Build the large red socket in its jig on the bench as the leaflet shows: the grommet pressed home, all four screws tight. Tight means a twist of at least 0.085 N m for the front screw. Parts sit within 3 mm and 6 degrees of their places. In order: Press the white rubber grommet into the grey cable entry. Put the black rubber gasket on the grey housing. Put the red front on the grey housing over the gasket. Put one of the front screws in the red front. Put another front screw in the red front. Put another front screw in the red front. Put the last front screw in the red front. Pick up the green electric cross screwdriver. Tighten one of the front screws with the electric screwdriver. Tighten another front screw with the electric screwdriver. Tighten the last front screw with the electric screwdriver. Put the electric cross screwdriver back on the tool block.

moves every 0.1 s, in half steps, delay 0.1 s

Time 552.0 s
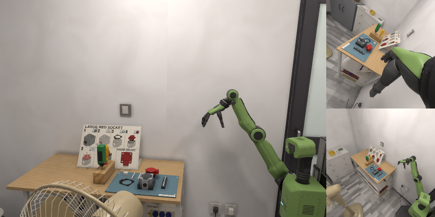C511 R576596607500600499401500512096t515488623i521606624m504606625r487607622e641606600

hold
R500498500
R500490500e500490500
R500480500e500480500
R500470500e500470500
R500464500e500464500
R500454500e503458500
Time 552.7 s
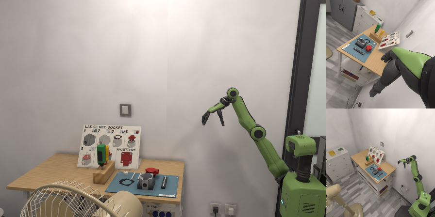C511 R576592607500600499401500512096t515488623i521606624m504606625r487607622e641602600

R500446500e503452500
R498442499e504450498
R497444500e503452500
R497446500e503452500
R497450500e500454500
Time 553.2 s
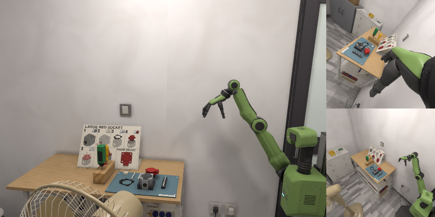C511 R576580607498600499401499512096t515488623i521606624m504606625r487607622e642590600

R497448500e500454500
R497448500e500454500
R497448500e501452498
R498448499e500454500
R497448500e500454500
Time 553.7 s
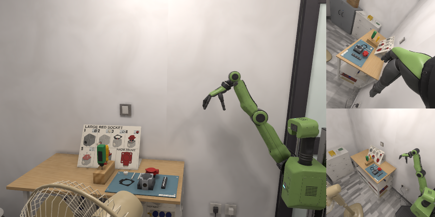C511 R576566607498600499401498512096t515488623i521606624m504606625r487607622e642577600

R497448500e500454500
R497450500e502454501
R497450500e500454500
R497448500e503452500
R497450500e500454500
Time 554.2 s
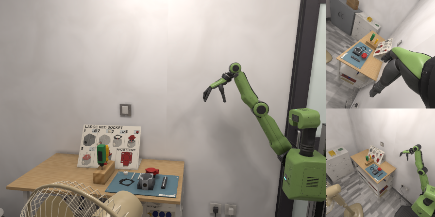C511 R576554607498600499401498512096t515488623i521606624m504606625r487607622e642565600

R500450500e500454500
R499450502e500454500
R497448500e502454501
R497448500e501452498
R498448499e501452498
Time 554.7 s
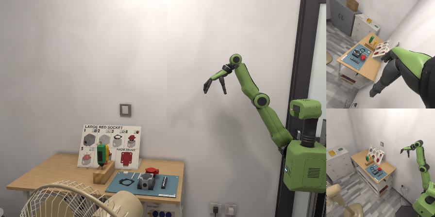C511 R576543607498600499401499512096t515488623i521606624m504606625r487607622e642552600

R498452499e500454500
R497458500e497456500
R497470500e494466501
R499480502e497480500
R500492500
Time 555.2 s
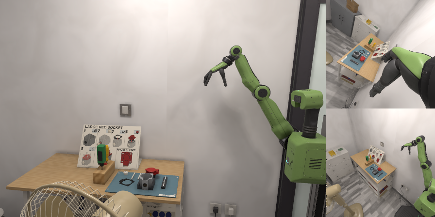C511 R576531607500600499401500512096t515488623i521606624m504606625r487607622e641541600

hold
hold
hold
hold
R500494500
R500488500
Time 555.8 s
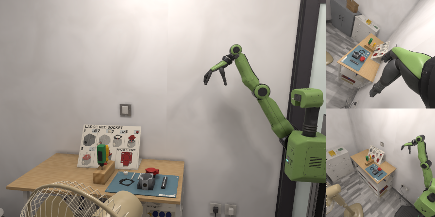C511 R576530607500600499401500512096t515488623i521606624m504606625r487607622e641540600

R500478500e500480500
R501470498e500470500
R500460500e500462500
R500452500e503454500
R500446500e503450500
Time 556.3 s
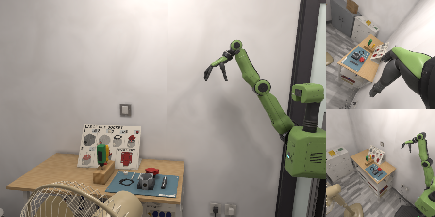C511 R576522607500600499401500512096t515488623i521606624m504606625r487607622e641534600

R500440500e506450499
R498444499e503452500
R497448500e501452498
R497448500e500454500
R497448500e500454500
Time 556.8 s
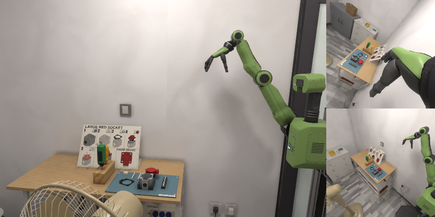C511 R576509607498600499401498512096t515488623i521606624m504606625r487607622e642521600

R497450500e500454500
R497450500e500454500
R497450500e500452500
R498448499e503452500
R500450500e501454498
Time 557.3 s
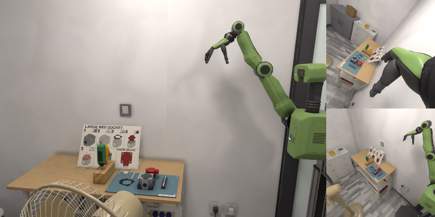C511 R576498607498600499401499512096t515488623i521606624m504606625r487607622e642508600

R500446500e503454500
R497448500e500454500
R497450500e500454500
R497450500e500454500
R497448500e501454498
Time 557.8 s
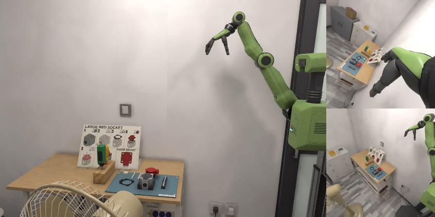C511 R576484607498600499401499512096t515488623i521606624m504606625r487607622e642496600

R497448500e500454500
R498450499e500454500
R498450499e500454500
R497450500e503454500
R499454502e500454500
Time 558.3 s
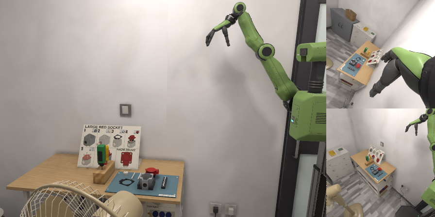C511 R576471607498600499401499512096t515488623i521606624m504606625r487607622e642483600

R499460502e496458502
R500470500e494468501
R498482499e497482500
hold
hold
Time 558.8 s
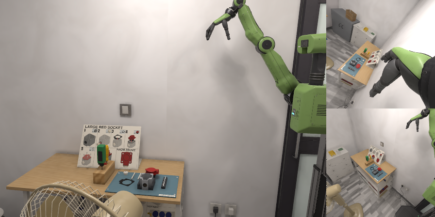C511 R576464607500600499401500512096t515488623i521606624m504606625r487607622e641474600

hold
hold
B499500500
B490500500
B475500500
B461500500
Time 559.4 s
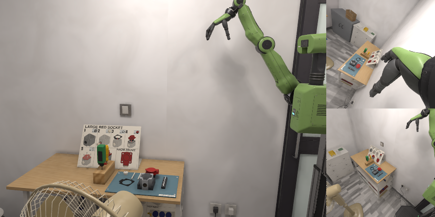C511 R576464607500600499401500512096t515488623i521606624m504606625r487607622e642474600

B454500500
B455500499
B466500499
B483500501
B496500510
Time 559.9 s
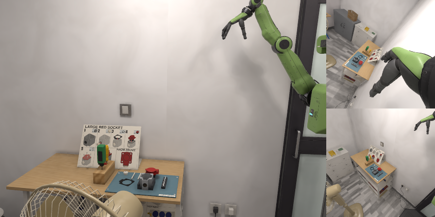C511 R598463605499600499401499512096t515488623i521606624m504606625r487607622e663474597

B502500526
Re510494498 B501500545
R505498491 B500500558
B500500561
B500500555
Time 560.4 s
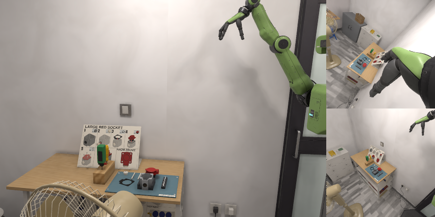C511 R591464591501600499400501501096t515488623i521606624m504606625r487607622e660473590

B500500541
B500500523
R499500510
Re492506501 B500500500
B500500501
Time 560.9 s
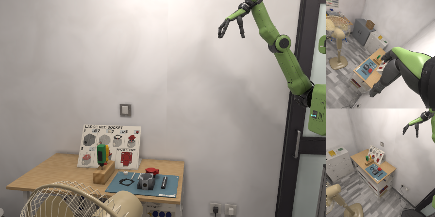C511 R586464573500600499401500488096t515488623i521606624m504606625r487607622e654473582

B500500504
B500500507
B500500509
B500500510
B500500511
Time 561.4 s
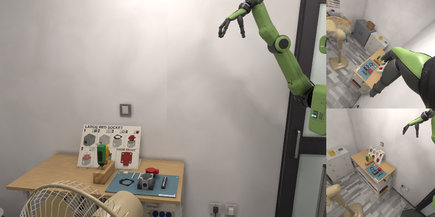C511 R586464571500600499401500487096t515488623i521606624m504606625r487607622e652474581

B500500512
B500500513
B500500515
B500500516
B500500516
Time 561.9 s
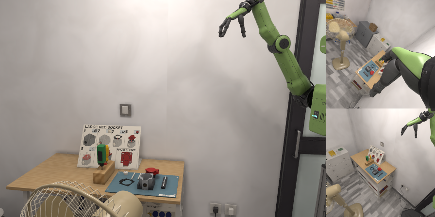C511 R586464566500600499401500483096t515488623i521606624m504606625r487607622e650474577

B500500516
B500500518
B500500518
B500500519
B500500518
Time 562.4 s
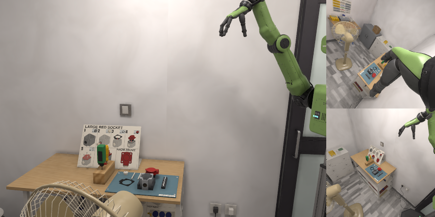C511 R585464558500600499403500477096t515488623i521606624m504606625r487607622e648474573

B500500519
B500500518
B500500518
B500500518
B500500518
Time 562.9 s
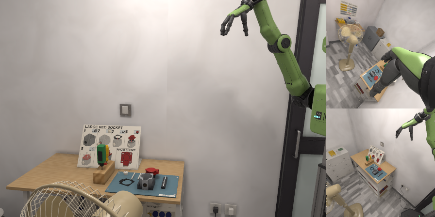C511 R584464548500600499404500471096t515488623i521606624m504606625r487607622e647474568

B500500517
B500500515
B500500515
B500500514
B500500513
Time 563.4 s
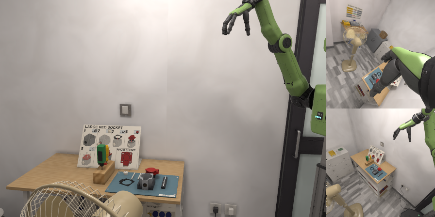C511 R584464540500600499406500465096t515488623i521606624m504606625r487607622e645474563

B500500511
B500500510
B500500509
B500500507
B500500505
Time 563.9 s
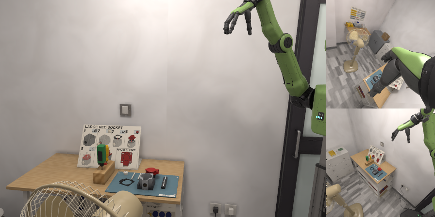C511 R584464533500600499408500461096t515488623i521606624m504606625r487607622e645474560

B500500504
hold
hold
hold
hold
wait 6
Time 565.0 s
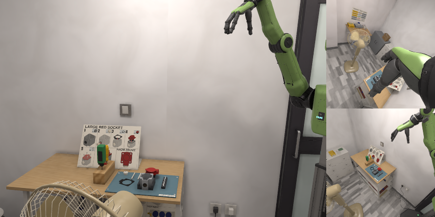C511 R584464532500600499409500459096t515488623i521606624m504606625r487607622e644474559

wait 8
B501500501
B504500510
B510500525
Re509494502 B517501542
R493504489 B523501556
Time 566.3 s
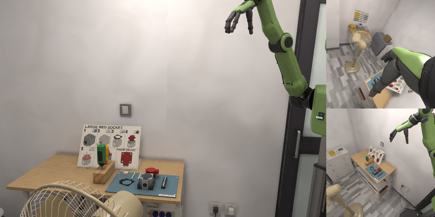C511 R583463526500600499410499456096t515488623i521606624m504606625r487607622e642474556

R493504486 B528502565
B530502571
B531502572
R504498498 B529502568
B526502561
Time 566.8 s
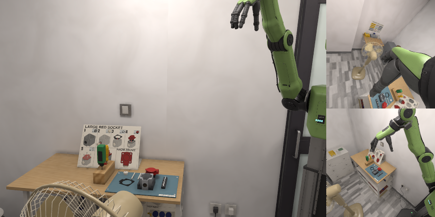C511 R578464483501600499424500435096t515488623i521606624m504606625r487607622e630473531

B521501550
B515501535
R501498508 B508500519
B504500504
R503496513 B504500492
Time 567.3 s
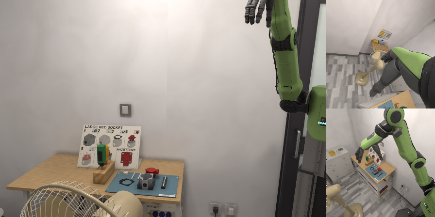C511 R580464459501600500433500425096t515488623i521606624m504606625r487607622e625473511

B509500483
B514500474
R492504494e494506495 B519500466
R491504495 B523499459
B528499451
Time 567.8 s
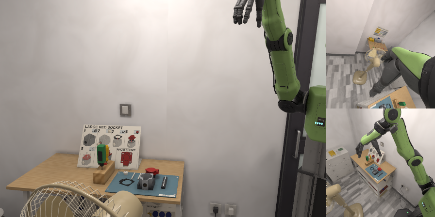C511 R571463466500600499428500431096t515488623i521606624m504606625r487607622e619474512

B532499445
B536498439
B539498431
R496500499 B542497427
B544497423
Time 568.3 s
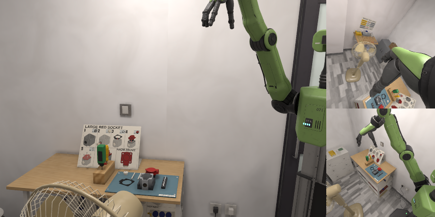C511 R547463484500600499415500448096t515488623i521606624m504606625r487607622e605474518

R499500504 B547496419
B549496416
B550496415
B550496414
B550496413
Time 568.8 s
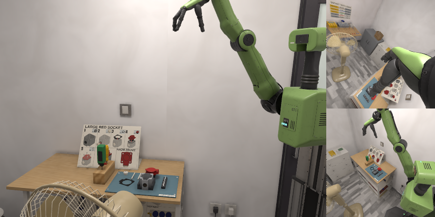C511 R522464516500600499403500476096t515488623i521606624m504606625r487607622e587474531

B551496413
B551496414
B550496416
B547496419
B545496422
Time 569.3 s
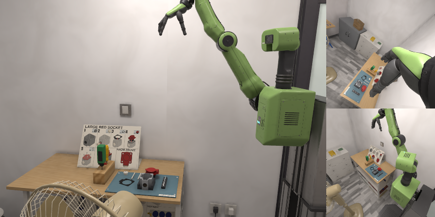C511 R506464556500600499400500507096t515488623i521606624m504606625r487607622e574474550

B543496427
B540497433
B537497439
B533497445
B530498451
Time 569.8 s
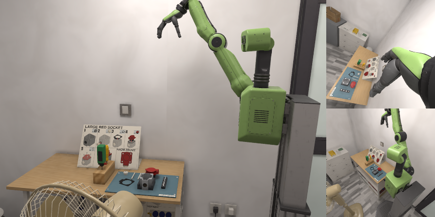C511 R504464588500600499404500530096t515488623i521606624m504606625r487607622e567474569

B525498459
B521498466
R501498496 B516499473
B512499481
R499500494 B506499488
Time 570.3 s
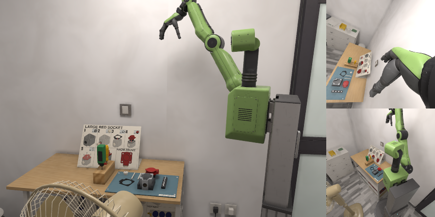C511 R505464609499600499410500544096t515488623i521606624m504606625r487607622e565474580

R499500494 B502499495
B500499504
B500499513
B500499523
R496500499e508494496 B500499532
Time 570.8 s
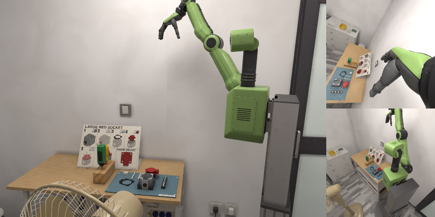C511 R504463608500600499410500543096t515488623i521606624m504606625r487607622e564474580

Re509492495 B500499540
R498500496 B500499548
B500499556
B500499562
R497500497 B500499568
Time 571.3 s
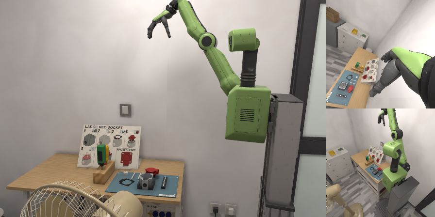C511 R490464592500600499404500529096t515488623i521606624m504606625r487607622e555473573

B500499574
B501499579
B501499582
B501499585
B500499586
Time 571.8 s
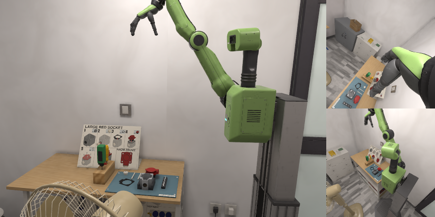C511 R471464555500600499400500499096t515488623i521606624m504606625r487607622e540473558

B501499586
B501499585
B501499585
B501499583
B501499580
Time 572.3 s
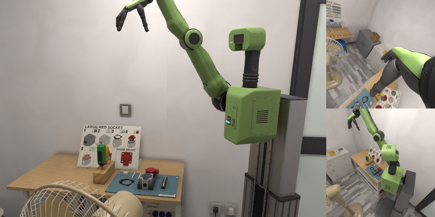C511 R464464516500600499404500472096t515488623i521606624m504606625r487607622e528473536

B501499576
B501499571
B501498564
B501498558
B501498552
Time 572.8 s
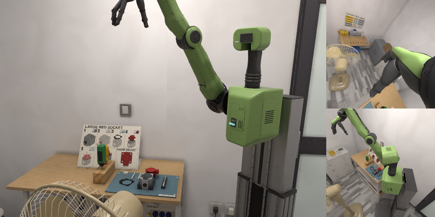C511 R468464476500600499416500445096t515488623i521606624m504606625r487607622e524473515

B501498544
R500500503 B501498537
B501498527
R499498504 B501498519
B501498510
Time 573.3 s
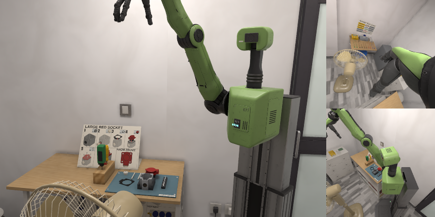C511 R474464458501600499424500434096t515488623i521606624m504606625r487607622e524473504

Re490508494
hold
hold
R502500501
hold
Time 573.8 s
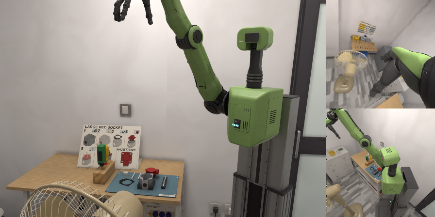C511 R474464457501600499425500434096t515488623i521606624m504606625r487607622e523474501

hold
hold
hold
B500500500
Ri499500500m500491500r500498500
Ri497500500m500470494r500475500
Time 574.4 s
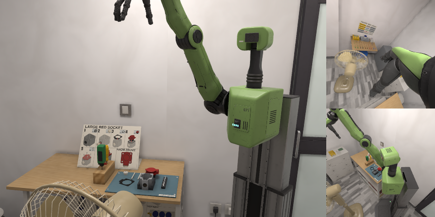C511 R474464457501600499425500434096t515488623i521606624m504606625r487607622e523474501

Ri495500500m501448474r501445484
Ri495500500m502451454r502442458
Rm502473459r502465447
Rm501492477r501491466
Rr501499486
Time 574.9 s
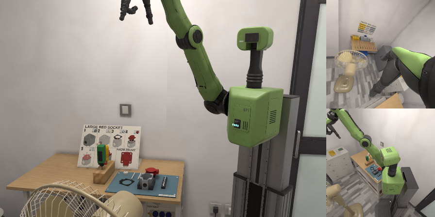C511 R474463457501600499425500434072t515488623i515605624m506544578r489540574e523474501

Rr501500496
hold
R500494500r500500499e500494500
R500478500e500478500
R500460500e502462501
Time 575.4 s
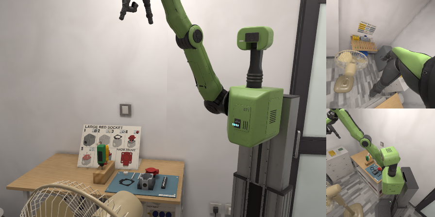C511 R474463457501600499425500434072t515488623i515605624m506544575r490540566e523473501

R500448500e502452501
R501446498e502452501
R501450498e502452501
R498460499e498458499
R498478499e498476499
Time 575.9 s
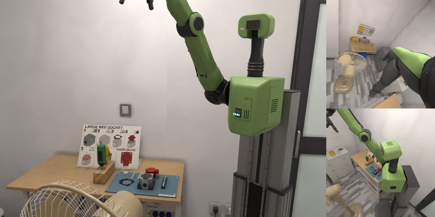C511 R474451457500600499425499434072t515488623i515605624m506544575r490540566e523462502

hold
hold
hold
hold
hold
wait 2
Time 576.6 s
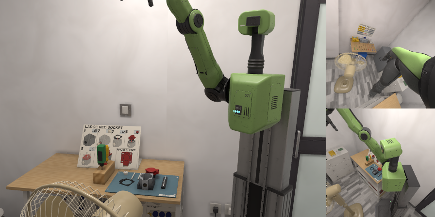C511 R474449457501600499425500434072t515488623i515605624m506544575r490540566e523459501

R482510493498502499500t500508502i500486502
R462524486497504500500t500512501i500483498
R434540479496506499500t500511501i500485496
R415552474493508499500t500509498i501488485
R399566471492512501500t500509493i501489485
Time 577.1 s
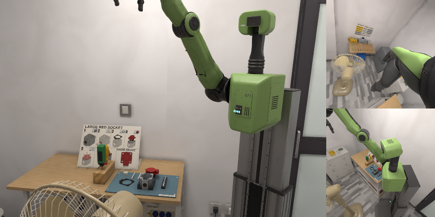C511 R467453455501600497424499435051t515499625i515588622m506544575r490540566e519462500

R394574471490512502500t500512485i501490489
R390578473489514504500t500511484i500497496
R390580479488516505500t500510490
R391584487489516507500t500505501i501493498m500500498r500500499
R393588494489516507500t501500500i500498500m500500499r500499500
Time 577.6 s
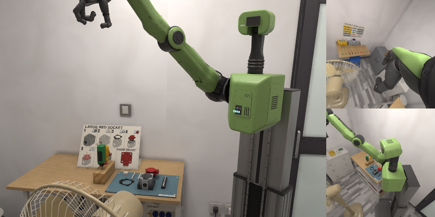C511 R437474447497599487416491446027t516517608i516575607m506544575r490540566e504476496

R395590501491516508500t500504497i500497499r500500499
R399592509492518506500t501514493i501491497m500500498r500500498
R404596519493518505500t500501499i500502501m500500501r500500501
R410598529496518505500t500497501r500500501
R416602542497518503500
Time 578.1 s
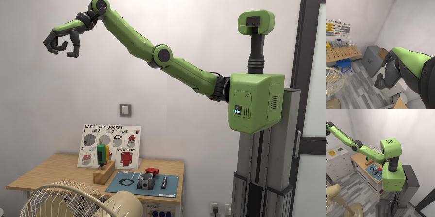C511 R411499449491598481410484461017t516524606i517570607m506544573r490540566e492493496

R424602551499520502500t500498500
R434604560501520498500
R444606570504520495500
R455602579506518492500
R464600587508518491500
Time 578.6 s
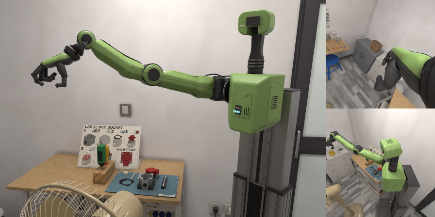C511 R393526465489598484404486477023t516521606i517574608m506544574r490540566e483512502

R474598590511518491500
R482598594512520489500
R489596598513518490500
R496594601516518490500
R504592602519518495500
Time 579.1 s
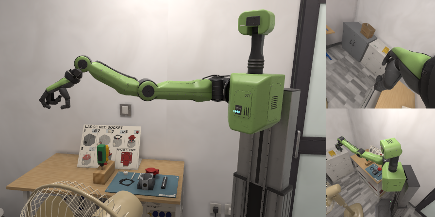C511 R387549487496600494401495491023t516521606i517574608m506544574r490540566e479529511

R508590603520518498500
R515590604515526497500
R518586603509532492500
R517578595501534480500
R516570587497528469500
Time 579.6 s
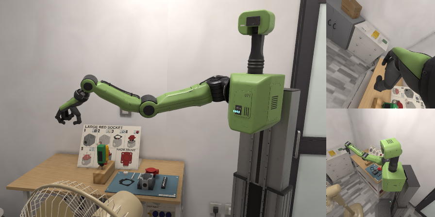C511 R390574516503600508401501514023t516521606i517574608m506544574r490540566e480551526

R520566579511512478500
R523564576528494497500
R521556562541478516500
R519542549544470526500
R521538541544462532500
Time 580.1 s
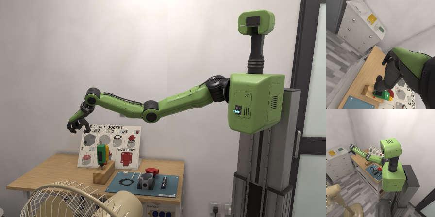C511 R394589535510597523402506518023t516521606i517574608m506544574r490540566e483560536

R524540543544458532500
R527550549544456529500
R529558558543454523500
R530562561543450517500
R528560560542444512500
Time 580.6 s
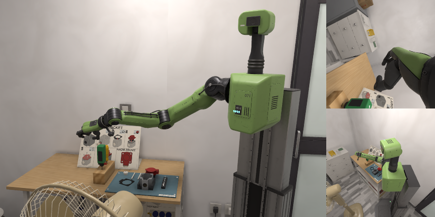C511 R400601550467575557406479473023t516521606i517574608m506544574r490540566e500576564

R527556551540440505500
R525552545535438498500
R525548539529440493500
R523546538526442488500
R528548541518448484500
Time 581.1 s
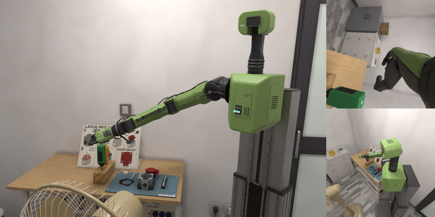C511 R404613563435556551435495424023t516521606i517574608m506544574r490540566e510562589

R531554550511458481500
R540568565503484481500
R548582577496510483500
R553594580487522484500
R555594577483520486500
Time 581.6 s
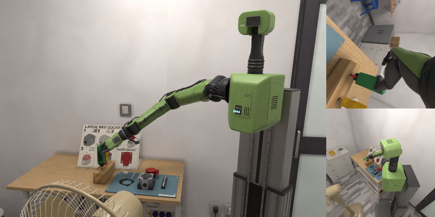C511 R414631578436564542450507414023t516521606i517574608m506544574r490540566e513554595

R551586566481518489500
R546574554481516492500
R536556538484514494500
R525540526490510497500
R512520510496506499500
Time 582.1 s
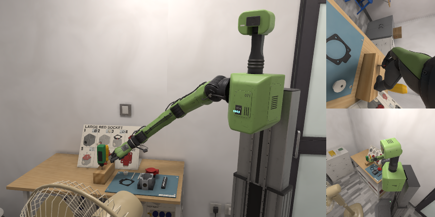C511 R426651592448576539438498421023t516521606i517574608m506544574r490540566e521568594

R505506504
hold
R500498500500500500500
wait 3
R508510509498502499500
R519524521494506498500
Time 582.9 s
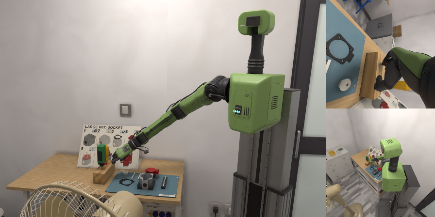C511 R427653593449576539437498422023t516521606i517574608m506544574r490540566e522569594

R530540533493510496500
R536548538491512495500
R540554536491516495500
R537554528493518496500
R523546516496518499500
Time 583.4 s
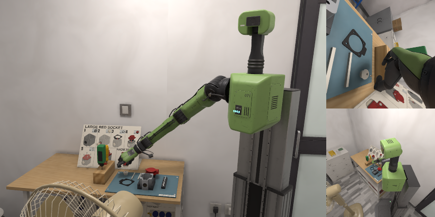C511 R436664602456581539429495430023t516521606i517574608m506544574r490540566e525576591

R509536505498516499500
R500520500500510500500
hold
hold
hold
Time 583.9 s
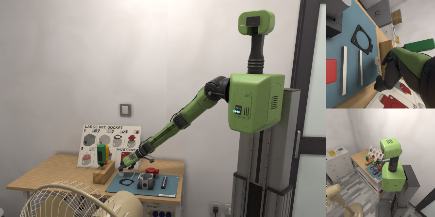C511 R438671603460582541423494437023t516521606i517574608m506544574r490540566e526583586

hold
hold
hold
R500498497493506499500
R498494496483512499500
R495490496472520500500
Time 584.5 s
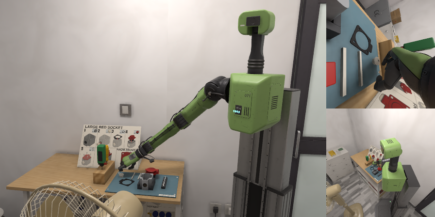C511 R438671603461583540421492439023t516521606i517574608m506544574r490540566e526582586

R495488496464526499500
R494488495456530500500
R492486494452534499500
R491486492449538499500
R492486494447538498500
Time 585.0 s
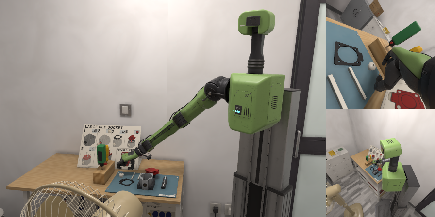C511 R436668601469594516409475468023t516521606i517574608m506544574r490540566e525581587

R492488494447538498500
R492488494447538498500
R494488492446540496500
R495488493444540495500
R495488493446538496500
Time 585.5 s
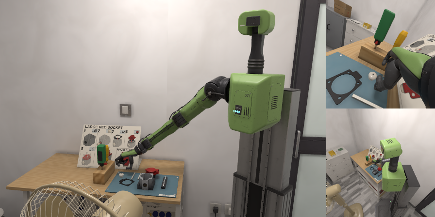C511 R435665598471594484404473510023t516521606i517574608m506544574r490540566e524580586

R494488495446536496500
R495490493453532497500
R495492493459528497500
R497494495469522497500
R498496496477514499500
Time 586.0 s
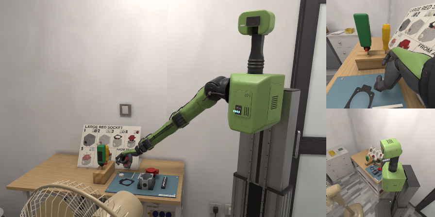C511 R433662595465581454413489547023t516521606i517574608m506544574r490540566e524581586

hold
R498500499497502500500
hold
hold
hold
R501510498e500510500
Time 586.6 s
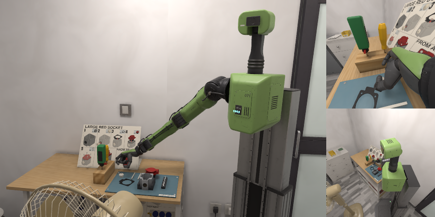C511 R433661595462576448416494554023t516521606i517574608m506544574r490540566e523581585

R501526498e500526500
R500542500e500542497
R499544502e500546500
R499538502e500538503
R499520502e500520503
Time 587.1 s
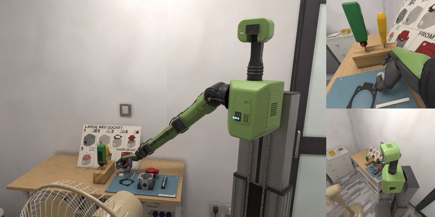C511 R433670595462576448416494554023t516521606i517574608m506544574r490540566e524589585

hold
R501498498
hold
hold
R501512498500504500500
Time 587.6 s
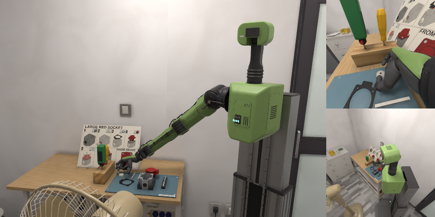C511 R433671595462576448416494554023t516521606i517574608m506544574r490540566e524591586

R501522498500508500500
R503524497500510500500
R500516497
R501510498500504500500
hold
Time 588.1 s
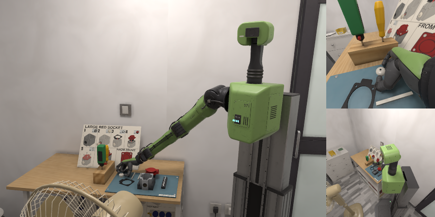C511 R433676594459576450419494558023t516521606i517574608m506544574r490540566e523595582

hold
hold
Rt500504500i500496500
Rt500505500i500495500
Rt501504500i501495500
Rt501502500i501495500
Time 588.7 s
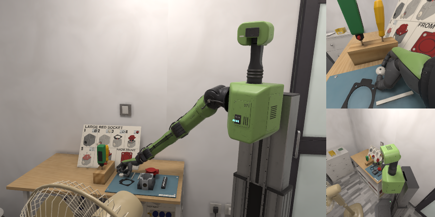C511 R433676594459576450419495559017t517524606i517570608m506544574r490540566e523595581

Rt500502500i500495500
Rt500502500i500495500
Rt500499499i500499499
Rt500502499i501497498m500500497r500500498
Rr500500497
Rt500505499i500495499m500500497r500500497
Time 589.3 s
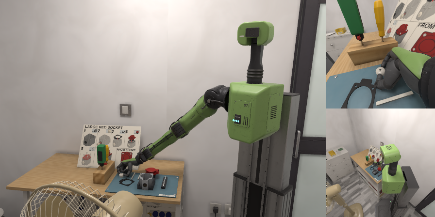C511 R433676594459576450419495558015t517525606i518566607m506544574r490540565e523595581

Rt500503499i500496499m500500497r500500497
Rt500501499i500497499m500500497r500500497
Rm500500497r500501498
hold
R500496500498500499500
R500488500
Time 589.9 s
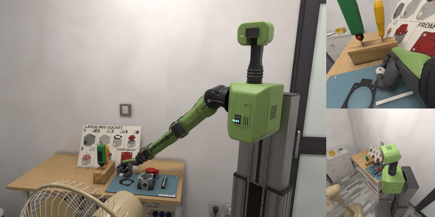C511 R433676594459576450419495558013t517526606i517566608m506544568r490541560e523595581

R500478503498500496500
R501472498499496494500
R503462484508484494500
R505454465519468495500
R508452450532454496500t500502499i501496499
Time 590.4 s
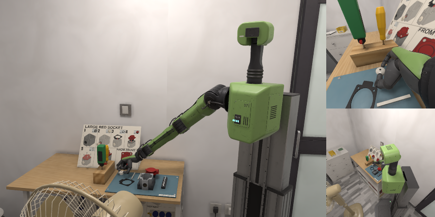C511 R433670594464578449416497555013t517526606i517565608m506544568r490541560e525588589

R513458441542446496500t500503499
R516464440547444497500m500501499r500501499
R518470444551446498500t500503499i501495498m500501498r500501498
R519474446555450499500t500503499i501494498m500500497r500501497
R521478447558456499500m500500497
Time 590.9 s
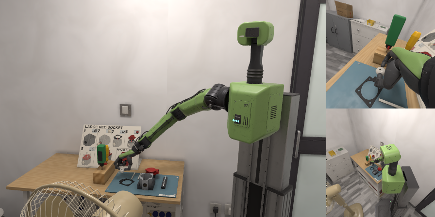C511 R436661582484593467402489515013t518527606i518565608m506544567r490542560e521570598

R525482448558462502500r500501498
R528484451556470505500
R529486456545486509500
R525488464535502511500
R523490470527516512500i500496498
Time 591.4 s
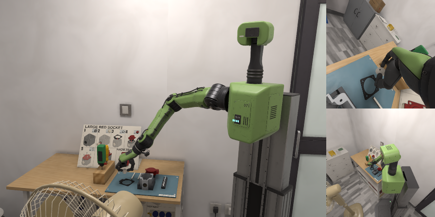C511 R442657570486598513404490475012t518527607i518564608m506544564r490543556e515559598

R520492473521526509500t499502498i500497498
R522494471519532505500t499501499i500498499m500500501r500499501
R524496468518534497500m500500503r500499503
R525500464520534488500t500500499r500499503
R528502463521534478500m500500502
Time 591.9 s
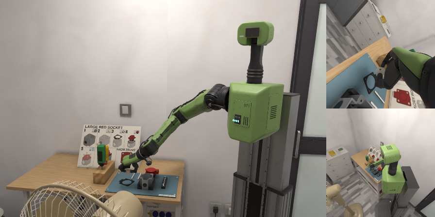C511 R449654562486591539401487494012t517527606i518565608m506544565r490542557e525580595

R535506459522530464500m500500502r500499501
R540512458524526450500t500501500
R543520458523516438500t500502499i501497498m500499500
R545524462519504433500i501496498m500500499r500501499
R547532469514490431500m500500498
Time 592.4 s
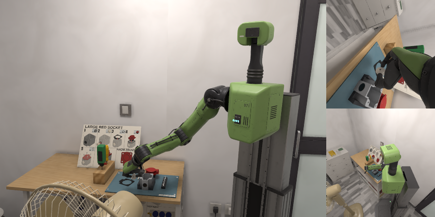C511 R460657552528579555404521518012t517527606i518565608m506544568r490541560e525604571

R545540477509480432500t500501499i500497499
R538548492505472441500m501500500
R529550506502472454500m500500501r500499501
R520542519501480477500m500500502
R512530526501488496500
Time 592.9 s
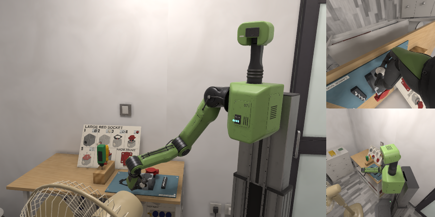C511 R471666548553550568426567508012t518527606i517565608m507544566r490542559e522611554

R506516521
hold
hold
hold
hold
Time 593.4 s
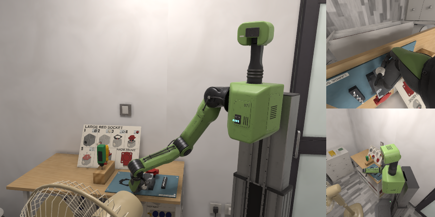C511 R473670552550549571428569504012t518527606i517565608m506544568r490541560e524611556

hold
hold
R502500501500498500500
R502502504501498498500
R502502507501496496500
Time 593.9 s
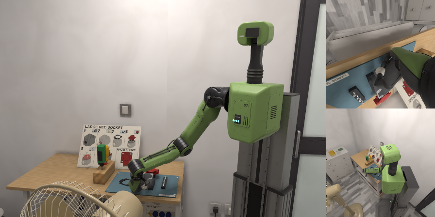C511 R473670552550549572427569504012t518527606i517565608m506544568r490541560e525611556

R501500506
R501500506500498500500
R502500507500500503500t499500500r500500501
R502498504500500503500
hold
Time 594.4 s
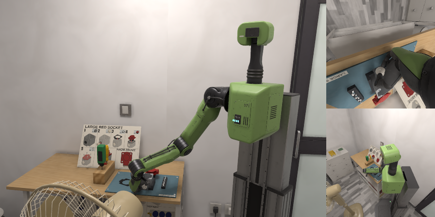C511 R473671554549548573428569503013t517527606i517565608m506544568r490541560e525611557

R502500501
hold
hold
hold
R500500500
hold
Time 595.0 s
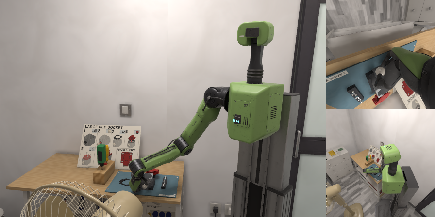C511 R473671554549548573428569503013t517526607i517565608m506544568r490541561e525611557

hold
R500500500501500496500
R500502500501500493500
R498502499502500491500
R498502499502500491500
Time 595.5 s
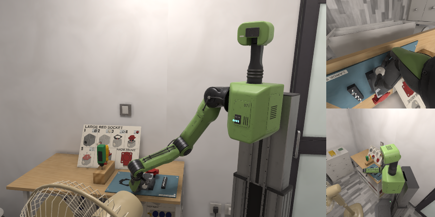C511 R473671554550546573430571503013t517526607i517565608m506544568r490541561e524611556

R498500499501500493500
R501500498501500493500
R501500498501500493500
R501502498501500493500
R501502498501500493500t500503498
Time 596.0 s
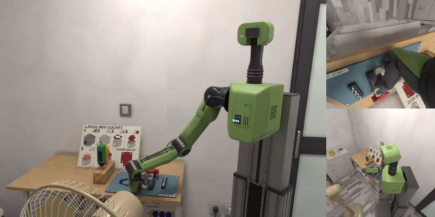C511 R473670554553542574435576504014t517526607i517565608m506544568r490541561e522611553

R501502498501500493500i501496498m500500499r500500499
R501504498501498490500t500504498r500501498
R501504498501498490500i501495498m500500498
R503506497501498490500i501494497m500500497r500501498
R503506500501498490500t500505497r500501498
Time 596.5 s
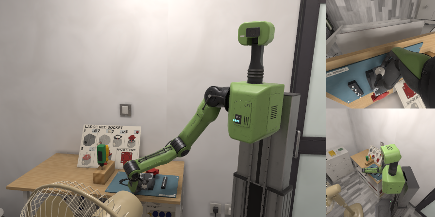C511 R472670554555539574438578505014t517526608i517565609m506544566r490542559e520611551

R503506500501498490500i501495497m500501498r500501498
R504508501502498488500m500501498
R504508501500498487500
R504510501500498487500
R504510501500498487500
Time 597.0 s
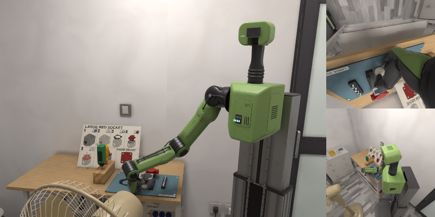C511 R472670553557537573441581505015t518525608i517564609m506545563r490543557e519610549

R506510502502498486500
R506510502500496484500
R506512502500496484500
R509512502500496484500
R509512502500496484500
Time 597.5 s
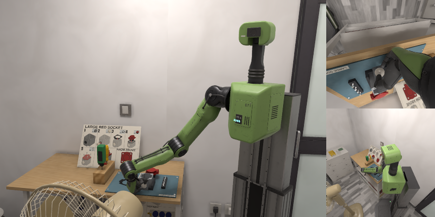C511 R471669553559535573444583505015t518524609i517563609m506545563r490543557e517609547

R509512502501496483500
R512514502500496482500
R512514502500496482500
R512514502500496482500
R513514503501494480500
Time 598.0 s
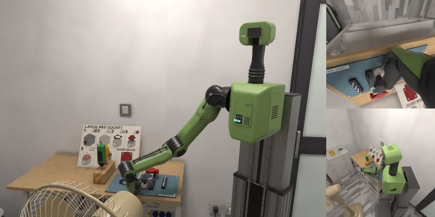C511 R471669553560533573447585505016t518523610i517562610m506545563r490543557e515608545

R516514503501494480500
R516514503501494480500
R517514501499494479500
R519516503499494479500
R519516503499496479500
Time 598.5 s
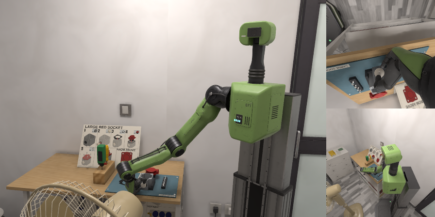C511 R470669552561531573452587504016t518522610i518561609m506545563r490543557e513608543

hold
Rt501505498i500501501r500500499
Rt501504500i500502502
R519502521t501504500i500501502
R517504520505500491500t500503500i500500501
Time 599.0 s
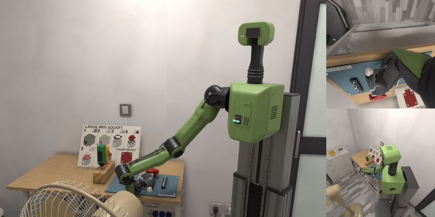C511 R470670550561528574456590502001t518534605i519554605m506545563r490543556e512608540

Rt500503500i500499501
Rt500503500i500499501
Rt500503499i500499501
Rt500503499i500499500
R513502516t500503499i500499500
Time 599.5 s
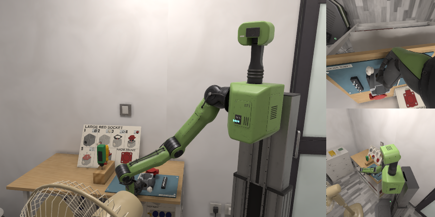C511 R471670551561527574458591502000t518538605i520551605m506545563r490543556e512608541

Ri500499500
Rt500500501i500501502m500500501r500500501
R500500503500500500500t500501500m500499503r500499502
Rt500501500i500500501m500499504r500499503
Rt500502500i500499500r500499503
Rm500500502r500499502
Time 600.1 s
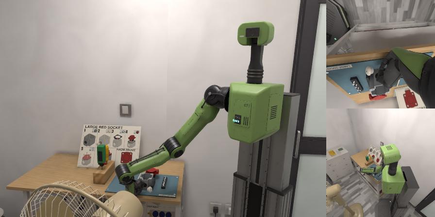C511 R471670551561528574458591501000t518538605i520551607m506544565r490542558e512608541

hold
R503498503t500502499m500500501r500500501
R502486501i500498499r500500501e500486500
R500470503m500500501e500470500
R502454501e500458503
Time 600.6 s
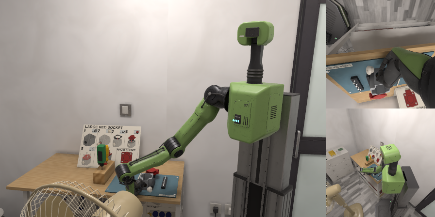C511 R471669551561527574458591502000t518539606i519551607m506544567r490542560e512607541

R503446500e502456504
R503446500e502454504
R500452500e500454500
R500458500e498454499
R500470500e498458496
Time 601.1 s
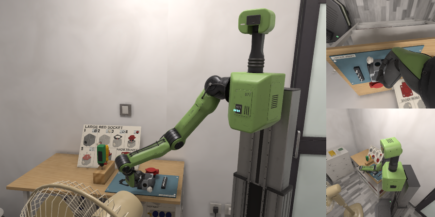C511 R471656551561527574458591502000t518539606i519551607m506544568r490542560e513595541

Re500478497
hold
hold
hold
hold
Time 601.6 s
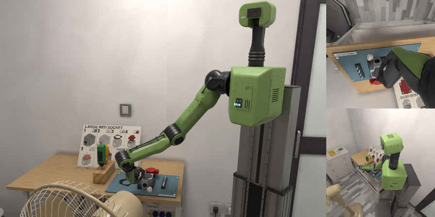C511 R471653551561527574458591502000t518539606i519551607m506544568r490542560e512590541

R503498500498492493500i500499500
R506498502493482484500t499497501i499505501m500500502r500499502
R510502503491470474500t499490502i498514501m500499504r500499504
R512504505487460466500t499485501i498519500m500499504r500499505
R512506505483452457500m500499503
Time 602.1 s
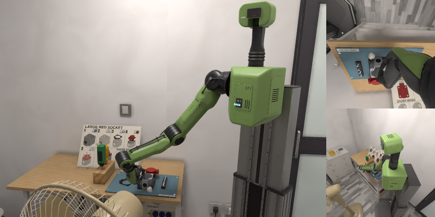C511 R472652551557525579465594496000t518537606i519554608m507544569r490541562e513591541

R512506505482448453500t500492501m500501503
R515508504481448451500t500497500
R513510503481448451500t500499499
R512510505481448451500
R512510505481448451500
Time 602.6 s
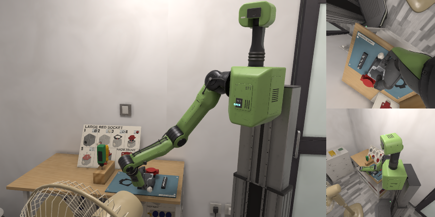C511 R474655553523522595516595474020t517523607i517571608m507544574r490540566e516593539

R510512503480448449500
R512512502480448449500
R512512502478450448500
R512514502478450448500
R510514501478450448500
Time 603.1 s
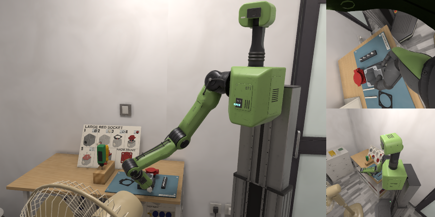C511 R475658554494534594562575477020t517523606i517571608m507544574r490540566e519595539

R513514500478452448500
R511516499477452450500
R514518499475452448500
R514518499475454448500
R513518497474456450500
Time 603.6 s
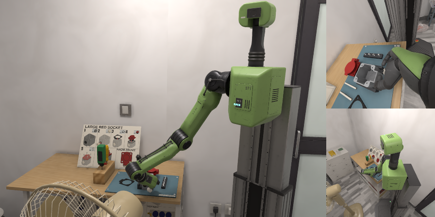C511 R478663553477562575595530505020t517523606i517571608m507544574r490540566e522596539

R513520497476460454500
R511524499480466462500
R506526502487480478500
R500526503494492492500
R499516502
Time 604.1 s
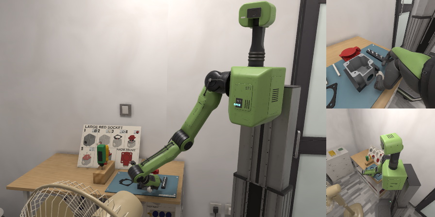C511 R481670552482582554595499533020t517523606i517571608m507544574r490540566e523597539

R500506500500500500500
hold
hold
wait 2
R498500499500500500500
hold
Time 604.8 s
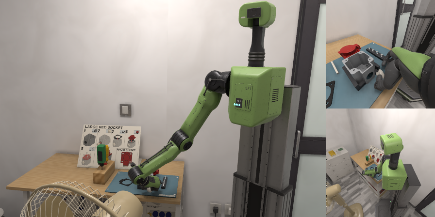C511 R481672553482583553594499533020t517523606i517571608m507544574r490540566e522597538

hold
hold
R500506500
R499514502497502500500
R497516500
R497514500
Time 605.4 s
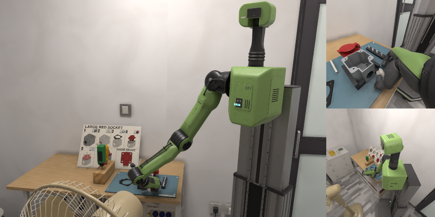C511 R481674553483583553595499533020t517523606i517571608m507544574r490540566e521596537

R499512502
R497510500497500500500
R497508500
R497508500
R500508500500502500500
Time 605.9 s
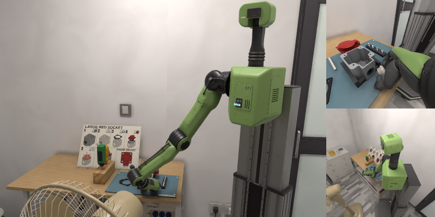C511 R480677553483584552595500532020t517523606i517571608m507544574r490540566e519595534

R500506500
R498504499
R500502500500500500500
R500500500
hold
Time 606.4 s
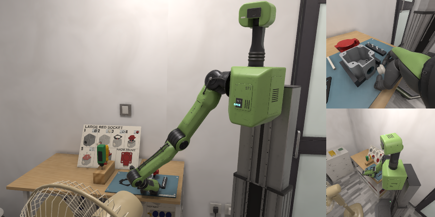C511 R480678553483584551595500531020t517523606i517571608m507544574r490540566e517594533

hold
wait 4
Rt500505500i500495500
hold
Ri500495500
Rt500498500i500499500
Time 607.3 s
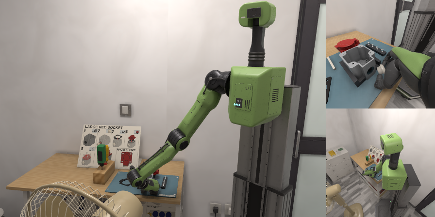C511 R480678553483584551595500531015t517526606i517568608m507544574r490540566e517594533

Rt500500499i500497498m500500498r500500498
Rt500502499m500500497r500500497
Rt500504499i500497499m500500497r500500497
Ri500497499m500500497r500500497
Ri501496499m500500497r500500497
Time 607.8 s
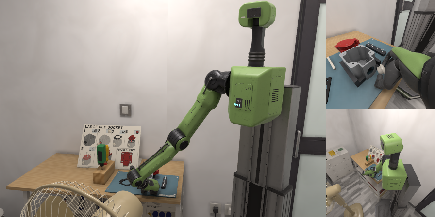C511 R480678553483584551595500531014t517526606i517566607m507544572r490540563e517594533

Rt501503499m500500497r500500497
Rt501503499m500500497r500501497
R501498498i500496499m500500497
R504494498t500503499m500500497
R507494498500498500500r500501499
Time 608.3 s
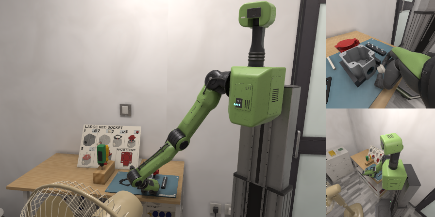C511 R480678553483584552595500531012t518527606i518566607m507544567r490541558e517594533

R508496499500498500500
R510496498500498500500
R510498498
R510500498500498500500
R511500499
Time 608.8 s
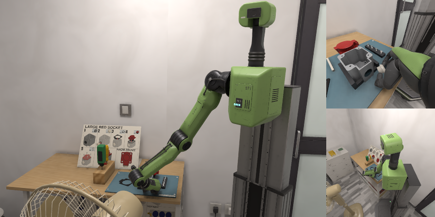C511 R482677552482584552594500533011t518528606i517565608m507544565r490542558e521596535

R513500500500498500500
R513498500
R513500500499498502500
R513504497
R510506498
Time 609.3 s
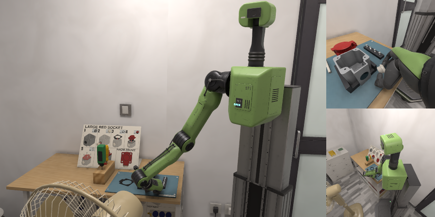C511 R484677552481584552594500534011t518528606i517565608m507544565r490542558e525598538

hold
hold
R500500500
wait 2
Rt500501500i500498499
Rt500499500i500499500
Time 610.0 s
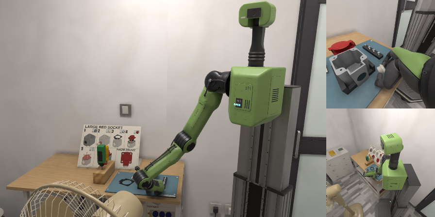C511 R486678552481584551594500535011t518528606i517565608m507544565r490542558e526599538

Rt500498500i500502500
Rt500497501i500503500
Rt500496501i500504500
Rt499494500i499506500m500500502r500499502
Rm500499505r500499505
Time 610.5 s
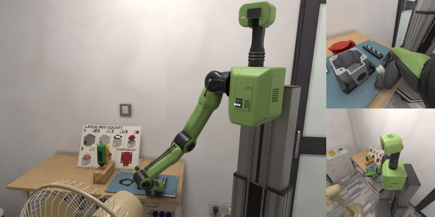C511 R486678552481584551594500535016t518525607i517568608m507544565r490542558e526599538

Rm500500506r500499506
Rm500500506r500499505
Rr500499503
Rm500500503r500500502
hold
hold
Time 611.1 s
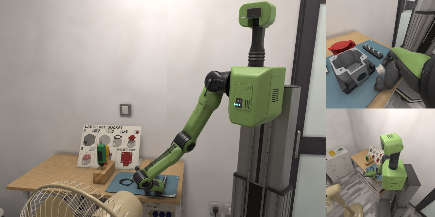C511 R486678552481584551594500535023t517520606i516573608m507544574r490540566e526599538

hold
R500496500
R501492498500498500500
R503482497
R502470494502498504500
R502462494506506515500
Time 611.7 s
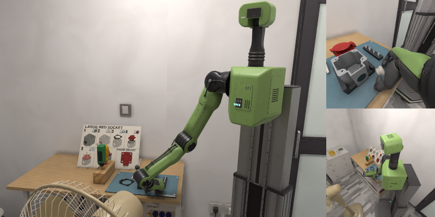C511 R486676552480584551593500536023t517520606i516573608m507544574r490540566e527599539

R504460495512520533500
R504464498514530548500
R504470501511534559500
R504476501505534566500
R504480501495532569500
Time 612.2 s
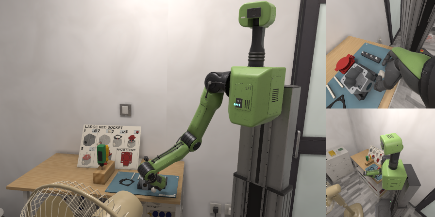C511 R486665551463568564593534517023t517520606i516573608m507544574r490540566e535601547

R504482501488528571500
R504484501479526569500
R504486501472524568500
R503488500465522564500
R503490500460522560500
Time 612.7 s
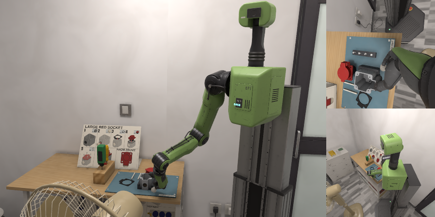C511 R486661551445550567561579491023t517520606i516573608m507544574r490540566e547599563

R502492501454522555500
R503492503449522549500
R503494503445520540500
R503498500443520531500
R503500500442518522500
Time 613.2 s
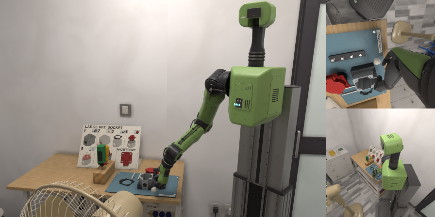C511 R486658551435548559515584447023t517520606i516573608m507544574r490540566e556587584

R502502501442520514500
R503504503442522507500
R502506504444524498500
R500510503445528494500
R500512503445532488500
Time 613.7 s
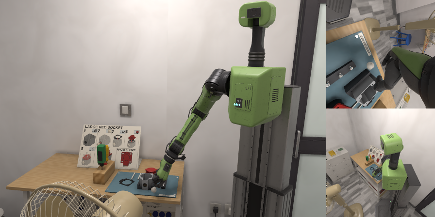C511 R487660551440570540491543410023t517520606i516573608m507544574r490540566e553572598

R500516503446536484500
R500518503450538482500
R499522504454540483500
R497528503466532487500
R496534502478522495500
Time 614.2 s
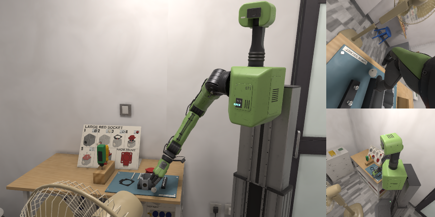C511 R488665551462590520463505407023t517520606i516573608m507544574r490540566e550568601

R496528502489512501500
R497514500
hold
hold
hold
hold
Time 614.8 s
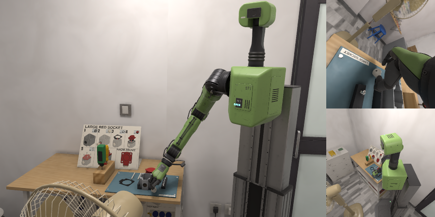C511 R487670551464592516456498410023t517520606i516573608m507544574r490540566e553573598

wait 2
R497512500503504500500
R493522502504508501500
R492526501504508501500
R493520499504506501500
R497512497
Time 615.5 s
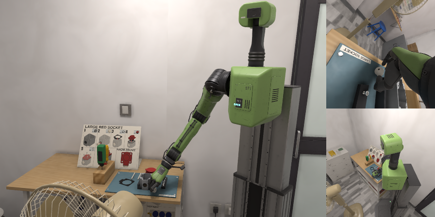C511 R486674552464591520452500412023t517520606i516573608m507544574r490540566e554577595

hold
hold
hold
Rt501505500i501495500
R500500500
Rt500504500i500495500
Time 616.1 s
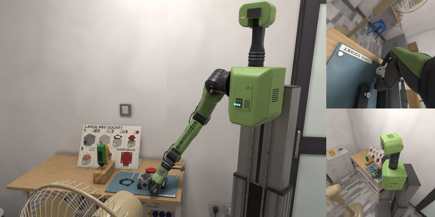C511 R486675551464591521451501413019t517523606i517570608m507544574r490540566e555578593

Rt500502500i500495500
Rt500502500i501495500
Rt500501500i500497500
Rt500500499i501498498m500500499
Rt500503498i501496497m500500497r500500497
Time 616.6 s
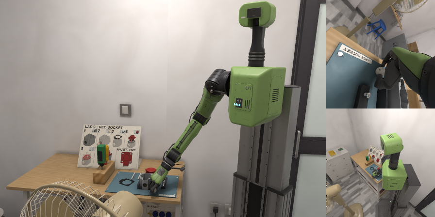C511 R486675551464591521451501413014t517525607i517566608m507544574r490540566e555578593

hold
Rt500504499i500495499m500500497r500500497
Rm500500497r500500497
Rm500500497
Ri501495498m500500497r500500497
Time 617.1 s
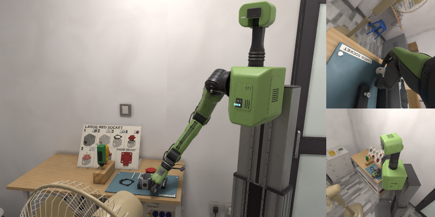C511 R486675551464591521451501413013t517526606i517566608m507544570r490541562e555578593

R500490500
R500474500500500497500m500500497r500501497
R495460493504502495500
R488452483510504498500m500500497r500501498
R482452475517508498500
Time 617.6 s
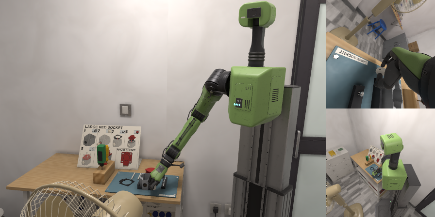C511 R485669551466591523451504413012t518527606i518565608m507544565r490542557e552575596

R476458475521516499500m500501498r499501499
R475466480524524499500
R475474487525532498500
R478482492526538493500
R478486495526542491500
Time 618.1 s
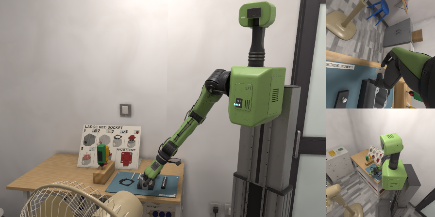C511 R480660547475585547435521427012t518528606i518565608m507545563r489543556e548577593

R477492499526546485500
R477498502527550481500
R478504508528554476500
R477508512530556470500
R477514515527552468500
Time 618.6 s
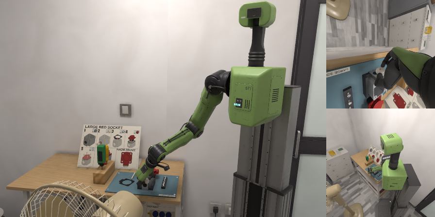C511 R476659548509574567418543463012t518528606i518565608m507545563r489543556e542592574

R480516517522542471500t500504499i501493498
R486516520515530479500
R491514521509518489500
R494510516504510495500
hold
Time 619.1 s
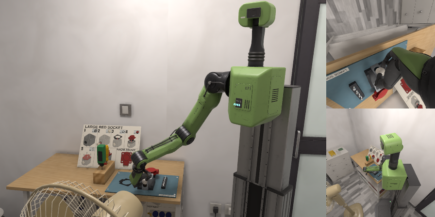C511 R473663552547556568424565500012t518527607i518564608m507545563r489543556e528595556

hold
hold
R500504500
R500518500e500516500
R500532500e500532500
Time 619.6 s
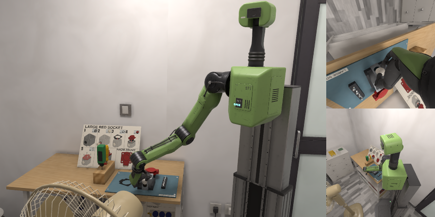C511 R473664553548555568424565501012t518527607i518564608m507545563r489543556e527595555

R500538500e500542500
R500530500e500534500
Re500518500
hold
hold
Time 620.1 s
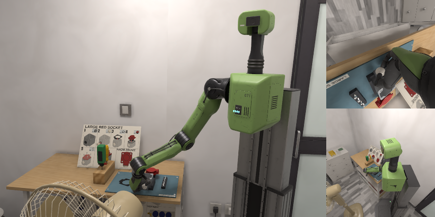C511 R473670553548555568424565501012t518527607i518564608m507545563r489543556e527603555

hold
hold
R500502500501500498500
R500502500503502497500
R500500500503502497500
R500500500503502497500
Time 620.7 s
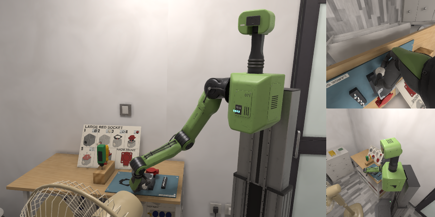C511 R473671553549554568424566502012t518527607i518564609m507545563r489543556e526602555

hold
R497500500501502498500
R499500502501502498500
R499500502503502497500
R502500504
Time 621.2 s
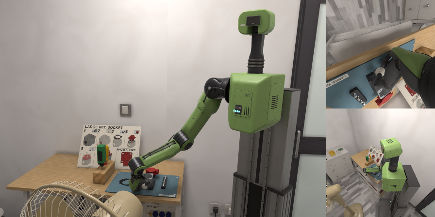C511 R473670553551553568426567504012t518527607i518564609m507545563r489543556e525602553

R501500506
hold
R500500503
hold
hold
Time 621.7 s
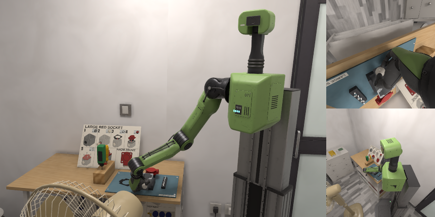C511 R473671554552552568427568505012t518527608i518564609m507545563r489543556e525602553

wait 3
R502500504502500501500t499505497i501494497
R502500507
R502500510503500503500
R501500511502500504500
R502500510502500504500
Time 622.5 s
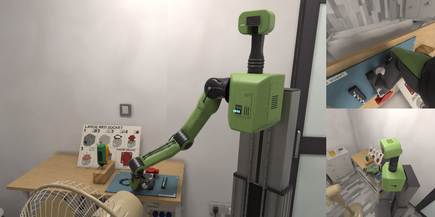C511 R473671556552552568426567506013t517527607i517565609m507545563r489543556e525602554

R502500510501500506500
hold
R502500507
hold
hold
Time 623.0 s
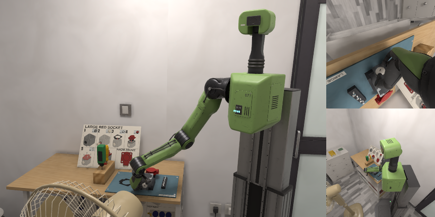C511 R473670556550553568424565506013t517527607i518566609m507545563r489543556e526602556

R500502503
R501502498500500497500
R499502494
R499502494
R499500494
hold
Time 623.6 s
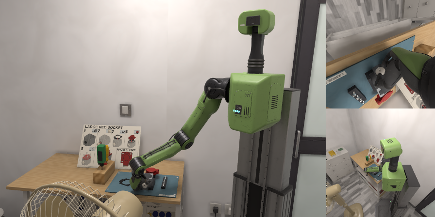C511 R473670556551553568425566505013t517527607i517566609m507545563r489543556e526602555

hold
R500500497500500500500
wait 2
Rt500502498i501496498
Rt500501500i500499500
Rt500498500i500502500
Rt500497500i500503500
Rt500496500i500505500
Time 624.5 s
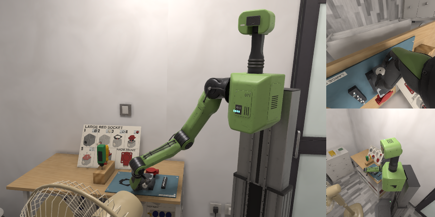C511 R473671556551553568425566505014t516526608i517566609m507545563r489543556e526602555

R500500500t500497499i499505499m500499504r500499503
Rm500499506r501498506
Ri500501499m500500506r501498506
Rm500500506r500499505
Rm500500505r500500504
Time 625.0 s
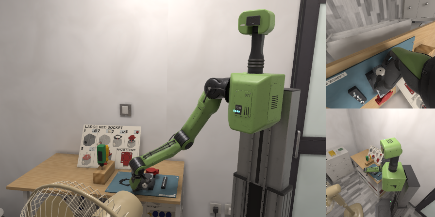C511 R473671555551553568425566505021t517522606i516572608m507544568r490541562e526602555

R498494496
R492484488m500500502
R483474486501508506500r500500501
R476468488501520514500
R472470500504536524500
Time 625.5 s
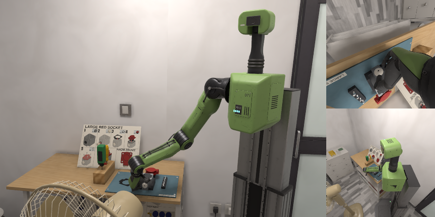C511 R472669554551553568425566505021t517522606i517572608m507544574r490540565e524601554

R470480514505548535500
R470488524505556541500
R470494530505558544500
R470496530504558548500
R469500531503558549500
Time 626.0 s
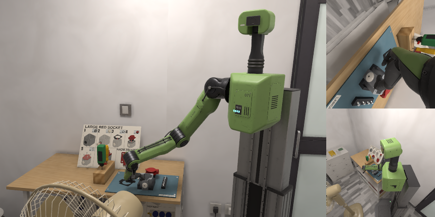C511 R464664556557568546419539543021t517522606i517572608m507544574r490540566e519598556

R469502531503558549500
R467504533502556548500
R469508531500554550500
R469512531500554550500
R470514533497550547500
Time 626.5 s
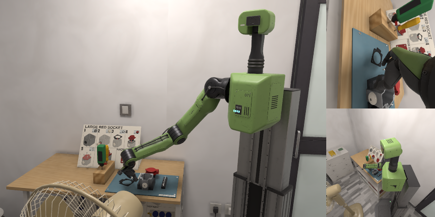C511 R455666563539590521441506581021t517522606i517572608m507544574r490540566e517595558

R474520531497544541500
R484528523494532532500
R493534512495518519500
R496528505496506507500
R499514502
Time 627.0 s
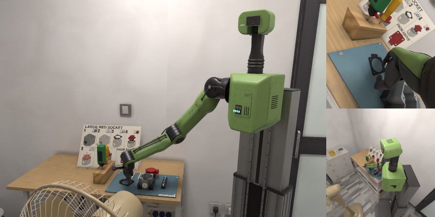C511 R448672569514599508472496596021t517522606i517572608m507544574r490540566e515595557

R500502500500500500500
hold
hold
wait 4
R500510500t500503500i500497500
R500518500497500500500i500497499m500500499r500500499
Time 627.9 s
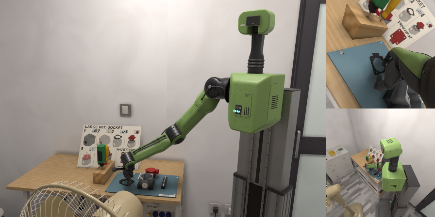C511 R448674569513599507472497596021t517522606i517572608m507544574r490540566e514595556

R500520497497500500500i500498500m499500500r500499500
R500516497497500500500i500498499r500500499
R500514497i500499500m500500501r500500501
R500510500498500499500i500498499m501500500r500501500
Ri500501500r500500501
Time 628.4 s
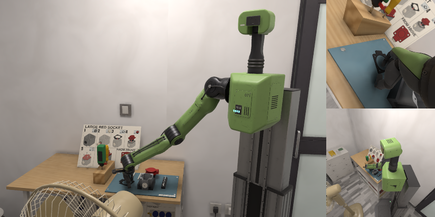C511 R448678569514599505472499596016t517525606i517569607m506544574r490540566e513595553

Ri500501500
Ri500501501m499500500
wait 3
Rt501505500i500495501
Ri500495500
Ri501495500
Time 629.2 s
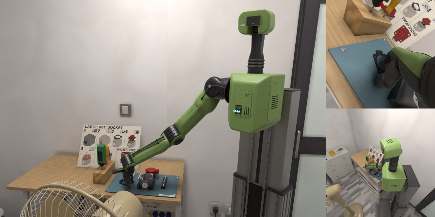C511 R448679569514599504472500596014t517526606i517568608m506544574r490540566e513595553

Rt500502500i500495500
Ri500495500
Rt500502500i500495500
Rt500499499i500499499r500500499
Rt500502498i500497498m500500498r500500497
Rm501500497
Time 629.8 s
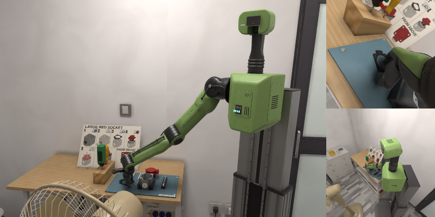C511 R448679569514599504472500596007t517530607i518561608m506543574r490540566e513595553

Rt501504499i501496499m501500497r500500497
Rt500503499m500500497r500500497
Rm500500497r500500497
Rm500500497r500500497
R500500500
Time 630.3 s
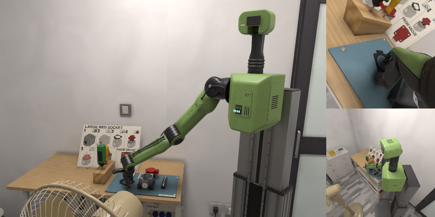C511 R448679569514599504472500596007t518530607i518562608m506543569r490540562e513595553

R500494500502500501500m500500497r500501498
R500486500503500500500
R500478500504500501500
R501476498504500501500m500501499r500501499
R501476498504500501500
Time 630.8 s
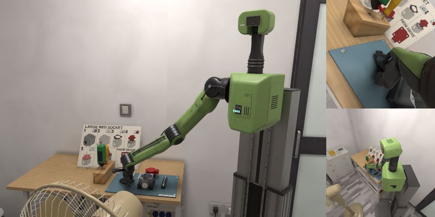C511 R448676569514599506472498596007t518531607i518562608m507543565r490541558e514595555

R498482499503500500500
hold
R500498500
hold
hold
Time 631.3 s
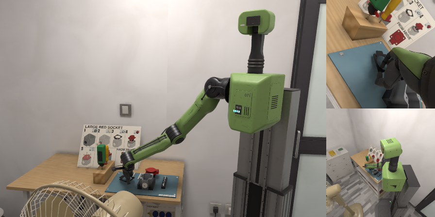C511 R448673569513599508472496596007t518531607i518562608m507544564r490542558e515595556

hold
R500498500
R500490500e502492501
R500474500e502476501
R500462500e500464500
R502462501e500464500
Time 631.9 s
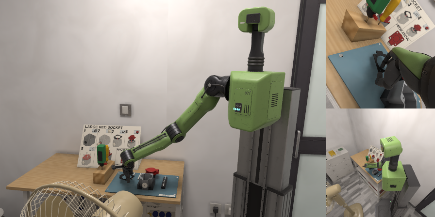C511 R448669569513599508472496596007t518531607i518562608m507544564r490542558e515592557

R503476500e500478500
hold
hold
hold
hold
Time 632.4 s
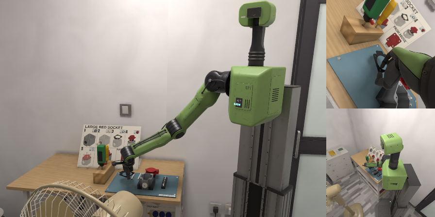C511 R448665569513599508472496596007t518531607i518562608m507544564r490542558e515587557

hold
B500500496
B500500485
B500500475
R500500503 B500500476
hold
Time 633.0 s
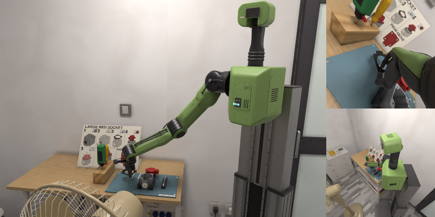C511 R451665576514599508477496597007t518531607i518562608m507544564r490542558e517587560

hold
hold
hold
hold
hold
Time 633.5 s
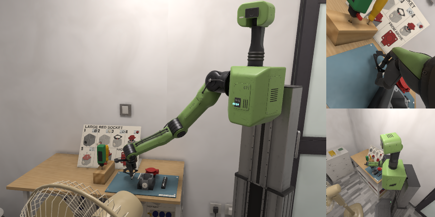C511 R451665578514599507478496597007t518531607i518562608m507544564r490542558e517587562

hold
hold
R496498520503490503500t499502499i501495497
R493496543505476507500
R488496568506460508500
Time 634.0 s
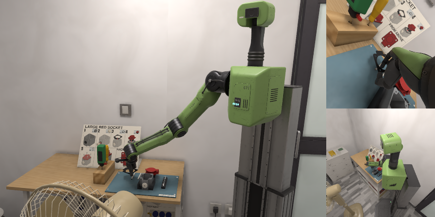C511 R451665579513599508476495597007t518531607i518562608m507544564r490542558e518587563

R484494578508448509500
R483492574508438509500t499501498i500496498m500500501r500500501
R484488557508430506500t499502498
R493486530507424504500
R505484507506424499500i501495498r500500499
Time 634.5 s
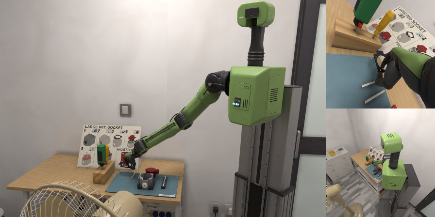C511 R446663598499598519429486569007t518530607i518561608m507544565r490542558e527582581

R520486483504424495500m500500499
R533486467502424494500
R548486454501426490500
R561486449503426487500
R573486444503426484500
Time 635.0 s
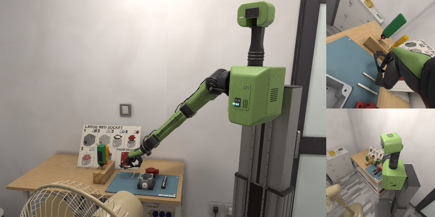C511 R454659591491598518401489508007t518530607i518562608m507544564r490542557e535568598

R583484444501428480500
R593484445501428477500
R596486450499432476500
R582498461496446483500
R560512475495462493500
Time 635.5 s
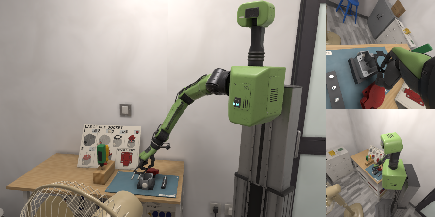C511 R476656577498599516415506447007t518530607i518562608m507544564r490542557e534549607

R533520488495480503500
R513522497495494506500
R502514501
R500506500
hold
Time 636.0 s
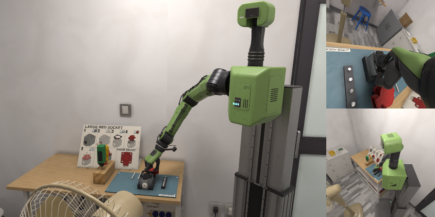C511 R482660575494599512422503437007t518530607i518562608m507544564r490542557e539553608

hold
hold
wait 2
R498502499499498502500
R498504499497498503500
R500504500496498502500
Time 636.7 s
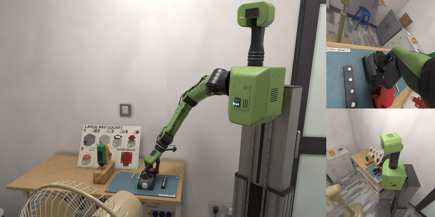C511 R482661575494599511422502437007t518530607i518562608m507544564r490542557e540553608

R500504500496498502500
R500504500496498502500
R500504500496498502500
R500504500497498503500
R498504499497498503500
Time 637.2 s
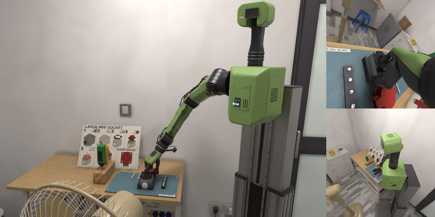C511 R481662575492599508424499436007t518530607i518561608m507544564r490542557e541556607

hold
R500502500499498502500
R501504498499498502500
R501506498
R500506500500500503500
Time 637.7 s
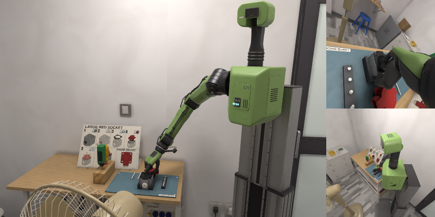C511 R481663574490599506425496434007t518530607i518561608m507544564r490542557e543557607

R500506500
hold
hold
hold
hold
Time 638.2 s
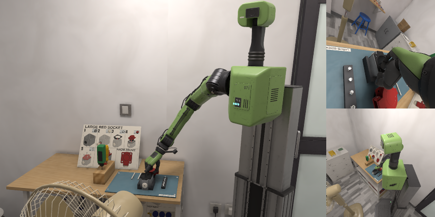C511 R481663574489599506425495434007t518531606i518562608m507544564r490542557e543559606

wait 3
R502500501
R502496501500498497500
R502492501500498497500
R502490501500498497500
hold
hold
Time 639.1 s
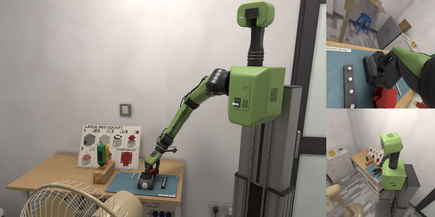C511 R481662575490599506426497433007t518531607i518562608m507544564r490542557e542556607

hold
hold
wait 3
R500500500
R500504500499500502500
R500506500497500503500
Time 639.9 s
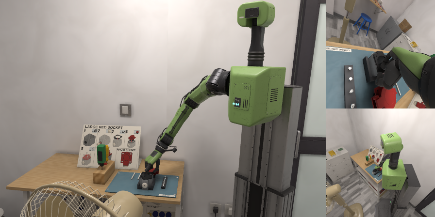C511 R482662575491599506426497433007t518531607i518562608m507544564r490542557e542556607

R500506500
R500506500500500503500
R500506500
hold
hold
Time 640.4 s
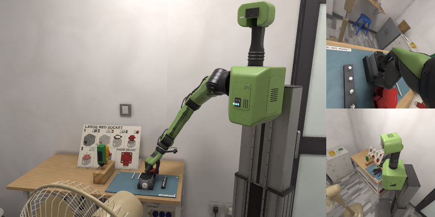C511 R481663575488599505426494433007t518531606i518562608m507544564r490542557e543558607

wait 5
Rt499501500i500497499
Rt500501500i500499500
Rt500498500i500502500
Rt500497500i500503500
Rt500495502i500505500
Rt500497500i500505500m500500502r500499502
Ri499503500m500499505r500499505
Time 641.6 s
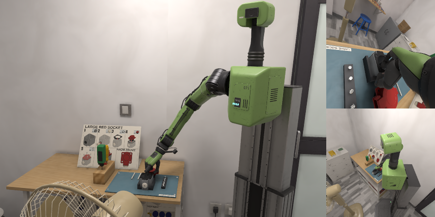C511 R481664575488599505426495433012t518528607i518565608m507544564r490542557e544559606

Rm500500506r500499506
Rm500500506r500499505
Rm500500505r500499504
Rt499499500r500500502
Rr500500501
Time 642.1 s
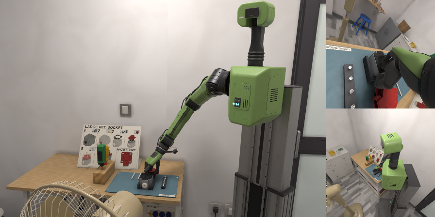C511 R481664575488599505426495433014t518526606i517568608m507544573r490540565e544559606

R501496498500498500500
R501490498500494500500
R500482500500488497500
R500476500500482497500
R500470500498476496500
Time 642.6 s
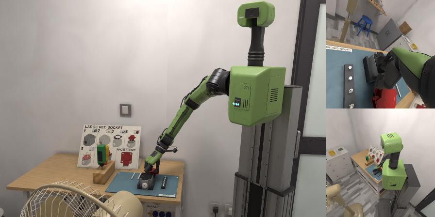C511 R481662575489599504428495431015t517525606i517568608m507544574r490540566e542556607

R500466500498472496500
R498468499498472496500
R501476498498476496500
R503484500500484497500
hold
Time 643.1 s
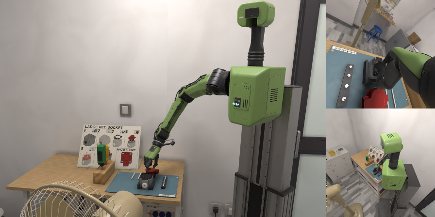C511 R481654574491600501446496416015t517525606i517568608m507544574r490540566e533546608

R500498500
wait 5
R498500499
hold
hold
hold
Rt501500502i500501502
Rt501494509i498508510
Rt501481517i498522516
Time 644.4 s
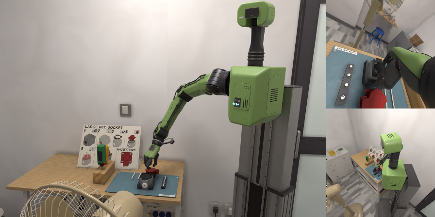C511 R481654574492600501449496414016t517525607i517568609m507544574r490540566e531545608

Rt499470515i499529513
Rt498471507i501523505
Rt498482500i501513499
Rt498492498i500506498
hold
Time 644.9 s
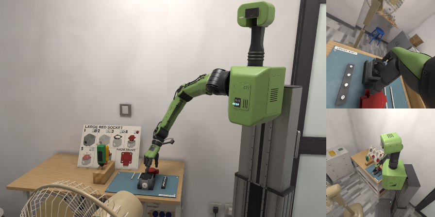C511 R481654574492600501449496414065t516492624i515602625m507544574r490540566e531545608

hold
hold
R500494500
R500482500e502482501
R501468498e503468500
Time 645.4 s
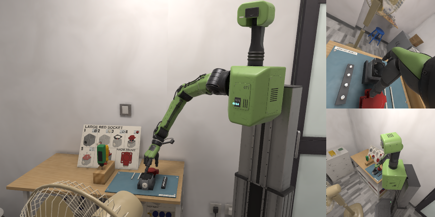C511 R481653574492600501449496414072t515487623i515606623m507544574r490540566e531545608

R501462498e503464500
R501468498e503470500
Re503486500
hold
hold
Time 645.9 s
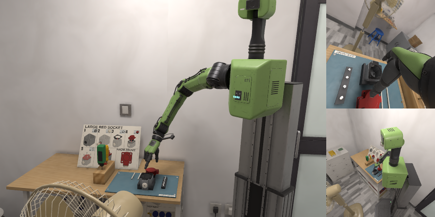C511 R481646574492600501449496414072t515487623i515606623m507544574r490540566e531537608

R500500500
hold
hold
B500500509
B500500525
B500500543
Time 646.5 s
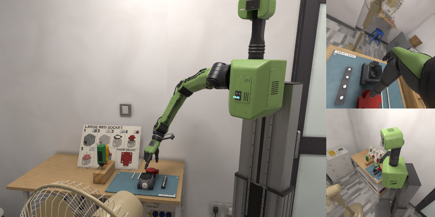C511 R481646574492600501449496414072t515487623i515606623m507544574r490540566e531538607

R498498496 B500500553
B500500551
R500498497 B500500538
R502500501499500502500 B500500518
hold
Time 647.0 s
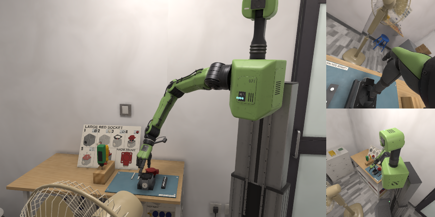C511 R472646554492600500463497407072t515487623i515606623m507544574r490540566e516537595

R503500505
hold
R500500500
hold
hold
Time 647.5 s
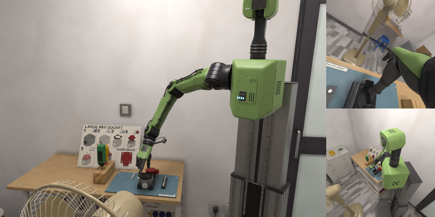C511 R472646553492600499464496407072t515487623i515606623m507544574r490540566e516538594

hold
hold
R504504517499494502500t500510502i500489502
R509508533498490506500
R512514557497486510500i500492501
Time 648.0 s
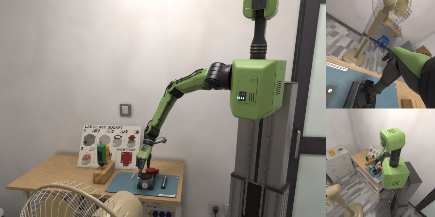C511 R472647554491600498466495406068t515490624i515603624m507544574r490540566e516538595

R517516574496482515500t500504500
R524522596496480523500i500496501
R528526607497482529500t500501500i500499500
R528526610499486533500t500501500i500497500
R529524602502490535500t500506501i500493500m500500497r500500498
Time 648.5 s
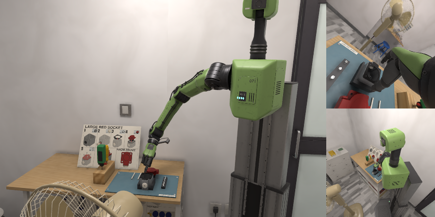C511 R476651574476597492482488402054t515499625i515593626m507544574r490540566e527547597

R527526583506492534500t500502500i500499500m499500500r500500501
R523526560508496528500t500499500i500504500m500500501r500500501
R512526533512498520500t500497499m500500502
R504526511511500512500
R500518500508500506500
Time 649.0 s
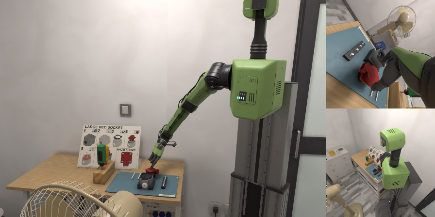C511 R482657593452588494492489401053t515500625i515593626m506544574r490540566e537559594

hold
hold
hold
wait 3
R501512498503500505500
R500524497508500512500
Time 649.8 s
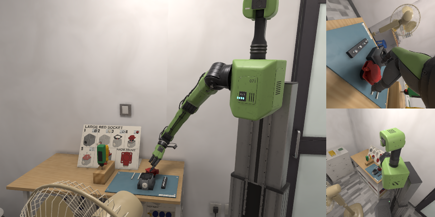C511 R481660594449586498492492401054t515499624i515594626m506544574r490540566e538561593

R501530496510500513500
R501526496509500511500
R501524496508500509500
R500518497506500508500
R501512498
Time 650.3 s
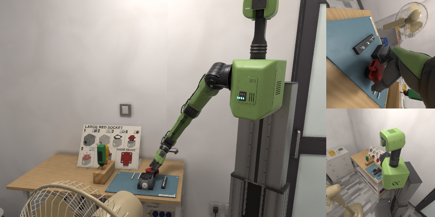C511 R481666593440580504492499400054t515499624i515594626m506544574r490540566e540567589

hold
R500500500
hold
Rt500505500i500498499
Rt500506500i500497499
Rt500506500i500496500
Rt500505500i500494500
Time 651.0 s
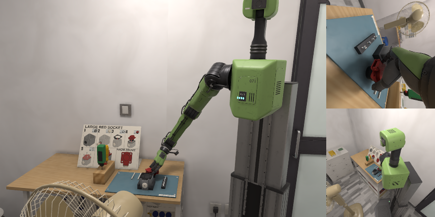C511 R481667593440580505492500400049t515503624i515591625m506544574r490540566e540568588

Rt500505500i500494500
Rt500505500i500495500
Rt500503500
Rt500510500i500490500m500500498r500500498
Rt501517499i501483499m500500497r500500497
Rt501518499i501482499m500500497r500500497
Rt501519499i501481499m500500497r500500497
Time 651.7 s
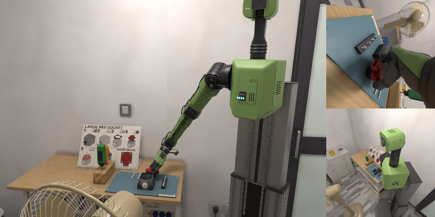C511 R481667593440580505492500400041t515508624i515586625m506544572r490540564e540568588

Rm500500497r500500497
Rm500500497r500500497
Rt501519498m500500497r500500497
hold
Rm500500497r500501498
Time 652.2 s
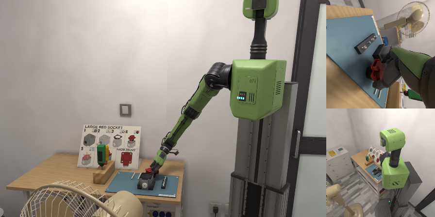C511 R481667593440580505492500400041t515508624i515585625m506544567r490540559e540568588

hold
R500492500497500497500i502481498m500500497r500501498
R499478502494500492500
R492466504492500485500
R483456504491504477500m500501499r500502499
R472460503497512472500
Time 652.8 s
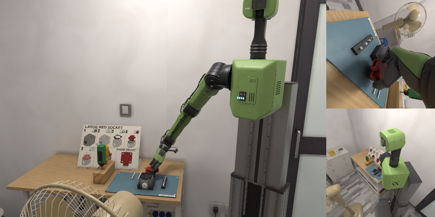C511 R481664593444583502492497400041t515508624i515585625m506544563r490541556e539564591

R459470499508522468500
R454480493519528471500
R458486488524530478500
R467490486527528486500
R473492485529528493500
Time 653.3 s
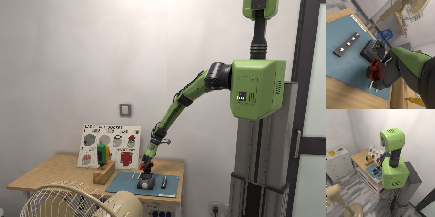C511 R472657593468593518473509404041t515508624i515585625m506545563r490543556e529549597

R480492483528526497500
R485490480527526502500
R490488478526528506500
R494484476524528509500
R499480476522530511500
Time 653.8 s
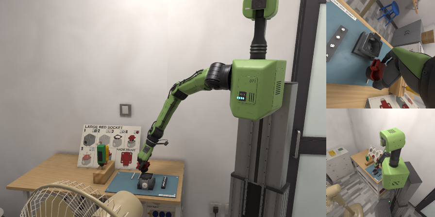C511 R468654589478585547451532419041t515508624i515585625m506545563r490543556e522541597

R502476473520532514500
R504472470517536517500
R507468467513540519500
R509464464508546522500
R514462462504552524500
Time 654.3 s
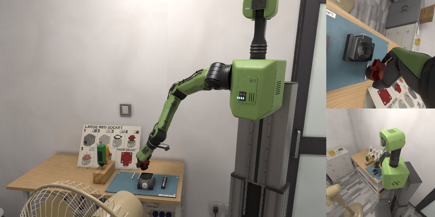C511 R468648583486574566425535444041t515508624i515585625m506545563r490543556e521541596

R515458457497558526500
R517456454491562529500
R515458457488558529500
R512464463488552527500
R509470474491542524500
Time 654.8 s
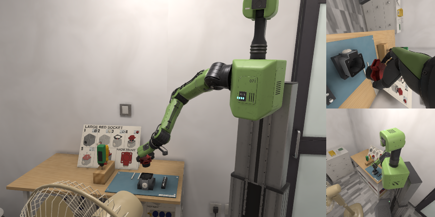C511 R472638573501575566403516484041t515508624i515585625m506545563r490543556e523549594

R507476482493530518500
R503484490497518510500
hold
R501498498
hold
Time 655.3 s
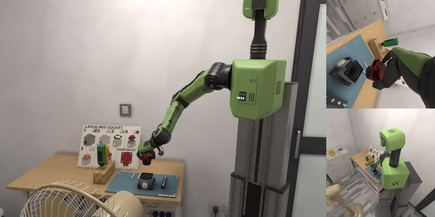C511 R474633567507580560401500512041t515508624i515585625m506545563r490543556e524553592

hold
hold
hold
R501500498
hold
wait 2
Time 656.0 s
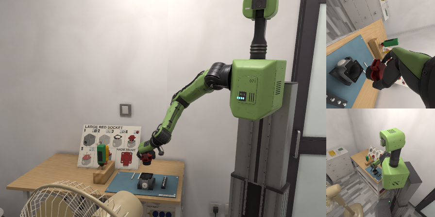C511 R475633567507580560401500512041t515508624i515585625m506545563r490543556e524554592

R500504500
R500518500e500516500
R501534498e499534502
R501548498e500548500
R501556498e504554498
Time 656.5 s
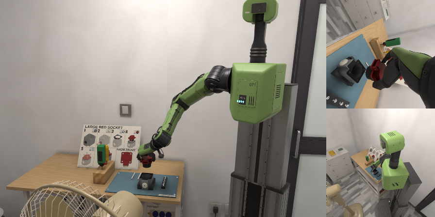C511 R475636567507580560401500512041t515508624i515585625m506545563r490543556e524557592

R501556498e504554498
R501548498e500546500
R501532498e496534502
R501514498
hold
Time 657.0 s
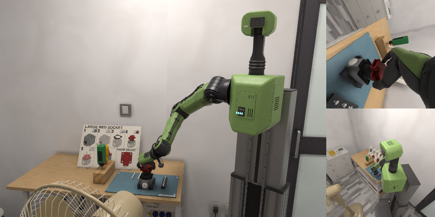C511 R475649567507580560401500512041t515508624i515585625m506545563r490543556e524570592

hold
hold
hold
R500500497497500503500
hold
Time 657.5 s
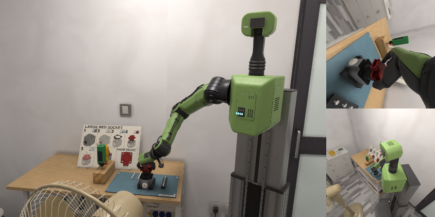C511 R475649567507580560401500512041t515508624i515585625m506545563r490543556e524570592

R500498497497500503500
hold
hold
hold
R501504498
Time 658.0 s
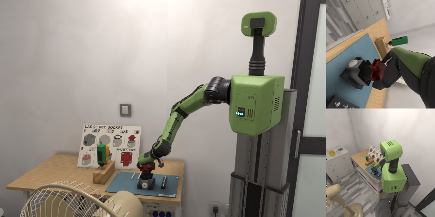C511 R474649567506581558401499512041t515508624i515585625m506545563r490543556e524569592

R501518498e501520498
R501534498e500536500
R501546498e500548500
R500544500e500546500
R500534500e501536498
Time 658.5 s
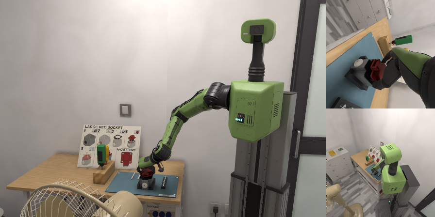C511 R474655567506581558401498512041t515508624i515585625m506545563r490543556e524575592

R501518498
R501504498
hold
R500500500500500500500
hold
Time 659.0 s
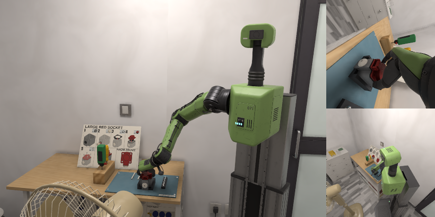C511 R474660567506581558401499512041t515508624i515585625m506545563r490543556e524580592

hold
R502500501
R502502501499500502500
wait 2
R500502500500500500500t500515499i501485499
Rt500506500i500494500
Rt500499500i500501500
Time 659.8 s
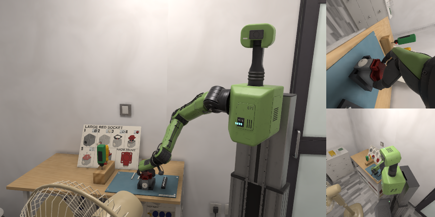C511 R474660567506582557401498512042t514508624i515585625m506545563r490543556e524579592

Rt500498500i500502500
Rt501497500i501503500
Rt501496500i501503500
Rt501493500i500507500m500499505r500498504
Rt500495500m500498507r500499505
Ri500503500m500498507r500499505
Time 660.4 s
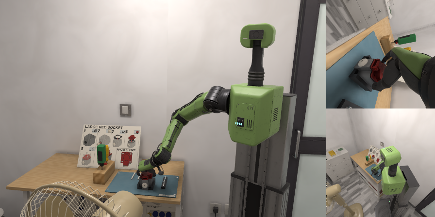C511 R474660567506582557401498512050t515502624i515591625m506544564r490543557e524580592

Rm500500506r500499505
Rm500501504r500499505
Rm500501503r500499504
hold
hold
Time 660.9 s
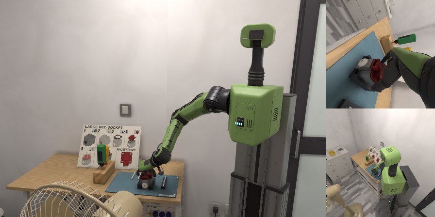C511 R474660567506582557401498512054t515500624i515594625m506543573r490541565e524580592

hold
R501494498500498500500
R503486500502494501500
R502478501503490503500
R500472500502488504500
R501468498502486504500
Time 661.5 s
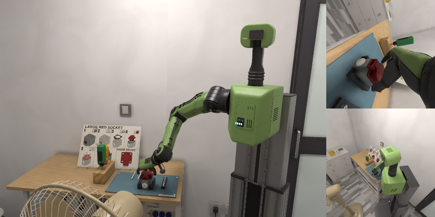C511 R475657567503581558400497508054t515500624i515594625m506544574r490540566e522576593

R504468498502486504500
R504474498502488504500
R501482498503492503500
R501490498502496501500
hold
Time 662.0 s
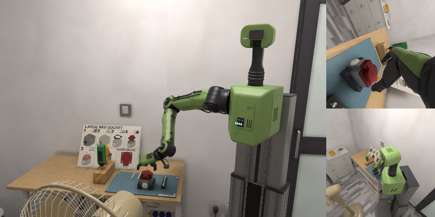C511 R475650567493580560400494497054t515500624i515594625m506544574r490540566e511561592

hold
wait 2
Rt500499500i499501500
Rt500495500i499505500
Rt500491499i500509499
R500500500t501490499i501509499
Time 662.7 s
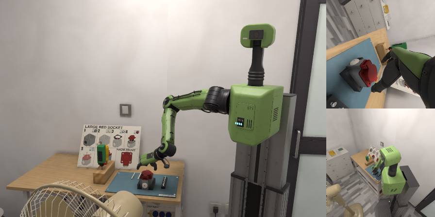C511 R475650567493580559400494497060t515496624i515599625m506544574r490540566e510560592

hold
hold
Rt500499500
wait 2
R511490483497498500500t500503501i500497501
R524480465494498501500t500512501i500488501
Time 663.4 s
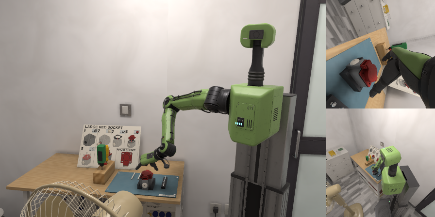C511 R475650567493580559400494497071t515487623i516604624m506544574r490540566e510560592

R540470445486500501500t500513501
R554466433477504502500t500511500i500489496
R569476435465520502500t500509496i499489488
R578494448456536503500t500511489i500488483
R571522481458552504500t500511483i501490487
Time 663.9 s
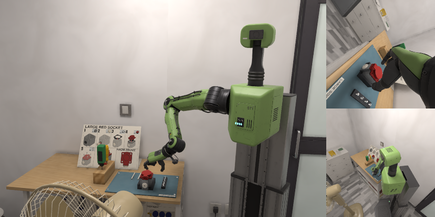C511 R488644551496591542401492507041t516506622i515582617m506544574r490540566e511562593

R554548514465562505500t501509486i502490494
R535572545479568506500t501511493i501490499
R523586563491568508500t501510498i501488500
R513586568501558506500t501511499i501493500
R506576562505546504500i501495500
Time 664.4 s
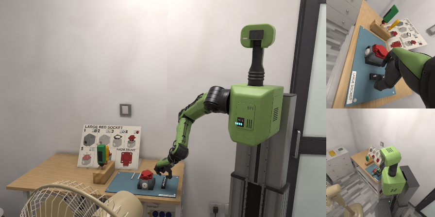C511 R499660558507598520420493560016t517524607i517565608m506544574r490540566e534579597

R501558543505534504500t500505500i500497500
R499542520503524503500t500500501i500499499
R501522506502514501500t500498499i501495498m500500499r500500499
R500508500t500503500i500499500m500500501r500500501
R500500500500500500500t500501499i500499500m500500501r500500501
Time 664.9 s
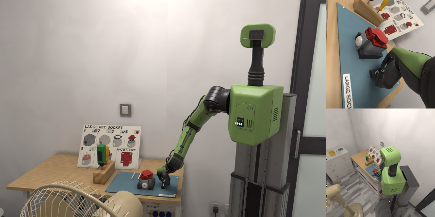C511 R500671566510597521437490577008t517529607i518561607m506544574r490540566e543590593

Rt500505499i500497499m500500498r500500499
Rt500501500i500499500m499500500r500500499
Rt501503499i501497499m500500499r500500499
Rt500500501i499502501m500500501r500500501
Ri499502501m500500501
hold
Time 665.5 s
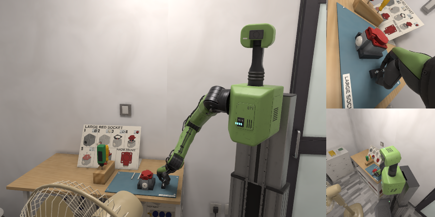C511 R500671566510597521437490577003t518533606i518559607m506543573r490540566e543591593

Ri500501500
hold
hold
hold
R500498500
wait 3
R498504499500502500500
R500508497500506500500
R500510497500508500500
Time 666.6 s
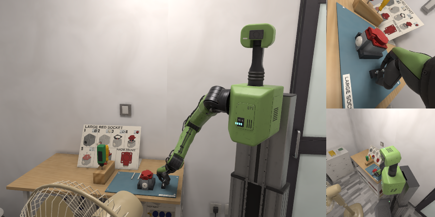C511 R500672566510597521437490577004t517533607i518561608m506543574r490540566e543591593

R500508497500508500500
R498506499
R498502499
R500500500500500500500
hold
hold
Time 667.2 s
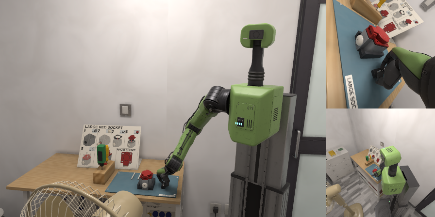C511 R500673565511597521441490580004t517533607i518561608m506543574r490540566e544594591

Rt500505500i500495500
hold
Ri500495500
Ri501495500
Rt500499500i500497500
Rt500499498i500498498m500500499r500500499
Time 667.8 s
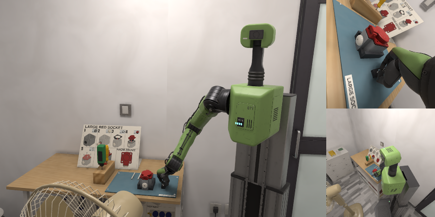C511 R500673565511597521441489580000t517537607i518556609m506543574r490540566e544593591

Rt500501498i500498498m500500497r500500497
Rt501502498i501496498m500500497
Rt501503499m500500497r500500497
Ri500497499m500500497r500500497
Rm500500497r500500497
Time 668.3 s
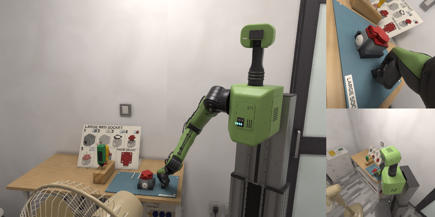C511 R500673565511597521441489580000t518536606i519554608m506543571r490540563e544593591

Rm500500497r500501498
Rm500501498r500501498
R500496500500498500500
R500492500500496500500
R500486500500494500500
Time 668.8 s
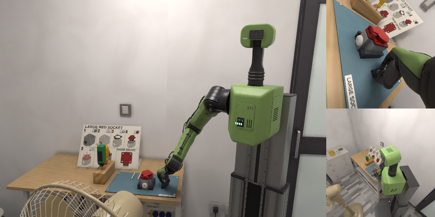C511 R500673565510597521440489579000t518536606i519554608m506544567r490541559e544593591

R500482500500492500500
R498478499502490501500
R498478499500490500500
R500482500500492500500
hold
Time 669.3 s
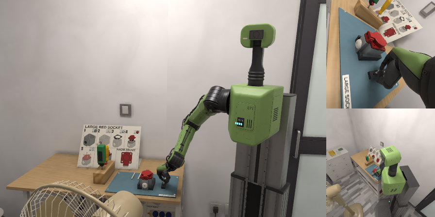C511 R499668565508597522434489574000t518536606i519554608m506544567r490541559e541589594

R500498500500498500500
hold
hold
R501496498
R501484498e500486500
R500470500e500470500
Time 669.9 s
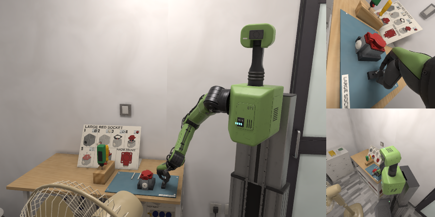C511 R499667565508597522433489573000t518536606i519554608m506544567r490541559e541587595

R499456502e500456500
R500446500e496450502
R500442500e496448502
R500448500e499450502
R500452503e500454500
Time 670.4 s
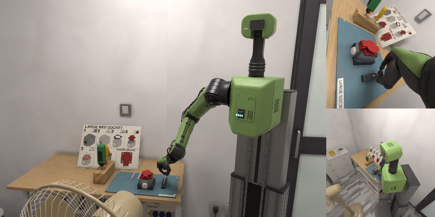C511 R500656565507597522433488573000t518536606i519554608m506544567r490541559e540576595

R500452503e500454500
R500450500e499454502
R500452500e500454500
R500460500e503458497
R499474502e505470497
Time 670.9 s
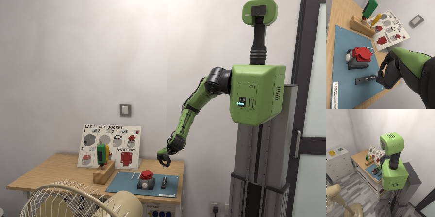C511 R500643565507597522433488573000t518536606i519554608m506544567r490541559e540563595

hold
hold
hold
R501498498
hold
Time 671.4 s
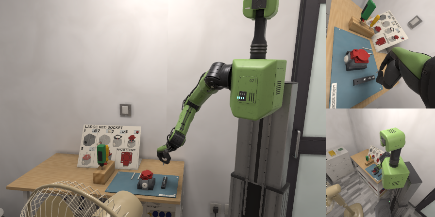C511 R499640565508597522433489574000t518536606i519554608m506544567r490541559e541560595

R496500499
R481506497500496500500
R461514496501492498500
R441522495501488498500
R424526494500484500500
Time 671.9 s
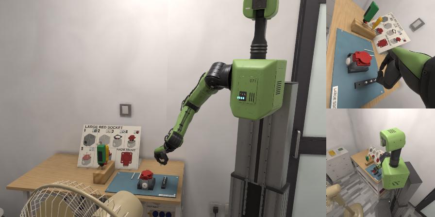C511 R496641565508597522431489572000t518536606i519554608m506544567r490541559e539561594

R409530497500482500500
R403532497500484500500
R412530499499486502500
R432524500
R457518501499502502500
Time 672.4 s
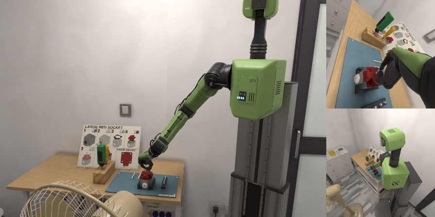C511 R472650564505597523421490561000t518536606i519554608m506544567r490541559e532567586

R482512500499508502500
R494506501
hold
hold
hold
Rt500503500i501496498
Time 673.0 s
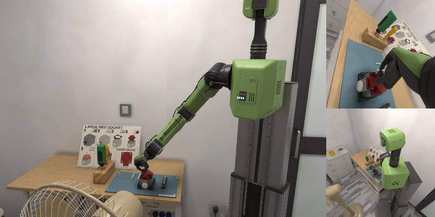C511 R468653564505597522424490564000t518536606i519554608m506544567r490541559e531570582

hold
hold
hold
R500506500501502498500
R500512500501504496500
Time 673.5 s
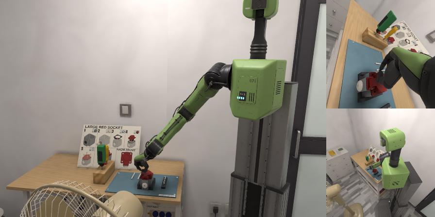C511 R468653564505597522424489564000t517535607i519553608m506544567r490541559e531570582

R500516497502506494500
R500514497
R500510497500502497500
R500504500
hold
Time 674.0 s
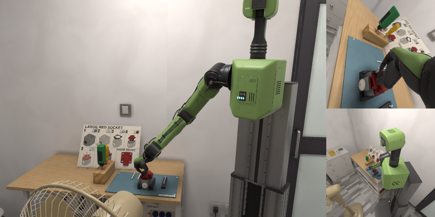C511 R468656564509597523425491566000t517535608i519553608m506544567r490541559e531574579

hold
hold
Rt501504497i500498498
hold
hold
hold
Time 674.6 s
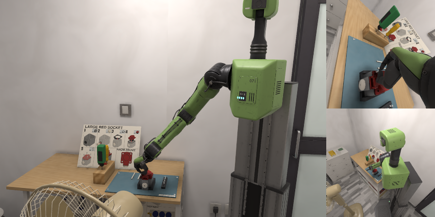C511 R468656564509597523425491566000t518536607i519554607m506544567r490541559e531574579

R503500497500504500500
R505500497500506500500
hold
hold
hold
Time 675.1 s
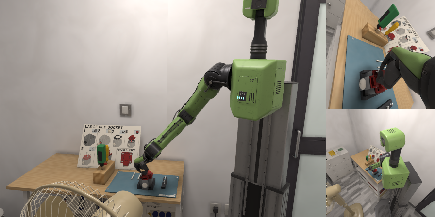C511 R468656564510597523427491568000t518536606i519554608m506544567r490541559e531574578

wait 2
R501502498501502498500
hold
R498504499500506500500
R498506499499506502500
R500506500500506500500
R500504500500506500500
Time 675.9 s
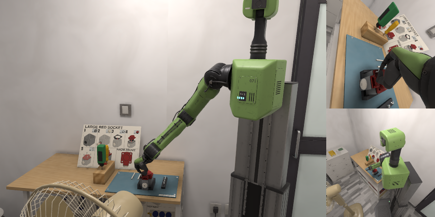C511 R468657563511597523429491570000t518536606i519554608m506544567r490541559e531576577

R500502500
hold
hold
Rt500501499i500499499
Rt499500500i500499500
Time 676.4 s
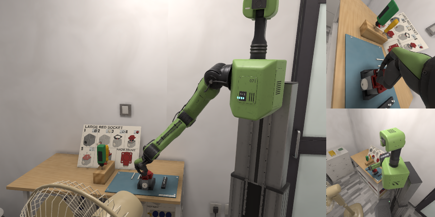C511 R468658563511597522431491572000t518536606i519554608m506544567r490541559e531576576

Rt500498500i500502500
Rt500497500i499503500
Rt500496500i499504500
hold
Rt501497501
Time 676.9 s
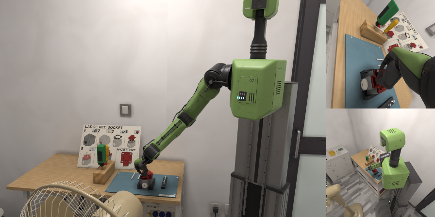C511 R468658563511597522431491572002t518534606i518557608m506544567r490541559e531576576

hold
Rt501497501
hold
Rt500497502
hold
hold
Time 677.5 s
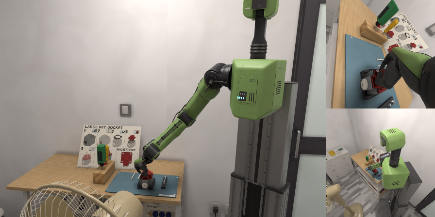C511 R468658563511597522431491572004t518532605i518559608m506544567r490541559e531576576

R502490501502500501500
R502480501503500503500
R500474500t500499501i500502500m500500501r500500501
R501478498503500503500t500503499m500499503r500499504
R500486500m500498504r500499505
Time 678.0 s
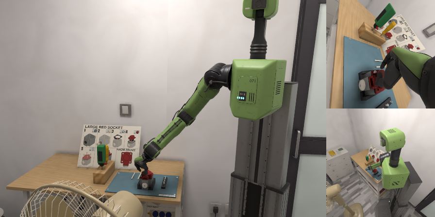C511 R468654563510597524431489572007t518530607i518560608m506544567r490541560e530575577

Rm500499504r500499505
R500498500
Rm500500502
R503496500m500500502r500500501
R517486504502500501500m500501502
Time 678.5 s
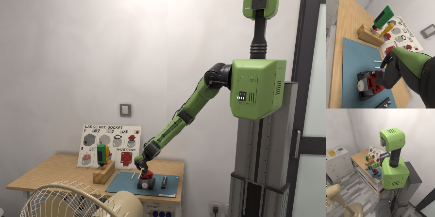C511 R468653563509596525431488572003t518533606i518561608m506543572r490540565e530574578

R538478511503504503500
R567486519502514504500
R592504527498524506500
R605536533494536508500
R605564533491544508500
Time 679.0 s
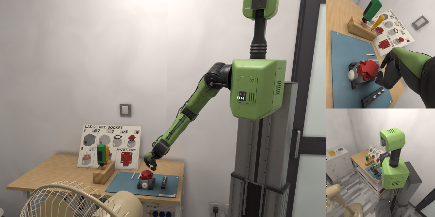C511 R484651568508597524441485579004t518533606i518561608m506543574r490540566e535570584

R589580527489544507500
R564580520492538504500
R536566509496528502500
R514546502497520500500
R504524498
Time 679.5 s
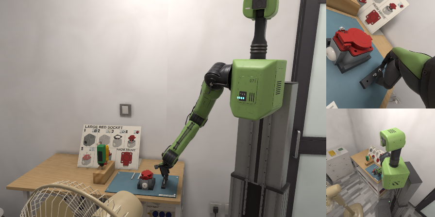C511 R501669573510598514471489595004t518533606i518561608m506543574r490540566e548578580

hold
R500500500500500500500
hold
hold
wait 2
R498504499500502500500
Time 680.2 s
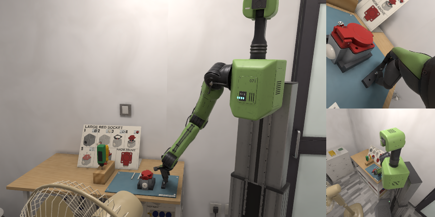C511 R501671573510599514473489596004t518533606i518561608m506543574r490540566e548580578

R498508496500504500500
R498512496500504500500
R498510496500504500500
R500506497
hold
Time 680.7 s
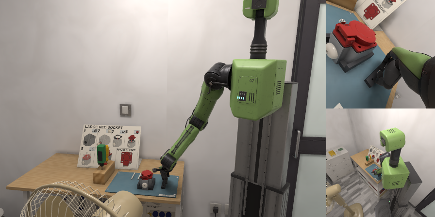C511 R501673572511599513476490597004t518533606i518561608m506543574r490540566e548581576

hold
Rt499504500i500496500
Ri500495500
Rt500504500i501495500
Ri501495500
Ri500495500
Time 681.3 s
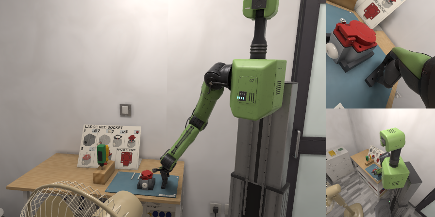C511 R501674572511599513476490597000t517537606i519556608m506543574r490540566e548582576

Rt500499499i500498498
Rt500501498i500498497m500500497r500500497
hold
Rt501504499i501497499m500500497r500500497
Rm500500497r500500497
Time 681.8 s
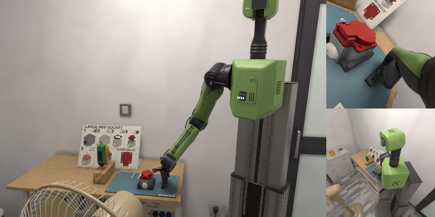C511 R501674572511599513476490597000t517536606i519555607m506544571r490540563e548582576

Rm500500497
Ri500496499m500500497r500501498
R500496500500498500500r500501498
R500490500500496500500
R499486502500496500500
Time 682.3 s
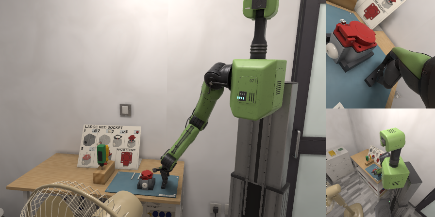C511 R501673572511599513475490596000t518536607i519555609m507544567r490541560e548581576

R500484500500496500500
R500482500500494500500
R497476503500490500500
R488466508502484501500
R478454513503478500500
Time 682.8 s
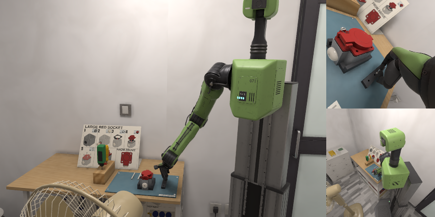C511 R500668573509599514469489594000t518536607i519554609m507544567r490541559e548578580

R459438518504464501500
R443428518504452501500
R437438513501446498500
R442458504500450497500
R456486497497466497500
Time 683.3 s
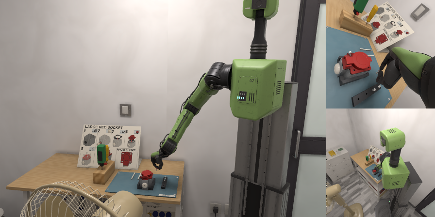C511 R488653577503598519437487576000t518536607i519554609m507544567r490541559e540563592

R472506493496482499500
R487510494496494499500
hold
hold
hold
hold
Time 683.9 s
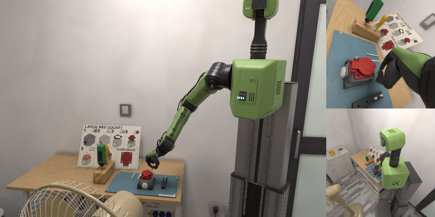C511 R482653576502599517428490568000t518536607i519554609m507544567r490541559e536559593

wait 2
R498506499497504503500
R498514499493510505500
R497516497492512506500
R497514497493510505500
hold
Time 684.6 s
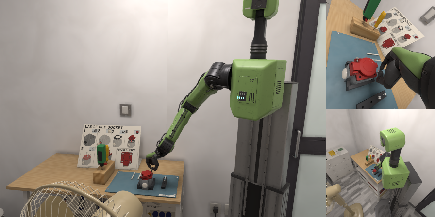C511 R482656575500599513432491573000t518536607i519554609m507544567r490541559e537561592

R501504498
hold
R500500500
R500498500499500502500
hold
R500500500500500500500
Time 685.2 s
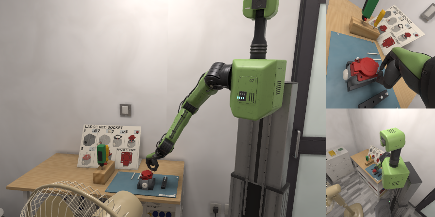C511 R482656575499599511434491574000t518536607i519554609m507544567r490541559e537562592

hold
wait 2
R501502498
R501504498500502500500
R498506499500504500500
R498506499500506500500t500503498i501496497m500501499r500501500
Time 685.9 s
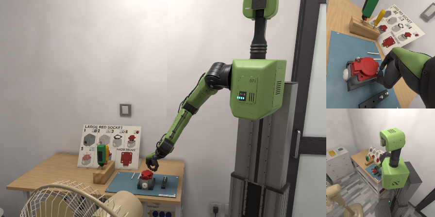C511 R482657575500599511434491575000t518536607i519554609m507544567r490541559e538563592

R500506500
R502506501500504500500
hold
hold
hold
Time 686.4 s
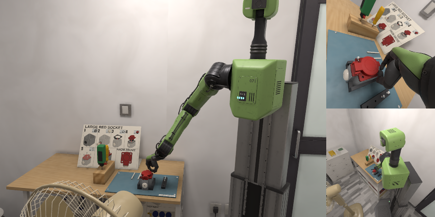C511 R482658575500599511437491577000t517536606i519554608m507545566r490542559e538565590

Rt500501499i500498499
Rt500501500i500499500
Rt500498500i500502500
Rt500497500i500503500
Rt500496500i499506500m500500501r500500501
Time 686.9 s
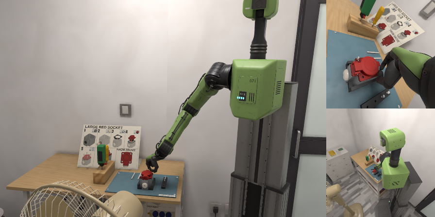C511 R482658575500599511437491577000t517535606i519554608m507545566r490542559e538565590

Rt500499500i499505500m500500502r500499503
Rm500499505r500499505
Rm500500502r500499505
Rm500500502
Rm500500502
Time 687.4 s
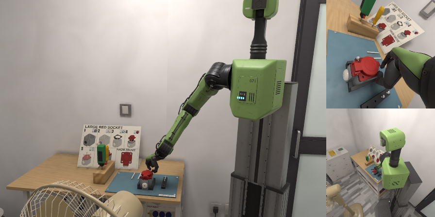C511 R482658575500599511437491577004t517533606i518561608m507544570r490541564e538565590

hold
Rm500500502
Rm500500502
R501490498502502501500r500500501
R505472497502502504500m500500502
R512464495503504505500
R521470494505508504500
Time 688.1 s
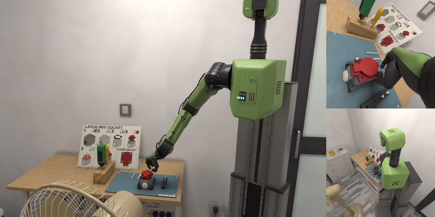C511 R482657575499599512437490577004t517533606i518561608m507544573r490541566e538563591

R521484494504510501500
R513494497
hold
R500500500500500500500
hold
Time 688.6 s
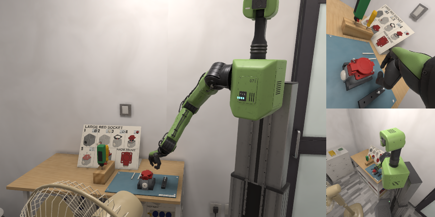C511 R485652574498599515442487580004t517533606i518561608m507544574r490541566e538562592

B500500495
B500500482
B500500469
R502500504 B500500465
B500500476
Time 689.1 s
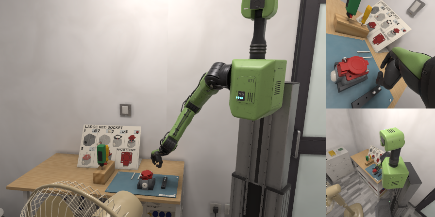C511 R488652579498599515445487583004t517533606i518561608m507544574r490541566e542562595

R500500500
hold
hold
hold
hold
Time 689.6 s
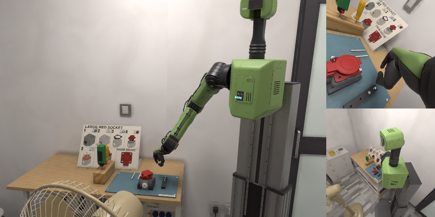C511 R491652584499599515449487585004t517533606i518561608m507544574r490541566e545562598

R502502501500502500500
R508514499499510502500
R517528498497518500500
R528544495497530500500
R537558490497538500500
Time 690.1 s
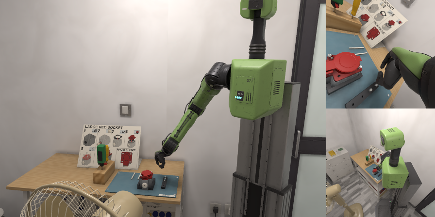C511 R494656584500599514457488589004t517533606i518561608m507544574r490541566e547565596

R541564485497540497500
R540560484498536496500
R523546488500526497500
R509532495500516500500
R501516498500508500500
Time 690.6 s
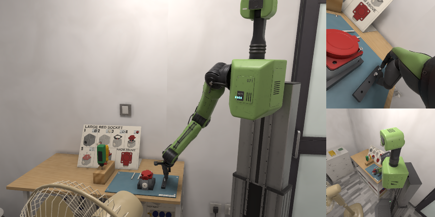C511 R502670581505599511485489598004t517533606i518561608m507544574r490541566e553579583

hold
R500500500
hold
hold
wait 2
R500504497500502500500
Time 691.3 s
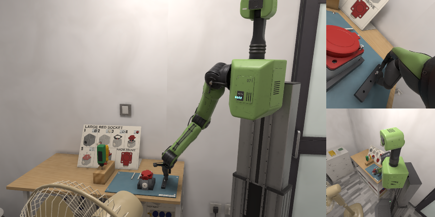C511 R502671580505599511487490599004t517533606i518561608m507544574r490541566e552581581

R498508496500504500500
R498510496500506500500
R498510496
R500506497500504500500
hold
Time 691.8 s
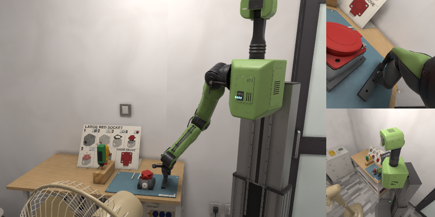C511 R502674580506599511490490599004t517533606i518561608m507544574r490541566e552582579

R501500498500500500500
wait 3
Rt500505500i500495500
hold
Ri500495500
Ri501495499
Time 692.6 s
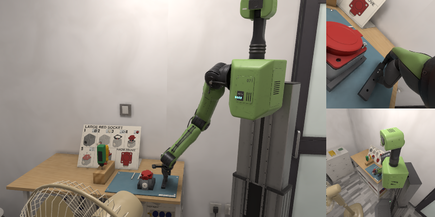C511 R502674579506599511491490599000t517537606i518557608m507544574r490541566e551583579

Rt500498499i500498498
Rt501500498i501497498m500500497r500500497
hold
Rt500502499i500497499m500500497r500500497
Rm500500497r500500497
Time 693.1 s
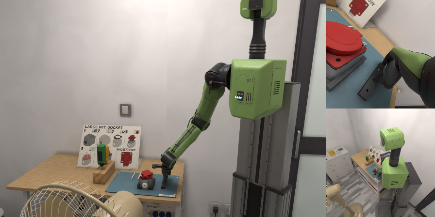C511 R502674580506599511491490599000t518536605i519554607m507544572r490541564e551583579

Rm500500497
Rm500500497r500500497
R500498500t500503499m500500497r500501498
R500492500500498500500
R499488502500496500500
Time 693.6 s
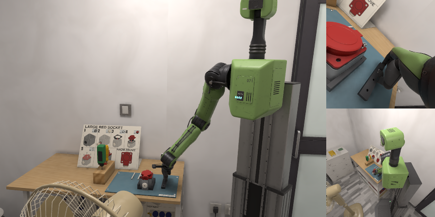C511 R502673579506599511491490599000t517536606i519554607m507544567r490541559e551582579

R500486500500494500500
R500484500500494500500
R499482502500492500500
R495478503500488500500
R489474504498482499500
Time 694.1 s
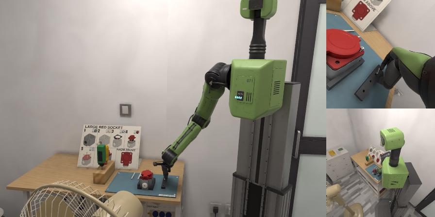C511 R502670580505599511486489598000t517536606i519554607m507544566r490542559e552580582

R481470505497472497500
R470466508497460497500
R461464509497448495500
R454464508496438492500
R452464507496432492500
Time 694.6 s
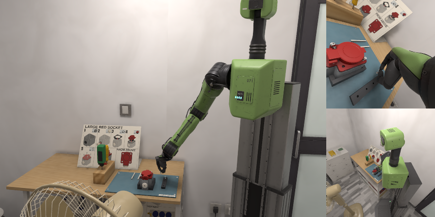C511 R496662581504599511457492590000t517536606i519554607m507544566r490542559e550571591

R454466506498428490500
R456470503500428487500
R457474501503430487500
R462478499503430487500
R463480498504430485500
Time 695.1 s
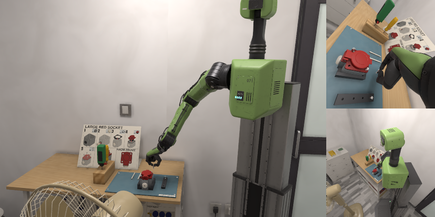C511 R483653583507599515409500541000t517536606i519554607m507544566r490542559e539553601

R464482496504430485500
R467484493504430485500
R470486493502430486500
R471490491499430486500
R474492491493434489500
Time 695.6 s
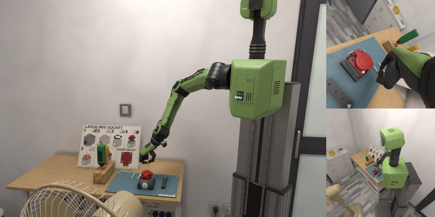C511 R474649582508597523403513479000t517536606i519554607m507544566r490542559e525538602

R478494489488440493500
R482498490481448497500
R485502490476454506500
R491506489474462512500
R495510488473472517500
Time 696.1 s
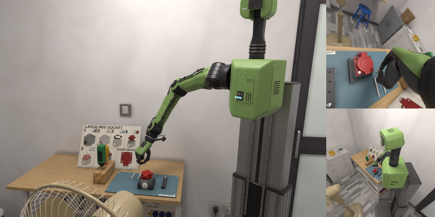C511 R469649579500599512425508434000t517536606i519554607m507544566r490542559e522536601

R499516489477484518500
R502522491486496514500
R502520494492504509500
hold
R498504499
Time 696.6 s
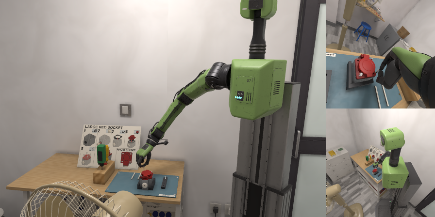C511 R468653576488599497432490428000t517536606i519554607m507544566r490542559e531549601

hold
hold
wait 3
R500502500500498503500
R500506500502494507500
R500508497502494507500
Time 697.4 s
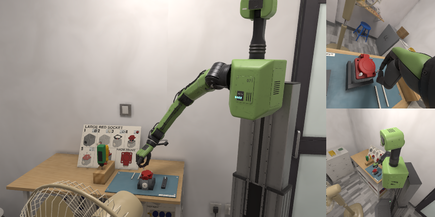C511 R468654576486599497432489428000t517536606i519554607m507544566r490542559e532550600

R500508497502494507500
R500508497502494507500
R498510499504494508500i501496498
R498508499502494507500
R501508498502496507500
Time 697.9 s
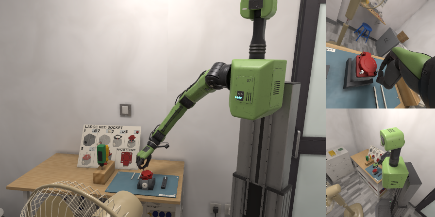C511 R467656576479598499437486424000t517536606i519554607m507544566r490542559e534554599

hold
hold
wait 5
R498500499
R498502499500502500500
R500506497500504500500
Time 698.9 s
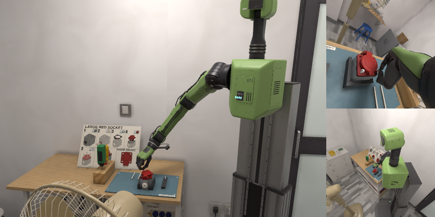C511 R467657576477597499438485423000t517536606i519554607m507544566r490542559e535556598

R501508498500504500500
R500508500500504500500
R500506500500504500500
hold
Rt501503499i500497498
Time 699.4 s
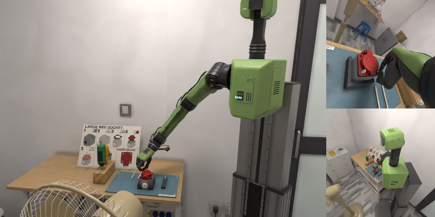C511 R467658576477597500435485425000t517536606i519554607m507544566r490542559e536557598

hold
hold
Rt500501500i500499499
Rt499500500i501500500
Rt500498500i500502500
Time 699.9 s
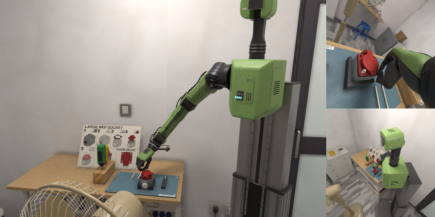C511 R467658576477597500435485425000t517536606i519554607m507544566r490542559e536558598

Rt500497500i499503500
Rt500496500i499506500m500500501r500500501
Rt500499500m500500504r500499504
Rm500500505r500499505
Rm499500505r500499504
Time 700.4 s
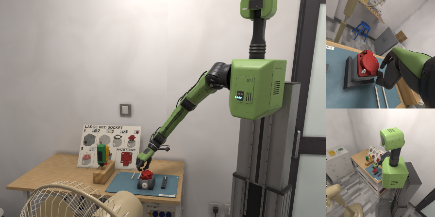C511 R467658576477597500435485425004t517533606i518560607m507544569r490541562e536558598

Rm499500504r500500503
Ri499501500
Rr500500501
Rm500500501
hold
R500494500500500497500
R499482502499500494500
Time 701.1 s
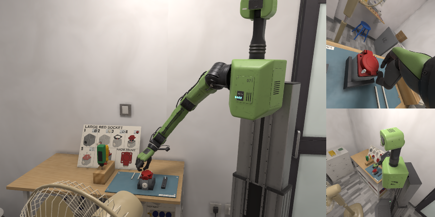C511 R467658576477597500435485425004t517533606i518561608m506543574r490541566e536558598

R510474506501492490500
R534470513503478487500
R563482521505470488500
R588504532504470493500
R604528537500478500500
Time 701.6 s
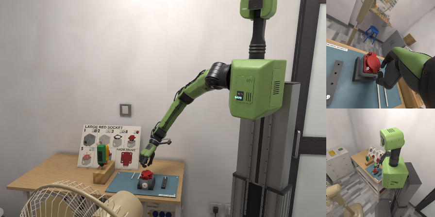C511 R476653579486599499446492416004t517533606i518561608m506543574r490540566e532548602

R607546537497492503500
R593554528497504503500
R574558520499512504500
R548554511500516503500
R525546505502518501500
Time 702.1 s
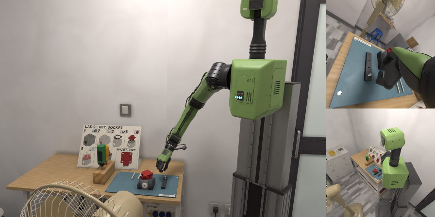C511 R498664586483599498449489415004t517533606i518561608m506543574r490540566e548556602

R507530501501514498500
R503514500501508498500
hold
R500500500500500500500
hold
hold
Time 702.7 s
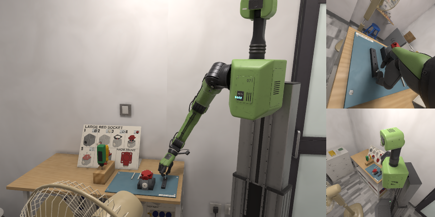C511 R501671587483598500441490420004t517533606i518561608m506543574r490540566e553562599

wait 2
R498504499500502500500
R498508496500504500500
R498510496500506500500
R498510496
R498506496500502500500
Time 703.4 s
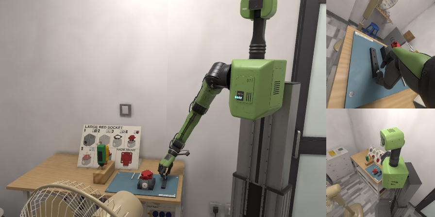C511 R501673587483598501439490422004t517533606i518561608m506543574r490540566e553564598

hold
R500500500
R500500500500500500500
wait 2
Rt500505500i500495500
hold
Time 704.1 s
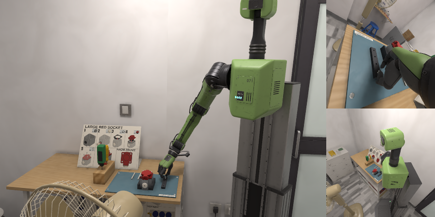C511 R501673586482598501438490422004t517533606i518561608m506543574r490540566e553564597

Ri500495500
Ri501495500
Rt500496500i500497500
Rt501498499i501498498m500500499r500500499
Rt501501499m500500497r500500497
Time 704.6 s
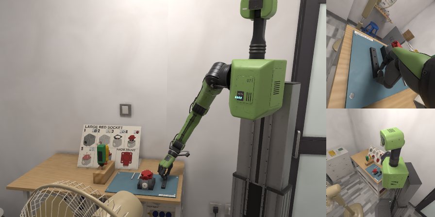C511 R501673586482598501438489422000t517536606i519556609m506543574r490540566e553564597

Rt500503499i500497499m500500497
Rt500503499m500500497r500500497
Ri500497499m500500497r500500497
Rm500500497
Rm500500497r500501498
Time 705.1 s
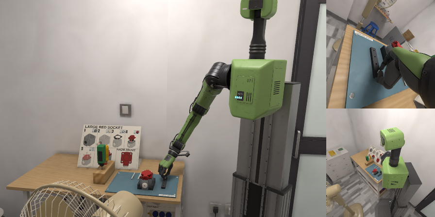C511 R501673586482598501438490422000t518536606i519555608m506543570r490541562e553564597

Rm500501498
hold
hold
R500494500500498500500
R500486500500494500500
R500480500500490500500
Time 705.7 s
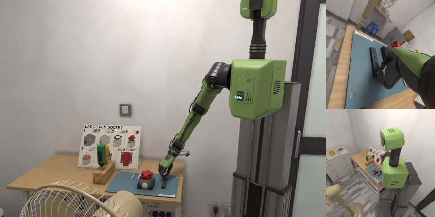C511 R501673586482598501439490422000t518536606i519555608m506544567r490542560e553564597

R498476499500488500500
R495470496500486500500
R488464490498484499500
R475452477498480499500
R460442461500474497500
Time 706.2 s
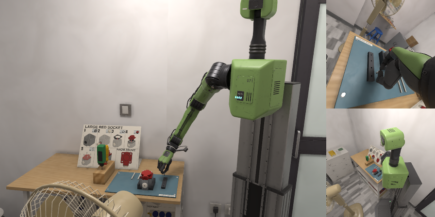C511 R499666585483598499447490416000t518536606i519555608m506544567r490542560e550557601

R445436438501472496500
R433438421503478497500
R434456414500492500500
R443476421499506504500
R462498445499518504500
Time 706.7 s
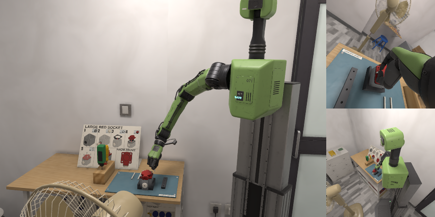C511 R484652567485599497463491408000t518536606i519555608m506544567r490542560e533544604

R480510471497522503500
R493512489
R498506496499504502500
hold
hold
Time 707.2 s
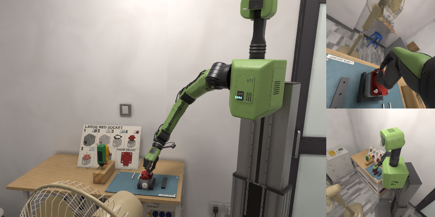C511 R480653561483598497453489413000t518536606i519555608m506544567r490542560e534548602

hold
hold
hold
R498504499503502503500
R498510499506504505500
R498512499506504505500
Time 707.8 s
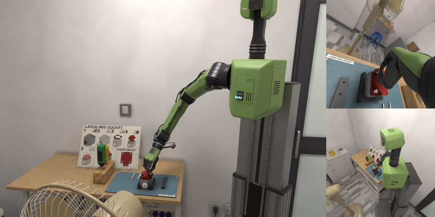C511 R480653561482598498453489412000t518536606i519555608m506544567r490542560e534548602

R500510497506504505500
R498510496507504504500
R498510496507504504500t500503499i501496498r500500499
R498506499505502504500
R500502500
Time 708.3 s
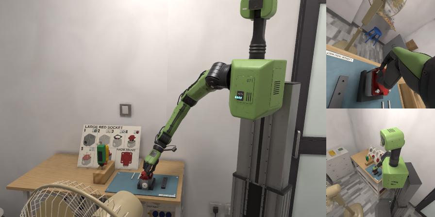C511 R479656561478597505450493414000t518536606i519554608m506544567r490542559e537552601

hold
R502500501500500500500
hold
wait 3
R502500501
R502500501500498500500
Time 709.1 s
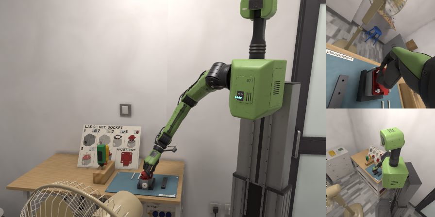C511 R479656561477597506450493414000t517535606i519554608m506544567r490542559e538552601

hold
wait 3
R500500500500502500500
hold
R500504497500504500500
R500506497500504500500
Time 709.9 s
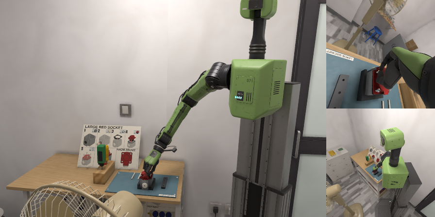C511 R479657561477597506450493414000t517535606i519554608m506544567r490542559e538552601

R501506498500504500500
R500504500500504500500
hold
hold
hold
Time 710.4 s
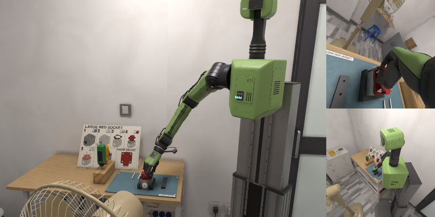C511 R479658561478597506447493416000t517535606i519554608m506544567r490542559e539554601

Rt500502499i500499499
Rt501500500i500499500
Rt500498500i500502500
Rt500497500i500503500
Rt499496500i499506500m500500501r500500501
Rt500499500i499505500m500499504r500499504
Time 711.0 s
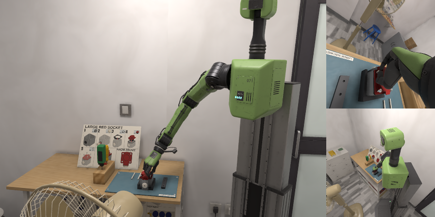C511 R479658561478597506447493416001t518534606i519556608m506544567r490542559e539554601

Rm500499505r500499505
Rm500500505r500499505
Rm500500502
Rm500500502
Rr500500501
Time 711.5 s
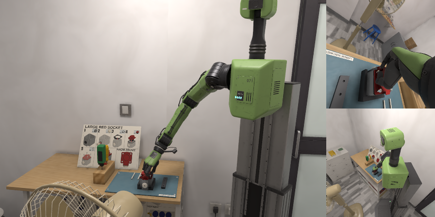C511 R479658561478597506447493416004t518533606i518561608m506543572r490540565e539554601

hold
Rm500500501
R500494500501500498500
R500484500502500494500
R500478500502500491500
R500476500502500491500
R500482500501500493500
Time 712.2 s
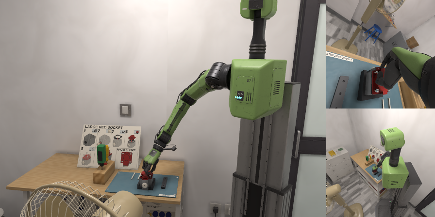C511 R479655561482598508447497416004t518533606i518561608m506543574r490540566e536550602

R501490498
hold
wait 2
Rt500499501i499501502m500500501
Rt500493508i499510511m499501509r500499505
Rt500479517i498526517m498514534r499502527
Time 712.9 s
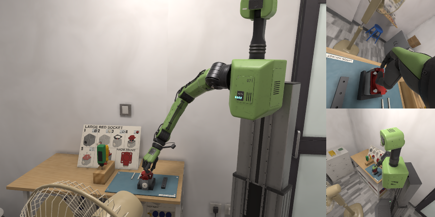C511 R479653561484598508447498415004t518533606i518561608m506543574r490540566e533546602

Rt499465516i502537513m498544547r497529551
Rt500465507i502531503m499557536r496557547
Rt498477499i504515498m500540515r498556525
Rt498490498i503506499m500521501r501532505
Rm500510500r501516498
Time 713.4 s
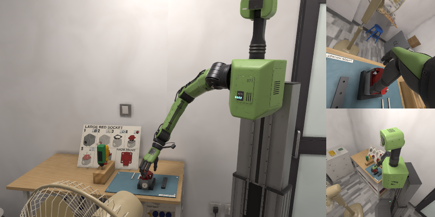C511 R479653561484598508447498415093t517491624i519604624m504596626r487590624e533546602

Rr500509498
Rm500503500
hold
R497498500502498501500t500509502i500491502m500495500r500496500
R479488503507494504500m500495500
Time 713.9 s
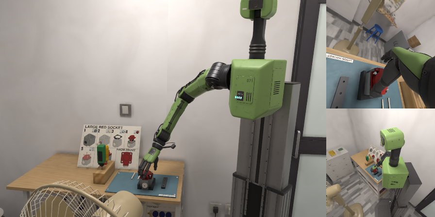C511 R479653561484598508447498415096t515488623i521606624m504606625r487606622e533546602

R456476505515490507500t500507501i500493501m500496500r500496500
R427466509521488512500m500496500r500496500
R408458514526490519500t500499500i500501500m499500500r500495500
R388452519529498524500t500504501i500498500m500499500
R378448521528508529500t500500499i500500499m500497500
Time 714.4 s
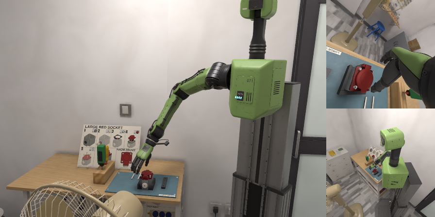C511 R465646564475595520453506412087t515496625i521597626m504600626r487599622e523540600

R375446526523522532500t500503500i500499500m500499500
R376446530516534534500t500504500i500499500m500498500
R375446534509546536500t500498500i500501500
R377446538505556535500i500501500
R384448539502564533500
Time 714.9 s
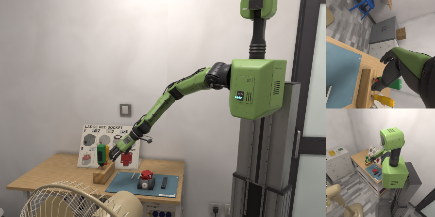C511 R433631572458580544433506426081t515500625i521595626m504597625r487597622e516542596

R391448537498570527500
R406450531492574519500
R421450526487576510500
R441454518484574500500
R461460509480568493500
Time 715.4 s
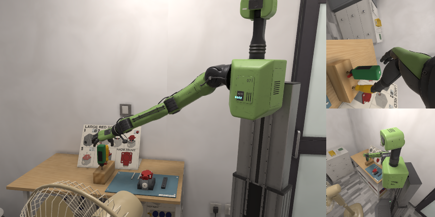C511 R410620582474574562404489473085t515497625i521597626m504597625r487597622e509560578

R483474496477556486500
R496492486479542485500
R503516484485520490500
R505530488491504495500
R505524497
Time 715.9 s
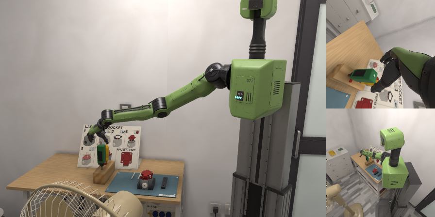C511 R404615581512585551403499524085t515497625i521597626m504597625r487597622e494559557

R501508498
hold
hold
hold
hold
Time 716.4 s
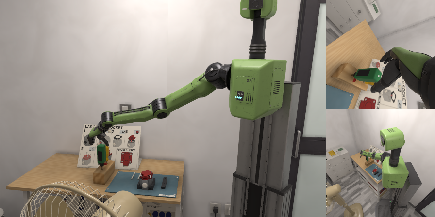C511 R404618581512586550403500524085t515497625i521597626m504597625r487597622e494559556

R500506500
R500516500e502518501
R501526498e502530501
R500528500e502530501
Re500516500
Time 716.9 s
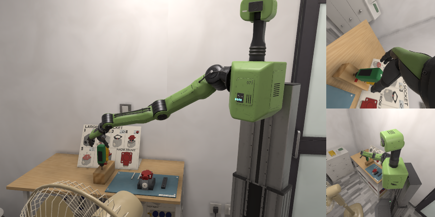C511 R404621581512586550403500524085t515497625i521597626m504597625r487597622e494562556

hold
hold
hold
hold
R502518504500496500500t500502500i500497500m500497500r500497500
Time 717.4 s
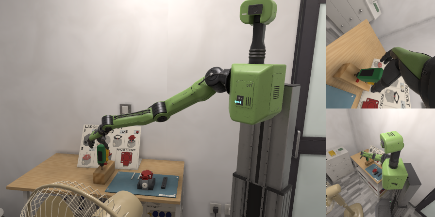C511 R404623581512586550403500524085t515497625i521597626m504597625r487597622e494564556

R502534507498494499500t500511500i500489500m500489500r500489500
R504544511497492500500i500489500m500488500r500489500
R501542511497492500500t500510500i500490500m500489500r500490500
R504540511497492500500t500503500i500496500m500495500r500495500
R502532507499492502500t500502500i500497500m500497500r500497500
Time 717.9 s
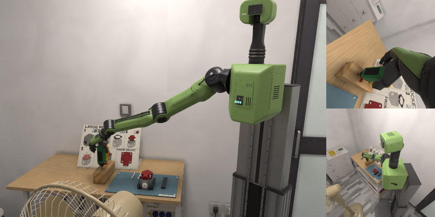C511 R405631583510587549402500519062t515508625i521585626m504585626r488585622e494565554

R503524505499494502500t500502500
R503520505500494500500t500503500
Ri500498500m500499500
Ri500500499m500500499
Ri500501500
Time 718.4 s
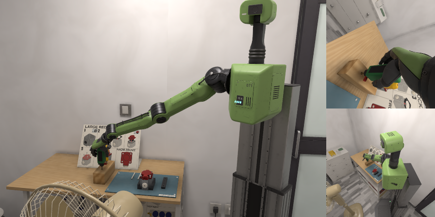C511 R405637584507587549401500513055t515511625i521582626m504582626r488583622e493565552

Ri500501500m500501500
Rt500503499i500495500m500496500r500496500
R500500500t500504500i500495500r500495500
Rt500505500i500495500m500495500r500495500
Rt500504500i500495500m500496500r500495500
Rt499504500i500495500m500496500r500495500
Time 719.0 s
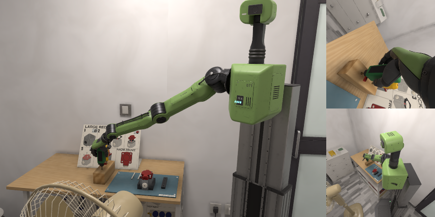C511 R405638584507587549401500513046t516516625i521577625m504577625r488578622e493564552

Rt499504500i500495500m500496500r500495500
Rt500504500i500501500m500496500r500494500
Rt500501500i500499500m500501500r500499500
Rt501517496i500490498m500497499r500497499
Rt503533489i500481495m500492497r500495498
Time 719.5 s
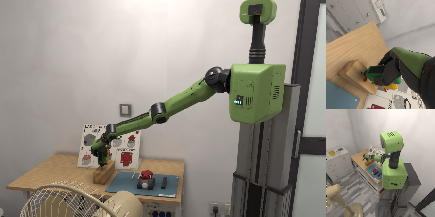C511 R405637584507587549401500513040t515518625i521574625m504573625r487572622e493564552

Rt504544482i499475492m500487496r501493498
Rt504542483
Rt503542482i499473491m501487496
hold
hold
hold
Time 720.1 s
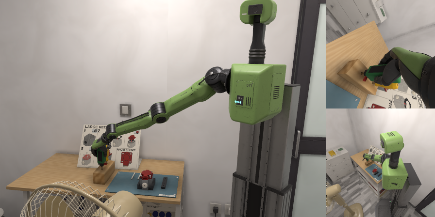C511 R405638584507587549401500513035t516522624i521573625m504573625r488572622e493564551

hold
R499500502
hold
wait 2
R499490502500506500500
R497478503500510500500
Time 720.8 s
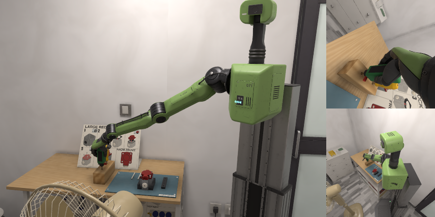C511 R405638584507587548401500513035t516522624i521573625m504573625r488572622e493564551

R496466502502512501500
R499460502502514501500
R499450502502516501500
R498440499502518501500
R501434493501518498500
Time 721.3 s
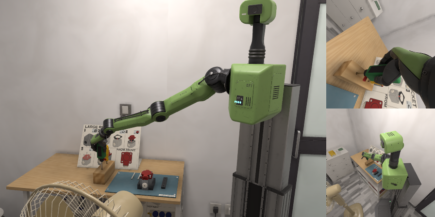C511 R405628585513587547403501526035t516522624i521573625m504573625r488572622e493563553

R505436481503516497500
R520450451505508494500
R540468421508498491500t501542482
R559480404509490489500
R573482400509486489500
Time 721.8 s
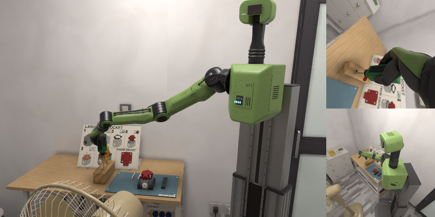C511 R408617576520585549406503533035t516522624i521573625m504573625r488572622e495564556

R585484401508484491500
R591484407505484491500
R591486419504486493500
R583488434501488493500
R565492453499492494500
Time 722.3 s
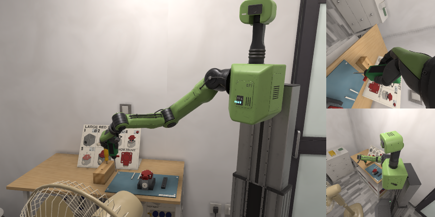C511 R431612551518580557402508519035t516522624i521573625m504573625r488572622e505573562

R547494469499494494500
R524496484
R509498492
hold
hold
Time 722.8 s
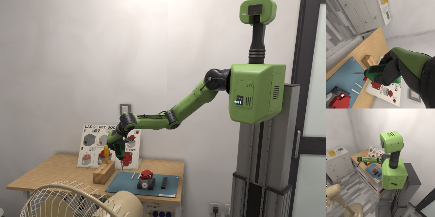C511 R439611545518580558402510516035t516522624i521573625m504573625r488572622e509576564

hold
hold
hold
R503498500
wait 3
Rt500542482 B500500495
B500500482
B500500463
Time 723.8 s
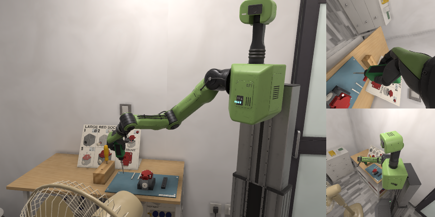C511 R440611545518580558402511516035t516522624i521573625m504573625r488572622e509576564

B500500446
R503498505 B500500437
B500500436
R503496500500500500500 B500500444
B500500458
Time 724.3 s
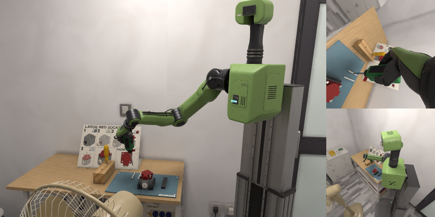C511 R449611575529580554407511534035t515522624i521572625m504573625r488572622e521576580

B500500477
R498496496
R498496496
hold
hold
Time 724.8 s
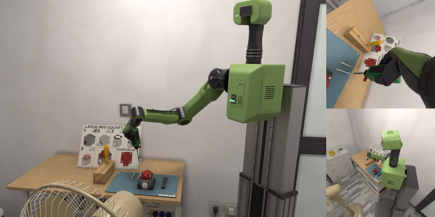C511 R455611587533580551410511541035t515522624i521572625m504573625r488572622e526576587

hold
R503498497
R510498488499498504500
R522500477499494507500
R537500465497492510500
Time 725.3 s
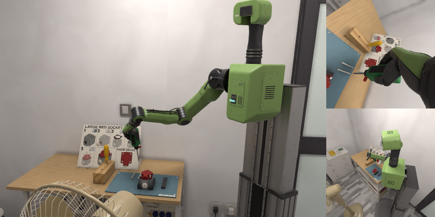C511 R455611586532580551409510541035t515522624i521572625m504573625r488572622e527577587

R547502456494490513500
R553502453491490514500
R549504457491490511500
R537504468494492508500
R525506479495494503500
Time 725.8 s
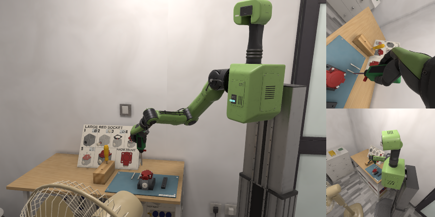C511 R465612577520585549406502533035t515522624i521572625m504573625r488572622e537578592

R513510487496494502500
R506512492497492500500
R503506497500494500500
hold
hold
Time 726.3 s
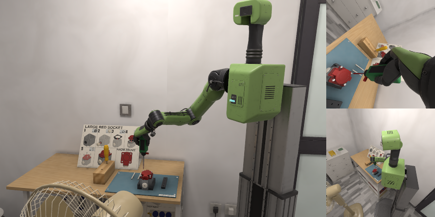C511 R469615573514587547404501526035t515522624i521572625m504573625r488572622e541578594

hold
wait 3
R496504499498504499500
R493510499497506497500
R494510498
R498506499500498500500
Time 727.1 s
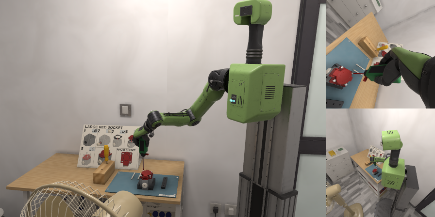C511 R469616573516587546404502529035t515522624i521572625m504573625r488572622e540579593

R500504500500496500500
R503504500500494500500
R503506500500494500500
R501506498500494500500
R501510498500494500500
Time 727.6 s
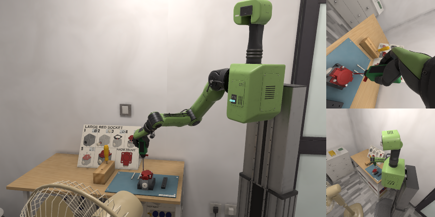C511 R468618573514587547403502525035t514522624i520572625m504573625r488573622e541579593

R503512500500494500500
hold
R500512503500500497500t504542483r500493498
R500512503500502497500
hold
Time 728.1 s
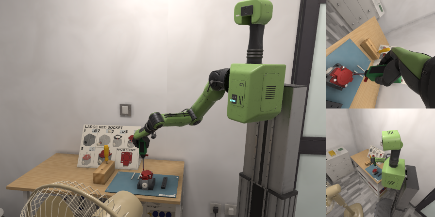C511 R468618573512587547402502521035t513522624i520572625m504573625r487573621e542579594

R502512501498502499500
R502512504498504499500
R502512504
Rt505542483i500474492
R500512503500502497500
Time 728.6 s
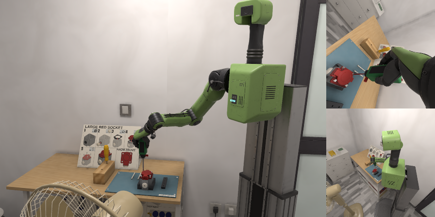C511 R468619573512588547403502523035t513522624i520572625m504573625r487573621e542579594

hold
R500512503498504499500
Rt506542483
hold
R502512504500502497500
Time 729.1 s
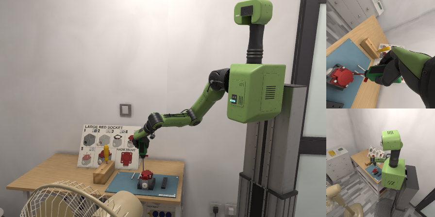C511 R468619573513588546403502525035t513522624i521572625m504573625r487573621e542579593

hold
R500512503498504499500
hold
hold
R502512504
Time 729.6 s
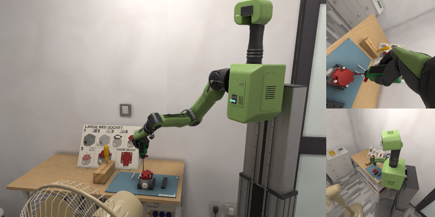C511 R468619573514588546403502526035t514522624i521572625m504572624r487573621e541579593

R502512504500502497500
hold
R500512503498504499500t506542482r500494499
hold
hold
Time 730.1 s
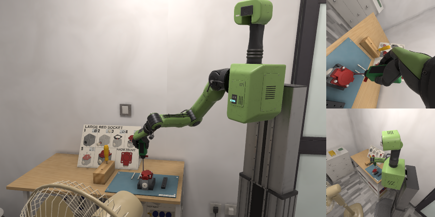C511 R468619573515588545404502527035t514522624i521572625m504572624r487573621e541580593

R502512504498502499500
hold
R502512504498504499500
hold
hold
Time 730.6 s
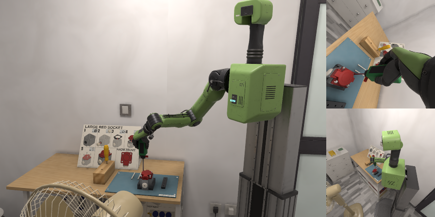C511 R468620573516588544404502529035t514522624i521572625m504572624r487573621e541580592

R499512504500502497500
hold
hold
R502510504498502499500
R502510504498504499500t508543482m500488497r501494499
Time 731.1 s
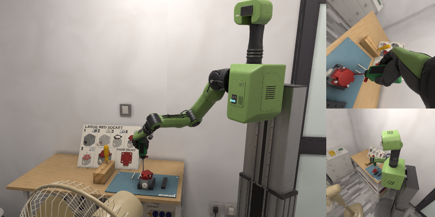C511 R468620573516588544404503529035t513521624i521571625m504572624r487573621e541580592

hold
hold
Rt512545481i499478493r500494499
hold
Rt515546481
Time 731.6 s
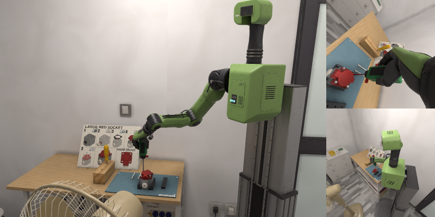C511 R468620574515588544404502529035t509520624i522569625m504572624r488574621e541580592

hold
hold
Rt516546480
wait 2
R504508498500498497500
R505506497501490498500t517546480m499489498
R507504495501486498500
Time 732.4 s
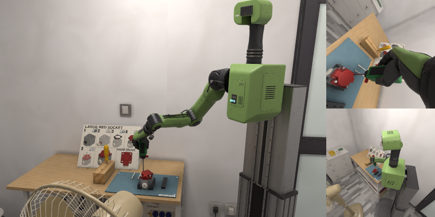C511 R468620573514588545403502525036t511520624i522569625m504572624r488574621e542580593

R507502495503484500500
R508500494503482500500
R508500494503482500500t513545480i498476492m500488497
R508500496503482500500
R507500498502484501500t510544481i499474491r500495500
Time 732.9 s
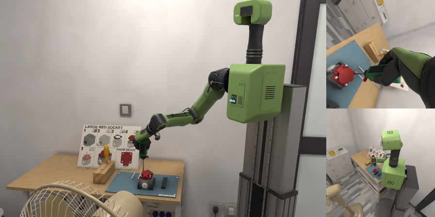C511 R469620572505587550400502508035t518521624i521572625m503572625r488572621e545577597

R504500498502486501500
R503500500502490501500t507543481r500495499
hold
Rt503543481i499473490r500495499
hold
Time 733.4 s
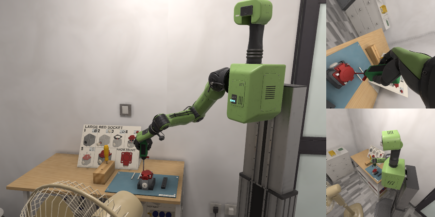C511 R470620571500586552400501498035t521522624i521572625m503571625r487569621e547575600

hold
R499500504500498503500t502543482
R499498504500496503500
R500496503500494503500
R500494500t501543482m501489496
R500492500500496503500
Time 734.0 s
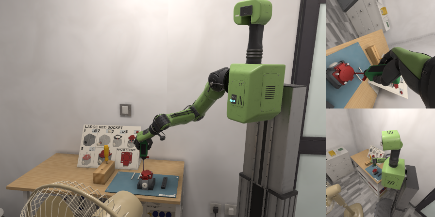C511 R470620571498585552400501495035t521522624i521572625m503571625r487569621e547574601

R501490498500496503500
R501490498t500543482i499473491
R501492498
R500494500t499543482r501495499
hold
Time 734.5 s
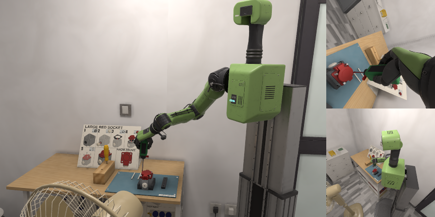C511 R470618571496585552400499494035t520522624i521572625m504571625r487569622e547572602

hold
R501498498t498542482
hold
hold
hold
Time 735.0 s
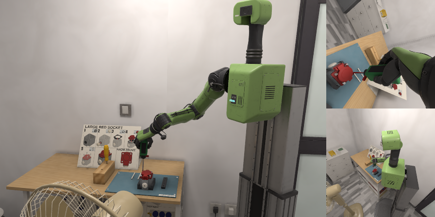C511 R470618571496585552400499494035t518522624i522572625m504572625r488570622e547572602

hold
hold
R500498497
Rt498542483r501493498
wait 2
R504484498502502501500
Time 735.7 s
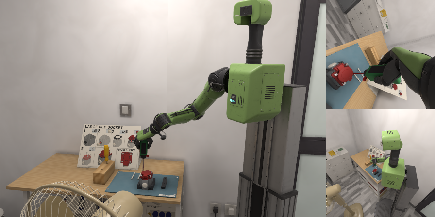C511 R470618571496585552400499494035t516521624i522572625m504572625r488571622e547572602

R510470498503508503500
R520464498502520501500
R527468502498534499500
R533480504494544498500
R533492504494548498500
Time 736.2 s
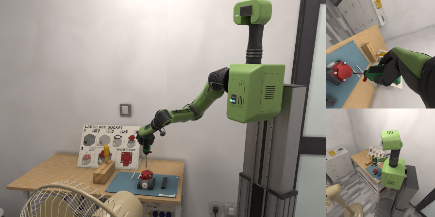C511 R475612571505585552401499511035t515521624i522571625m504572625r488571622e545573601

R530504504494540495500
R523512504495526496500
R514512502497508497500
R507510501500496500500
R501504498500494500500
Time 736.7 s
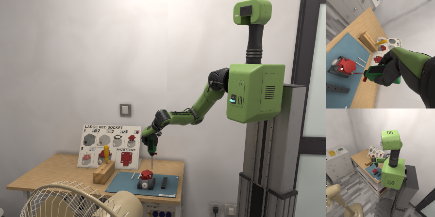C511 R481614572519587545406502535035t515521624i522571625m504572625r488571622e545578596

hold
hold
R501498498
hold
hold
hold
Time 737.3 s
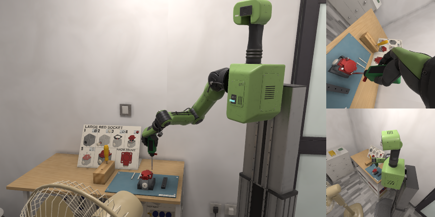C511 R481615572518587545405502532035t515521624i522571625m504572625r488571622e546577597

R500504497503486500500
R500508497503474500500
R501508498502476501500
R503506500500486500500
R501506498500490500500
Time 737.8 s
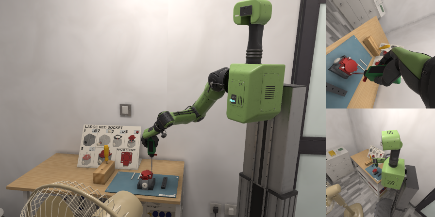C511 R481616572511587548402502519035t515521624i522571625m504572625r488571622e548575600

R500506497500492500500
R503506497500490500500
R504508498500490500500
R504508498500488500500
R503512500500488500500
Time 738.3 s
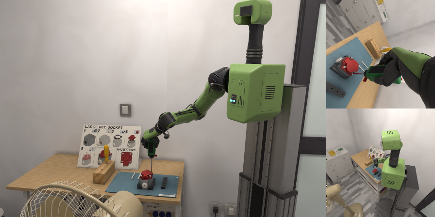C511 R481618571506587549401502510035t514521624i522571625m504572625r488571622e549573603

R502512501
hold
R500512503
Rt504543482i499475492m501488496r500492498
hold
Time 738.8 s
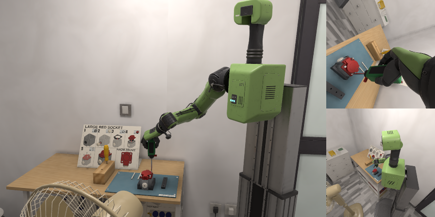C511 R481618571504587550400501505035t513521624i522571625m504572625r488572622e550571604

R502512504498502499500
hold
R500512503500502497500
hold
Rt506544482i498476492r501493498
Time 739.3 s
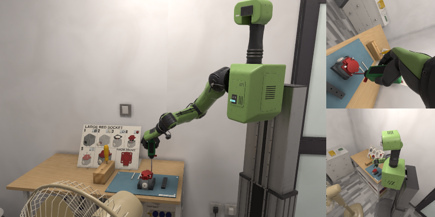C511 R481619571504587550400501506035t513521624i522571625m504572625r487572622e550571604

R502512504498504499500
hold
hold
hold
hold
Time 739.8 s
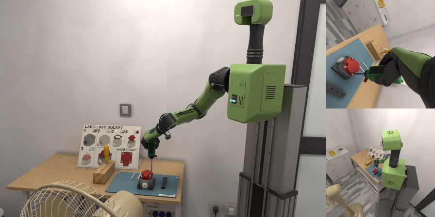C511 R481619571504587549400501507035t513521624i520571625m504572625r487572621e550571604

R499510504500502497500
hold
R502510504
R501510506498502499500
R501510506
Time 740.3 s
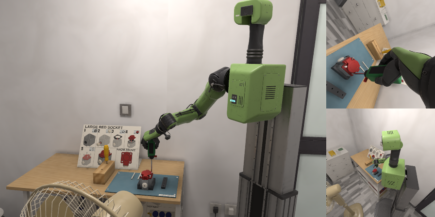C511 R481619571505587549400502507035t513521624i520571625m504572625r487572621e550572603

Rt507544482r501494499
hold
R499510504
R499510504
hold
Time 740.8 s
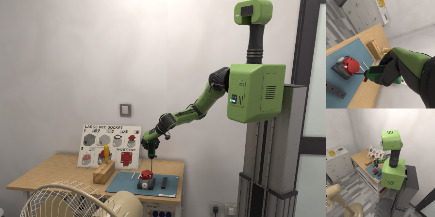C511 R481620571505587549400502507035t514521624i520571625m504572625r488572621e550572603

R501510506498502499500
hold
R501510506
hold
hold
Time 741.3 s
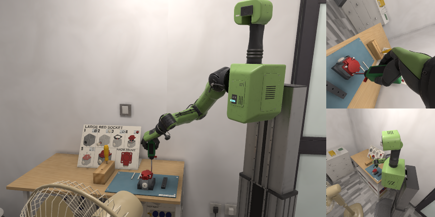C511 R481620571505587549400502508035t514521624i520571625m504572625r488572621e550572603

R499510504
R499510504498502499500
hold
R499510507
hold
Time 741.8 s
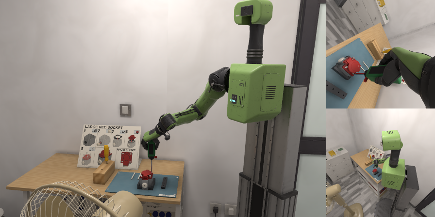C511 R481620571506587548400502508035t514521624i520571625m504572625r488572621e550573603

hold
R501510506500504497500
Rt510544481r500493499
hold
Rt514546481i499479493m500489497
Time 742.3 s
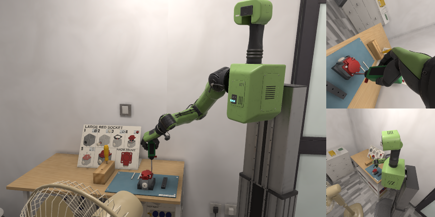C511 R481620571505587549400502507035t509519624i521568624m505571624r488573621e551572603

R502508504
hold
hold
R503506503500498500500t516546481
R504504501500492500500
R507502501501486498500t516547480
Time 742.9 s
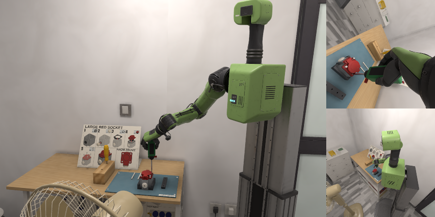C511 R481620571503587549400502503036t511519624i520569624m505571624r488573621e551571604

R508500499501484498500
R508498499502482501500
R507498501500480503500
R503498503499482502500t510545481i500476492
R502498501499484502500
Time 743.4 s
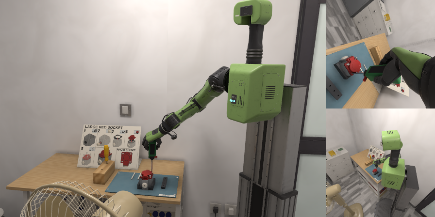C511 R482620571495586550401501487035t517521624i520572625m504572625r488571622e551562610

R500498503499488502500t506543481i500474491r500494499
R497500503499490502500
hold
Rt503543482i499473491r500494499
hold
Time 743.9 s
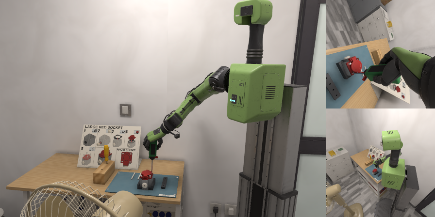C511 R483620571489587549403501476035t520522624i520572625m504571625r487569622e548553615

Rt502542482
R493500502499500502500
R492498504499498502500
R492496504500496500500t501542482r501494498
R493494502500496500500
R494492501499496502500
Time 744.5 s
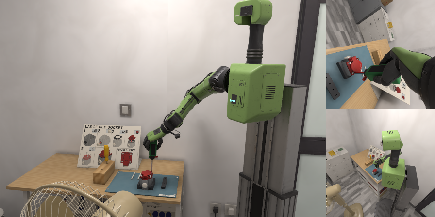C511 R483620571488587548403501474035t519522624i519572625m504571625r487569622e546550615

R494490501499496502500
R494490498502496501500t500542482m500488496
R495490496
R498490496
R497490497499500502500t499542482
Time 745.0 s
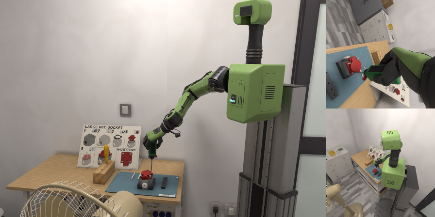C511 R483619572487587548404501471035t519522624i519573625m503571625r487569622e543545616

hold
hold
Rt498542483
hold
hold
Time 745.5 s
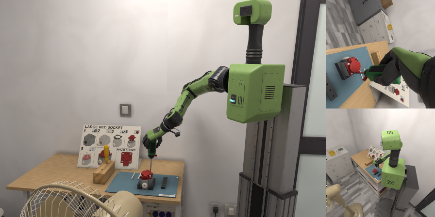C511 R482618572486587548404501471035t518522624i519572625m503571625r487570622e541543617

R501494498
R503492500
R502488501502500501500
R500488500t498543482i501473491
R504484495497504503500
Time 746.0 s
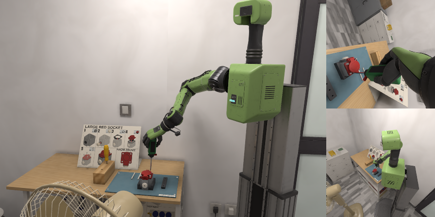C511 R482617572486587548404500471035t517521624i519572625m503571625r487570622e538538616

R505478491496510505500
R503478487499516507500
R501480483499518507500
R502484473499516502500
R497484466498512499500
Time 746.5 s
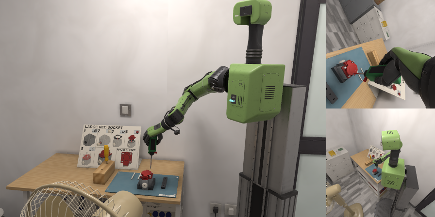C511 R483612569487587548402495482035t514521624i520571625m503572625r487571622e542546616

R493488465500510497500
R490490471501506496500
R494494479502502494500
R496494486i500475491
R498494490500500497500
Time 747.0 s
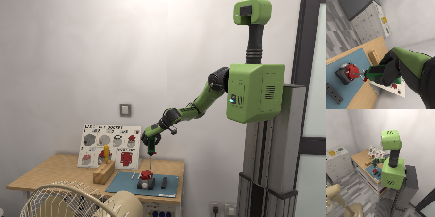C511 R482610562494587549401499488035t514521624i520571625m503572625r487571622e549570605

R496494489500502497500
R496496489501502496500
R493496489503500497500
R497496495
hold
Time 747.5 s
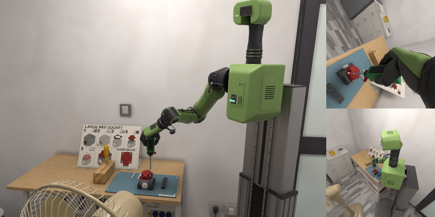C511 R480609559496587549401502489035t514521624i520571625m503572625r487571622e549576599

hold
hold
hold
R500508497e500512497
R501522498500500500500e500524497
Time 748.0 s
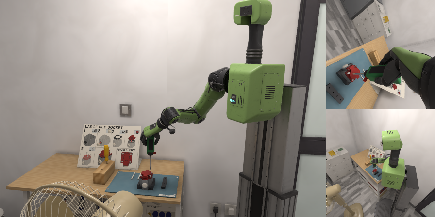C511 R480609559496587549401502489035t514521624i520571625m503572625r487571622e549577599

R501528498e500532497
R501522498e498526499
hold
hold
hold
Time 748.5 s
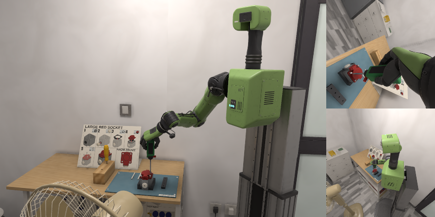C511 R480615559496587549401502489035t514521624i520571625m503572625r487571622e549582599

hold
R500504497500498500500
R498508496498494499500
R500510497500494500500
R501506498500494500500
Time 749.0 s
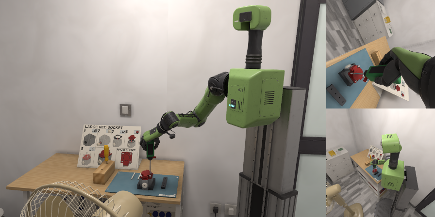C511 R480616559495587549401502487035t514521624i520571625m503572625r487571622e549582599

R501506498500494500500
R503506497t502543482i500475492
R501506498500494500500
R501506498500494500500
R503508500500494500500
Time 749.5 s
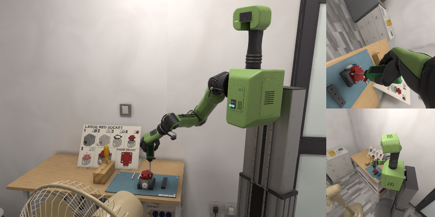C511 R480618559493587549402502481035t514521624i521571625m503572625r487571622e550581600

R503510500500494500500
hold
R500510503500500497500
R499510504
R499510504500504497500
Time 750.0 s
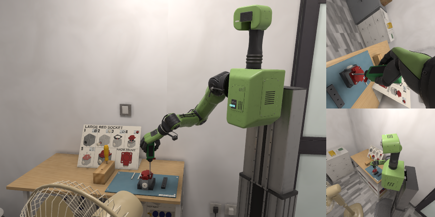C511 R480618558491587548402502478035t513521624i521571625m503572625r487572622e551580601

hold
R500510503
R500510503498502499500
R499510504498504499500t504543482r500492498
hold
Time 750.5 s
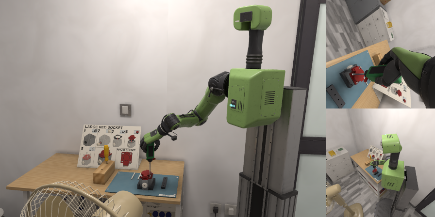C511 R480618558491587548402502480035t513521624i521571625m503572625r487572622e551581601

R500510503500504497500
R500510503
hold
R499510504498502499500
R499510504498504499500
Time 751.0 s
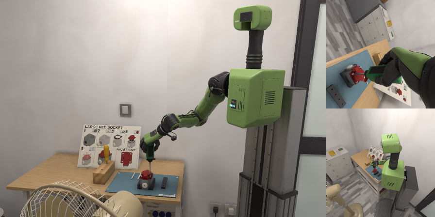C511 R480619559493587548402502481035t513521624i521571625m503572625r487572622e551581600

hold
R500510503t505543482
R499510502500502497500
R500510503500504497500
R499510504
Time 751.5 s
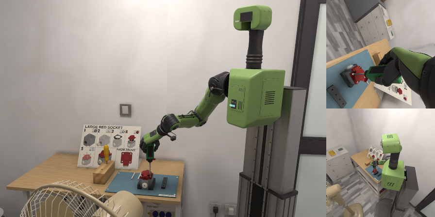C511 R480619559494588548402502483035t513521624i521571625m503572625r487572622e551582600

R499510504
R499510504498502499500
hold
R499510504500504497500
R499510504
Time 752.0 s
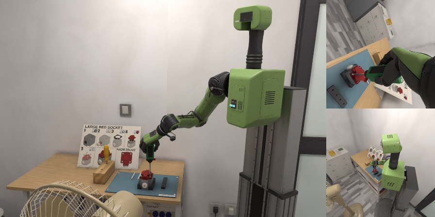C511 R480619559494588548401502484035t513521624i521571625m503572625r487572622e551582599

hold
R499510504498502499500
hold
R499510504498504499500
Rt506543482
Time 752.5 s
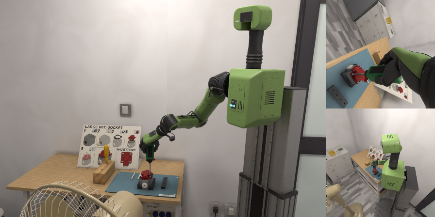C511 R480620559495588547401502486035t513521624i521571625m503572625r487572622e551583599

R499510504
R499510504500502497500
R499510504
R499510504498504499500
R499510504
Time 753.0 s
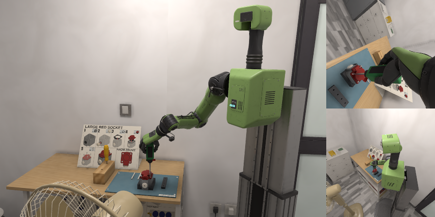C511 R480620559497588547401503487035t514521624i521571625m503572625r487571621e550583598

hold
hold
hold
hold
hold
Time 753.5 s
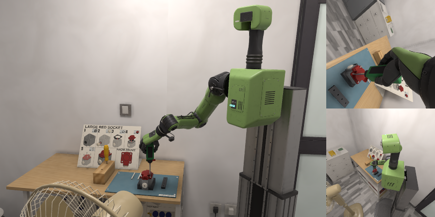C511 R480620559497588547401503488035t513521624i521571625m503572624r487572621e551583598

hold
Rt508544482i499478493m501489497r501493498
Rt510545482
Rt513546482i499481494m500490498r500493498
hold
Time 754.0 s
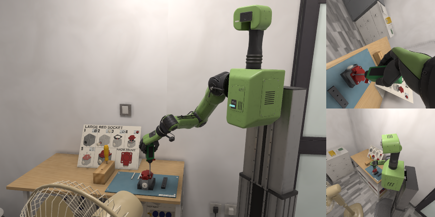C511 R479620559495588547401502486035t509519624i521568624m504571624r488573621e551583599

hold
R503506503501498498500t514546481r500494499
R506504499503490500500
R508500499503486500500t515547481
R510500498503484500500
R510498498503482503500i500478493
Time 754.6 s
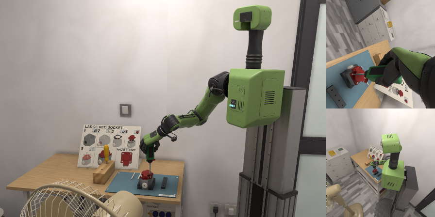C511 R480620559491588547402502478036t512520624i521570625m504571624r487573621e552580601

R510498501503480503500
R507498504500482503500
R506498505497484503500t507543481i499475491m500488496r500494499
R503498505496486502500
R502500504497488500500
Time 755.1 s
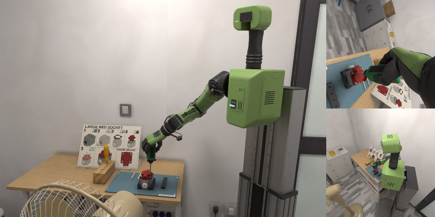C511 R482620559481586547407500463035t518522624i522572625m504572625r487571621e551568610

Rt503542482i498473491r500495499
hold
hold
R496498499499498502500t502542483i501472491m501488496r501495499
R496496499499496502500
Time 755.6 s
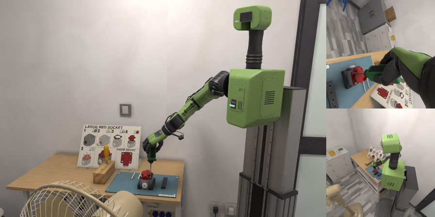C511 R483620559478587544410499457035t519522624i519573625m503572625r487570621e548561614

R494494501499494502500
R496492499500494500500t501542482
R497492497
R500490497500498500500
R500490497500498500500t500542482i498473491
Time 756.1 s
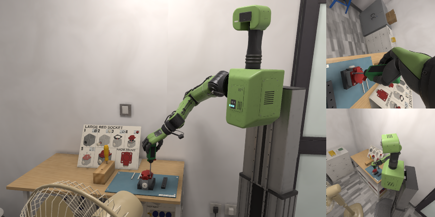C511 R482619560476587543412499453035t519522624i522573625m504572625r487571621e544553616

R500492497
hold
R500498500500500500500
Rt499542483
R501498498
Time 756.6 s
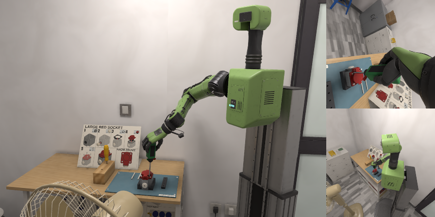C511 R482618560476587543412499452035t518522624i521573625m504572625r487571621e541550616

hold
hold
hold
R501492498
R500488500t499542482r501494499
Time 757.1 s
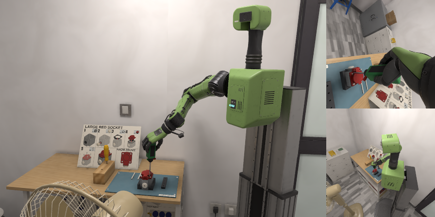C511 R482618560476587543412499452035t517522624i521572625m504572625r487571621e541550616

R499482502502502501500
R493480505502506504500
R478474513502520510500
R464472522503534515500
R459480521503542513500
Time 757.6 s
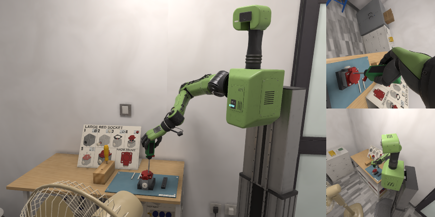C511 R480614561475586545410496457035t516522624i521572625m504572625r487572622e537545616

R460486514502542504500
R462494499500538497500
R463498485498532490500
R471504478496524486500
R480504478496514486500
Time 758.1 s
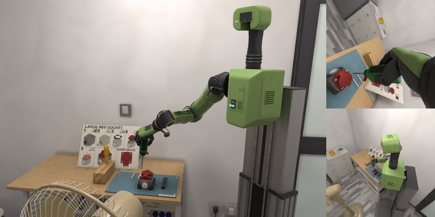C511 R470612563491586551401495491035t516522624i521572625m504572625r487572622e544579600

R488508483496504492500
R495512491498498496500t499542482m501487495r501492498
R500510497
R501504498
hold
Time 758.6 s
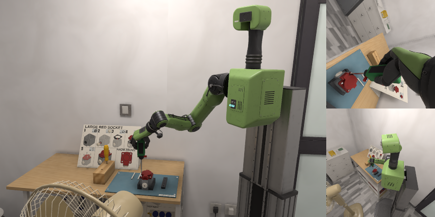C511 R468615559500587549400502496035t515522624i521572625m504572625r488572622e541587590

R500498497500500500500
hold
hold
hold
R500500500500498500500
R498504499502494501500
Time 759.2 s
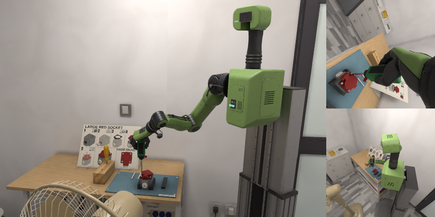C511 R467615559500587549400502496035t514521624i521572625m504572625r488572622e541587590

R498506499500492503500
R498506499500494503500
R500504497500496500500t502542483r500492498
R501504498500496500500
R501506498500496500500
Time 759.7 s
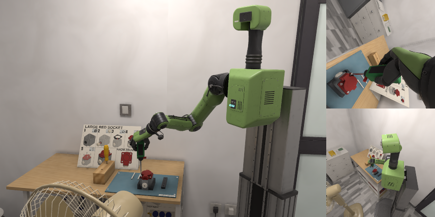C511 R467617559497587549400502491035t514521624i521572625m504572625r487572622e542587591

R501504498
R503502500
R503500503
R503498503500502500500
R503498503
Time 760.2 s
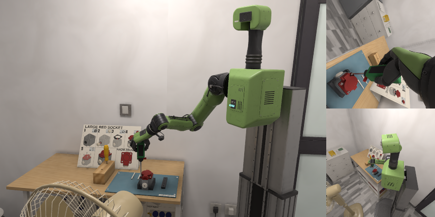C511 R467618560496587549401501490035t514521624i521572625m504572625r487572622e543587592

R503498503500502500500
R503498503500502500500
hold
R502498501
hold
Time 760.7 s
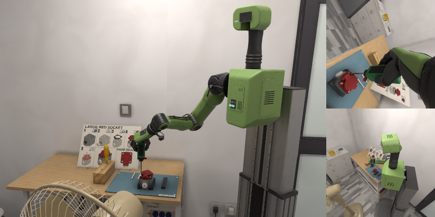C511 R467618560497587549400501491035t514521624i521572625m504572625r487572622e543586592

hold
hold
hold
R502496501500502500500
hold
R502496501
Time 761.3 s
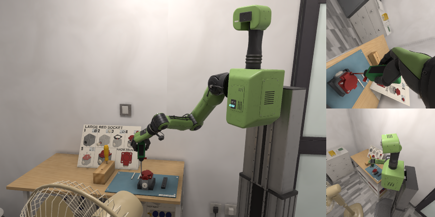C511 R468618560497587549400501492035t514521624i521572625m504572625r487572622e543586593

R502498501
R502498501501502498500
hold
R501496498500500500500
hold
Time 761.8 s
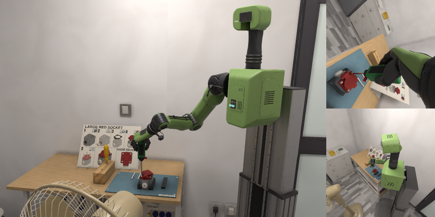C511 R468618561498587550400501493035t514521624i521572625m504572625r487572622e543586592

hold
R500498500
hold
Rt503543483
hold
R501498498
R500500497501496498500
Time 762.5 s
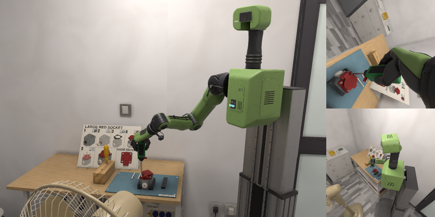C511 R468618561498587549400501493035t515521624i521572625m504572625r487572622e543586593

R498502496
R500506497500496500500
R501508498500496500500
R502512501500496500500
R500514503500496500500
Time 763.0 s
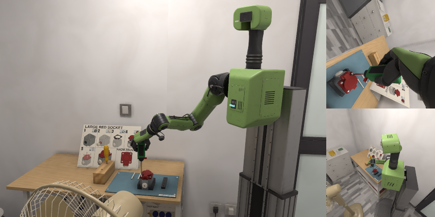C511 R467618560496587550400501490035t514521624i521571625m504572625r487572622e544586592

hold
R501512506500502497500
hold
R499512504
R502512504498502499500t506543482i500476492m500488496r501493498
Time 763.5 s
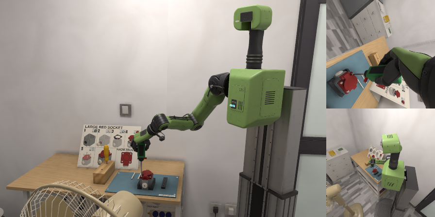C511 R467618560495586550401501489035t513521624i521571625m504572624r487572622e544586593

R502512504
R501512506498504499500
R499512504
R499512504
R499512504500502497500
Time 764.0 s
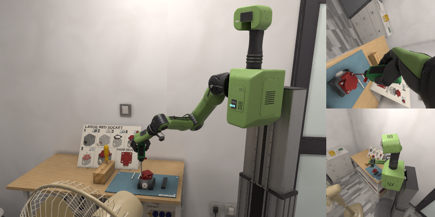C511 R467619560496587549401501490035t513521624i521571625m504572624r487572621e544586592

hold
R499512504498504499500
R501512506
R501512506
R501512506500502497500
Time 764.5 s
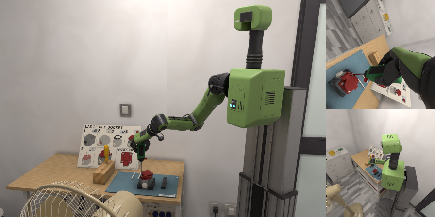C511 R467619560497587549400501492035t514521624i522571625m504572624r487572621e544587592

R499512504t506544482r500494499
R499512504
R499512504498504499500
R501512506
R501512506
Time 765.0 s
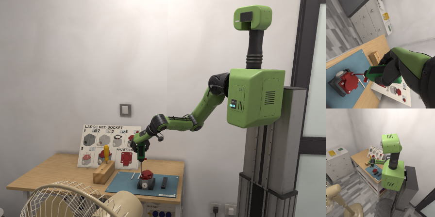C511 R467619560498587549400502493035t514521624i522571625m504572624r487572621e543587591

hold
R499512504498502499500
R499512504t507544482i499475492
R499512504500504497500
hold
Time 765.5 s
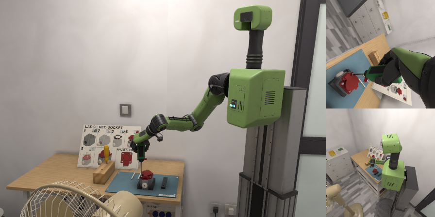C511 R467620561498588548400502494035t514521624i522571625m504572624r487572621e543587591

hold
R501512506498502499500
R501512506
R501512506498502499500
hold
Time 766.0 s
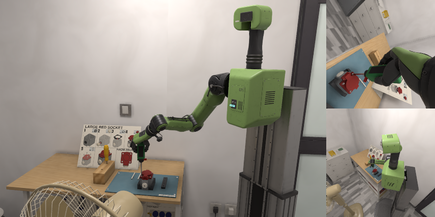C511 R467620561500588548400502495035t514521624i522571625m504572624r487572621e543587591

R499512504498504499500
hold
R499512507
Rt510544482i498476492r501493499
hold
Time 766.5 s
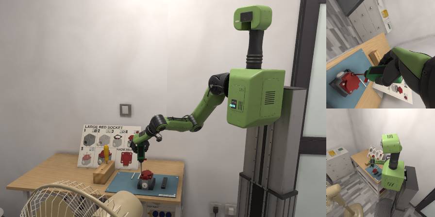C511 R467620561500588548400502496035t512520624i522570625m504572624r487573621e543587591

R501510506500504497500
Rt513545481i500478493m500489497r500493499
hold
Rt515546480i499479493
hold
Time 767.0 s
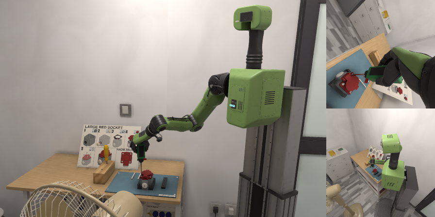C511 R467620561499588548400502495035t510519624i521568625m504571624r488573621e543587591

Rt516546480
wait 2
R505508504501498498500
R507506501503492500500t517547480
R508504499503486500500
R508502496504484501500
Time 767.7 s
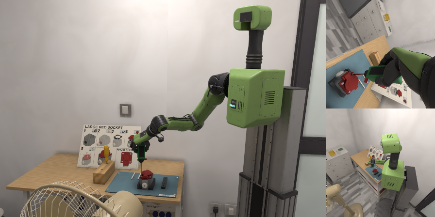C511 R467620561497587549400502490036t512520624i520569625m504571624r487573621e544587592

R509500495504482501500
R509500495503480503500
R508500499502480504500
R507500501502482504500t509545481i500475492r500495499
R506502502500486503500
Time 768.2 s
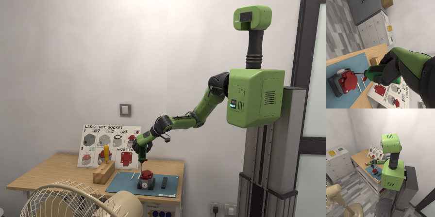C511 R470620559485585551404500471035t519521624i520572625m503571625r487570621e548583597

R503502503500490503500t506543482i500473491r500495499
hold
Rt503542482
hold
hold
R496498505499498502500t502542482r501495499
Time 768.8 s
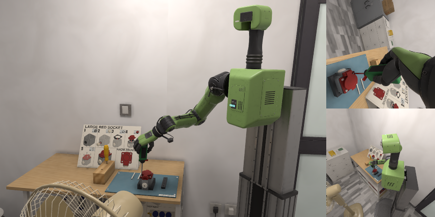C511 R471620559481584551406500465035t520522624i519572626m503571625r487569621e549580601

R497498503500496503500
R497496503500494503500
R500494503499494504500t501542482m501489496
R499492502
R500490500500496503500
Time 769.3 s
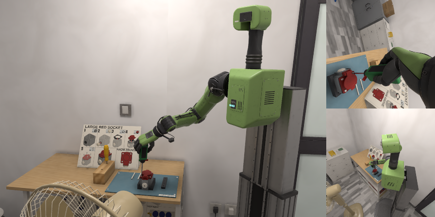C511 R471620559478584550407499462035t520522624i520572626m503571625r487570621e549578603

R498488499t500542482
hold
hold
R500496500t498542482i501472490
hold
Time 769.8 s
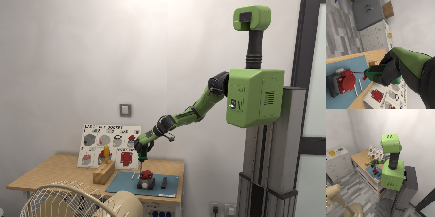C511 R471619559477583550408498461035t519522624i520572626m504571625r487569622e549576604

hold
hold
R493486502500502503500
R478476508503504505500
R446482518505508507500
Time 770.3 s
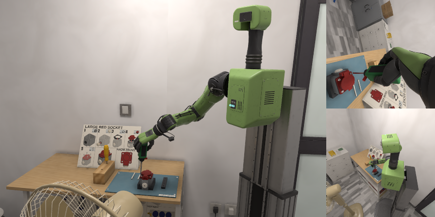C511 R470617559476583550408496461035t517521624i522572625m504572625r487570622e548575605

R413494532506514505500t499542483i499473491
R388500544506520505500
R371500551505524504500
R367498556502526501500
R370494556498528499500
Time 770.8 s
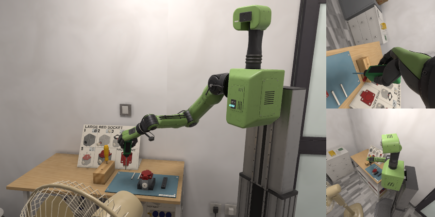C511 R444617570482580557403495477035t516521624i522571625m504572625r488571622e537581594

R380492551495526496500
R389492546492522494500
R401492540492516494500
R414494535491512495500
R431496526490508497500
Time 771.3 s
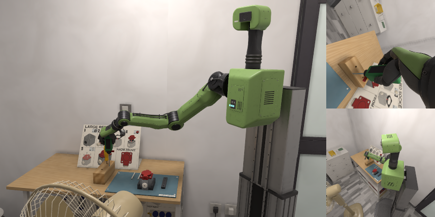C511 R415616582498584555400500496035t516521624i522571625m504572625r488571622e514580574

R448500516491504498500
R468510507494498501500
R485518503
R497514500
R500502500
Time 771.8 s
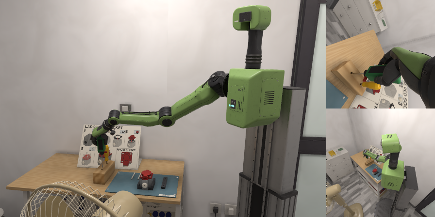C511 R405620585501587550400502498035t516521624i522571625m504572625r488571622e503572565

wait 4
Rt500543482i498474491
hold
hold
hold
R498500499498500499500
R498506499
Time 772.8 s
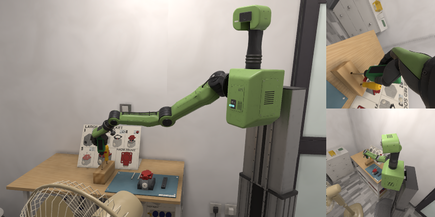C511 R405620585500587550400501498035t515521624i521571625m504572625r487571622e503573565

R500512497498498499500
R501518498
R501518498500496500500
R503520500
R504522498500496500500
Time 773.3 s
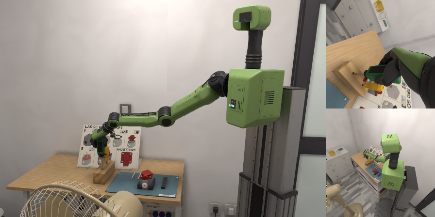C511 R405623585501587549400502497035t514521624i521571625m504572625r487572622e502572564

R504530498500496500500
R504540498501494498500
R506550502
R497534503500496497500
R503526500500496500500
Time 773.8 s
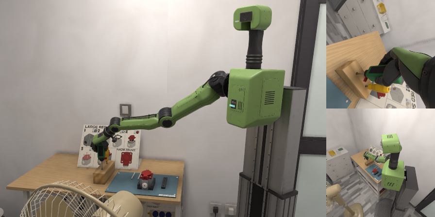C511 R405631585498587549400502493035t513521624i520571625m504572625r487572622e502573562

R505520497500494500500
R505518497t504543483r501492498
R501512498
hold
hold
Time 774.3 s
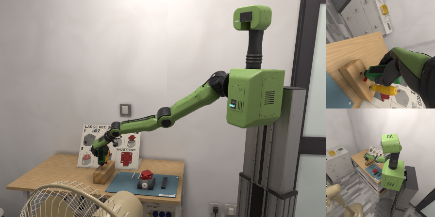C511 R405637585496587549401502489035t514521624i520571625m504572625r487572622e501572560

hold
hold
hold
R500496500
hold
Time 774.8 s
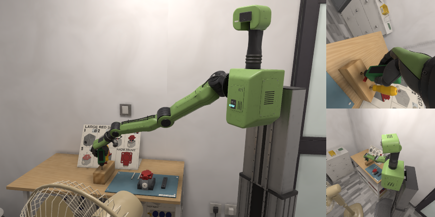C511 R405637585497587549401502489035t514521624i520571625m504572625r488571622e501572560

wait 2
Rt501523494i500487497m501494499r500496499
Rt499500500i500499500m500499500r500499500
Rt500499500i500502500m500502500r500502500
Rt499498500i500503500m500503500r500503500
Rt500498500i500504500m500504500r500504500
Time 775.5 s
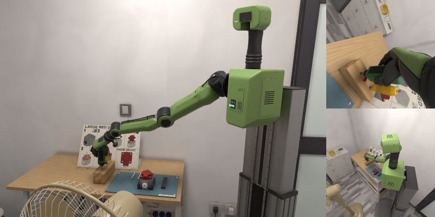C511 R405637585497587549401502489038t515518625i521572625m504572625r487572622e501572560

Rt500492499i500507500m500507500r500508500
Rt500486499i500514500m500515500r500515500
Rt500483500i500518500m500519500r500518500
Ri500512500m500512500
Rt500495500
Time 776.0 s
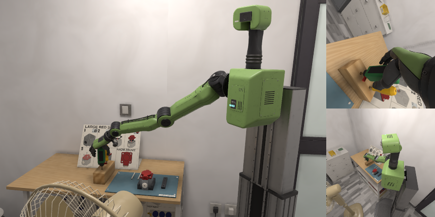C511 R405637585497587549401502489070t515504624i521589626m504589625r487589622e501572560

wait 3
R500500500
hold
hold
R500498500
R500494497
R500490497
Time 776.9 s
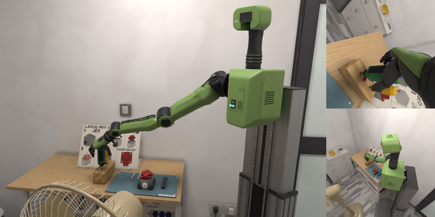C511 R405637585497587549401502489079t514499624i521594626m504594625r487595622e501572560

R501490496
R501488496
R501484496500502500500
R501478493
R501474490500502500500
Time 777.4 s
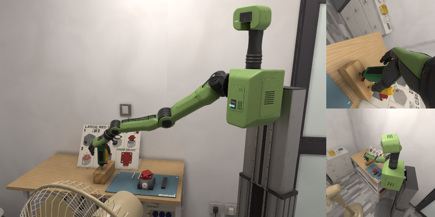C511 R405633584497587549400502490079t514499624i521594626m504594625r487595622e502573561

R502468488500502500500
R500456487500504500500
R500444482
R501434477500504500500
R502438478
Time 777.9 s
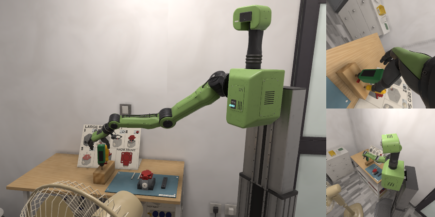C511 R405624580498587550400502493079t514499624i521594626m504594625r487595622e503574563

R503448484
R501468490
R501484496500500500500
hold
R500500500
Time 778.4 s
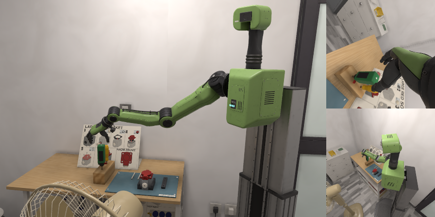C511 R406613577499587550400502494079t514499624i521594626m504594625r487595622e503574564

hold
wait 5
R500502500
hold
hold
hold
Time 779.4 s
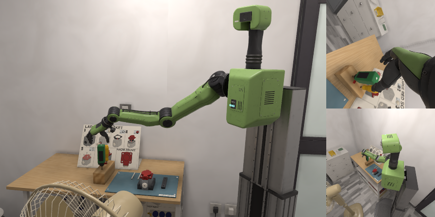C511 R405613577499587550400502494079t514499624i521594626m504594625r487595622e503574564

hold
hold
hold
hold
hold
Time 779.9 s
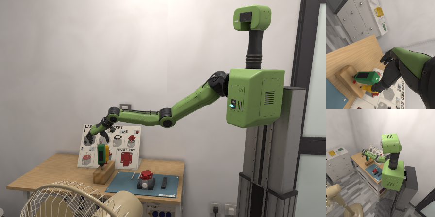C511 R405613577499587550400502494079t514499624i521594626m504594625r487595622e503574564

hold
hold
hold
hold
hold
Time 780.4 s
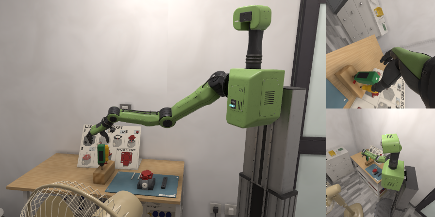C511 R405613577499587550400502494079t514499624i521594626m504594625r487595622e503574564

done
